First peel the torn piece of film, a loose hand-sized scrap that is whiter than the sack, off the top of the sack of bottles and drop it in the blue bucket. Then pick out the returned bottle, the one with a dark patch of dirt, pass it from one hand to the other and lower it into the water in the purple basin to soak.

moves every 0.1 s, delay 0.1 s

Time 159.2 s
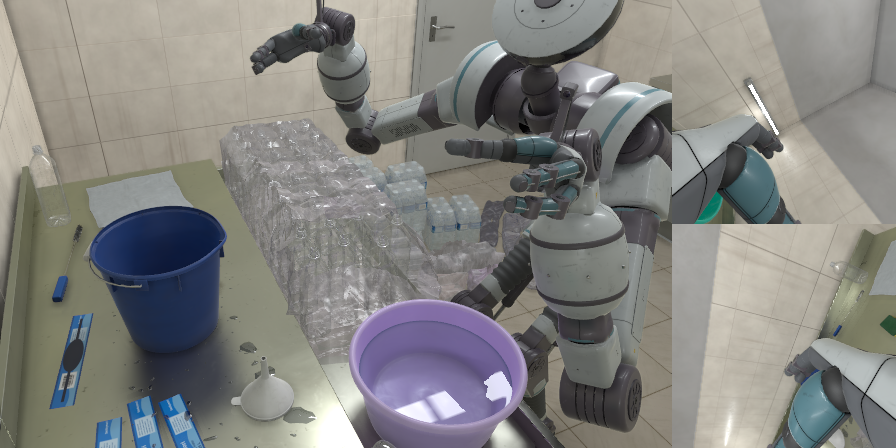C533 R476585561504485401409540490119t521486652i530630654m506630655e528680671 L548577402406483472470507595119t521513652i530370654m506370654e621698421

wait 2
L500501500
R500501500e503501499 Le504500503
Re505501498 Le506500505
Re506500497 Le508499506
Re506500497 L500501500e509500507
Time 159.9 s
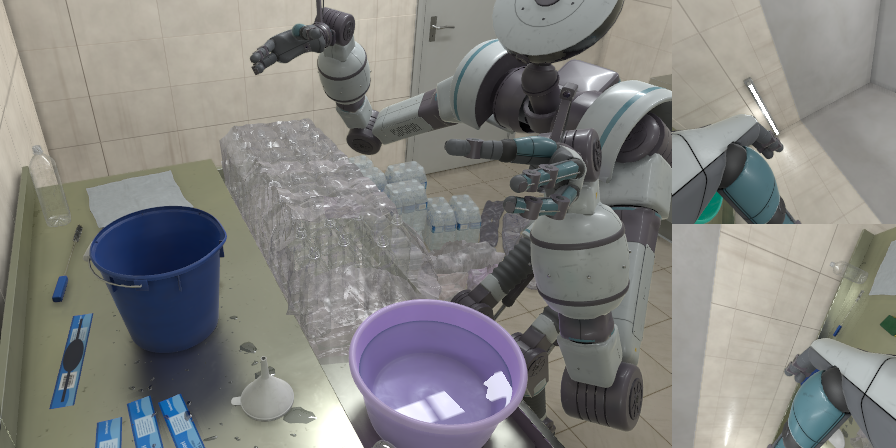C533 R476585561504485401409540490119t521486652i530630654m506630655e529680670 L548577402406483472470507595119t521513652i530370654m506370654e623698422

Re507500497 Le510499508
Re509499496 Le511499510
Re510499496 Le512498511
R500501500e511499496 L500501500e514498512
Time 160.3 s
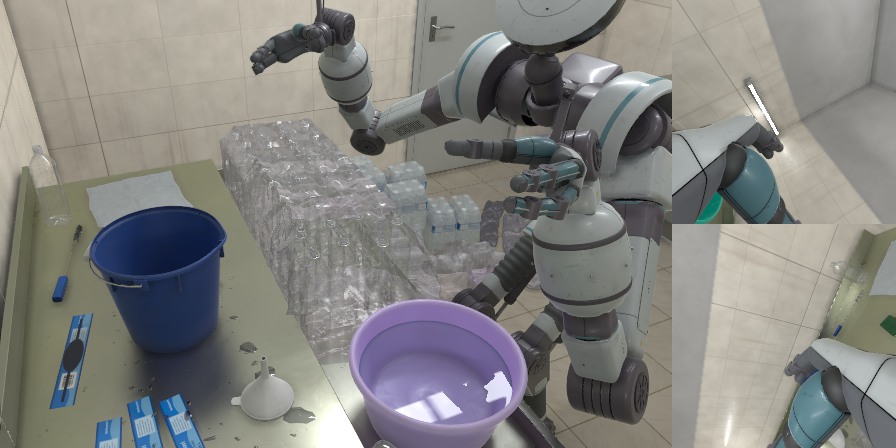C533 R476585561504485401409540490119t521486652i530630654m506630655e532680669 L548577402406483472470507595119t521513652i530370654m506370654e627698425

Re512499495 Le515497513
R499501499e513498495 Le516497515
Re515497495 Le517496516
Re516497495 L500502500e518495517
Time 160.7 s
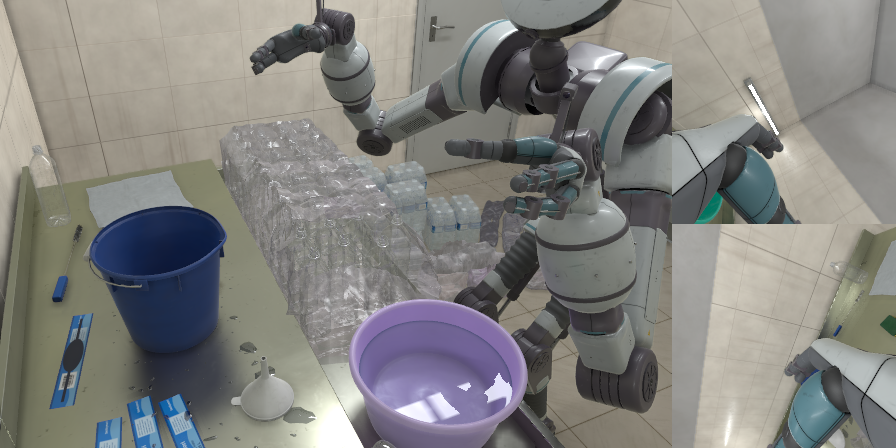C533 R476586561504485401409540490119t521486652i530630654m506630655e537680667 L548577402406482472470507595119t521513652i530370654m506370654e633696431

Re516496495 Le518494517
R500501500e516496495 Le517494517
Re516495495 Le516493517
Re517495495 Le516493518
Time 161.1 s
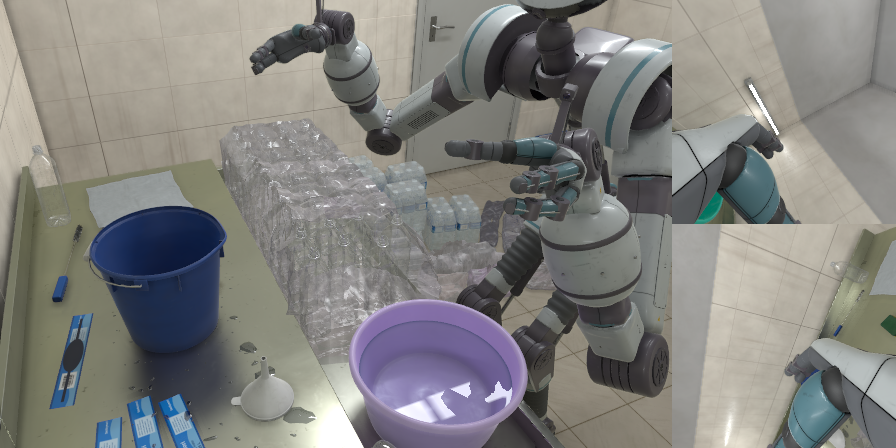C533 R476586561504485401409540490119t521486652i530630654m506630655e544678664 L548577402406482472470507595119t521513652i530370654m506370654e640694437

R500501500e517494495 Le516492519
Re517493495 Le517491519
Re518492494 Le517490519
Re518491494 Le517489520
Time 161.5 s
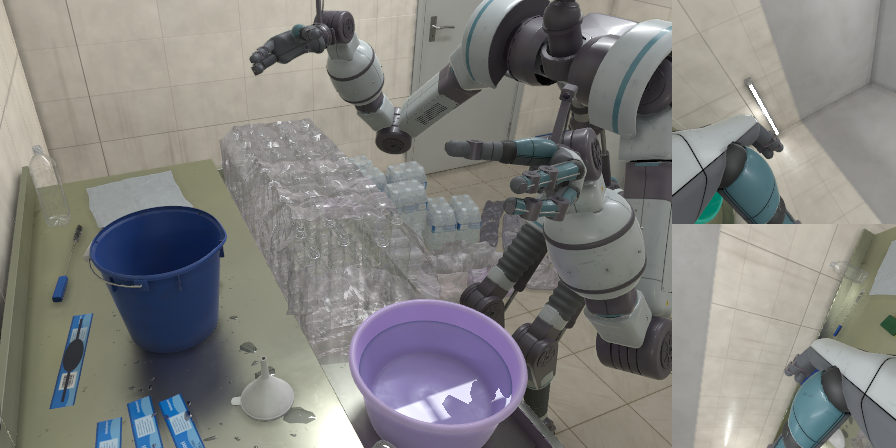C533 R476586561504485401409540490119t521486652i530630654m506630655e551676662 L548578402406482472470507595119t521513652i530370654m506370654e647690445

Re519491494 Le517488521
Re519490494 Le517487521
R499500500e519489494 L500501500e517486521
Re519488494 Le517485521
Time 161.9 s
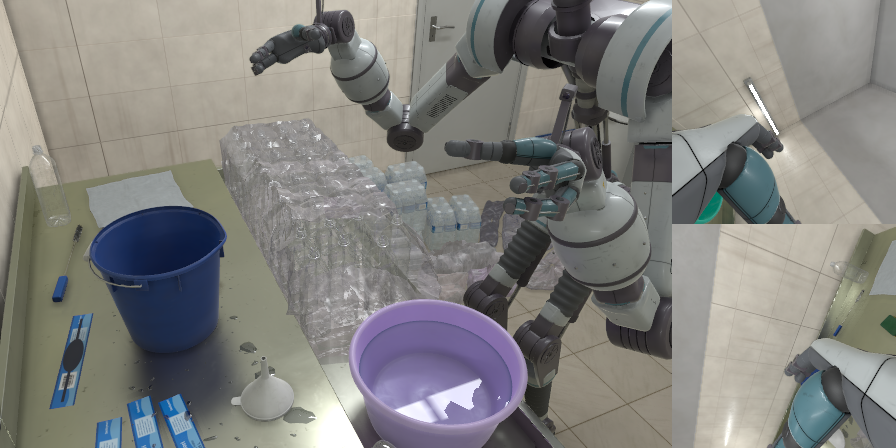C533 R476586561504485401409540490119t521486652i530630654m506630655e559672659 L548577402406482472470507595119t521513652i530370654m506370654e654685454

Re519487494 Le516484521
R500500500e519487494 L500500500e515483520
Re518487494 Le514483519
Re515488495 L500500501e511486516
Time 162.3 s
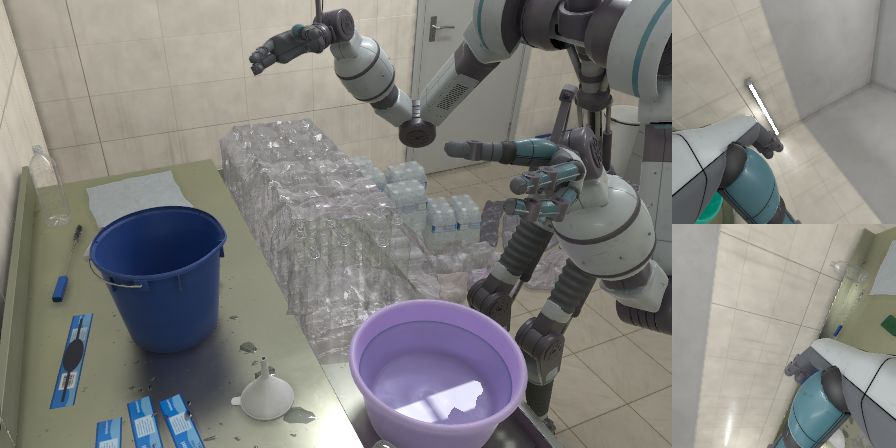C533 R475586561504484401409540490119t521486652i530630654m506630655e567667657 L548577402406482472470507595119t521513652i530370654m506370654e661679462

R500500500e511491496 L500500500500500499500e508489513
Re508492497 Le506491510
R500498500 L500498500e504492507
R500498500 Le503494505
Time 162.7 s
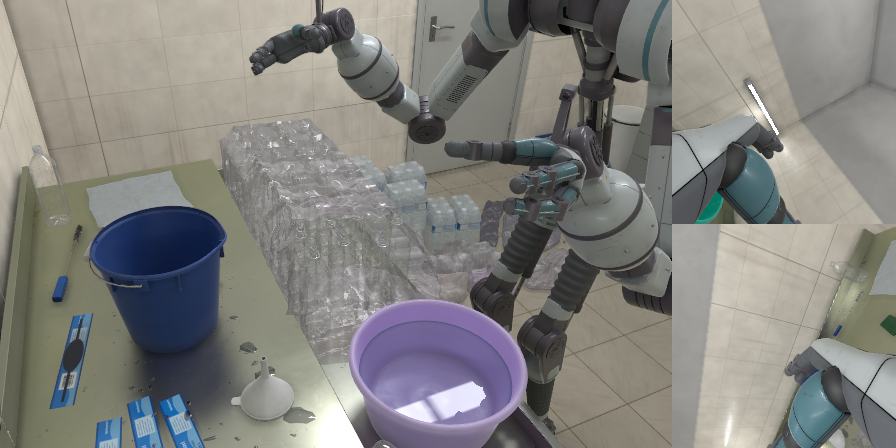C533 R476586561504485401409540490119t521486652i530630654m506630655e573663655 L548578402406483472470507595119t521513652i530370654m506370654e665674468

R500498500
L500498500
hold
hold
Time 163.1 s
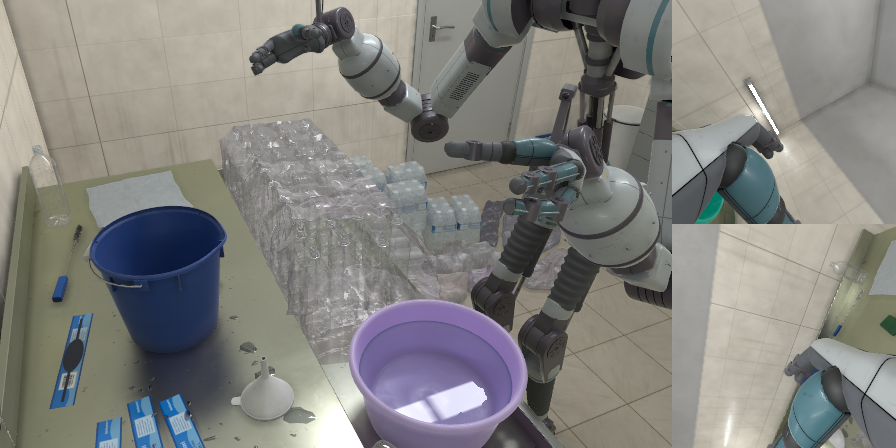C533 R476586561504485401409541490119t521486652i530630654m506630655e574662654 L548578402406483472470507595119t521513652i530370654m506370654e666672470

hold
hold
R502503499502499501500
R504508498504498503500
R507516496508497505500
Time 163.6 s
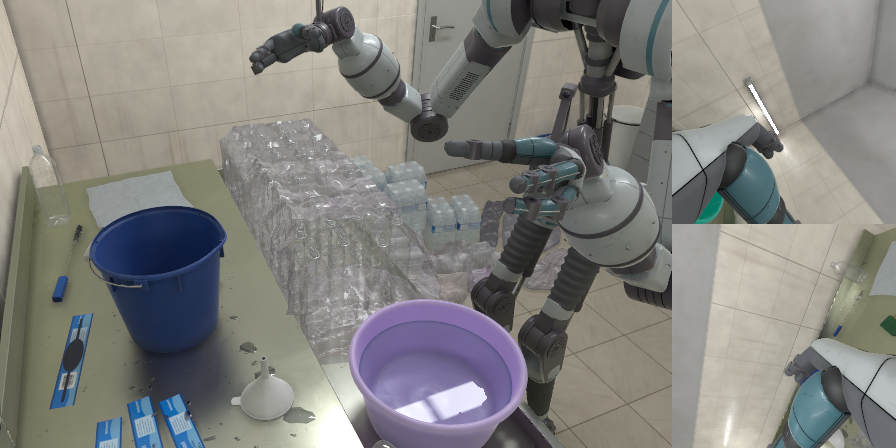C533 R476586561504486401409540490119t521486652i530630654m506630655e574662655 L548577402406483472470507595119t521513652i530370654m506370654e666672470

R509522494512496506500
R512527493515495508500
R513529492516494509500
R513530492516494509500
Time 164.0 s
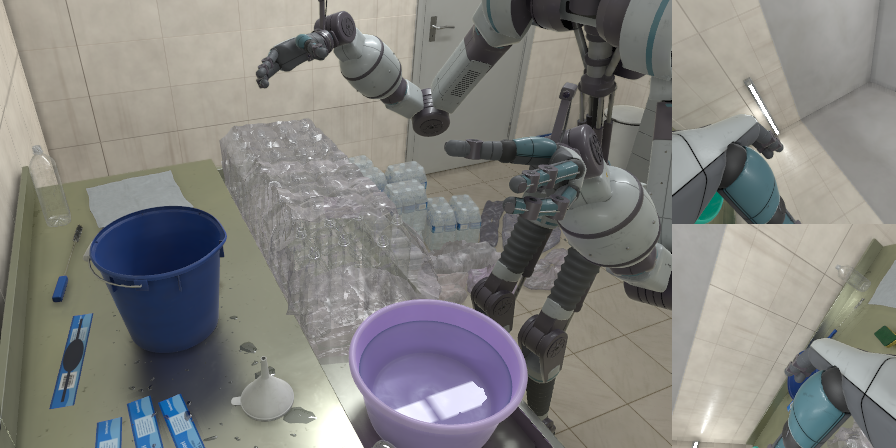C533 R479594559509499400407535491119t521486652i530630654m506630655e576659661 L548577402406483472470507595119t521513652i530370654m506370654e666672470

R513531492517494509500
R513531492517494509500
R514531491517494509500e500489514
R514530490516494509500e499489512
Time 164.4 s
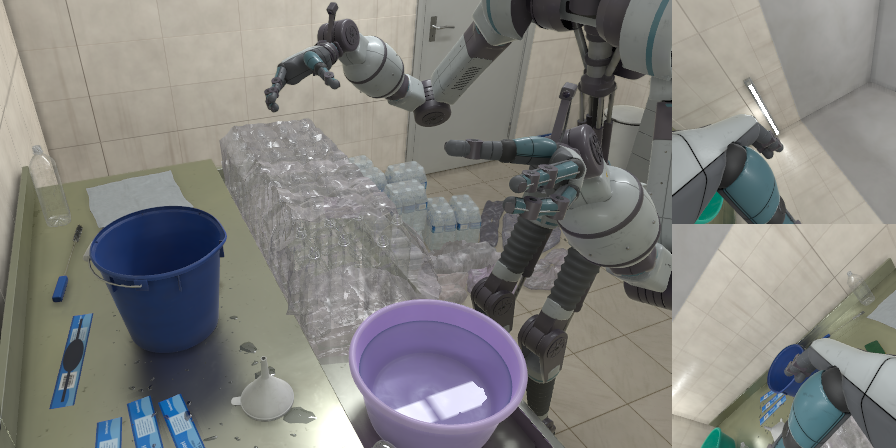C533 R486610555517528405403523489119t521486652i530630654m506630655e577655669 L548577402406483472470507595119t521513652i530370654m506370654e665672470

R514530490516494508500e498489512
R514532491517494508500e496489511
R513531491517494509500
R514531490517494509500
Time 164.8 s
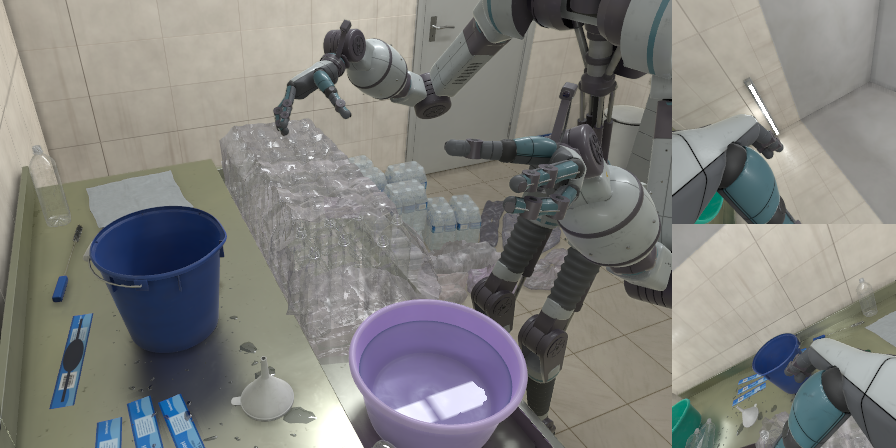C533 R492624552520551417402514485119t521486652i530630654m506630655e577651674 L548577402406483472470507595119t521513652i530370654m506370654e666672470

R514531490516494509500
R515531490516494509500
R514531490517494509500
R514531489517494509500
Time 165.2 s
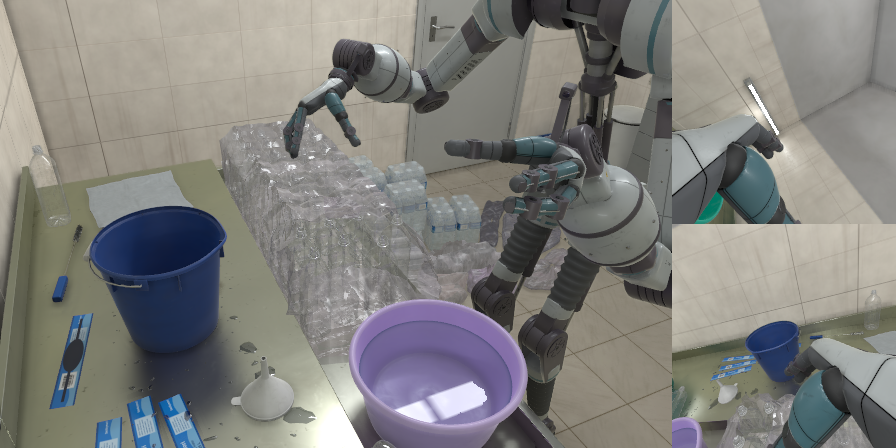C533 R497637549519570431402506480119t521486652i530630654m506630655e574647676 L548577402406483472470507595119t521513652i530370654m506370654e666672470

R514531489516494508500 L500500500
R514530490515495508500
R513526491514495508500
R510520493510496505500
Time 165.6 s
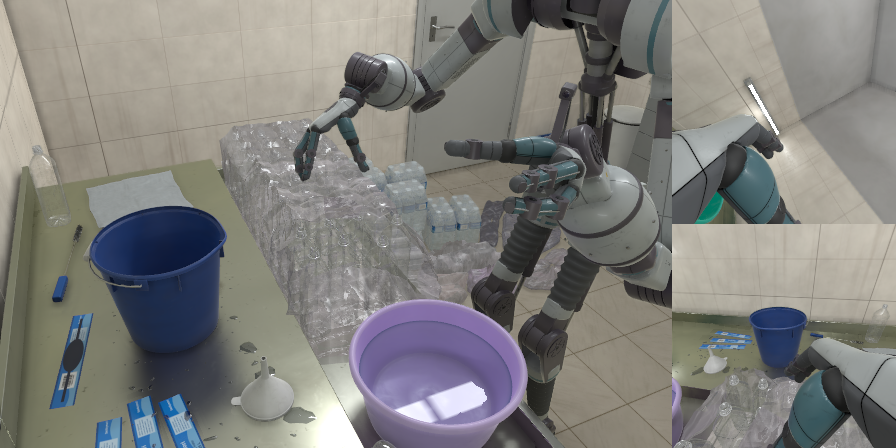C533 R503651545514586451404500472119t521486652i530630654m506630655e570647675 L548577402406483472470507595119t521513652i530370654m506370654e666672470

R506513496506498503500
R502506498503499501500
R501501499
R500499500
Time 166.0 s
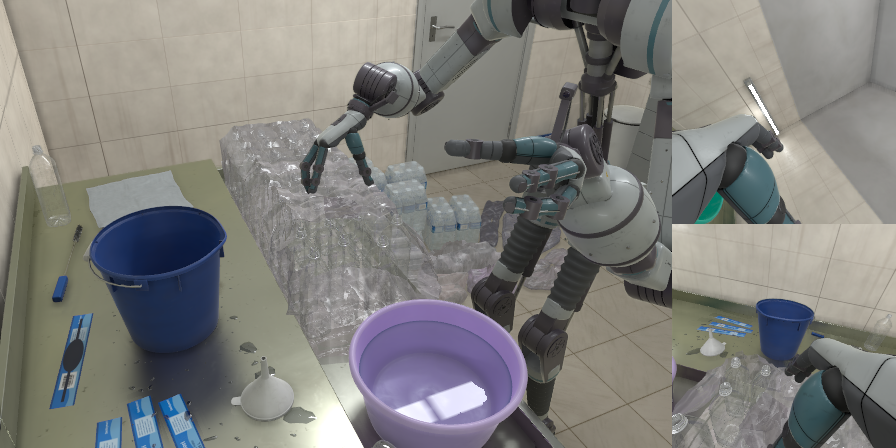C533 R507659543510593464406497467119t521486652i530630654m506630655e569648672 L548577402406483472470507595119t521513652i530370654m506370654e666672470

R500500500500500500500
R500501500t500501501i500499501m500498500
R501507499i500499500m500499500
R501514499t500507502i500496501m500498500
R502522498500500499500t500501500i500499500
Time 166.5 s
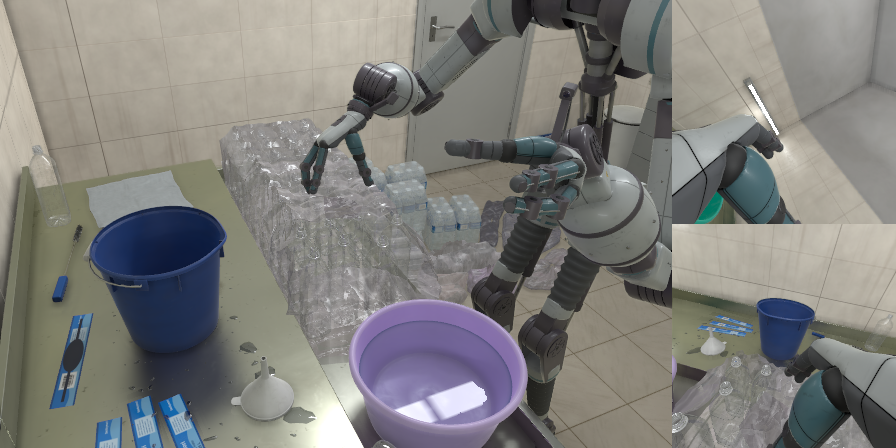C533 R507660543510593464406497467119t521487652i530628654m506629654e569648672 L548577402406483472470507595119t521513652i530370654m506370654e666672470

R502527497t500502501i500501500
R502527497t500499500i500504499m500498500
R501523499
R500517500500500500500
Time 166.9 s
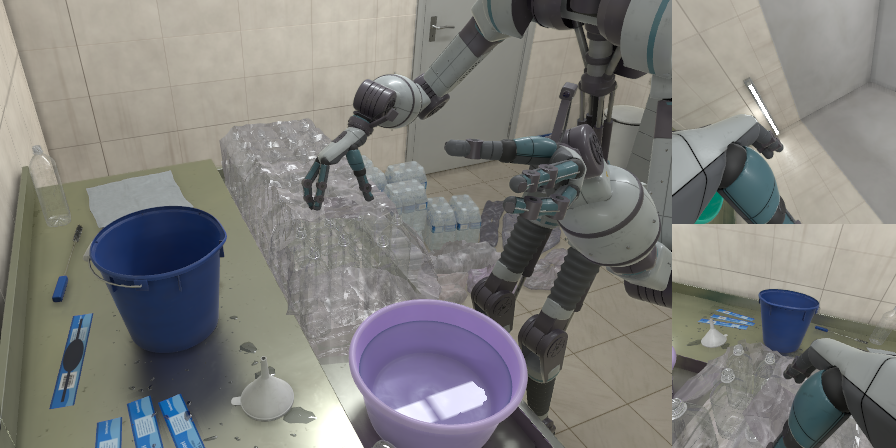C533 R508671542511593464406498467116t521489653i530625655m506628654e574651672 L548577402406483472470507595119t521513652i530370654m506370654e666672470

R500515500
R500509500
hold
Rm500499500
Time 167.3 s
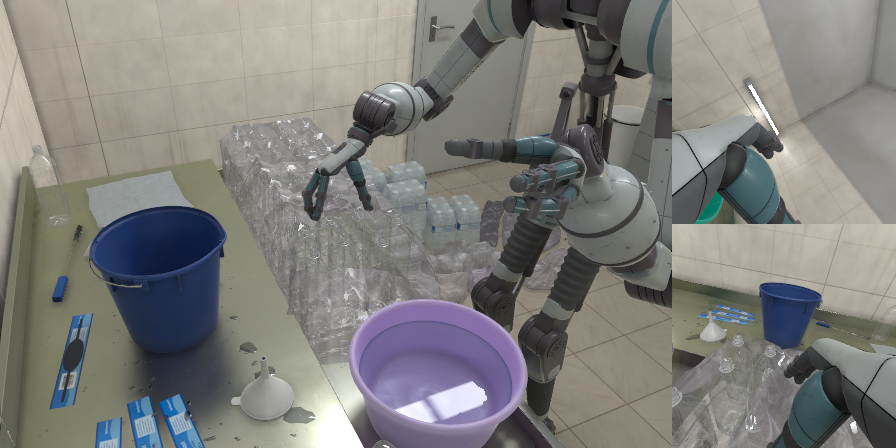C533 R508677542511593464406498467116t521490653i530626655m506627654e577652672 L548577402406483472470507595119t521513652i530370654m506370654e666672470

hold
hold
Rt500502500m500498500
Rt500505500i500497500m500495500
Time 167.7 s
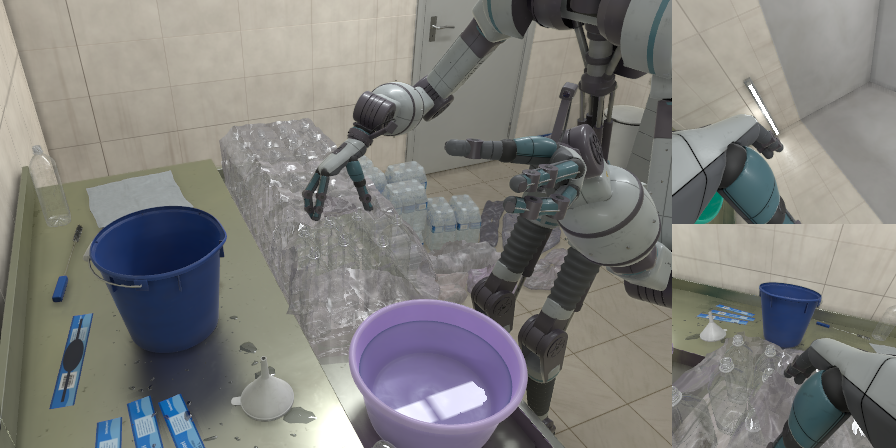C533 R508677542511593464406498467116t521490653i530626655m506626654e577652672 L548577402406483472470507595119t521513652i530370654m506370654e666672470

Rt500506500m500495500
Rt500505500m500495500
Rt500505500i500497499m500495500
Rt500506500i500496500m500495500
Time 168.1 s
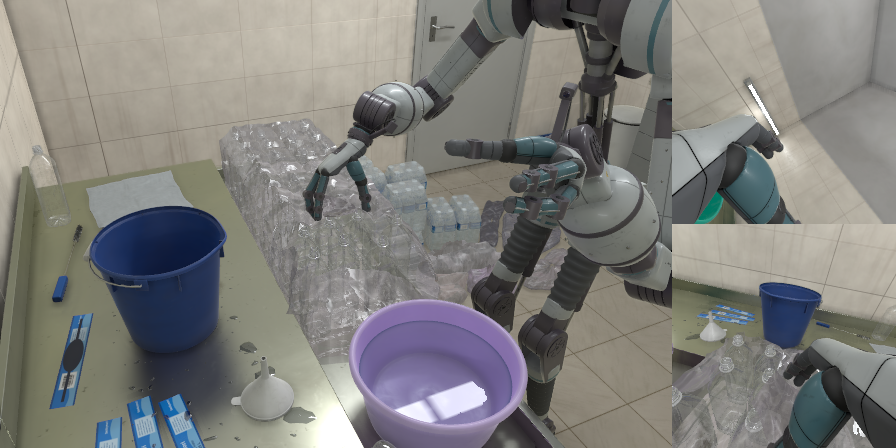C533 R508677542511593464406498467105t522496653i530623655m506621654e577652672 L548577402406483472470507595119t521513652i530370654m506370654e666672470

Rt500505500i500496500m500495500
Rt500505500i500495500m500495500
Rt500505500m500495500
Rt500505500i500496500m500495500
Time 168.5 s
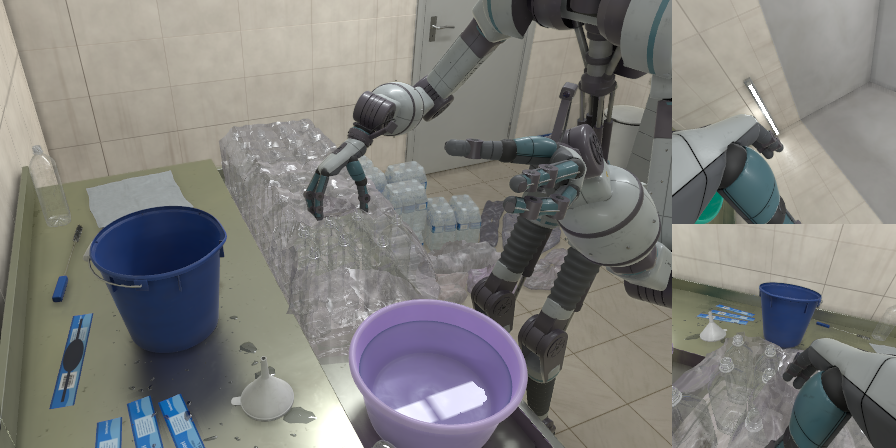C533 R508677542511593464406498467092t522503653i530616655m506614654e577652672 L548577402406483472470507595119t521513652i530370654m506370654e666672470

Rt500505500i500496500m500495500
Rt500505500i500495500m500495500
Rt500505500m500495500
Rt500505500i500496500m500495500
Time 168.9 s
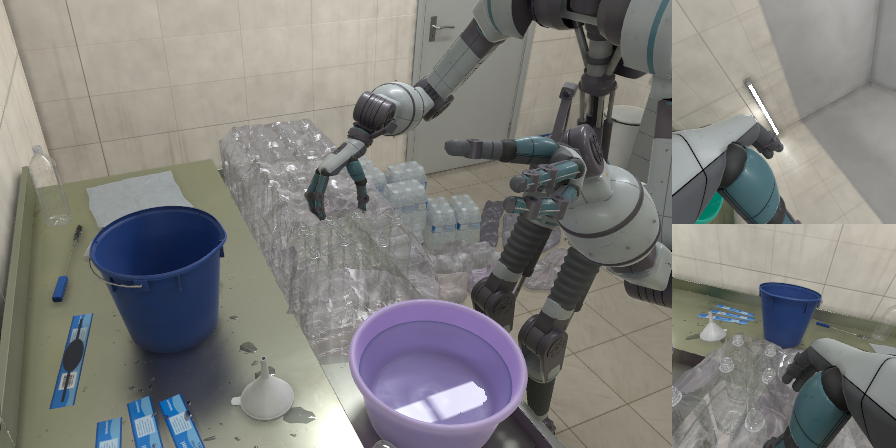C533 R508677542511593464406498467081t522508653i530611655m506608654e577652672 L548577402406483472470507595119t521513652i530370654m506370654e666672470

Rt500504500i500495500m500495500
Rt500504500m500495500
Rt500504500i500495500m500495500
Rt500504500i500495500m500495500
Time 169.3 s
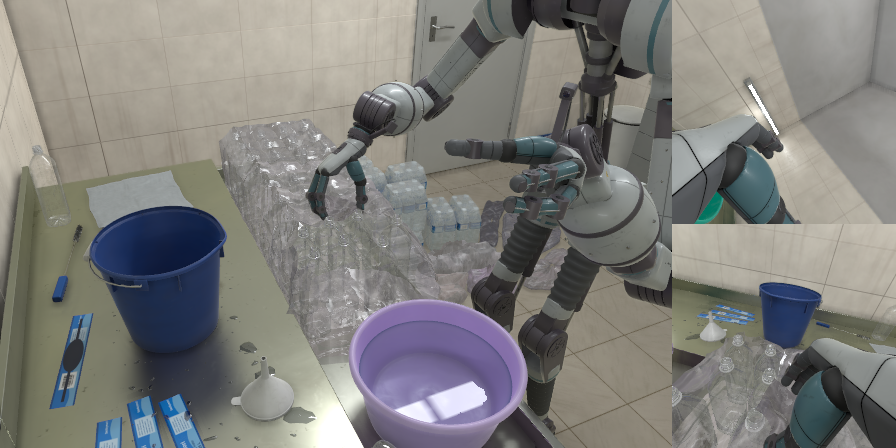C533 R508677542511593464406498467071t522513653i529606655m506602654e577652672 L548577402406483472470507595119t521513652i530370654m506370654e666672470

Rt500504500i500495500m500495500
Rt500504500i500495500m500495500
Ri500495500m500495500
Rt500503500i500495500m500495500
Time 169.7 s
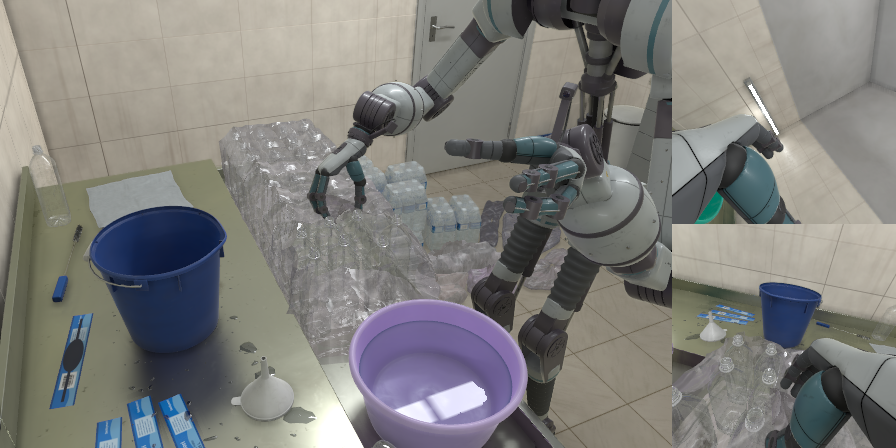C533 R508677542511593464406498467061t522517653i529601655m506597654e577652672 L548577402406483472470507595119t521513652i530370654m506370654e666672470

Rt500504500i500495500m500495500
Ri500495500m500495500
Rt500504500i500495500m500495500
Rt500504500i500495500m500495500
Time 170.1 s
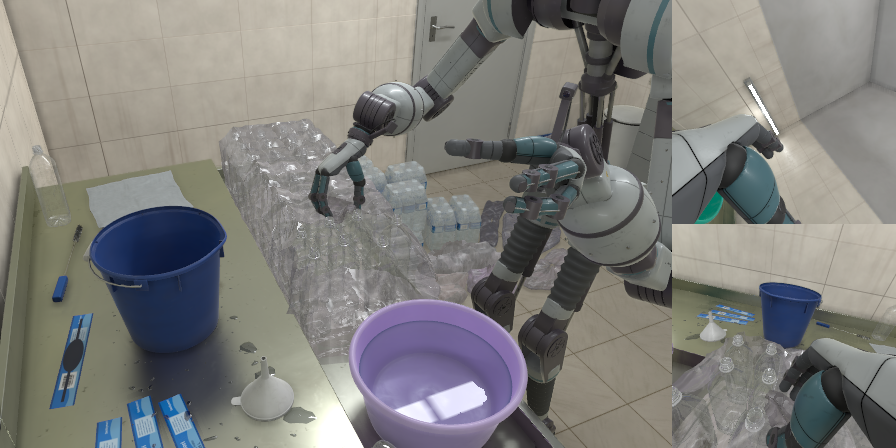C533 R508677542511593464406498467050t522521653i529594655m506590654e577652672 L548577402406483472470507595119t521513652i530370654m506370654e666672470

Rt499504500i500495500m500495500
Rt499504500i501495500m500495500
Rt500504500i501495500m500495500
Rt500504500i500495500m500495500
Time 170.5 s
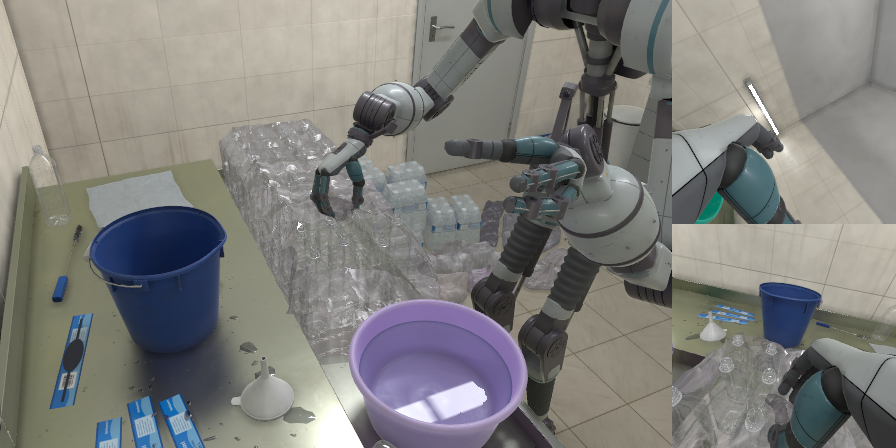C533 R508677542511593464406498467040t521526653i530588655m506584654e577652672 L548577402406483472470507595119t521513652i530370654m506370654e666672470

Rt500504500i500495500m500495500
Rt500504500i500495500m499495500
Rt500505500i500495500m499495500
Rt500505500i500495500m500495500
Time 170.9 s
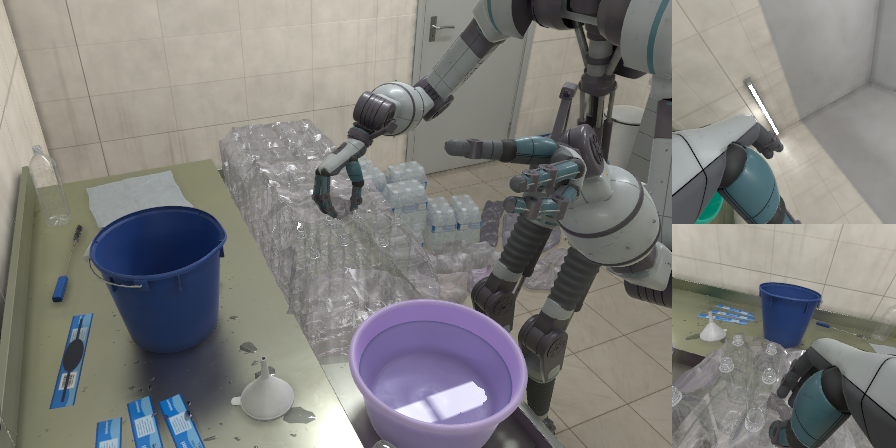C533 R508677542511593464406498467029t521530653i530582655m506578654e577652672 L548577402406483472470507595119t521513652i530370654m506370654e666672470

Rt500505500i500494500m500495500
Rt500505500i500494500m500495500
Rt500505500i500494500m500495500
Rt500505500i500494500m500495500
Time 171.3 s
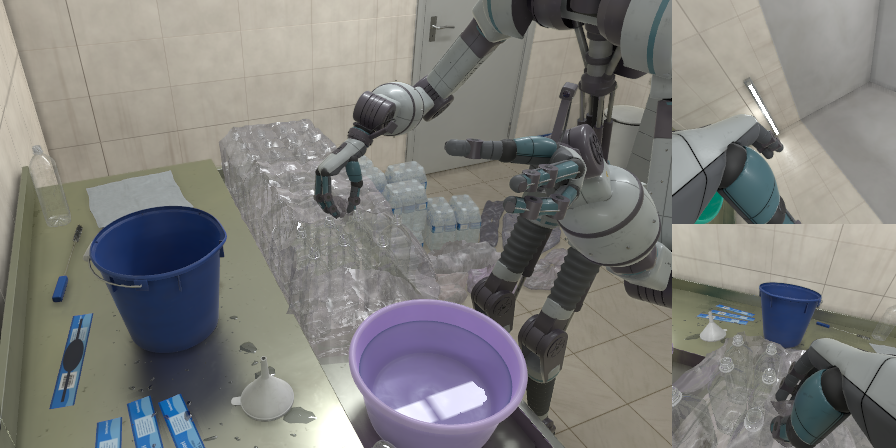C533 R508677542511593464406498467017t522536653i530575655m506572655e577652672 L548577402406483472470507595119t521513652i530370654m506370654e666672470

Rt500505500i500494500m500495500
Rt500505500i500494500m500495500
Rt500505500i500494500m500495500
Rt500505500i500494500m500494500
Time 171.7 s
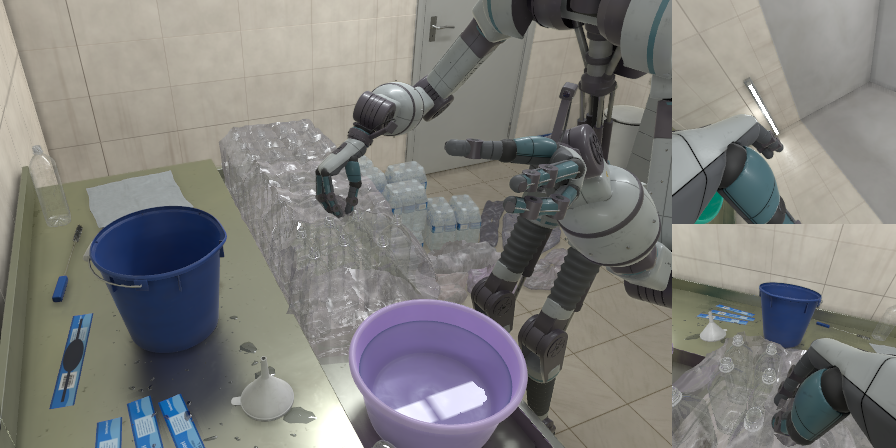C533 R508677542511593464406498467005t522542653i530568655m506566655e577652672 L548577402406483472470507595119t521513652i530370654m506370654e666672470

Rt500506500i500493499m500495500
Rt500506500
Rt499506500
Rt500507499
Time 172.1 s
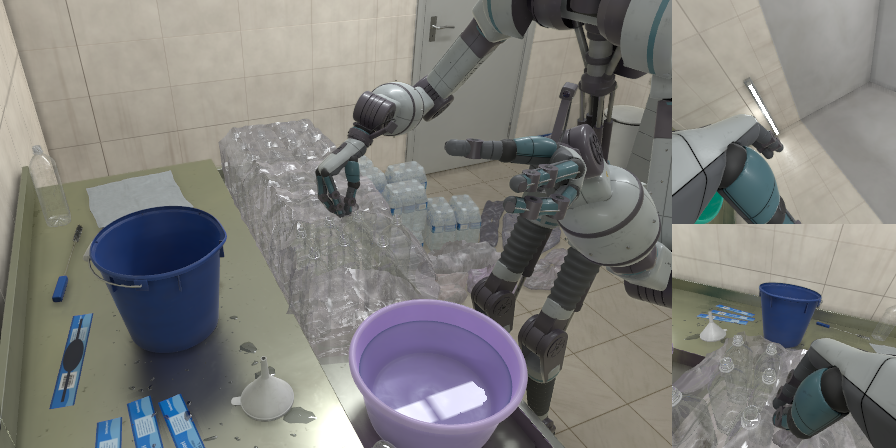C533 R508677542511593464406498467000t521546654i530563655m506561655e577652672 L548577402406483472470507595119t521513652i530370654m506370654e666672470

Rt500505498i500496498m500499499
Rt502512496i499491497m500496498
Rt502518494i499487495m501494497
Rt503521493i498485494m501494497
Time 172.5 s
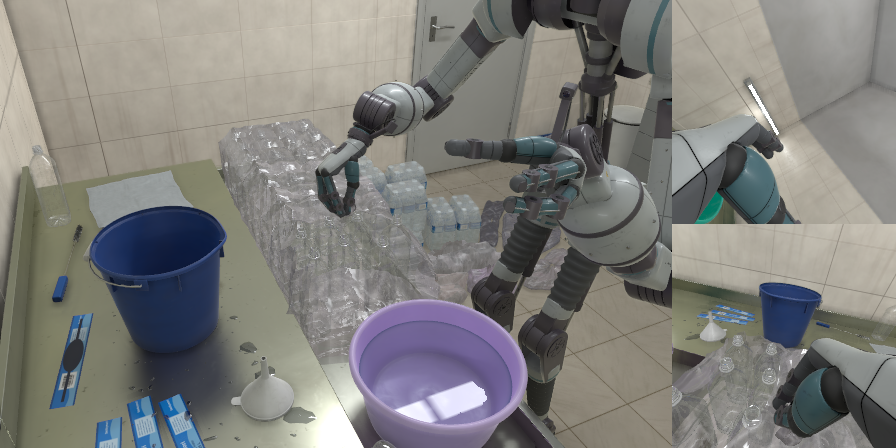C533 R508677542511593464406498467000t520548654i530563655m505560654e577652672 L548577402406483472470507595119t521513652i530370654m506370654e666672470

hold
Ri499487495
hold
hold
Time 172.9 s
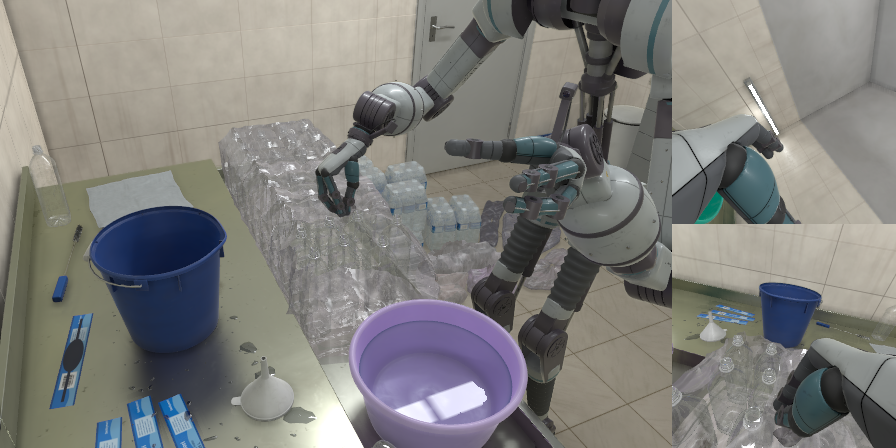C533 R508677542511593464406498467000t520548654i530562655m506560654e577652672 L548577402406483472470507595119t521513652i530370654m506370654e666672470

hold
hold
hold
R499495500
R498488499
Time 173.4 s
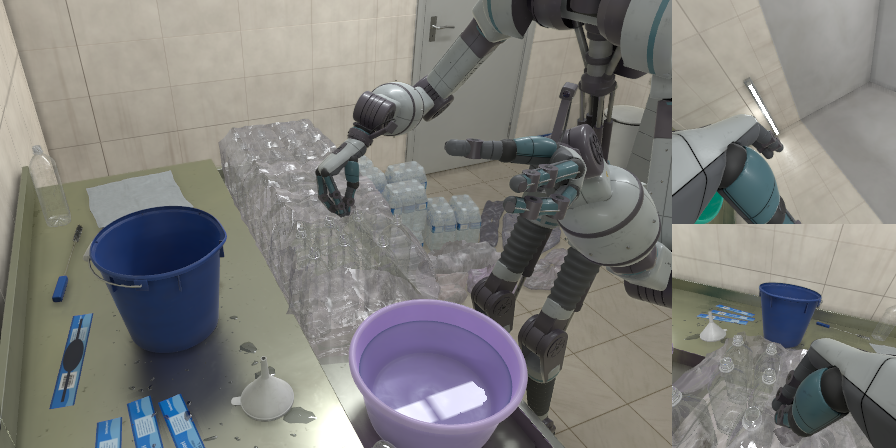C533 R508677542511593464406498467000t520548654i531561654m506560654e577652672 L548577402406483472470507595119t521513652i530370654m506370654e666672470

R497479498
R497473498
R497469498
R497470498
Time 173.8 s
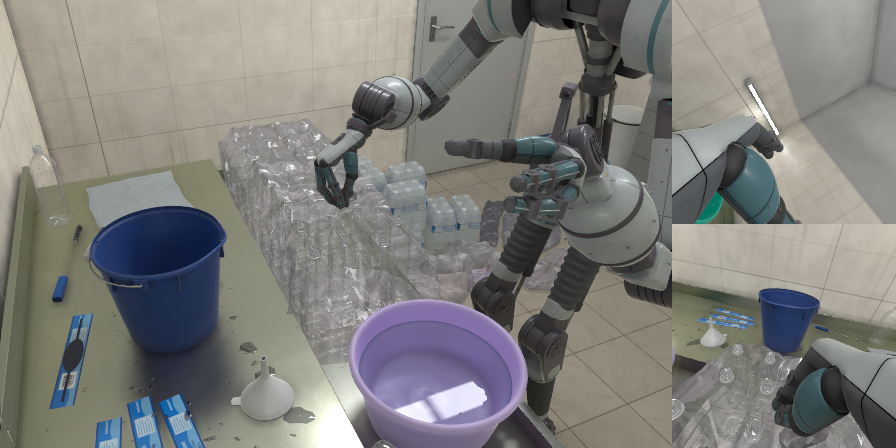C533 R507671541511593464406498467000t520548654i531561654m506560654e573651671 L548577402406483472470507595119t521513652i530370654m506370654e666672470

R497476498
R498484499
R499491500
R500497500
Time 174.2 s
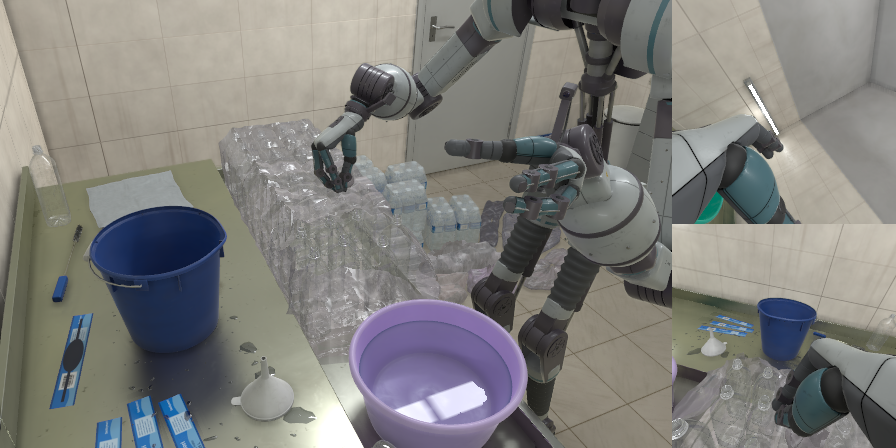C533 R506659541511593464406498467000t520548654i531561654m506560654e567649669 L548577402406483472470507595119t521513652i530370654m506370654e666672470

hold
hold
hold
hold
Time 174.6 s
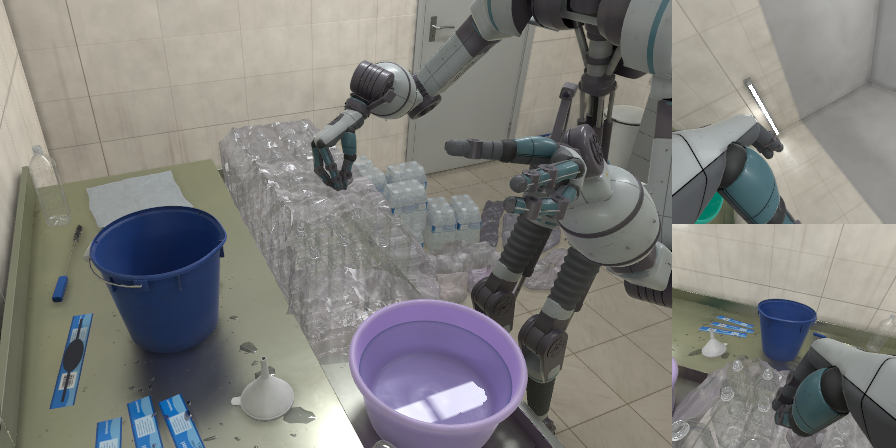C533 R506658541511593464406498467000t520548654i531561654m506560654e567649669 L548577402406483472470507595119t521513652i530370654m506370654e666672470

hold
hold
hold
hold
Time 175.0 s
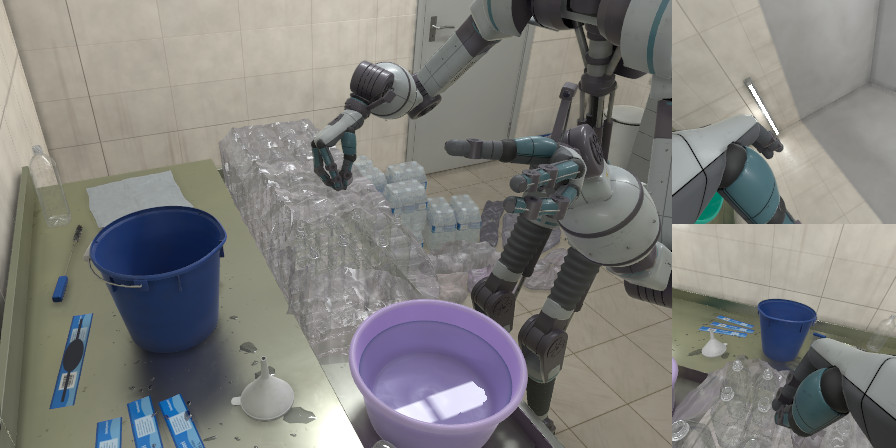C533 R506658541511593464406498467000t520548654i531561654m506560654e567649669 L548577402406483472470507595119t521513652i530370654m506370654e666672470

hold
hold
R496496497
R490490493500500501500
R481481487499500502500e478498485
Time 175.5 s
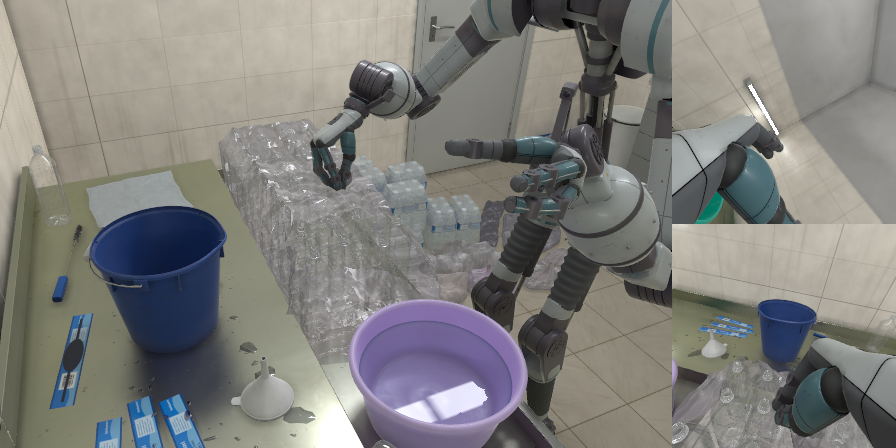C533 R504657540511593464406498467000t520548654i531561654m506560654e566649668 L549577402406483472470507595119t521513652i530370654m506370654e666672470

R474474482499500503500
R468469478499500504500
R465467476499500504500
R463468474499500504500
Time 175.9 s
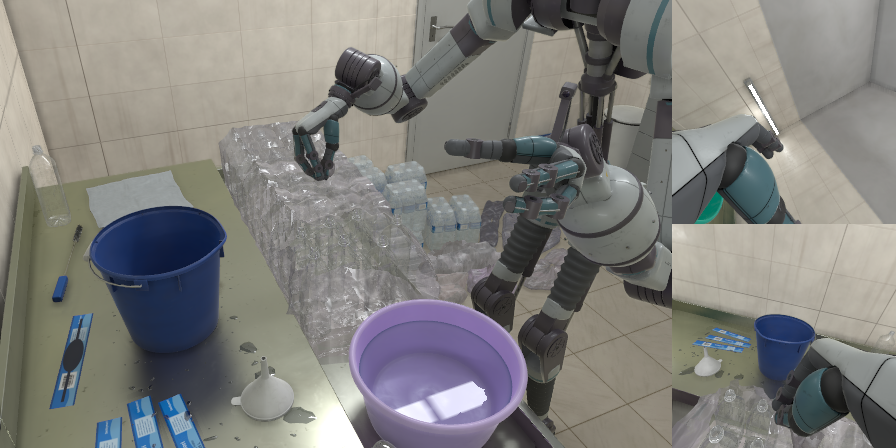C533 R493646532506593463406493467000t520548654i531561654m506560654e555648659 L548577402406483472470507595119t521513652i530370654m506370654e666672470

R461471473499500505500
R459476471499500506500
R457481470499500506500
R457486468499500506500
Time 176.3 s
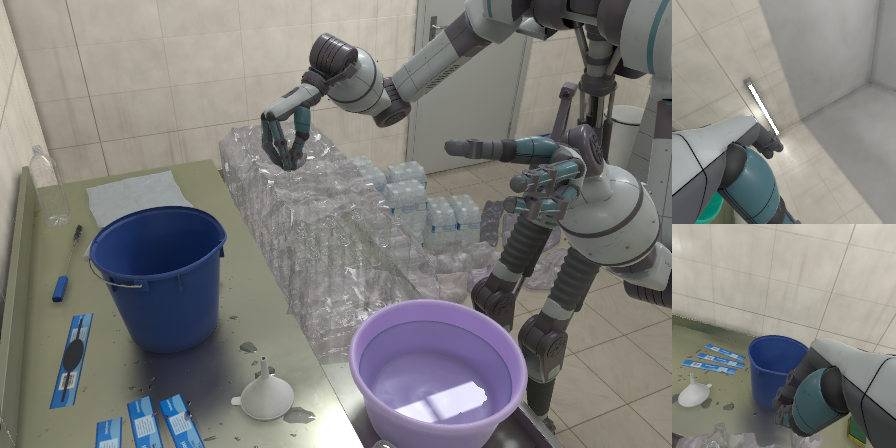C533 R478636522501593462407488467000t520548654i531561654m506560654e541646644 L548577402406483472470507595119t521513652i530370654m506370654e666672470

R456491468499500507500
R456496468499500507500
R456498467499500507500e483492468
R456499467500500507500
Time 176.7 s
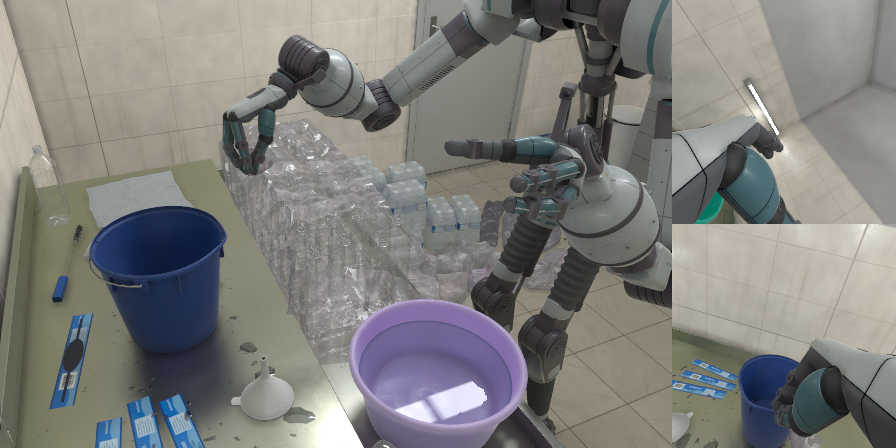C533 R457631506493592462408479466000t520548654i531561654m506560654e531643628 L548577402406483472470507595119t521513652i530370654m506370654e666672470

R455500467500500507500
R456502468500500507500
R457505469500501507500
R460511471499501507500
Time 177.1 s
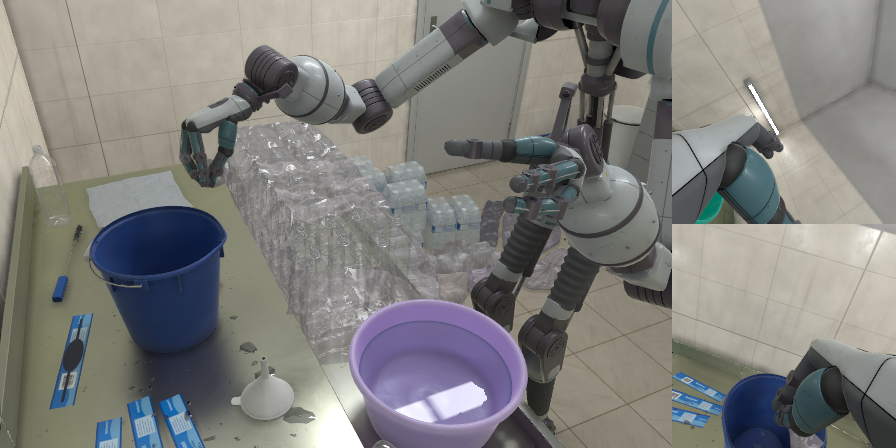C533 R438631493485592463411472465000t519548654i531560654m506560654e524638613 L548577402406483472470507595119t521513652i530370654m506370654e666672470

R465519474499500506500
R471529479500500505500
R476533484e502501485
R484537488499500502500
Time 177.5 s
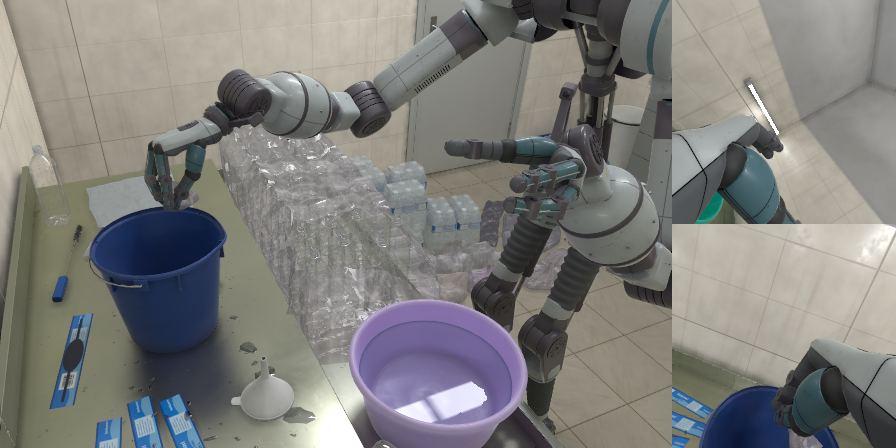C533 R423639482479591463413466465000t519548654i531560654m506560654e522635601 L548577402406483472470507595119t521513652i530370654m506370654e666672470

R488536493
R493531496
R496522498
R498511499
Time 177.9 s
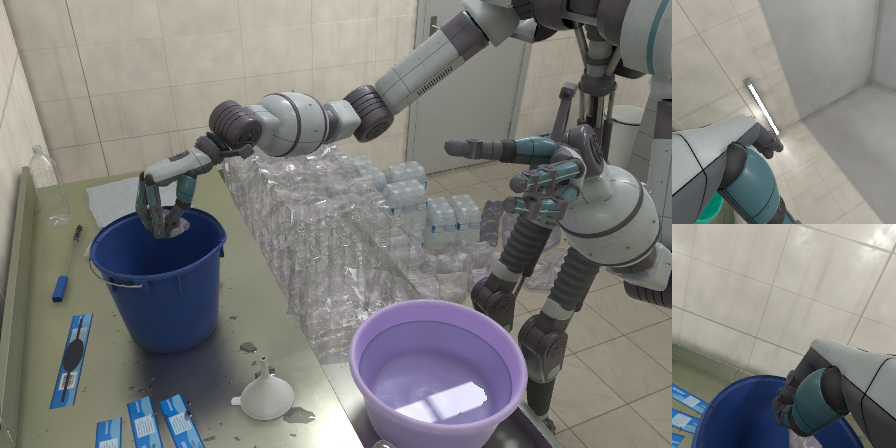C533 R419653479479590462413465465000t519548654i531560654m506560654e523637597 L548577402406483472470507595119t521513652i530370654m506370654e666672470

hold
hold
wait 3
Rt503516494i498492497m500498498
Rt502497499i499510502m500513501
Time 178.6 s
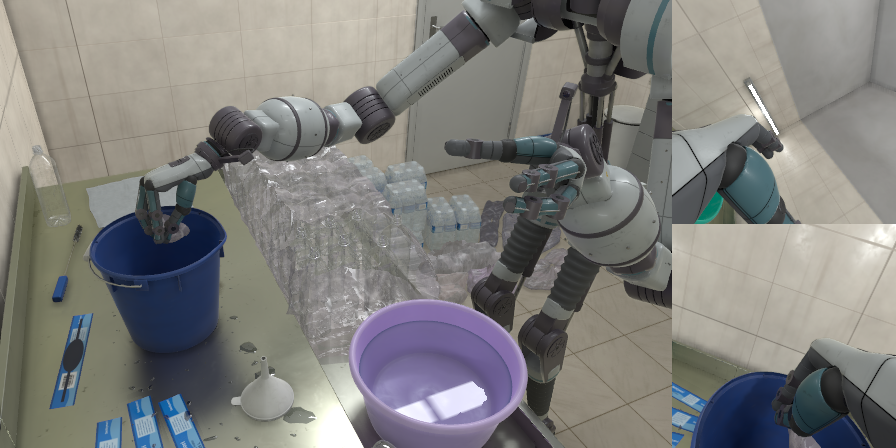C533 R418654479478590462413464465000t519548654i531560654m506560654e524637596 L548577402406483472470507595119t521513652i530370654m506370654e666672470

Rt502477500i499530501m500527501
Rt503471500i500536500m500531501
Rt501471500i500531498m500521500
Rt500485499i500516498m500515499
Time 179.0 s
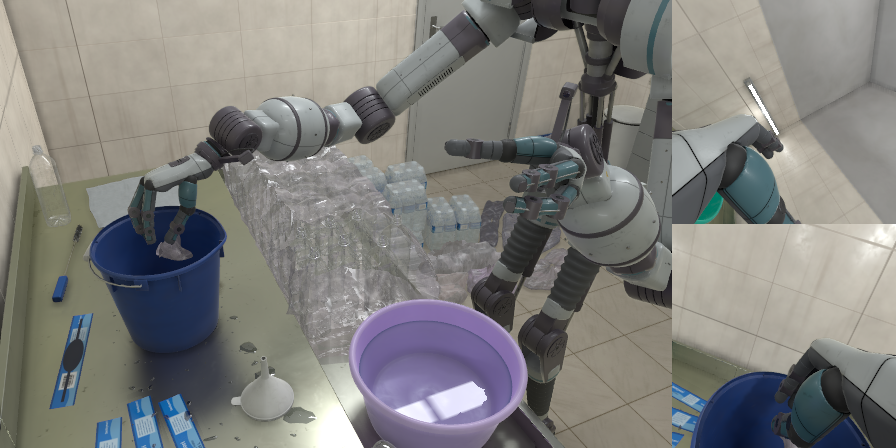C533 R418654479478590462413464465030t521532654i530582656m506583655e524637596 L548577402406483472470507595119t521513652i530370654m506370654e666672470

Rt500495500
Rm500506500
hold
hold
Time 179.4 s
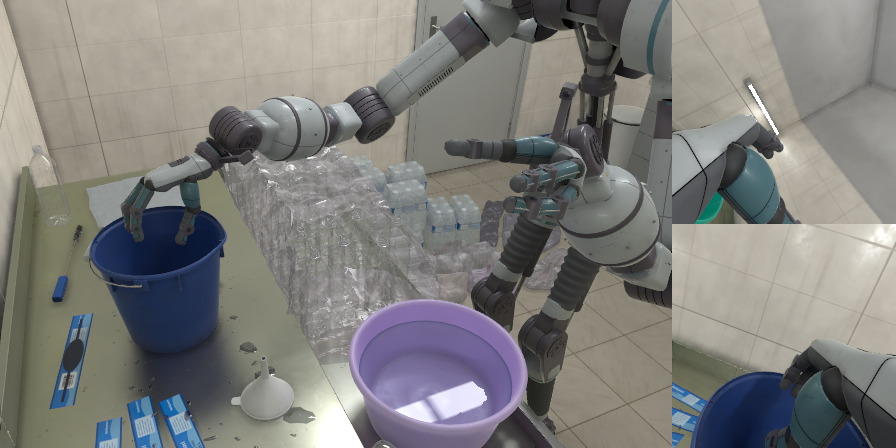C533 R418654479478590462413464465060t521517653i530598654m506597654e524637596 L548577402406483472470507595119t521513652i530370654m506370654e666672470

hold
hold
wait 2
R503495501501499501500t500504500i500497500m500497500
R508487502501497502500t500505500i500495500m500495500
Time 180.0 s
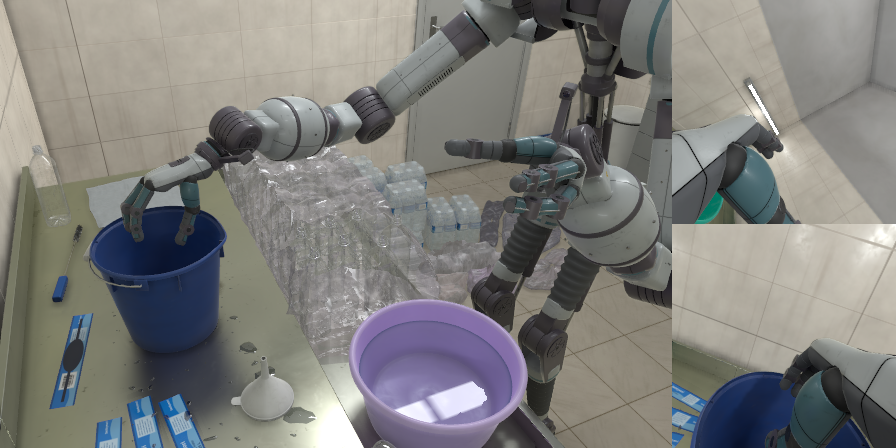C533 R418654479478590462413464465060t521518653i530598654m506598655e524637596 L548577402406483472470507595119t521513652i530370654m506370654e666672470

R515475505502494504500
R522466507504491505500t500505500m500499500
R530463509505488506500t500501500m500499500e491489530
R538467510506485507500t500502500i500498500m500498500e491488535
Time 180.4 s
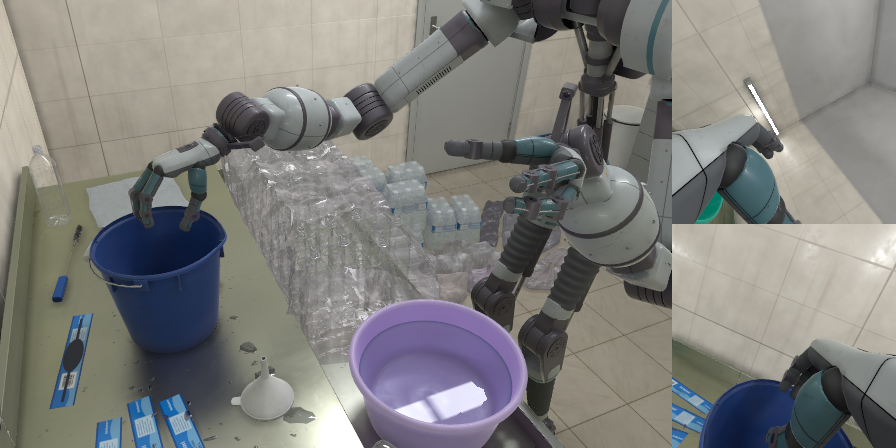C533 R424645481476590463418461458051t522522653i530594654m506594655e522636602 L548577402406483472470507595119t521513652i530370654m506370654e666672470

R543478511508484507500t500499500i500499500m500499500e494490537
R545489510508483506500
R546499510508483506500
R547505510509483505500
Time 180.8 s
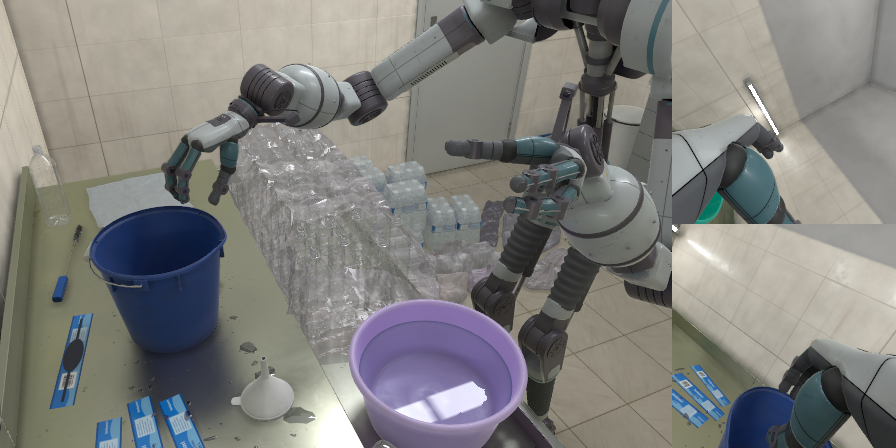C533 R441635485474591467434458437049t522523654i530593654m506593655e520632617 L548577402406483472470507595119t521513652i530370654m506370654e666672470

R548510510509483505500
R547509510509483505500
R547511510509483505500
R547510510509483505500
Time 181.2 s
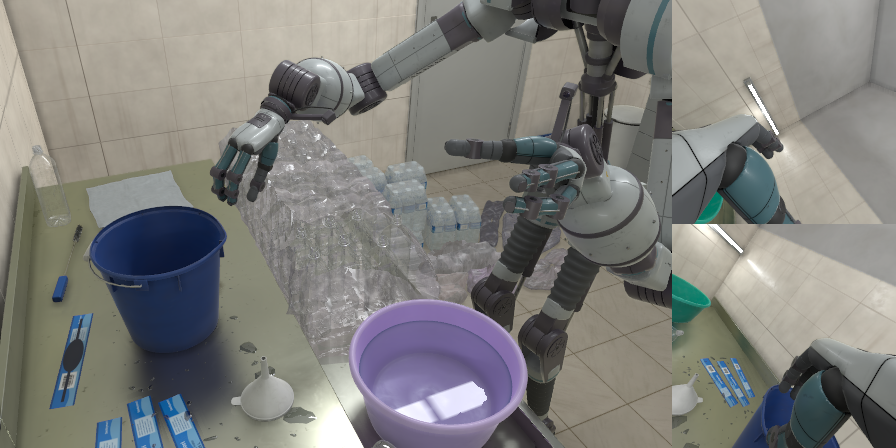C533 R458637489472592472452462421050t522523654i530593654m506593655e521630630 L548577402406483472470507595119t521513652i530370654m506370654e666672470

R548511509509483505500
R548510509509483505500e498488521
R548510510509483505500
R548510510509483505500
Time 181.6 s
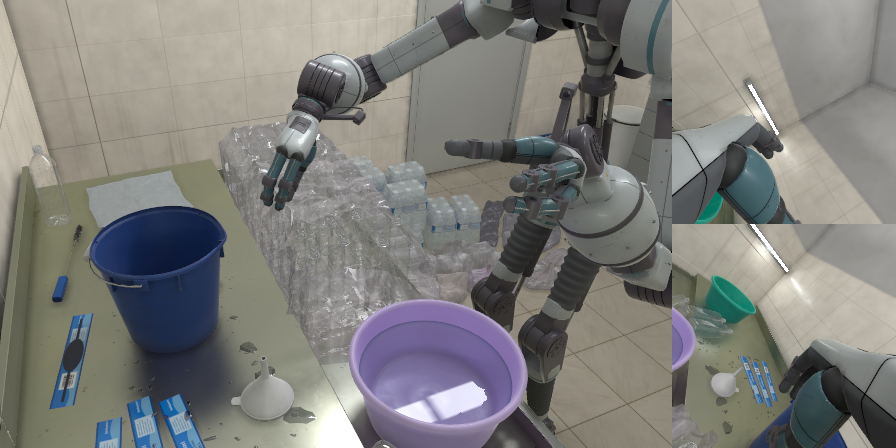C533 R480641494470593477479470407050t522523654i530593654m506593655e521627639 L548577402406483472470507595119t521513652i530370654m506370654e666672470

R549511510509483505500
R549513511509484505500
R549515511509484504500
R548519512508485504500
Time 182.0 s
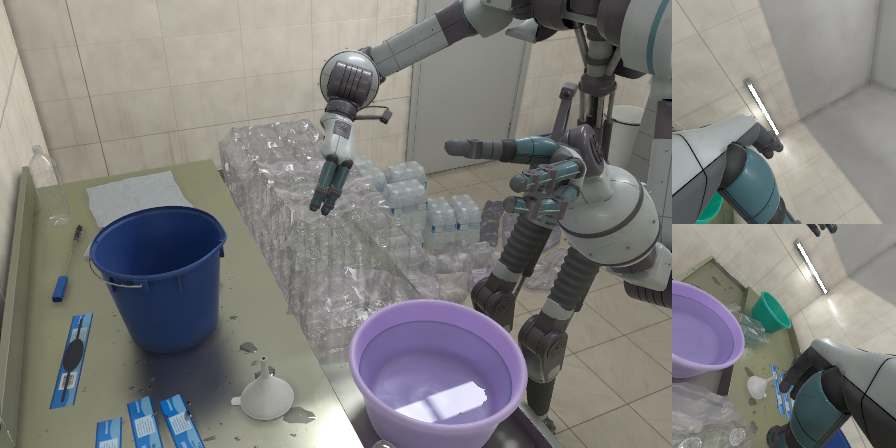C533 R500646499466592481504482402050t522523654i530593654m506593655e521623645 L548577402406483472470507595119t521513652i530370654m506370654e666672470

R546522512507486504500
R543525512507487503500
R539525512506489502500
R534525511505492501500
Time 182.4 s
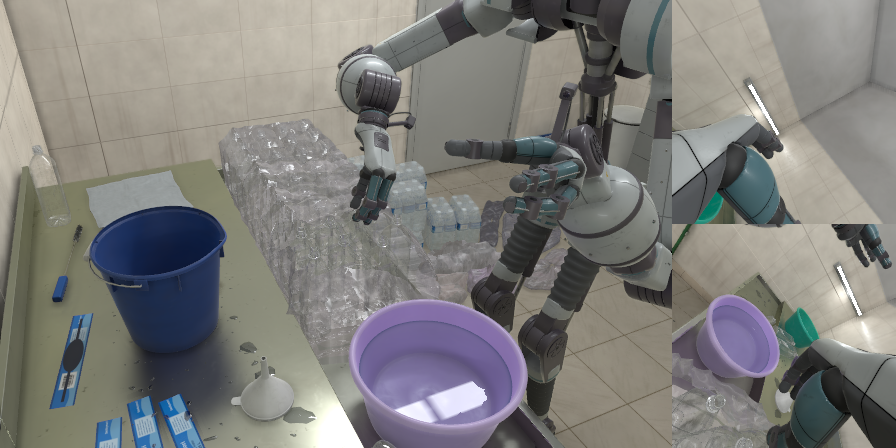C533 R520654504464592484525493403050t522523654i530593654m506593655e523624648 L548577402406483472470507595119t521513652i530370654m506370654e666672470

R525520508504495501500
R515514505502496500500
R507506502501498500500
hold
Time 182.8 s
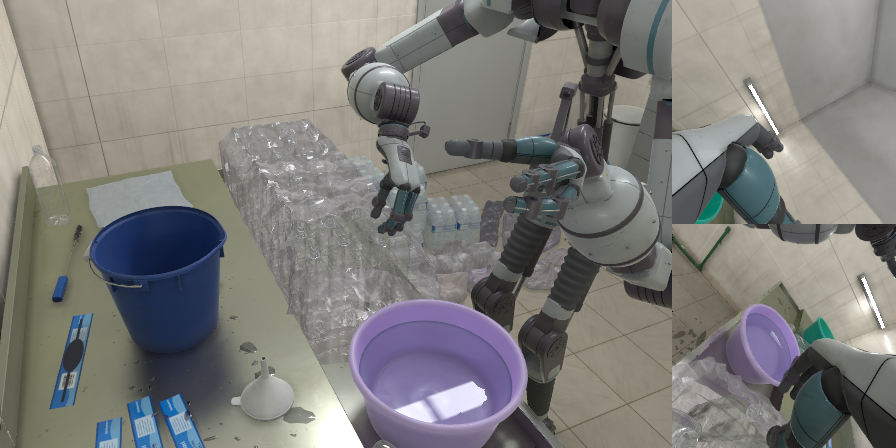C533 R531662507463592485534498406050t522523654i530593654m506593655e526626650 L548577402406483472470507595119t521513652i530370654m506370654e666672470

R500500500
hold
R500501500
R500507500
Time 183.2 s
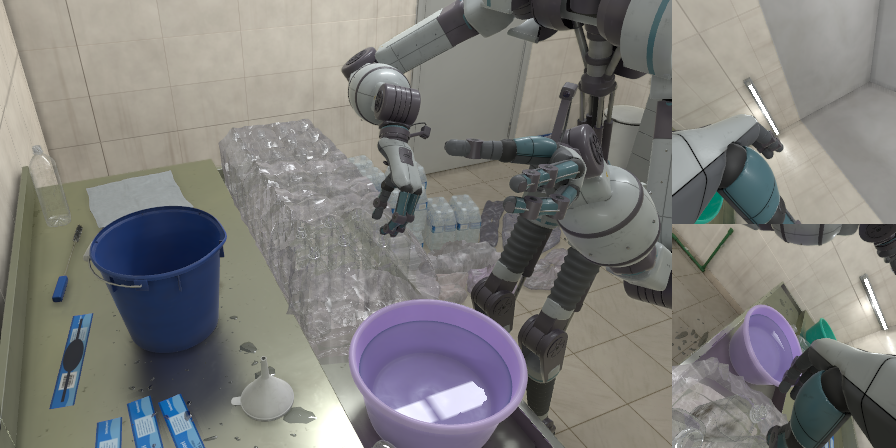C533 R531663508463592486534499406050t522523654i530593654m506593655e526626650 L548577402406483472470507595119t521513652i530370654m506370654e666672470

R500514500
R501521501
R501525501
R501524501
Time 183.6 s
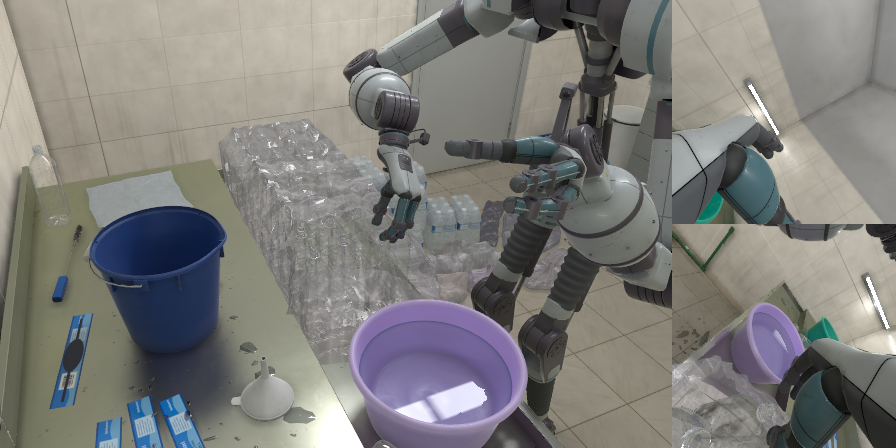C533 R531668508464592486534499406050t522523654i530593654m506593655e527628651 L548577402406483472470507595119t521513652i530370654m506370654e666672470

R500520500
R500515500
R500512500
R500507500
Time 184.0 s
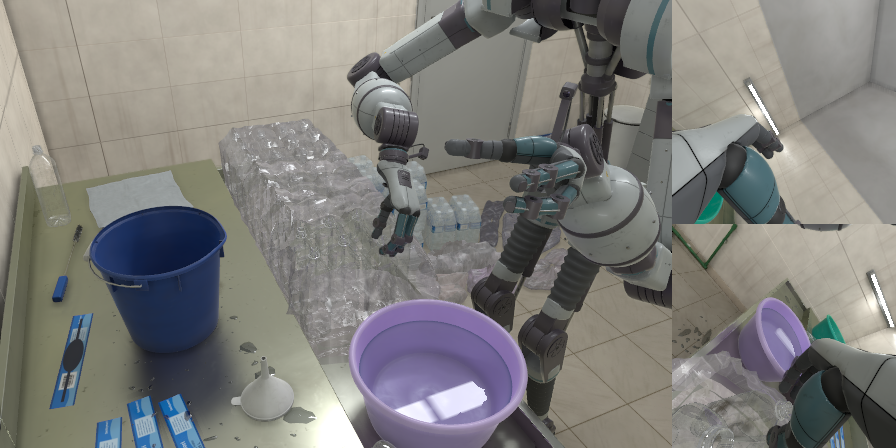C533 R531676508464592486534499406050t522523653i530593654m506593655e530631652 L548577402406483472470507595119t521513652i530370654m506370654e666672470

hold
hold
R501500500
Rt500502500i500499500m500498500
Rt500505500i500495500m500495500
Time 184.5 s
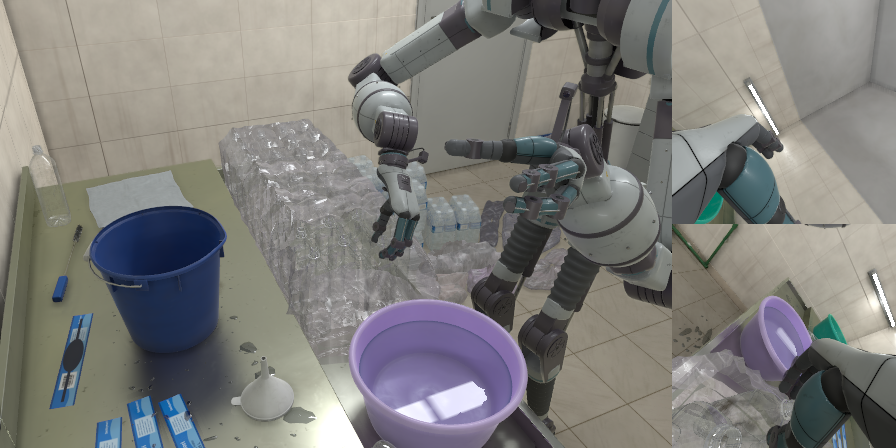C533 R531679508463592486534499406050t522523654i530593654m506593655e531631652 L548577402406483472470507595119t521513652i530370654m506370654e666672470

Rm500495500
Rt500505500i500495500m500495500
Rt500505500i500495500m500495500
Rt500505500m500495500
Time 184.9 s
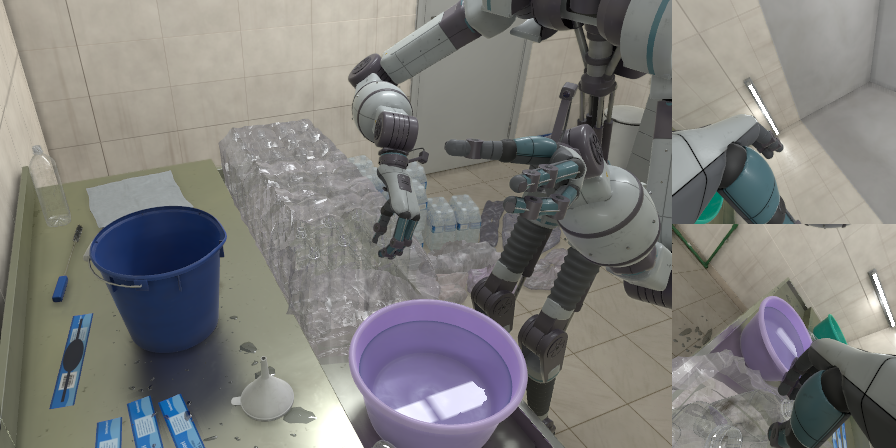C533 R532679508463592486534499406040t522527654i530588654m506588655e531631652 L548577402406483472470507595119t521513652i530370654m506370654e666672470

Rt500505500i500495500m500495500
Rt500505500i500495500m500495500
Rt499505500i500495500m500495500
Rt499505500i500495500m500495500
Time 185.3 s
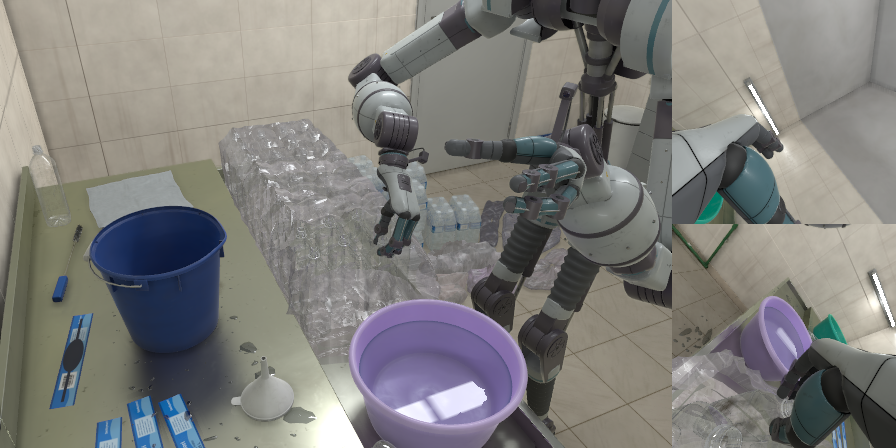C533 R532679508463592486534499406027t522534654i530581655m506581655e531631652 L548577402406483472470507595119t521513652i530370654m506370654e666672470

Rt500500499i501500500m500495500
Ri500501500m500495500
Rm500495500
Rm500495500
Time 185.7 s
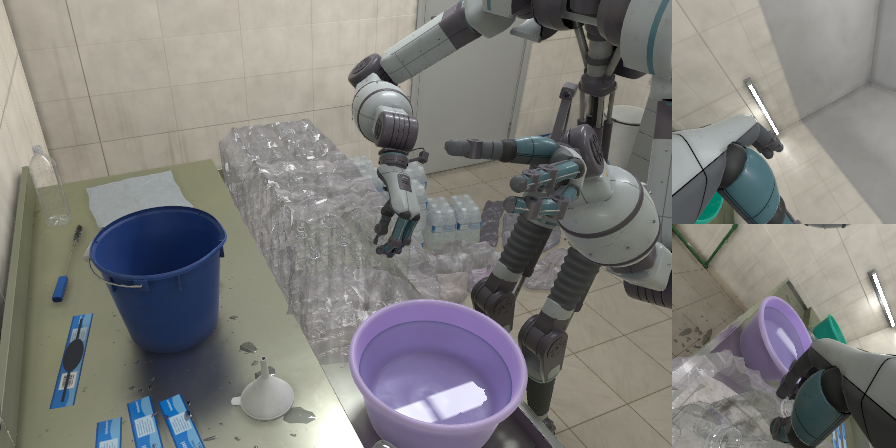C533 R532679508463592486534499406024t521534653i530581655m506576655e531631652 L548577402406483472470507595119t521513652i530370654m506370654e666672470

Rm500495500
Rm500495500
Rm500494500
Rt500502500i500498499m500499499
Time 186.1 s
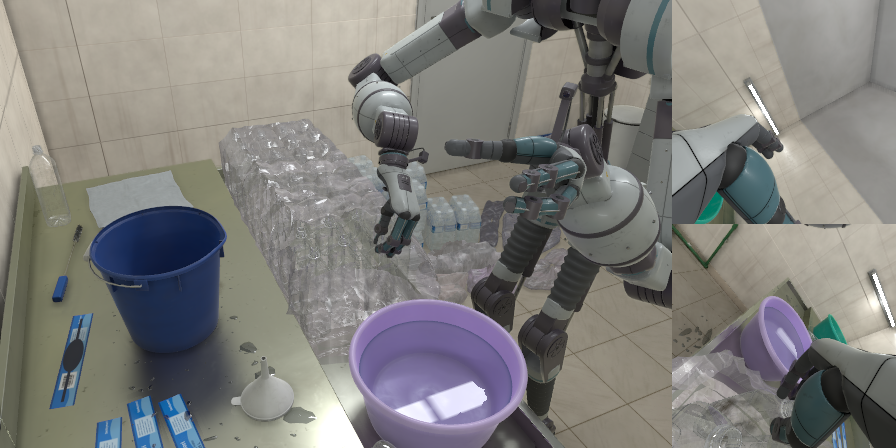C533 R532679508463592486534499406021t522534653i530581655m506570655e531631652 L548577402406483472470507595119t521513652i530370654m506370654e666672470

Rt500506499i500496499m500499498
hold
Ri500497499
Rt500505499i500496499m500498499
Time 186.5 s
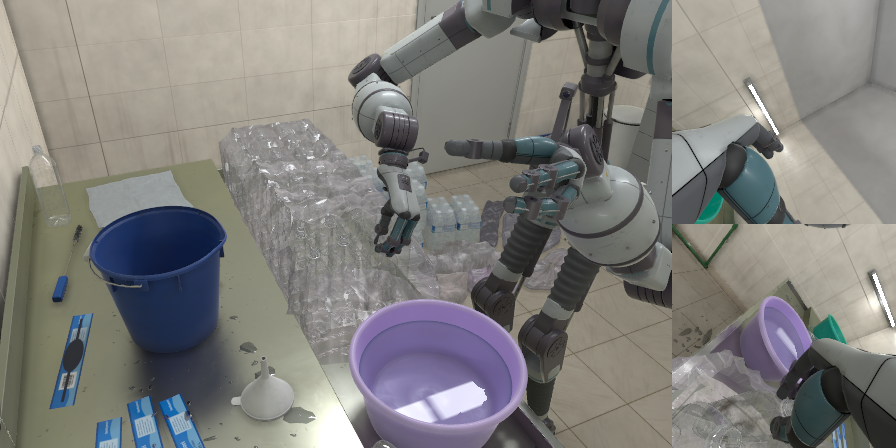C533 R532679508463592486534499406019t522535653i530579654m506569654e531631652 L548577402406483472470507595119t521513652i530370654m506370654e666672470

hold
hold
R500494500 L500502502499502499500t500497501i500503501m500503500
R500487499 L501505504499504498500t500494501i500507501m500507500
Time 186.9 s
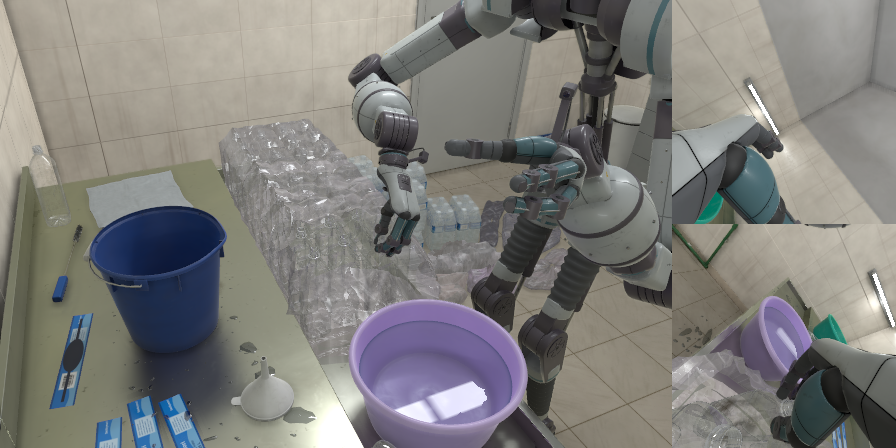C533 R532679508463592486534499406018t521535653i530579654m506569654e531631652 L548577402406483472470507595119t521513652i530370654m506370654e666672470

R501478498e491490497 L502509508498507495500t500490501i500510501m500510500
R501471498e489488496 L503514511496511492500t500494501i500505500m500505500
R501460498 L504516514495513491500t500495500i500503500m500505500
R502454499 L504519515495514490500m500501500
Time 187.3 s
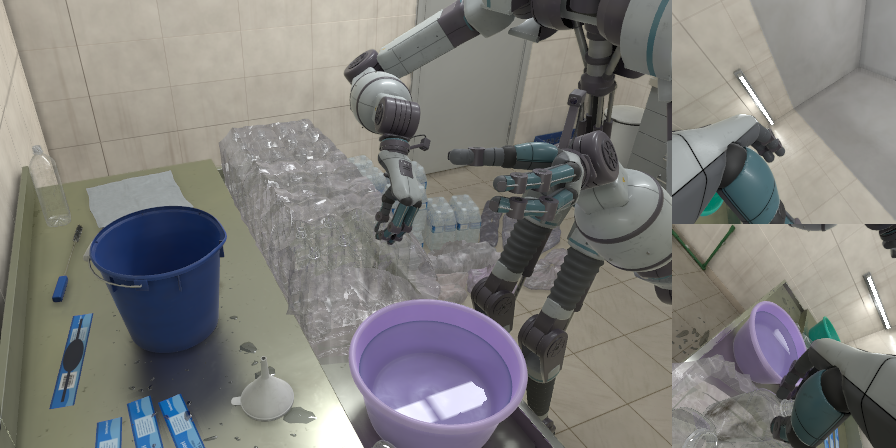C533 R531670507463592485534498406018t521535653i530579654m506569654e528628651 L549581405402489482480512597105t522505653i530380655m506379654e677669464

R501448499t501506499m500498500 L502518516495515489500t500491501i500505501m500503500e558466460
R501448498 L502518516495516489500t500499500i500502500e556459457
R500448495498499499500 L502519516495516489500t500496500i500502500m500502500e552455459
R500451492495498498500i500495499 L502519516495515489500t500503499i500498499e546451461
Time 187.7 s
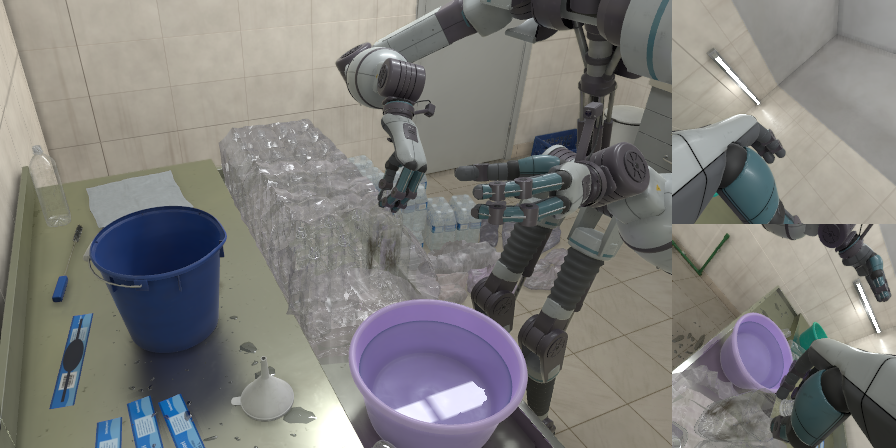C533 R532647506463592485534498406018t522536653i530579654m505568654e521622647 L550590414400504505506522597097t522499654i530383655m506381654e700656450

R498462488490497497500 L502517517495515489500i500499499
R498477485485496496500 L501518517495516489500
R497489484483495496500 L501519517494516489500
R496495483482495496500 L501518516494515489500
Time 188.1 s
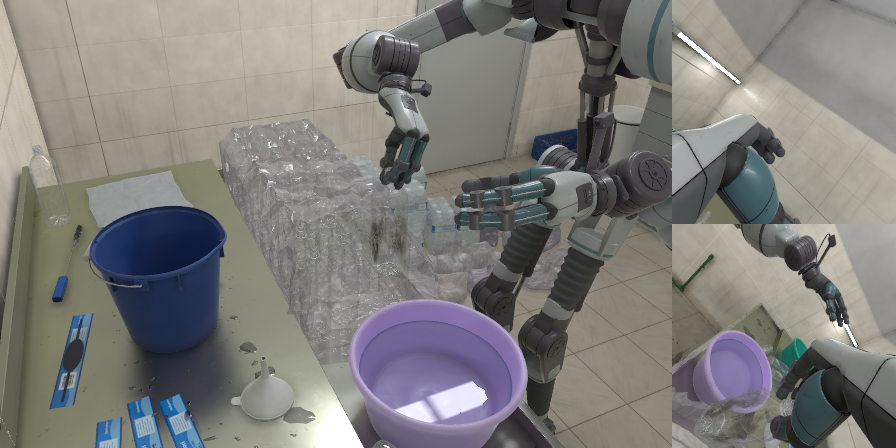C533 R532633501468590472537485409018t522535653i530578654m505568654e519618647 L551598421404518523527525593099t522501653i530382654m506382654e717636435

R495500482482495496500 L500518516495515489500
R496501482482495496500 L499518516495515489500
R496502483482495496500 L499518517495515489500
R496502484483495496500 L500517517495515489500
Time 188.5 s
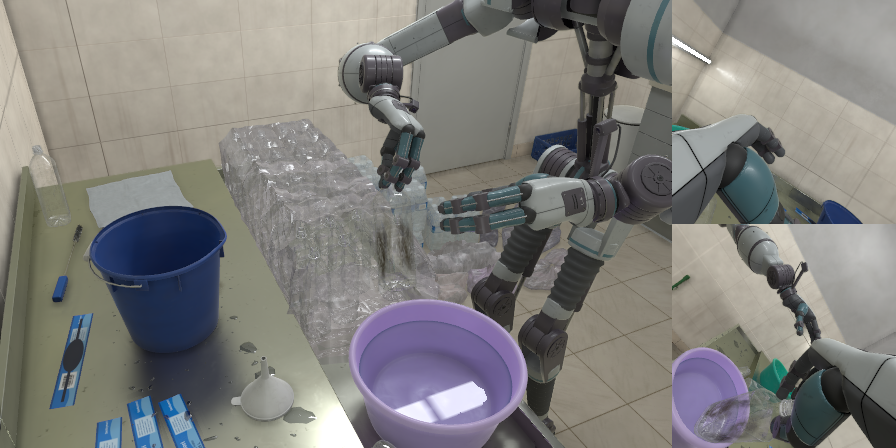C533 R531631492477580445543458420018t522535653i530578654m505568654e523622651 L551607430417537543553527580099t522502653i530382654m506382654e723610420

R497501486486496496500 L500516515495513490500
R497500488488496497500 L500514513496511492500
R498502491490497498500t501507499 L499514511496510493500e487462484
R498501494493498499500 L499513511497509493500e487475488
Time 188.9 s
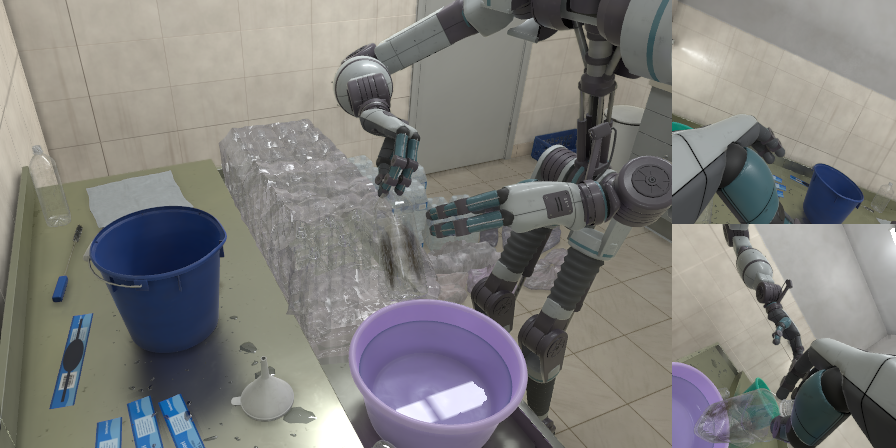C533 R530631486485569429544441433018t522535653i530578654m505568654e525624652 L552615437432550553570523568099t522502653i530382654m506382654e720587409

R500500496496499499500 L498513511497508494500
R500500497 L497514512498507495500
R500500498498500500500 L496514512497507495500
L493522517497507495500e486516497
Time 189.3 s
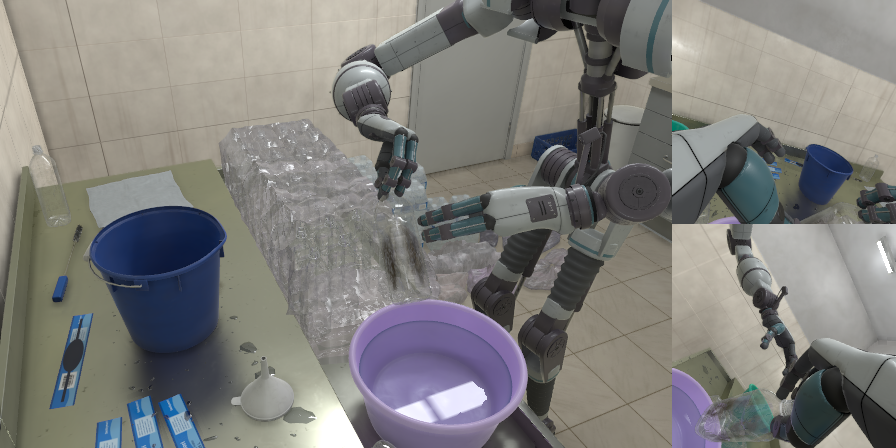C533 R529630484486565426545437436017t522536653i530578654m505568654e525624652 L551621442442557558579520559099t522502653i530382654m506382654e715580405

R500501499 L488530523498507495500e480534500
L485534526499505496500e478543503
L483532523e480544506
L486524517
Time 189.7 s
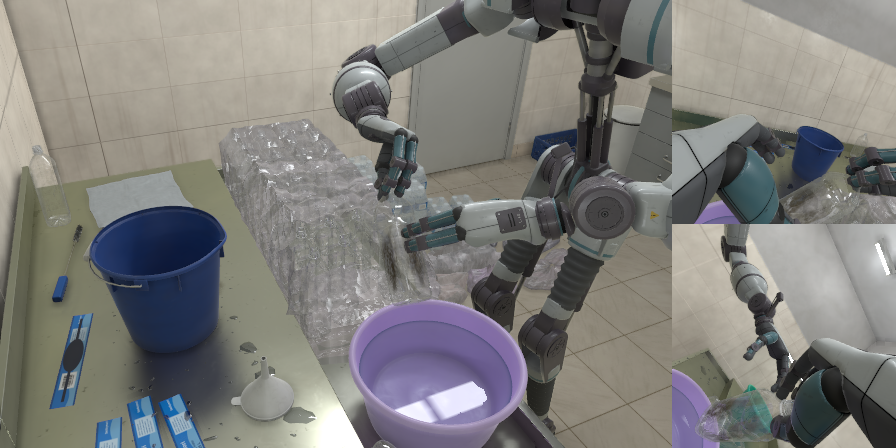C533 R529631483486565425544436437017t522536653i530578654m505568654e525624652 L546633451451562561584516551099t522502653i530382654m506382654e707591405

L491516512
L496508506
hold
hold
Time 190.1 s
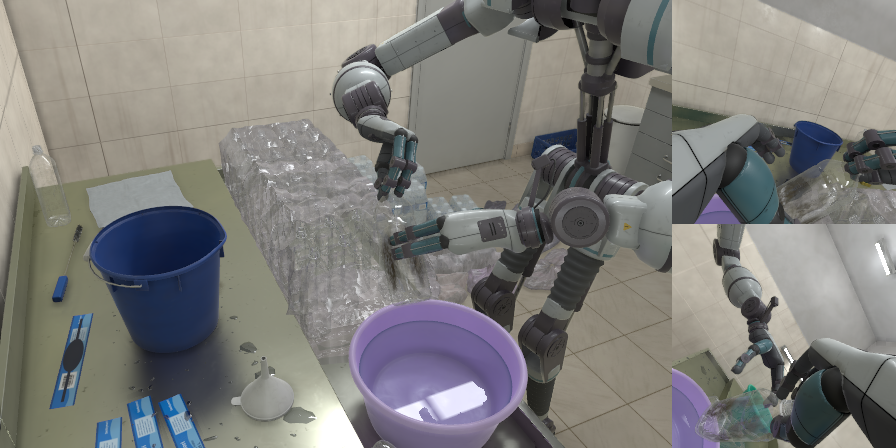C533 R529631484486565425544436437017t522536653i530578654m505568654e526624652 L543639456451562561584516551099t522502653i530382654m506382654e703603407

R500500500
L500500500
L497503503
L494508508
L488514513
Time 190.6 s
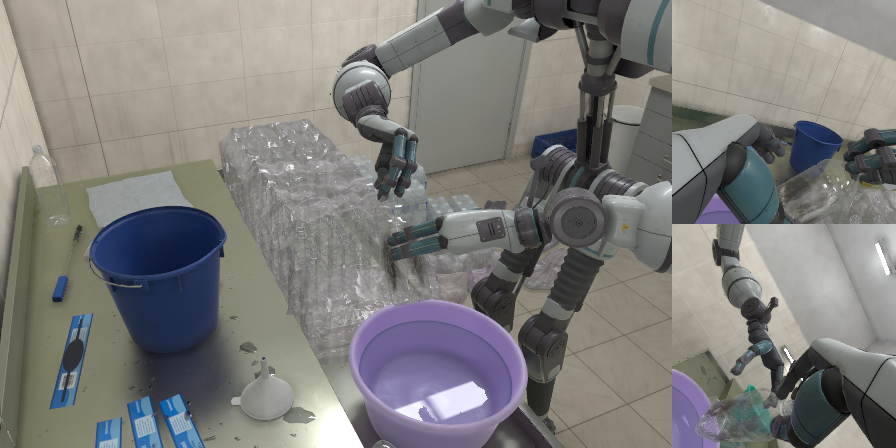C533 R530631484486565425545436437017t522536653i530578654m505568654e526624652 L542640457451562561584516551099t522502653i530382654m506382654e702604407

L484519518
L483519518
L486516516
L490512512
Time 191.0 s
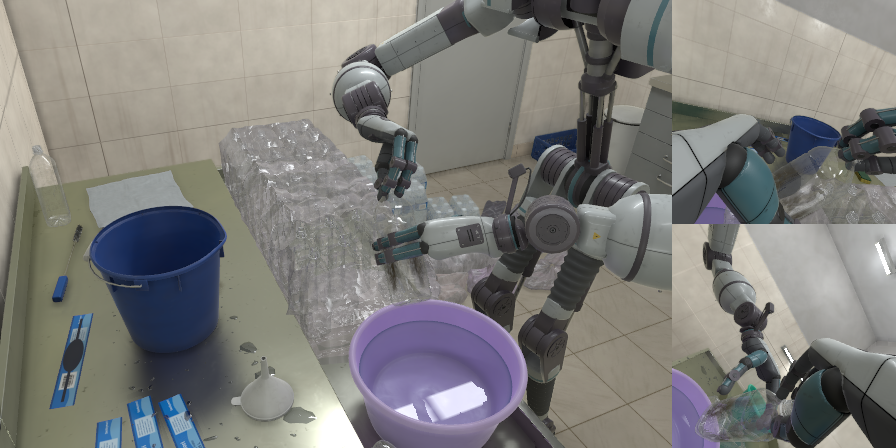C533 R529631483486565425544436437017t522536653i530578654m505568654e526624652 L536647463451562561584516551099t522502653i530382654m506382654e696616411

L493510510
L496506506
hold
hold
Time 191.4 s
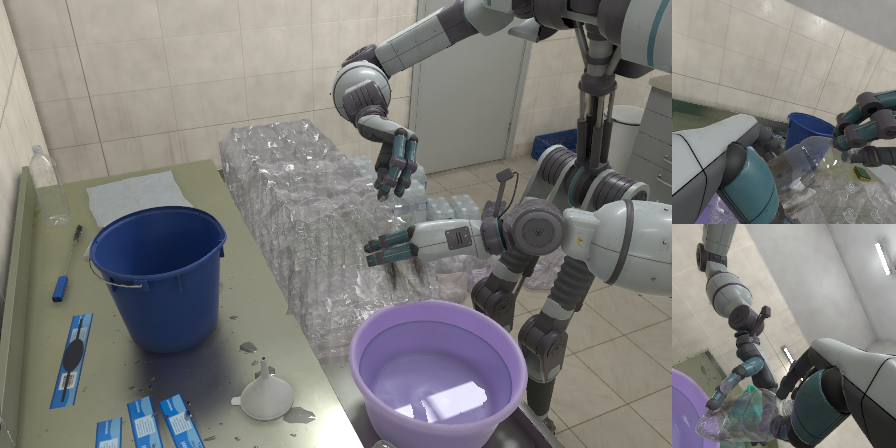C533 R529631484486565425545436437017t522536653i530578654m505568654e526624652 L533651467451562561584516551099t522502653i530382654m506382654e693623415

hold
Lt500496500i500505500m500503500
Lt500494500i500507500m500505500
Lt500494500i500507500m500505500
Lt500494500i500507500m500505500
Lt500494500i500507500m500505500
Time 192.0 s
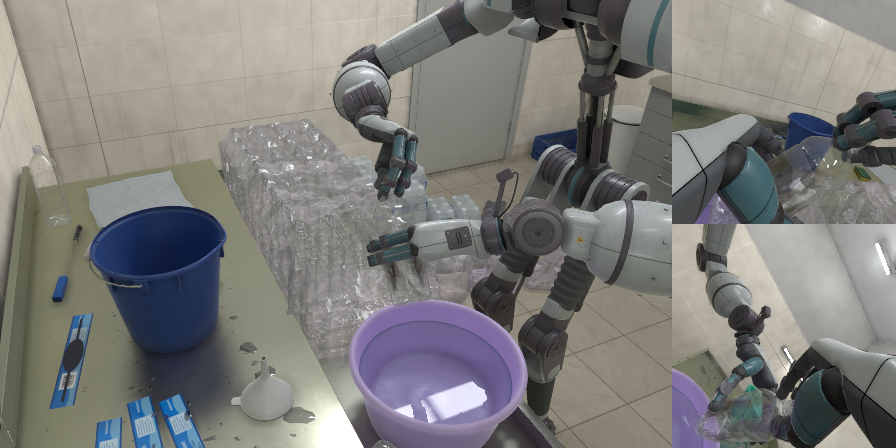C533 R529631484486565425544436437017t522536653i530578654m505568654e526624652 L533651467451562561584516551089t522497653i530388654m506386654e693623415

Lt500494500i500507500m500505500
Lt500495500i500506500m500505500
Lt500495500i500506500m500505500
Lt500495500i500506500m500505500
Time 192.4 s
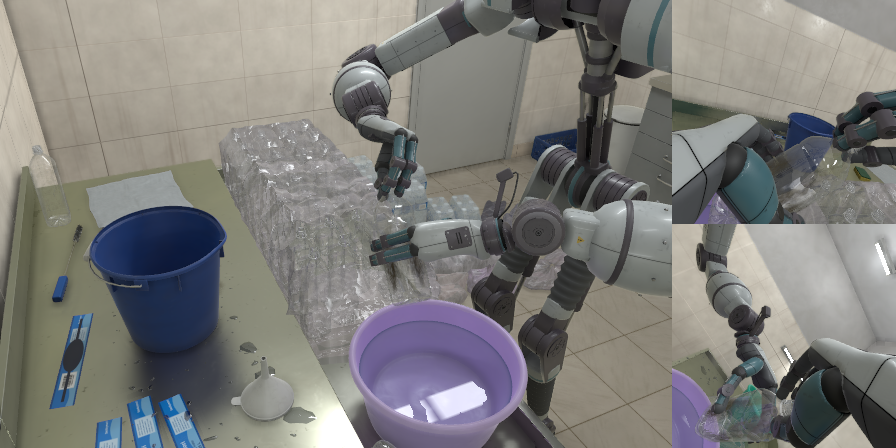C533 R529631484486565425544436437017t522536653i530578654m505568654e526624652 L533651467451562561584516551077t522491653i530396654m506391654e693623415

Lt500495500i500505500m500505500
Lt500496500i500505500m500505500
Lt500496500i500505500m500505500
Lt500501500i500500501m500505500
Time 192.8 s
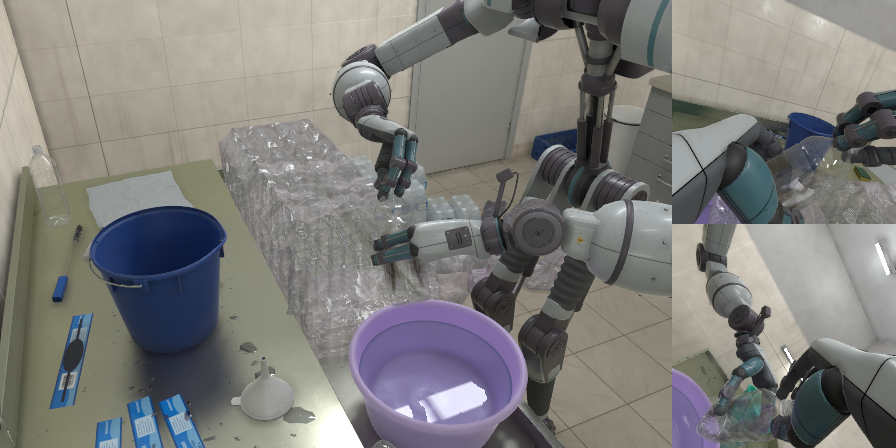C533 R529631484486565425544436437017t522536653i530579654m505568654e526624652 L533651467451562561584516551065t522485653i530402654m506398655e693623415

Li500499500m500505500
Lm500505500
Lm500501500
Lt500495500i500503500
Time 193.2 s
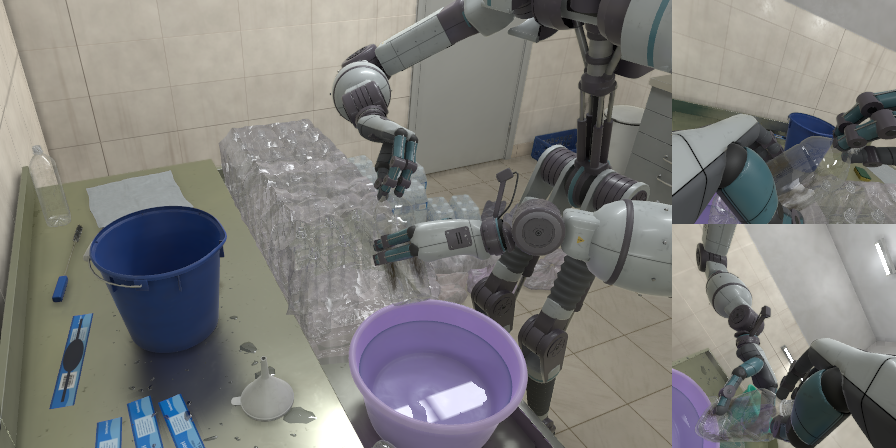C533 R529631484486565425544436437017t522536653i530579654m505568654e526624652 L533651467451562561584516551063t522487653i530403654m506403655e693623415

Lt500490500i500505500m500500499
Lt500488499i500507499m500502499
Lt500490499m500503499
Li500507499m500505499
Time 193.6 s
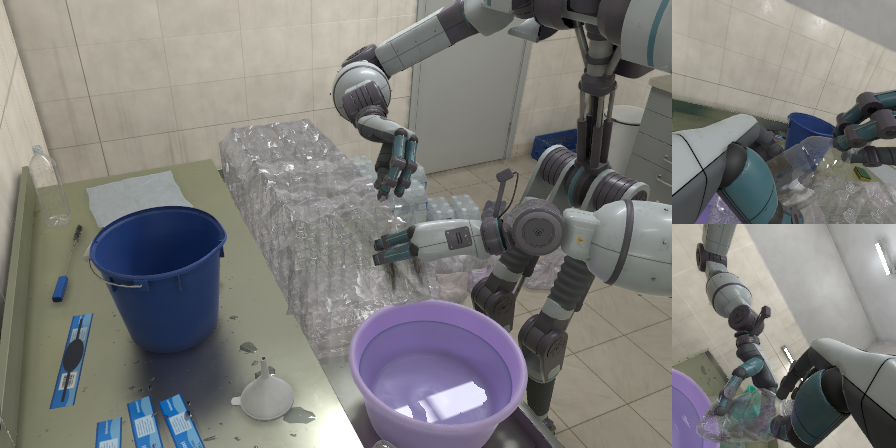C533 R529631484486565425544436437017t522536653i530579654m505568654e526624652 L533651467451562561584516551061t522484653i530404654m506402654e693623415

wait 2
Rt501504499i500497499m500499500 Lt500491500i500506500
Rt500501500i500499500m500499500
Rt500499500i500501500m500501500
hold
Rt500499500i500501500m500502500
Rt500499500i500502500m500502500
Rt500496500i500504500m500505500
Rt500492500i500508500m500511500
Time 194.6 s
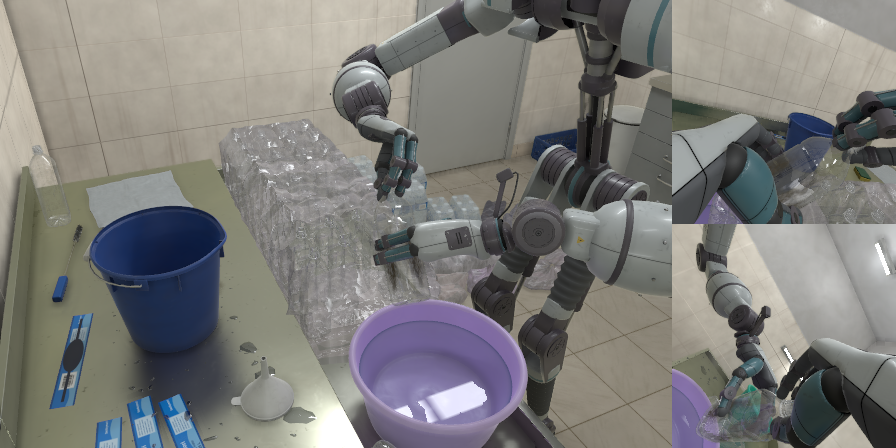C533 R529631484486565425544436437021t521534653i530581654m505570654e526624652 L533651467451562561584516551058t521483653i530405655m506404654e693623415

Rt500490500i500511500m500514500
Rt500490500i500512500m500515500
Rt500490500i500511500m500516500
Rt500494500
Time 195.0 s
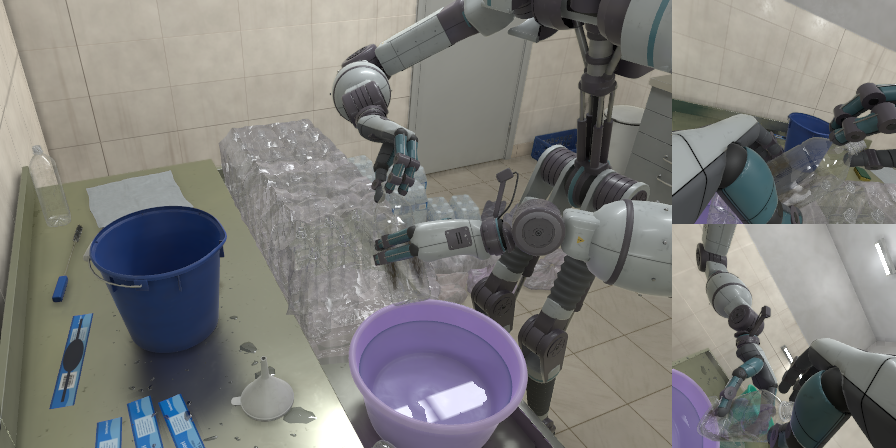C533 R529631484486565425544436437043t521524653i530591654m505584654e526624652 L533651467451562561584516551057t521482653i530406655m506404654e693623415

Rt500498500i500502500
Rt500501500i500499500
Ri500498500
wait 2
R499498502 L502504495
R499494505 L504508489
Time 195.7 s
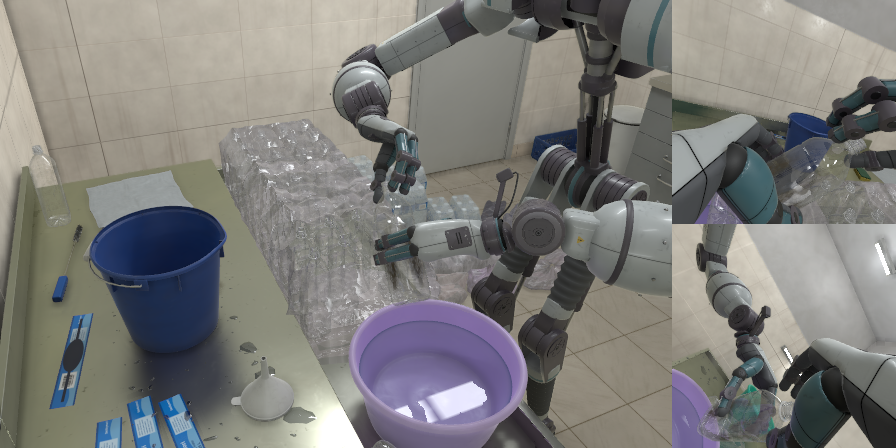C533 R529631484486565425544436437055t521520653i530596654m505595654e526624652 L533651467451562561584516551057t521482653i530406655m506404654e693623415

R497488509 L508515480499500500500
R495484513501500500500 L512521473497500499500
R493482518503502500500 L514522473492500498500
R491481522506503500500 L514520476486500496500t501492499m500503500
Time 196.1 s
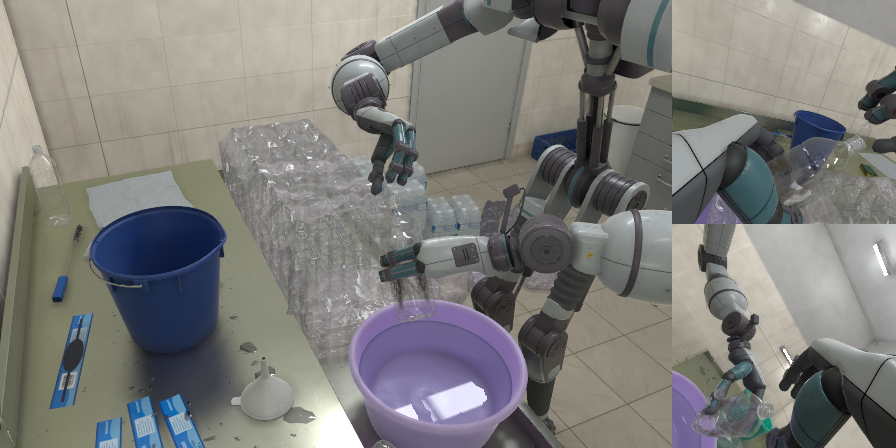C533 R528627486486565425544437437055t521520653i530596654m505595654e525621655 L535655461451563560584517551057t521482653i530406655m506404654e696618413

R490484524509504501500 L512515483483499495500
R490487522511506501500 L510512487482499495500e504497499
R490490521512507501500 L509511490481499495500
R489491520512507501500 L509509488481499495500
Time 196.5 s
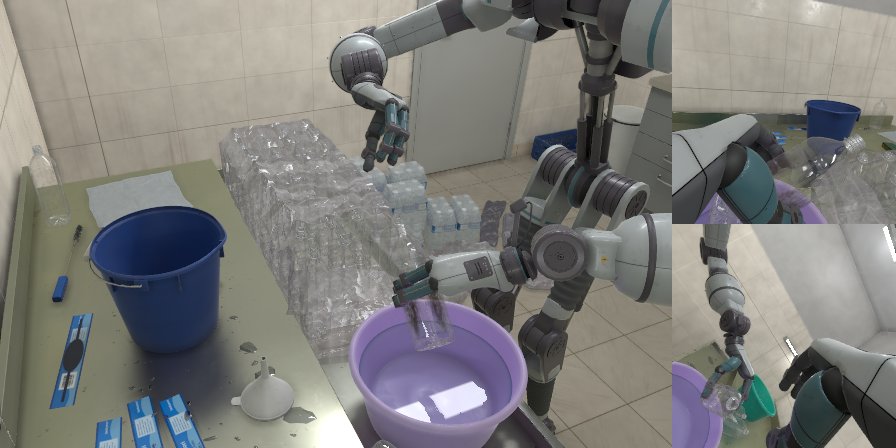C533 R524620497481573434541445427055t521520653i530596654m505595654e523612662 L542665451455578544585523547057t522482653i530406655m506404654e700615412

R489491519512506501500 L509509489482499494500
R490492519512506501500 L509510489482500494500
R492494516510505501500 L509511491482500495500
R493495513508505501500 L509513490481499495500
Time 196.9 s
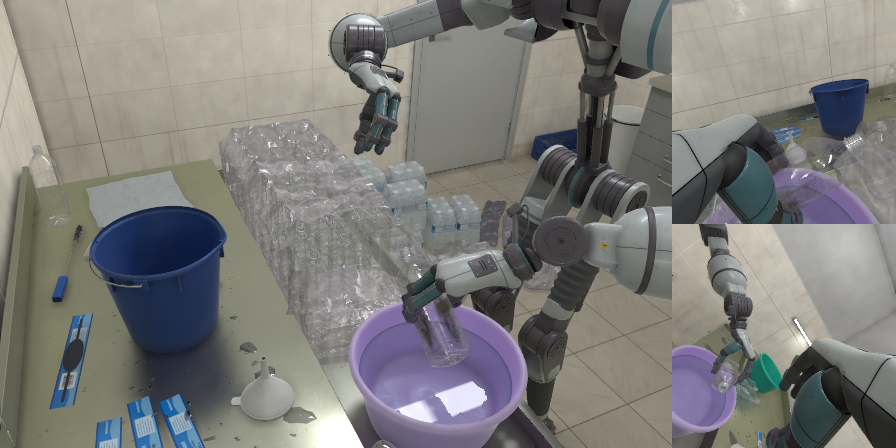C533 R519617506475583450534459415055t521520653i530596654m505595654e521606665 L546669445461590521587528541057t522482653i530406655m506404654e701616412

R495497509506503501500 L509518490482499494500
R497497505504502501500 L509523489483500493500
L507533491488500492500
L504541493494500493500e492514506
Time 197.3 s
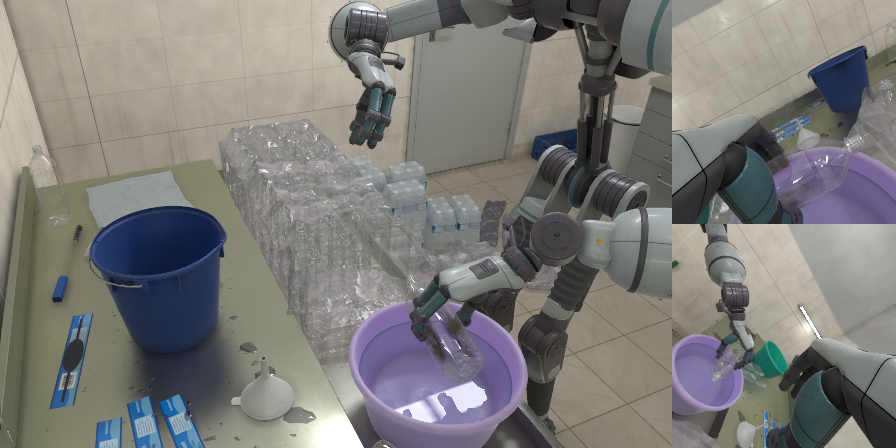C533 R517616510471586459531467411055t521520653i530596654m505595654e520602665 L549675440467594499589531535057t522482653i530406655m506404654e700619414

L502543496499500494500e491514506
Re499496501 L501539497500500495500e492513506
L501533499501500496500e494512507
L500527499e496511507
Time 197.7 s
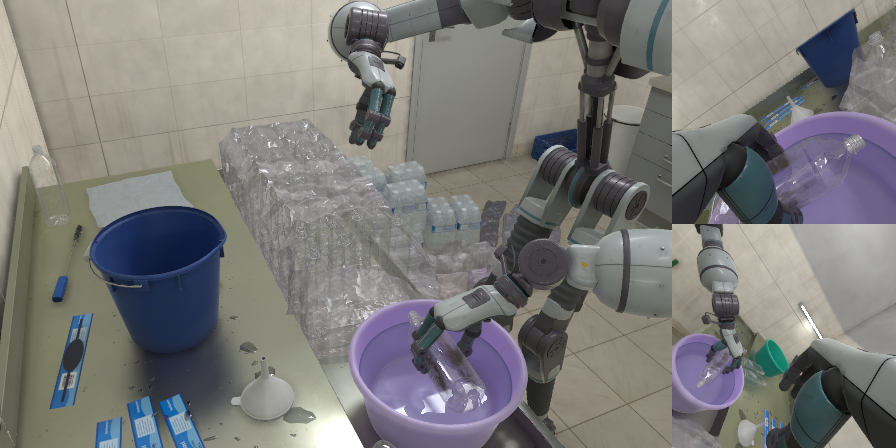C533 R517616510471587460530468410055t521520653i530596654m505595654e520602665 L551694437477597492592524532057t522482653i530406655m506404654e697625417

L501523501t500490499i500507499m500505499e498510507
L501522501e499510507
L500521499e499510507
L500523499e499511508
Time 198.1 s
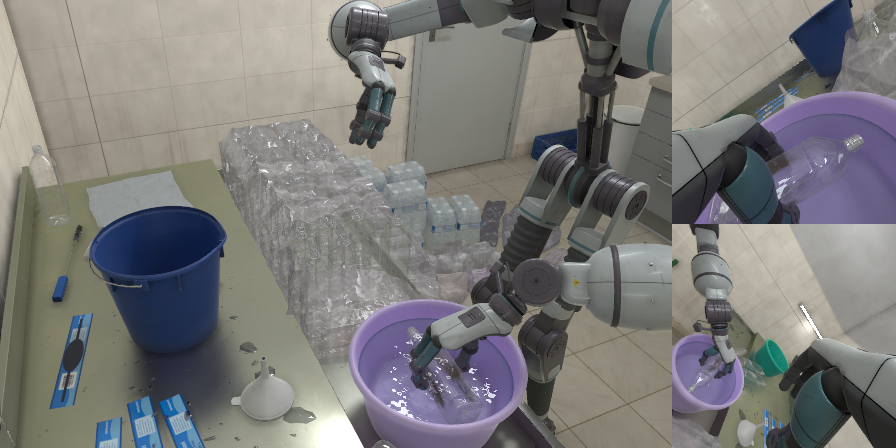C533 R517615511471587459530468410055t521520653i530596654m505595654e520601665 L552704437479597493592522532056t522482653i530406654m506405654e696629419

L500524500e499511508
L501523500
L501521500
L500517499
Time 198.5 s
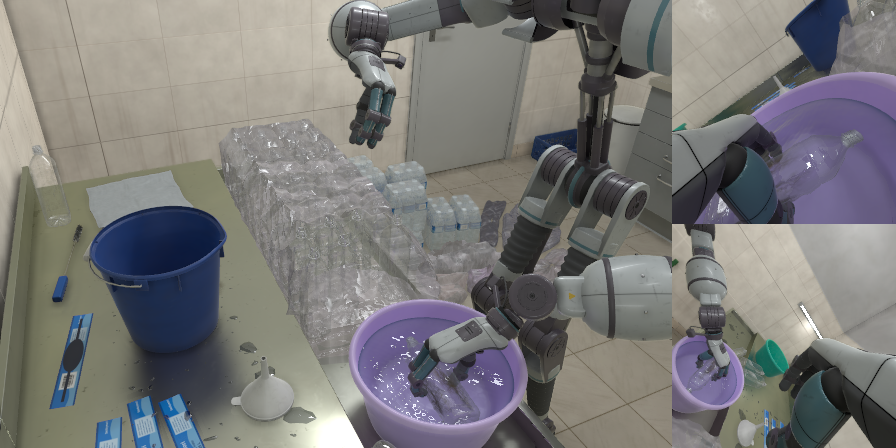C533 R517616511471587460530468410055t521520653i530596654m505595654e520601665 L552712437479597493592522532056t521482653i530406654m506405654e695633422

R500499500 L500510499
hold
L500502500
hold
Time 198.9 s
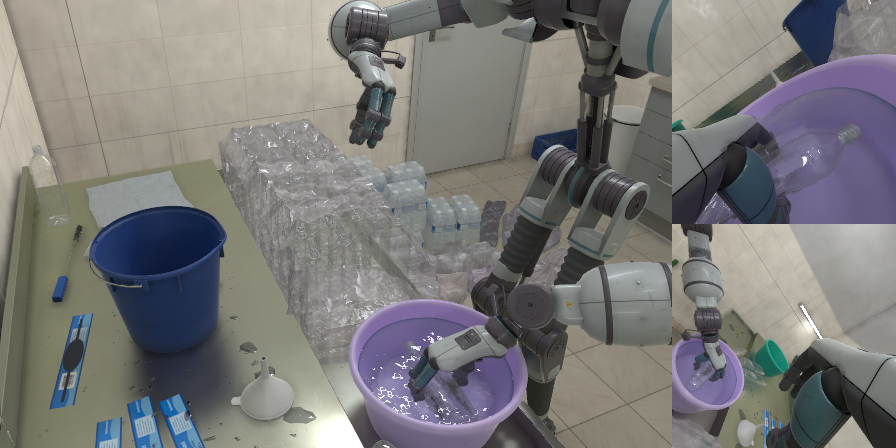C533 R517615511471587460530468410055t521520653i530596654m505595654e520601666 L552716437479597492592522532056t521482653i530406654m506405654e695635424

hold
hold
hold
hold
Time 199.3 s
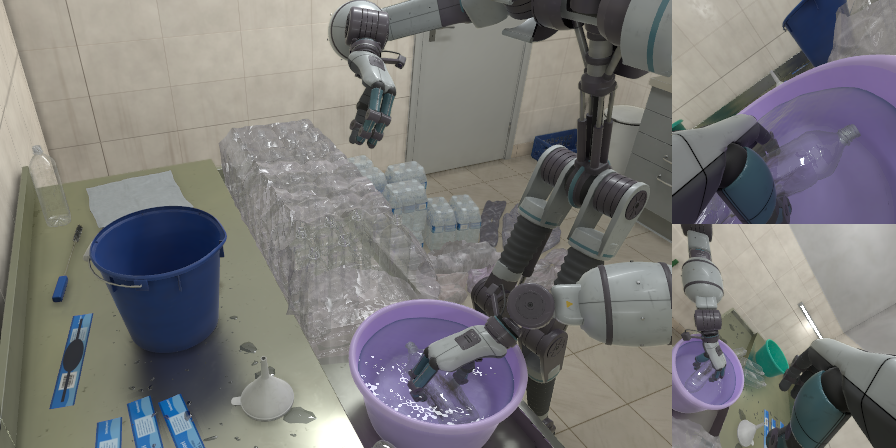C533 R517615511471587460530468410055t521520653i530596654m505595654e520601666 L552716437479597492592522532056t521482653i530406654m506405654e695635424

hold
L500496499
L500489499
L499482499
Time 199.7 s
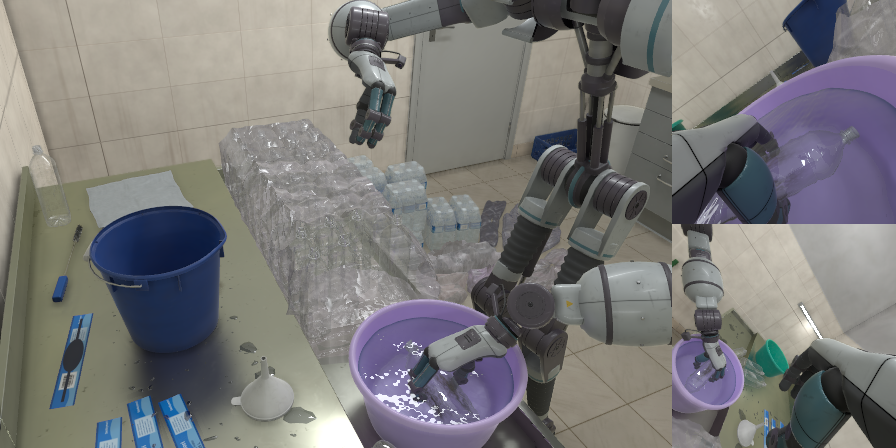C533 R517615511471587460530468410055t521520653i530596654m505595654e520601666 L552716437479597492592522532056t521482653i530406654m506405654e695635424

L500479500
L500477500
L500478500
L499480499e500489491
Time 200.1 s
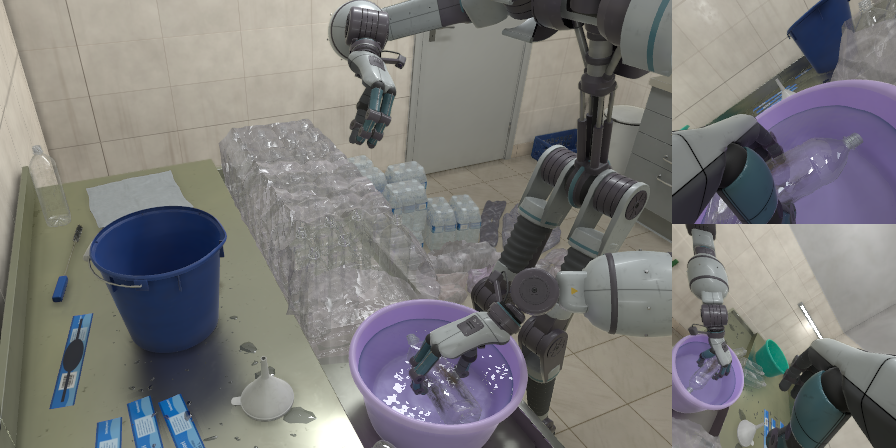C533 R517615511471587459530468410055t521520653i530596654m505595654e520601666 L552707437479597492592523532056t521482653i530406654m506405654e696631421

L499482499e499490492
L500489500e500494496
Le500497499
hold
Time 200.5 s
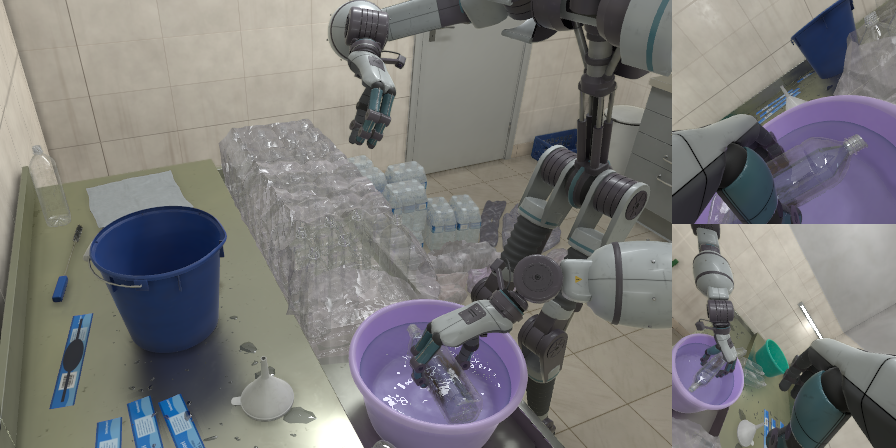C533 R517615510471587460530468410055t521520653i530596654m505595654e520601665 L552700437479597493592522532056t521482653i530406654m506405654e696627418

hold
hold
hold
L500498500
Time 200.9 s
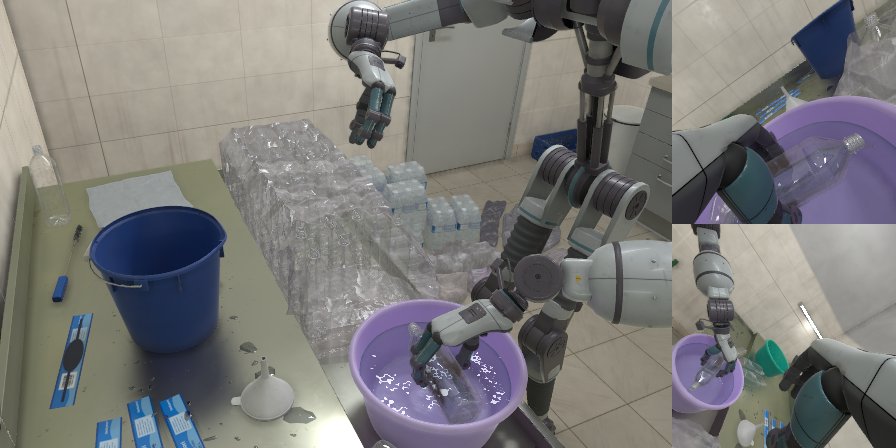C533 R517615510471587460530468410055t521520653i530596654m505595654e520601666 L552700437479597493592522532056t521482653i530406654m506405654e696627418

hold
hold
hold
hold
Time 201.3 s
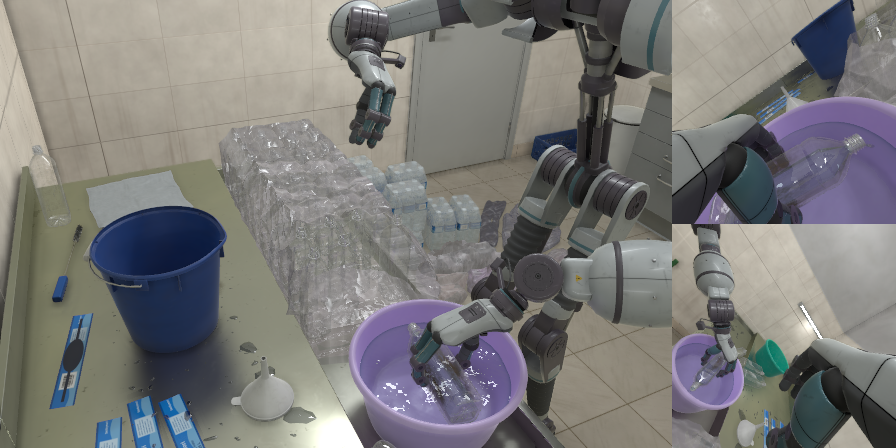C533 R517615511471587460530468410055t521520653i530596654m505595654e520601666 L551700437479597493592522532056t521482653i530406654m506405654e696627418

hold
Lt500496500i500501500m500499500
Lt500508501i500488501m500488501
Lt500517500i500478500m500486501
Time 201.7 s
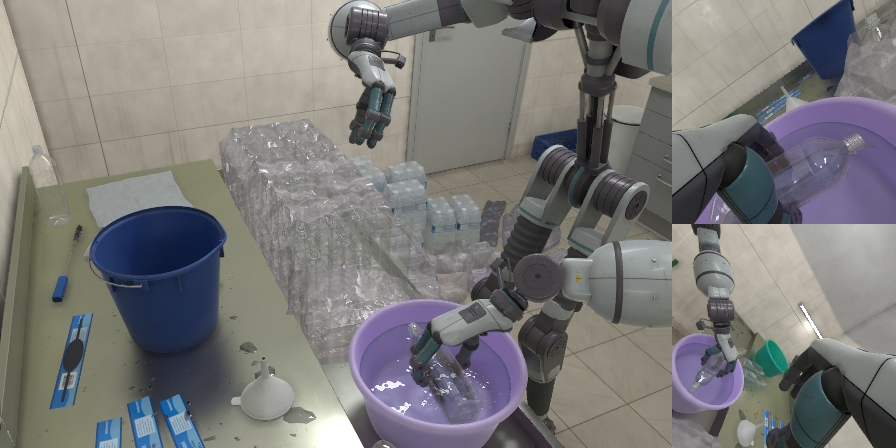C533 R517615510471587460530468410055t521520653i530596654m505595654e520601666 L551700437479597493592522532057t521482653i530406654m506405654e696627418

Lt500519500i500478500m500481500
Lt500513499i500487499m500487499
hold
hold
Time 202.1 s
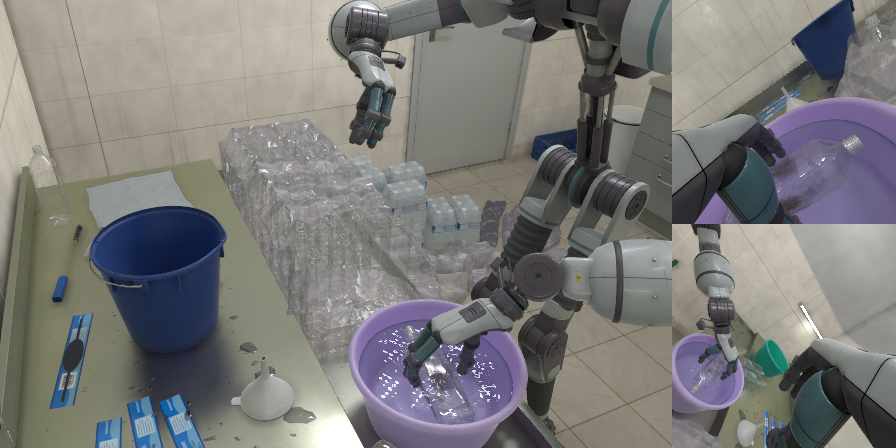C533 R517615511471587460530468410055t521520653i530596654m505595654e520601666 L552700437479597493592523532095t521500654i530383655m506386655e696627418

hold
hold
hold
hold
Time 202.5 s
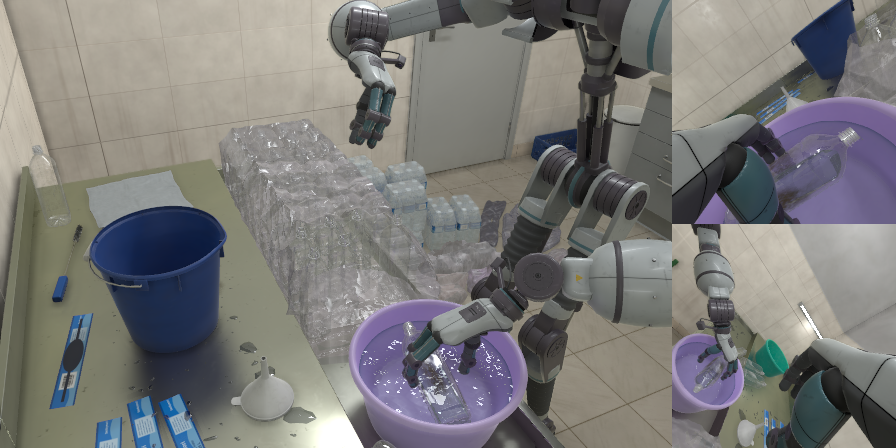C533 R517615511471587460530468410055t521520653i530596654m505595654e520601666 L552700437479597493592522532098t521501653i530383654m506383654e696627418

L500501500
hold
hold
hold
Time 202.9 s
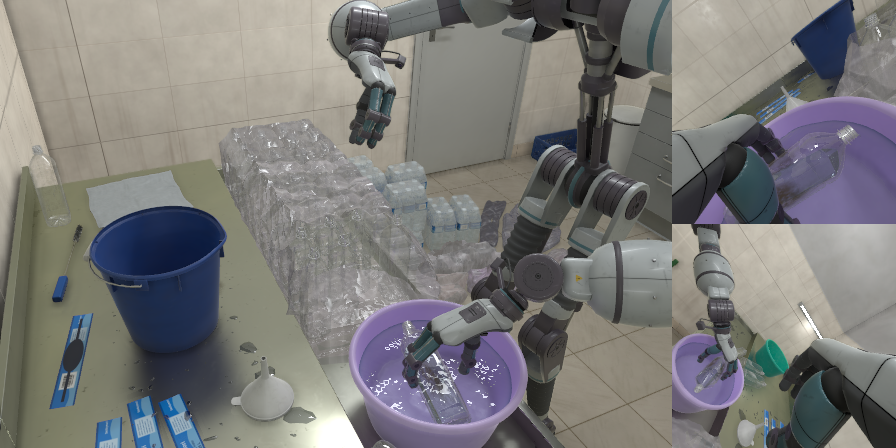C533 R517615511471587460530468410055t521520653i530596654m505595654e520601666 L552700437479597493592522532098t521501653i530383654m506383654e696627418

hold
hold
hold
hold
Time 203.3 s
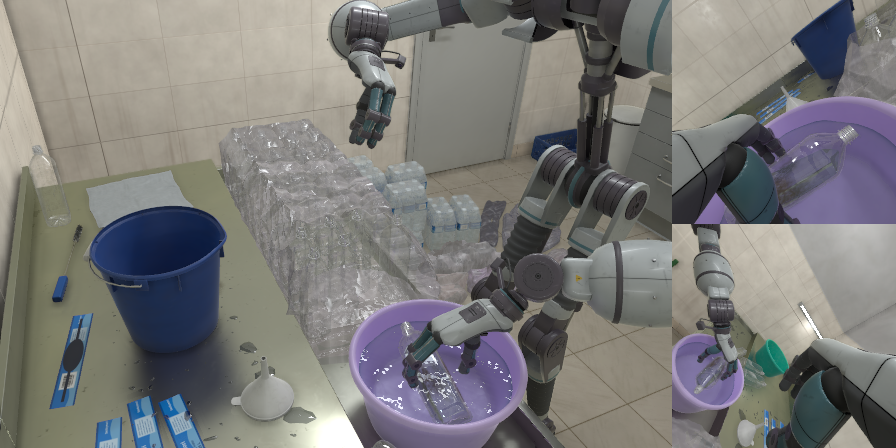C533 R517615511471587460530468410055t521520653i530596654m505595654e520601666 L552700437479597493592522532098t521501653i530383654m506383654e696627418

hold
hold
hold
hold
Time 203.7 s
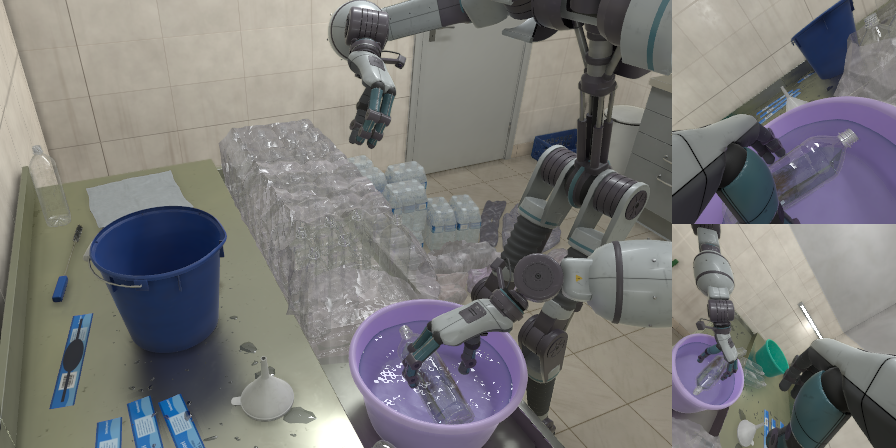C533 R517615511471587460530468410055t521520653i530596654m505595654e520601666 L552700437479597493592522532098t521501653i530383654m506383654e696627418

hold
hold
hold
hold
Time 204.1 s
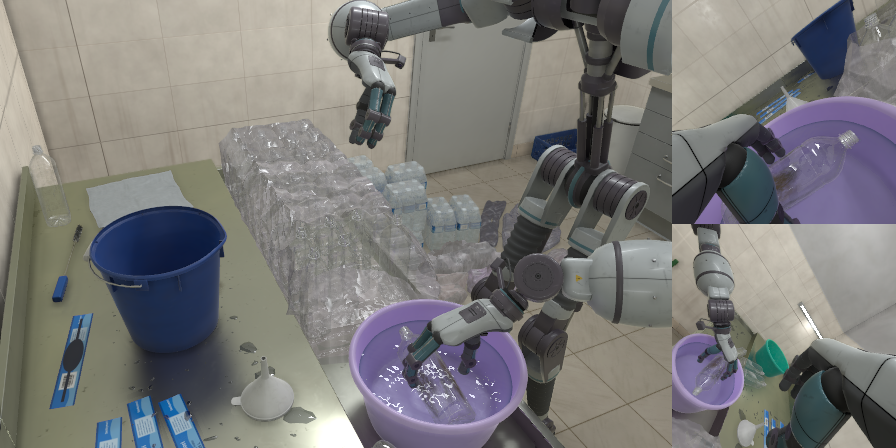C533 R517615511471587460530468410055t521520653i530596654m505595654e520601666 L552700437479597493592522532098t521501653i530383654m506383654e696627418

hold
hold
hold
L500499500i500501500m500501500
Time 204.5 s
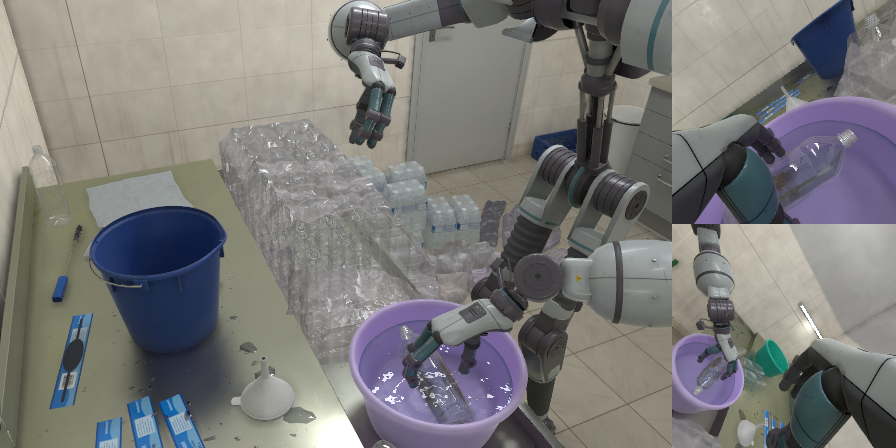C533 R517615511471587460530468410055t521520653i530596654m505595654e520601666 L552700437479597493592522532098t521501653i530383654m506383654e696627418

L500494500t500503500i500497500m500497500
L499486500t500507500i500494500m500493500
L498477500t500509500i500490500m500490500
L498471499t500510499m500490500
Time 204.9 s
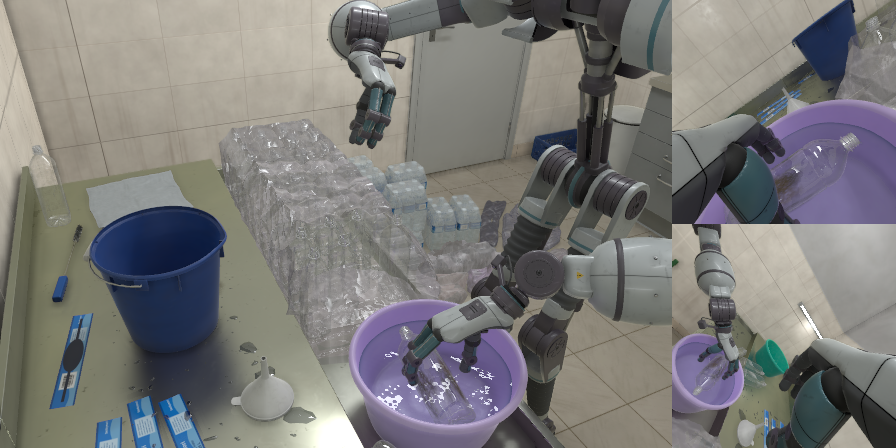C533 R517615511471587460530468410055t521520653i530596654m505595654e520601666 L551697437479597493592523532104t521504653i530380654m506380655e696626417

L500466498i500495499m500493500
L502463497499499501500i500498499e504480488
L505460496498500504500
L509457494498500505500i500496499
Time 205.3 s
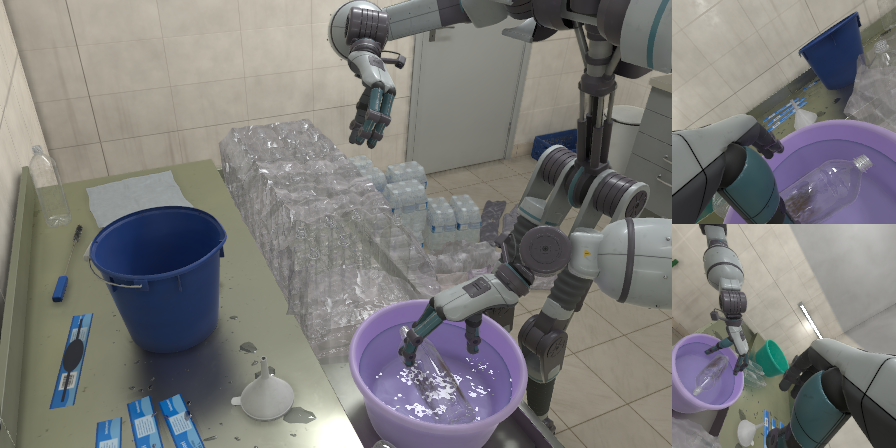C533 R517615511471587460530468410055t521520653i530596654m505595654e520601666 L551684436478597492592523533119t521514652i530374655m506370655e697620413

L513453492498500506500
L514453492497500507500
L514455492497500507500
L513459493497500507500
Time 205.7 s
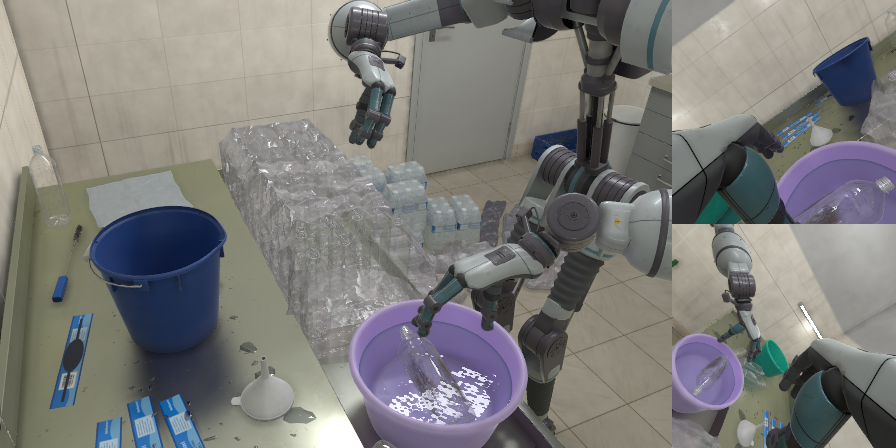C533 R517615511471587459530468410055t521520653i530596654m505595654e520601666 L556664433470595488589533532119t521514652i530372654m506370655e705607409

L509470494498500505500
L506482496499500503500e508479496
L502491498e503488497
hold
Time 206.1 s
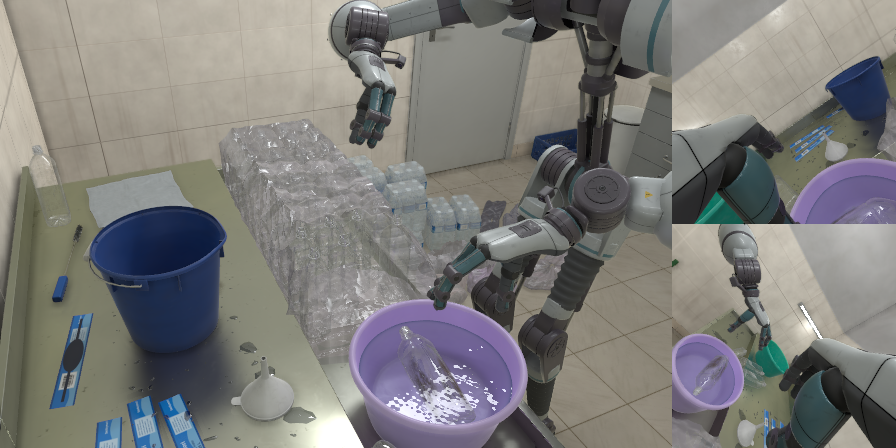C533 R517615511471587459530468410055t521520653i530596654m505595654e520601666 L560651430463592485586540531119t521514652i530372654m506370655e711595407

hold
hold
hold
hold
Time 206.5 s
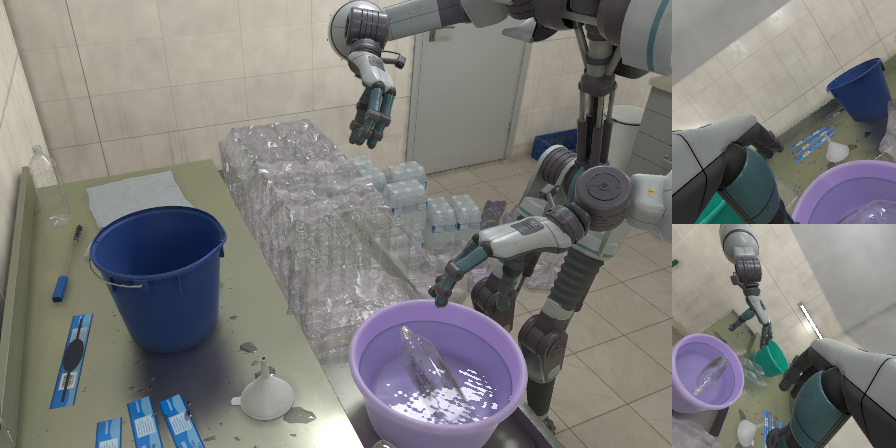C533 R517616510471587460530468410055t521520653i530596654m505595654e520601666 L560650430462591485586540531119t521514652i530372654m506370655e711594407

hold
hold
L500500500
hold
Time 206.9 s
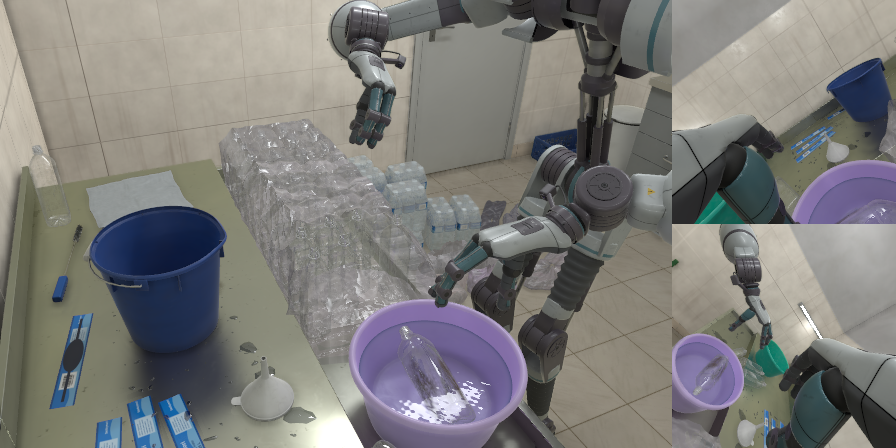C533 R517615510471587460530468410055t521520653i530596654m505595654e520601666 L560650430462591485586540531119t521514652i530372654m506370655e711594407

hold
hold
hold
hold
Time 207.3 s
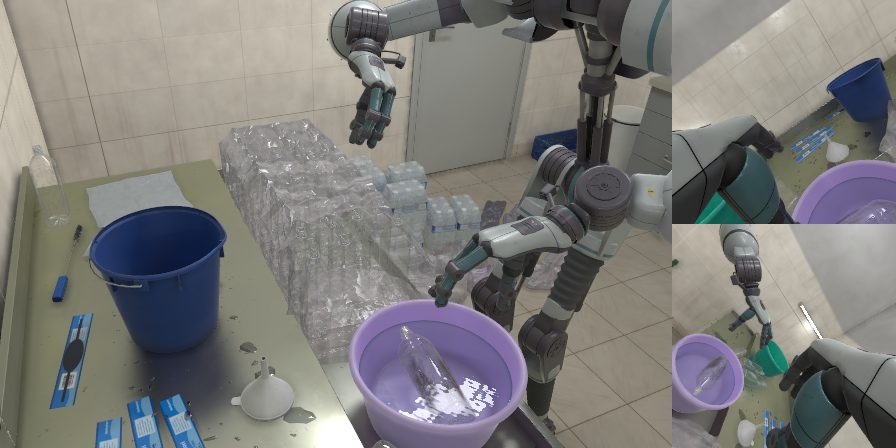C533 R517615511471587460530468410055t521520653i530596654m505595654e520601666 L560650430462591485586540531119t521514652i530372654m506370655e711594407

hold
hold
hold
hold
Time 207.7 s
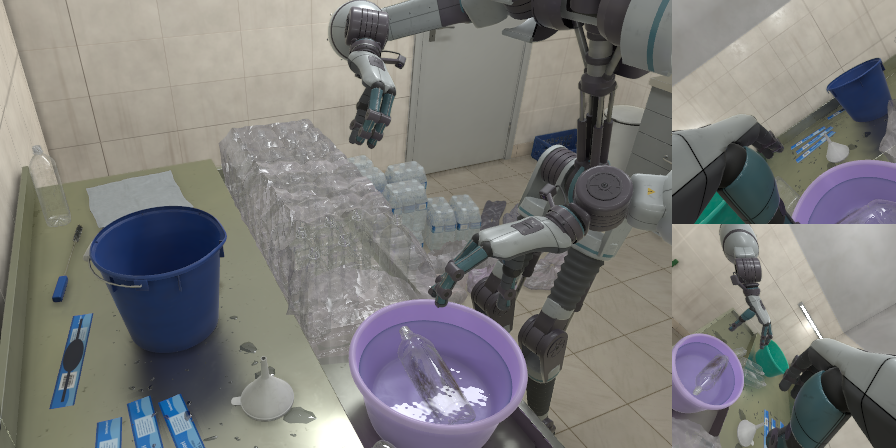C533 R517615511471587460530468410055t521520653i530596654m505595654e520601666 L560650430462591485586540531119t521514652i530372654m506370655e711594407

hold
hold
hold
hold
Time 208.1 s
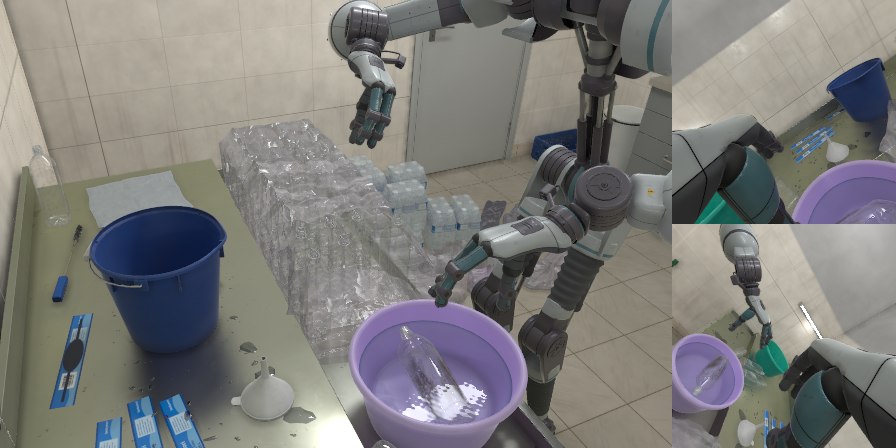C533 R517615511471587460530468410055t521520653i530596654m505595654e520601666 L560650430462591485586540531119t521514652i530372654m506370655e711594407

hold
hold
hold
hold
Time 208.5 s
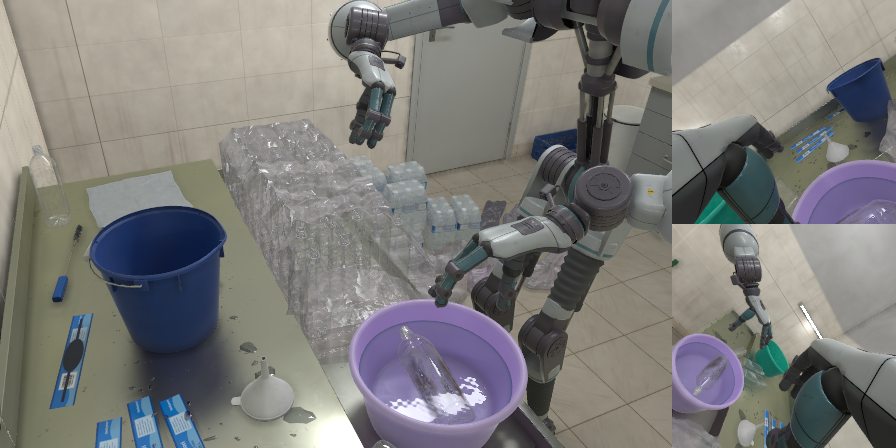C533 R517615511471587460530468410055t521520653i530596654m505595654e520601666 L560650430462591485586540531119t521514652i530372654m506370655e711594407

hold
hold
hold
hold
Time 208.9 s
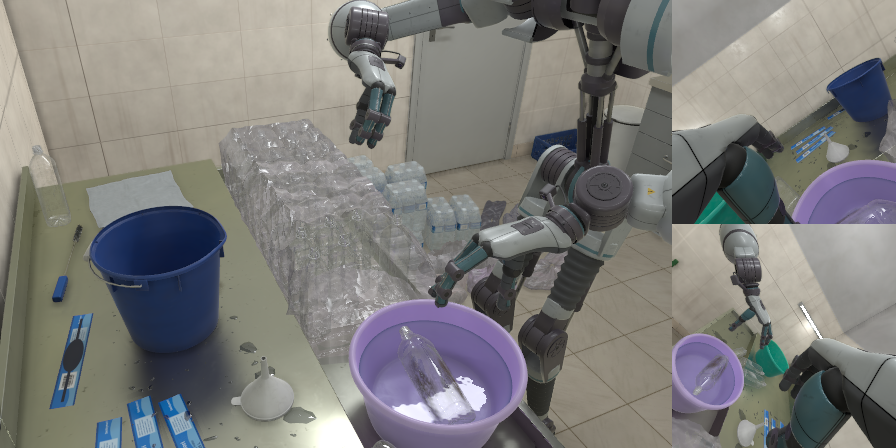C533 R517615511471587460530468410055t521520653i530596654m505595654e520601666 L560650430462591485586540531119t521514652i530372654m506370655e711594407

hold
hold
hold
hold
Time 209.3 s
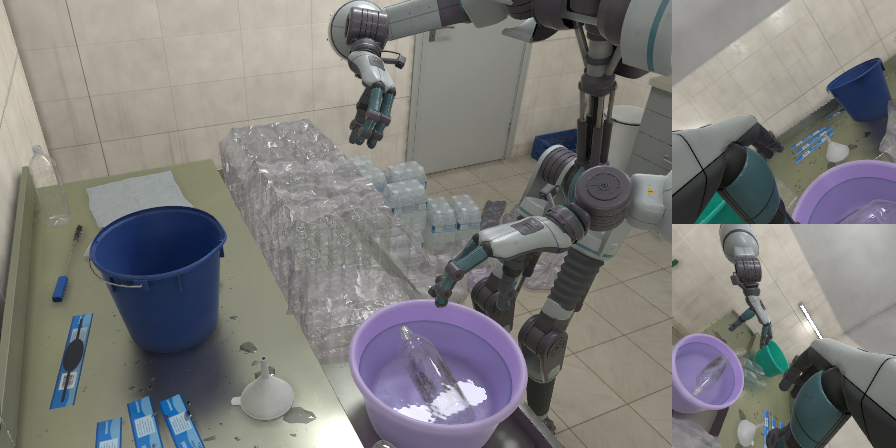C533 R517615511471587460530468410055t521520653i530596654m505595654e520601666 L560650430462591485586540531119t521514652i530372654m506370655e711594407

done
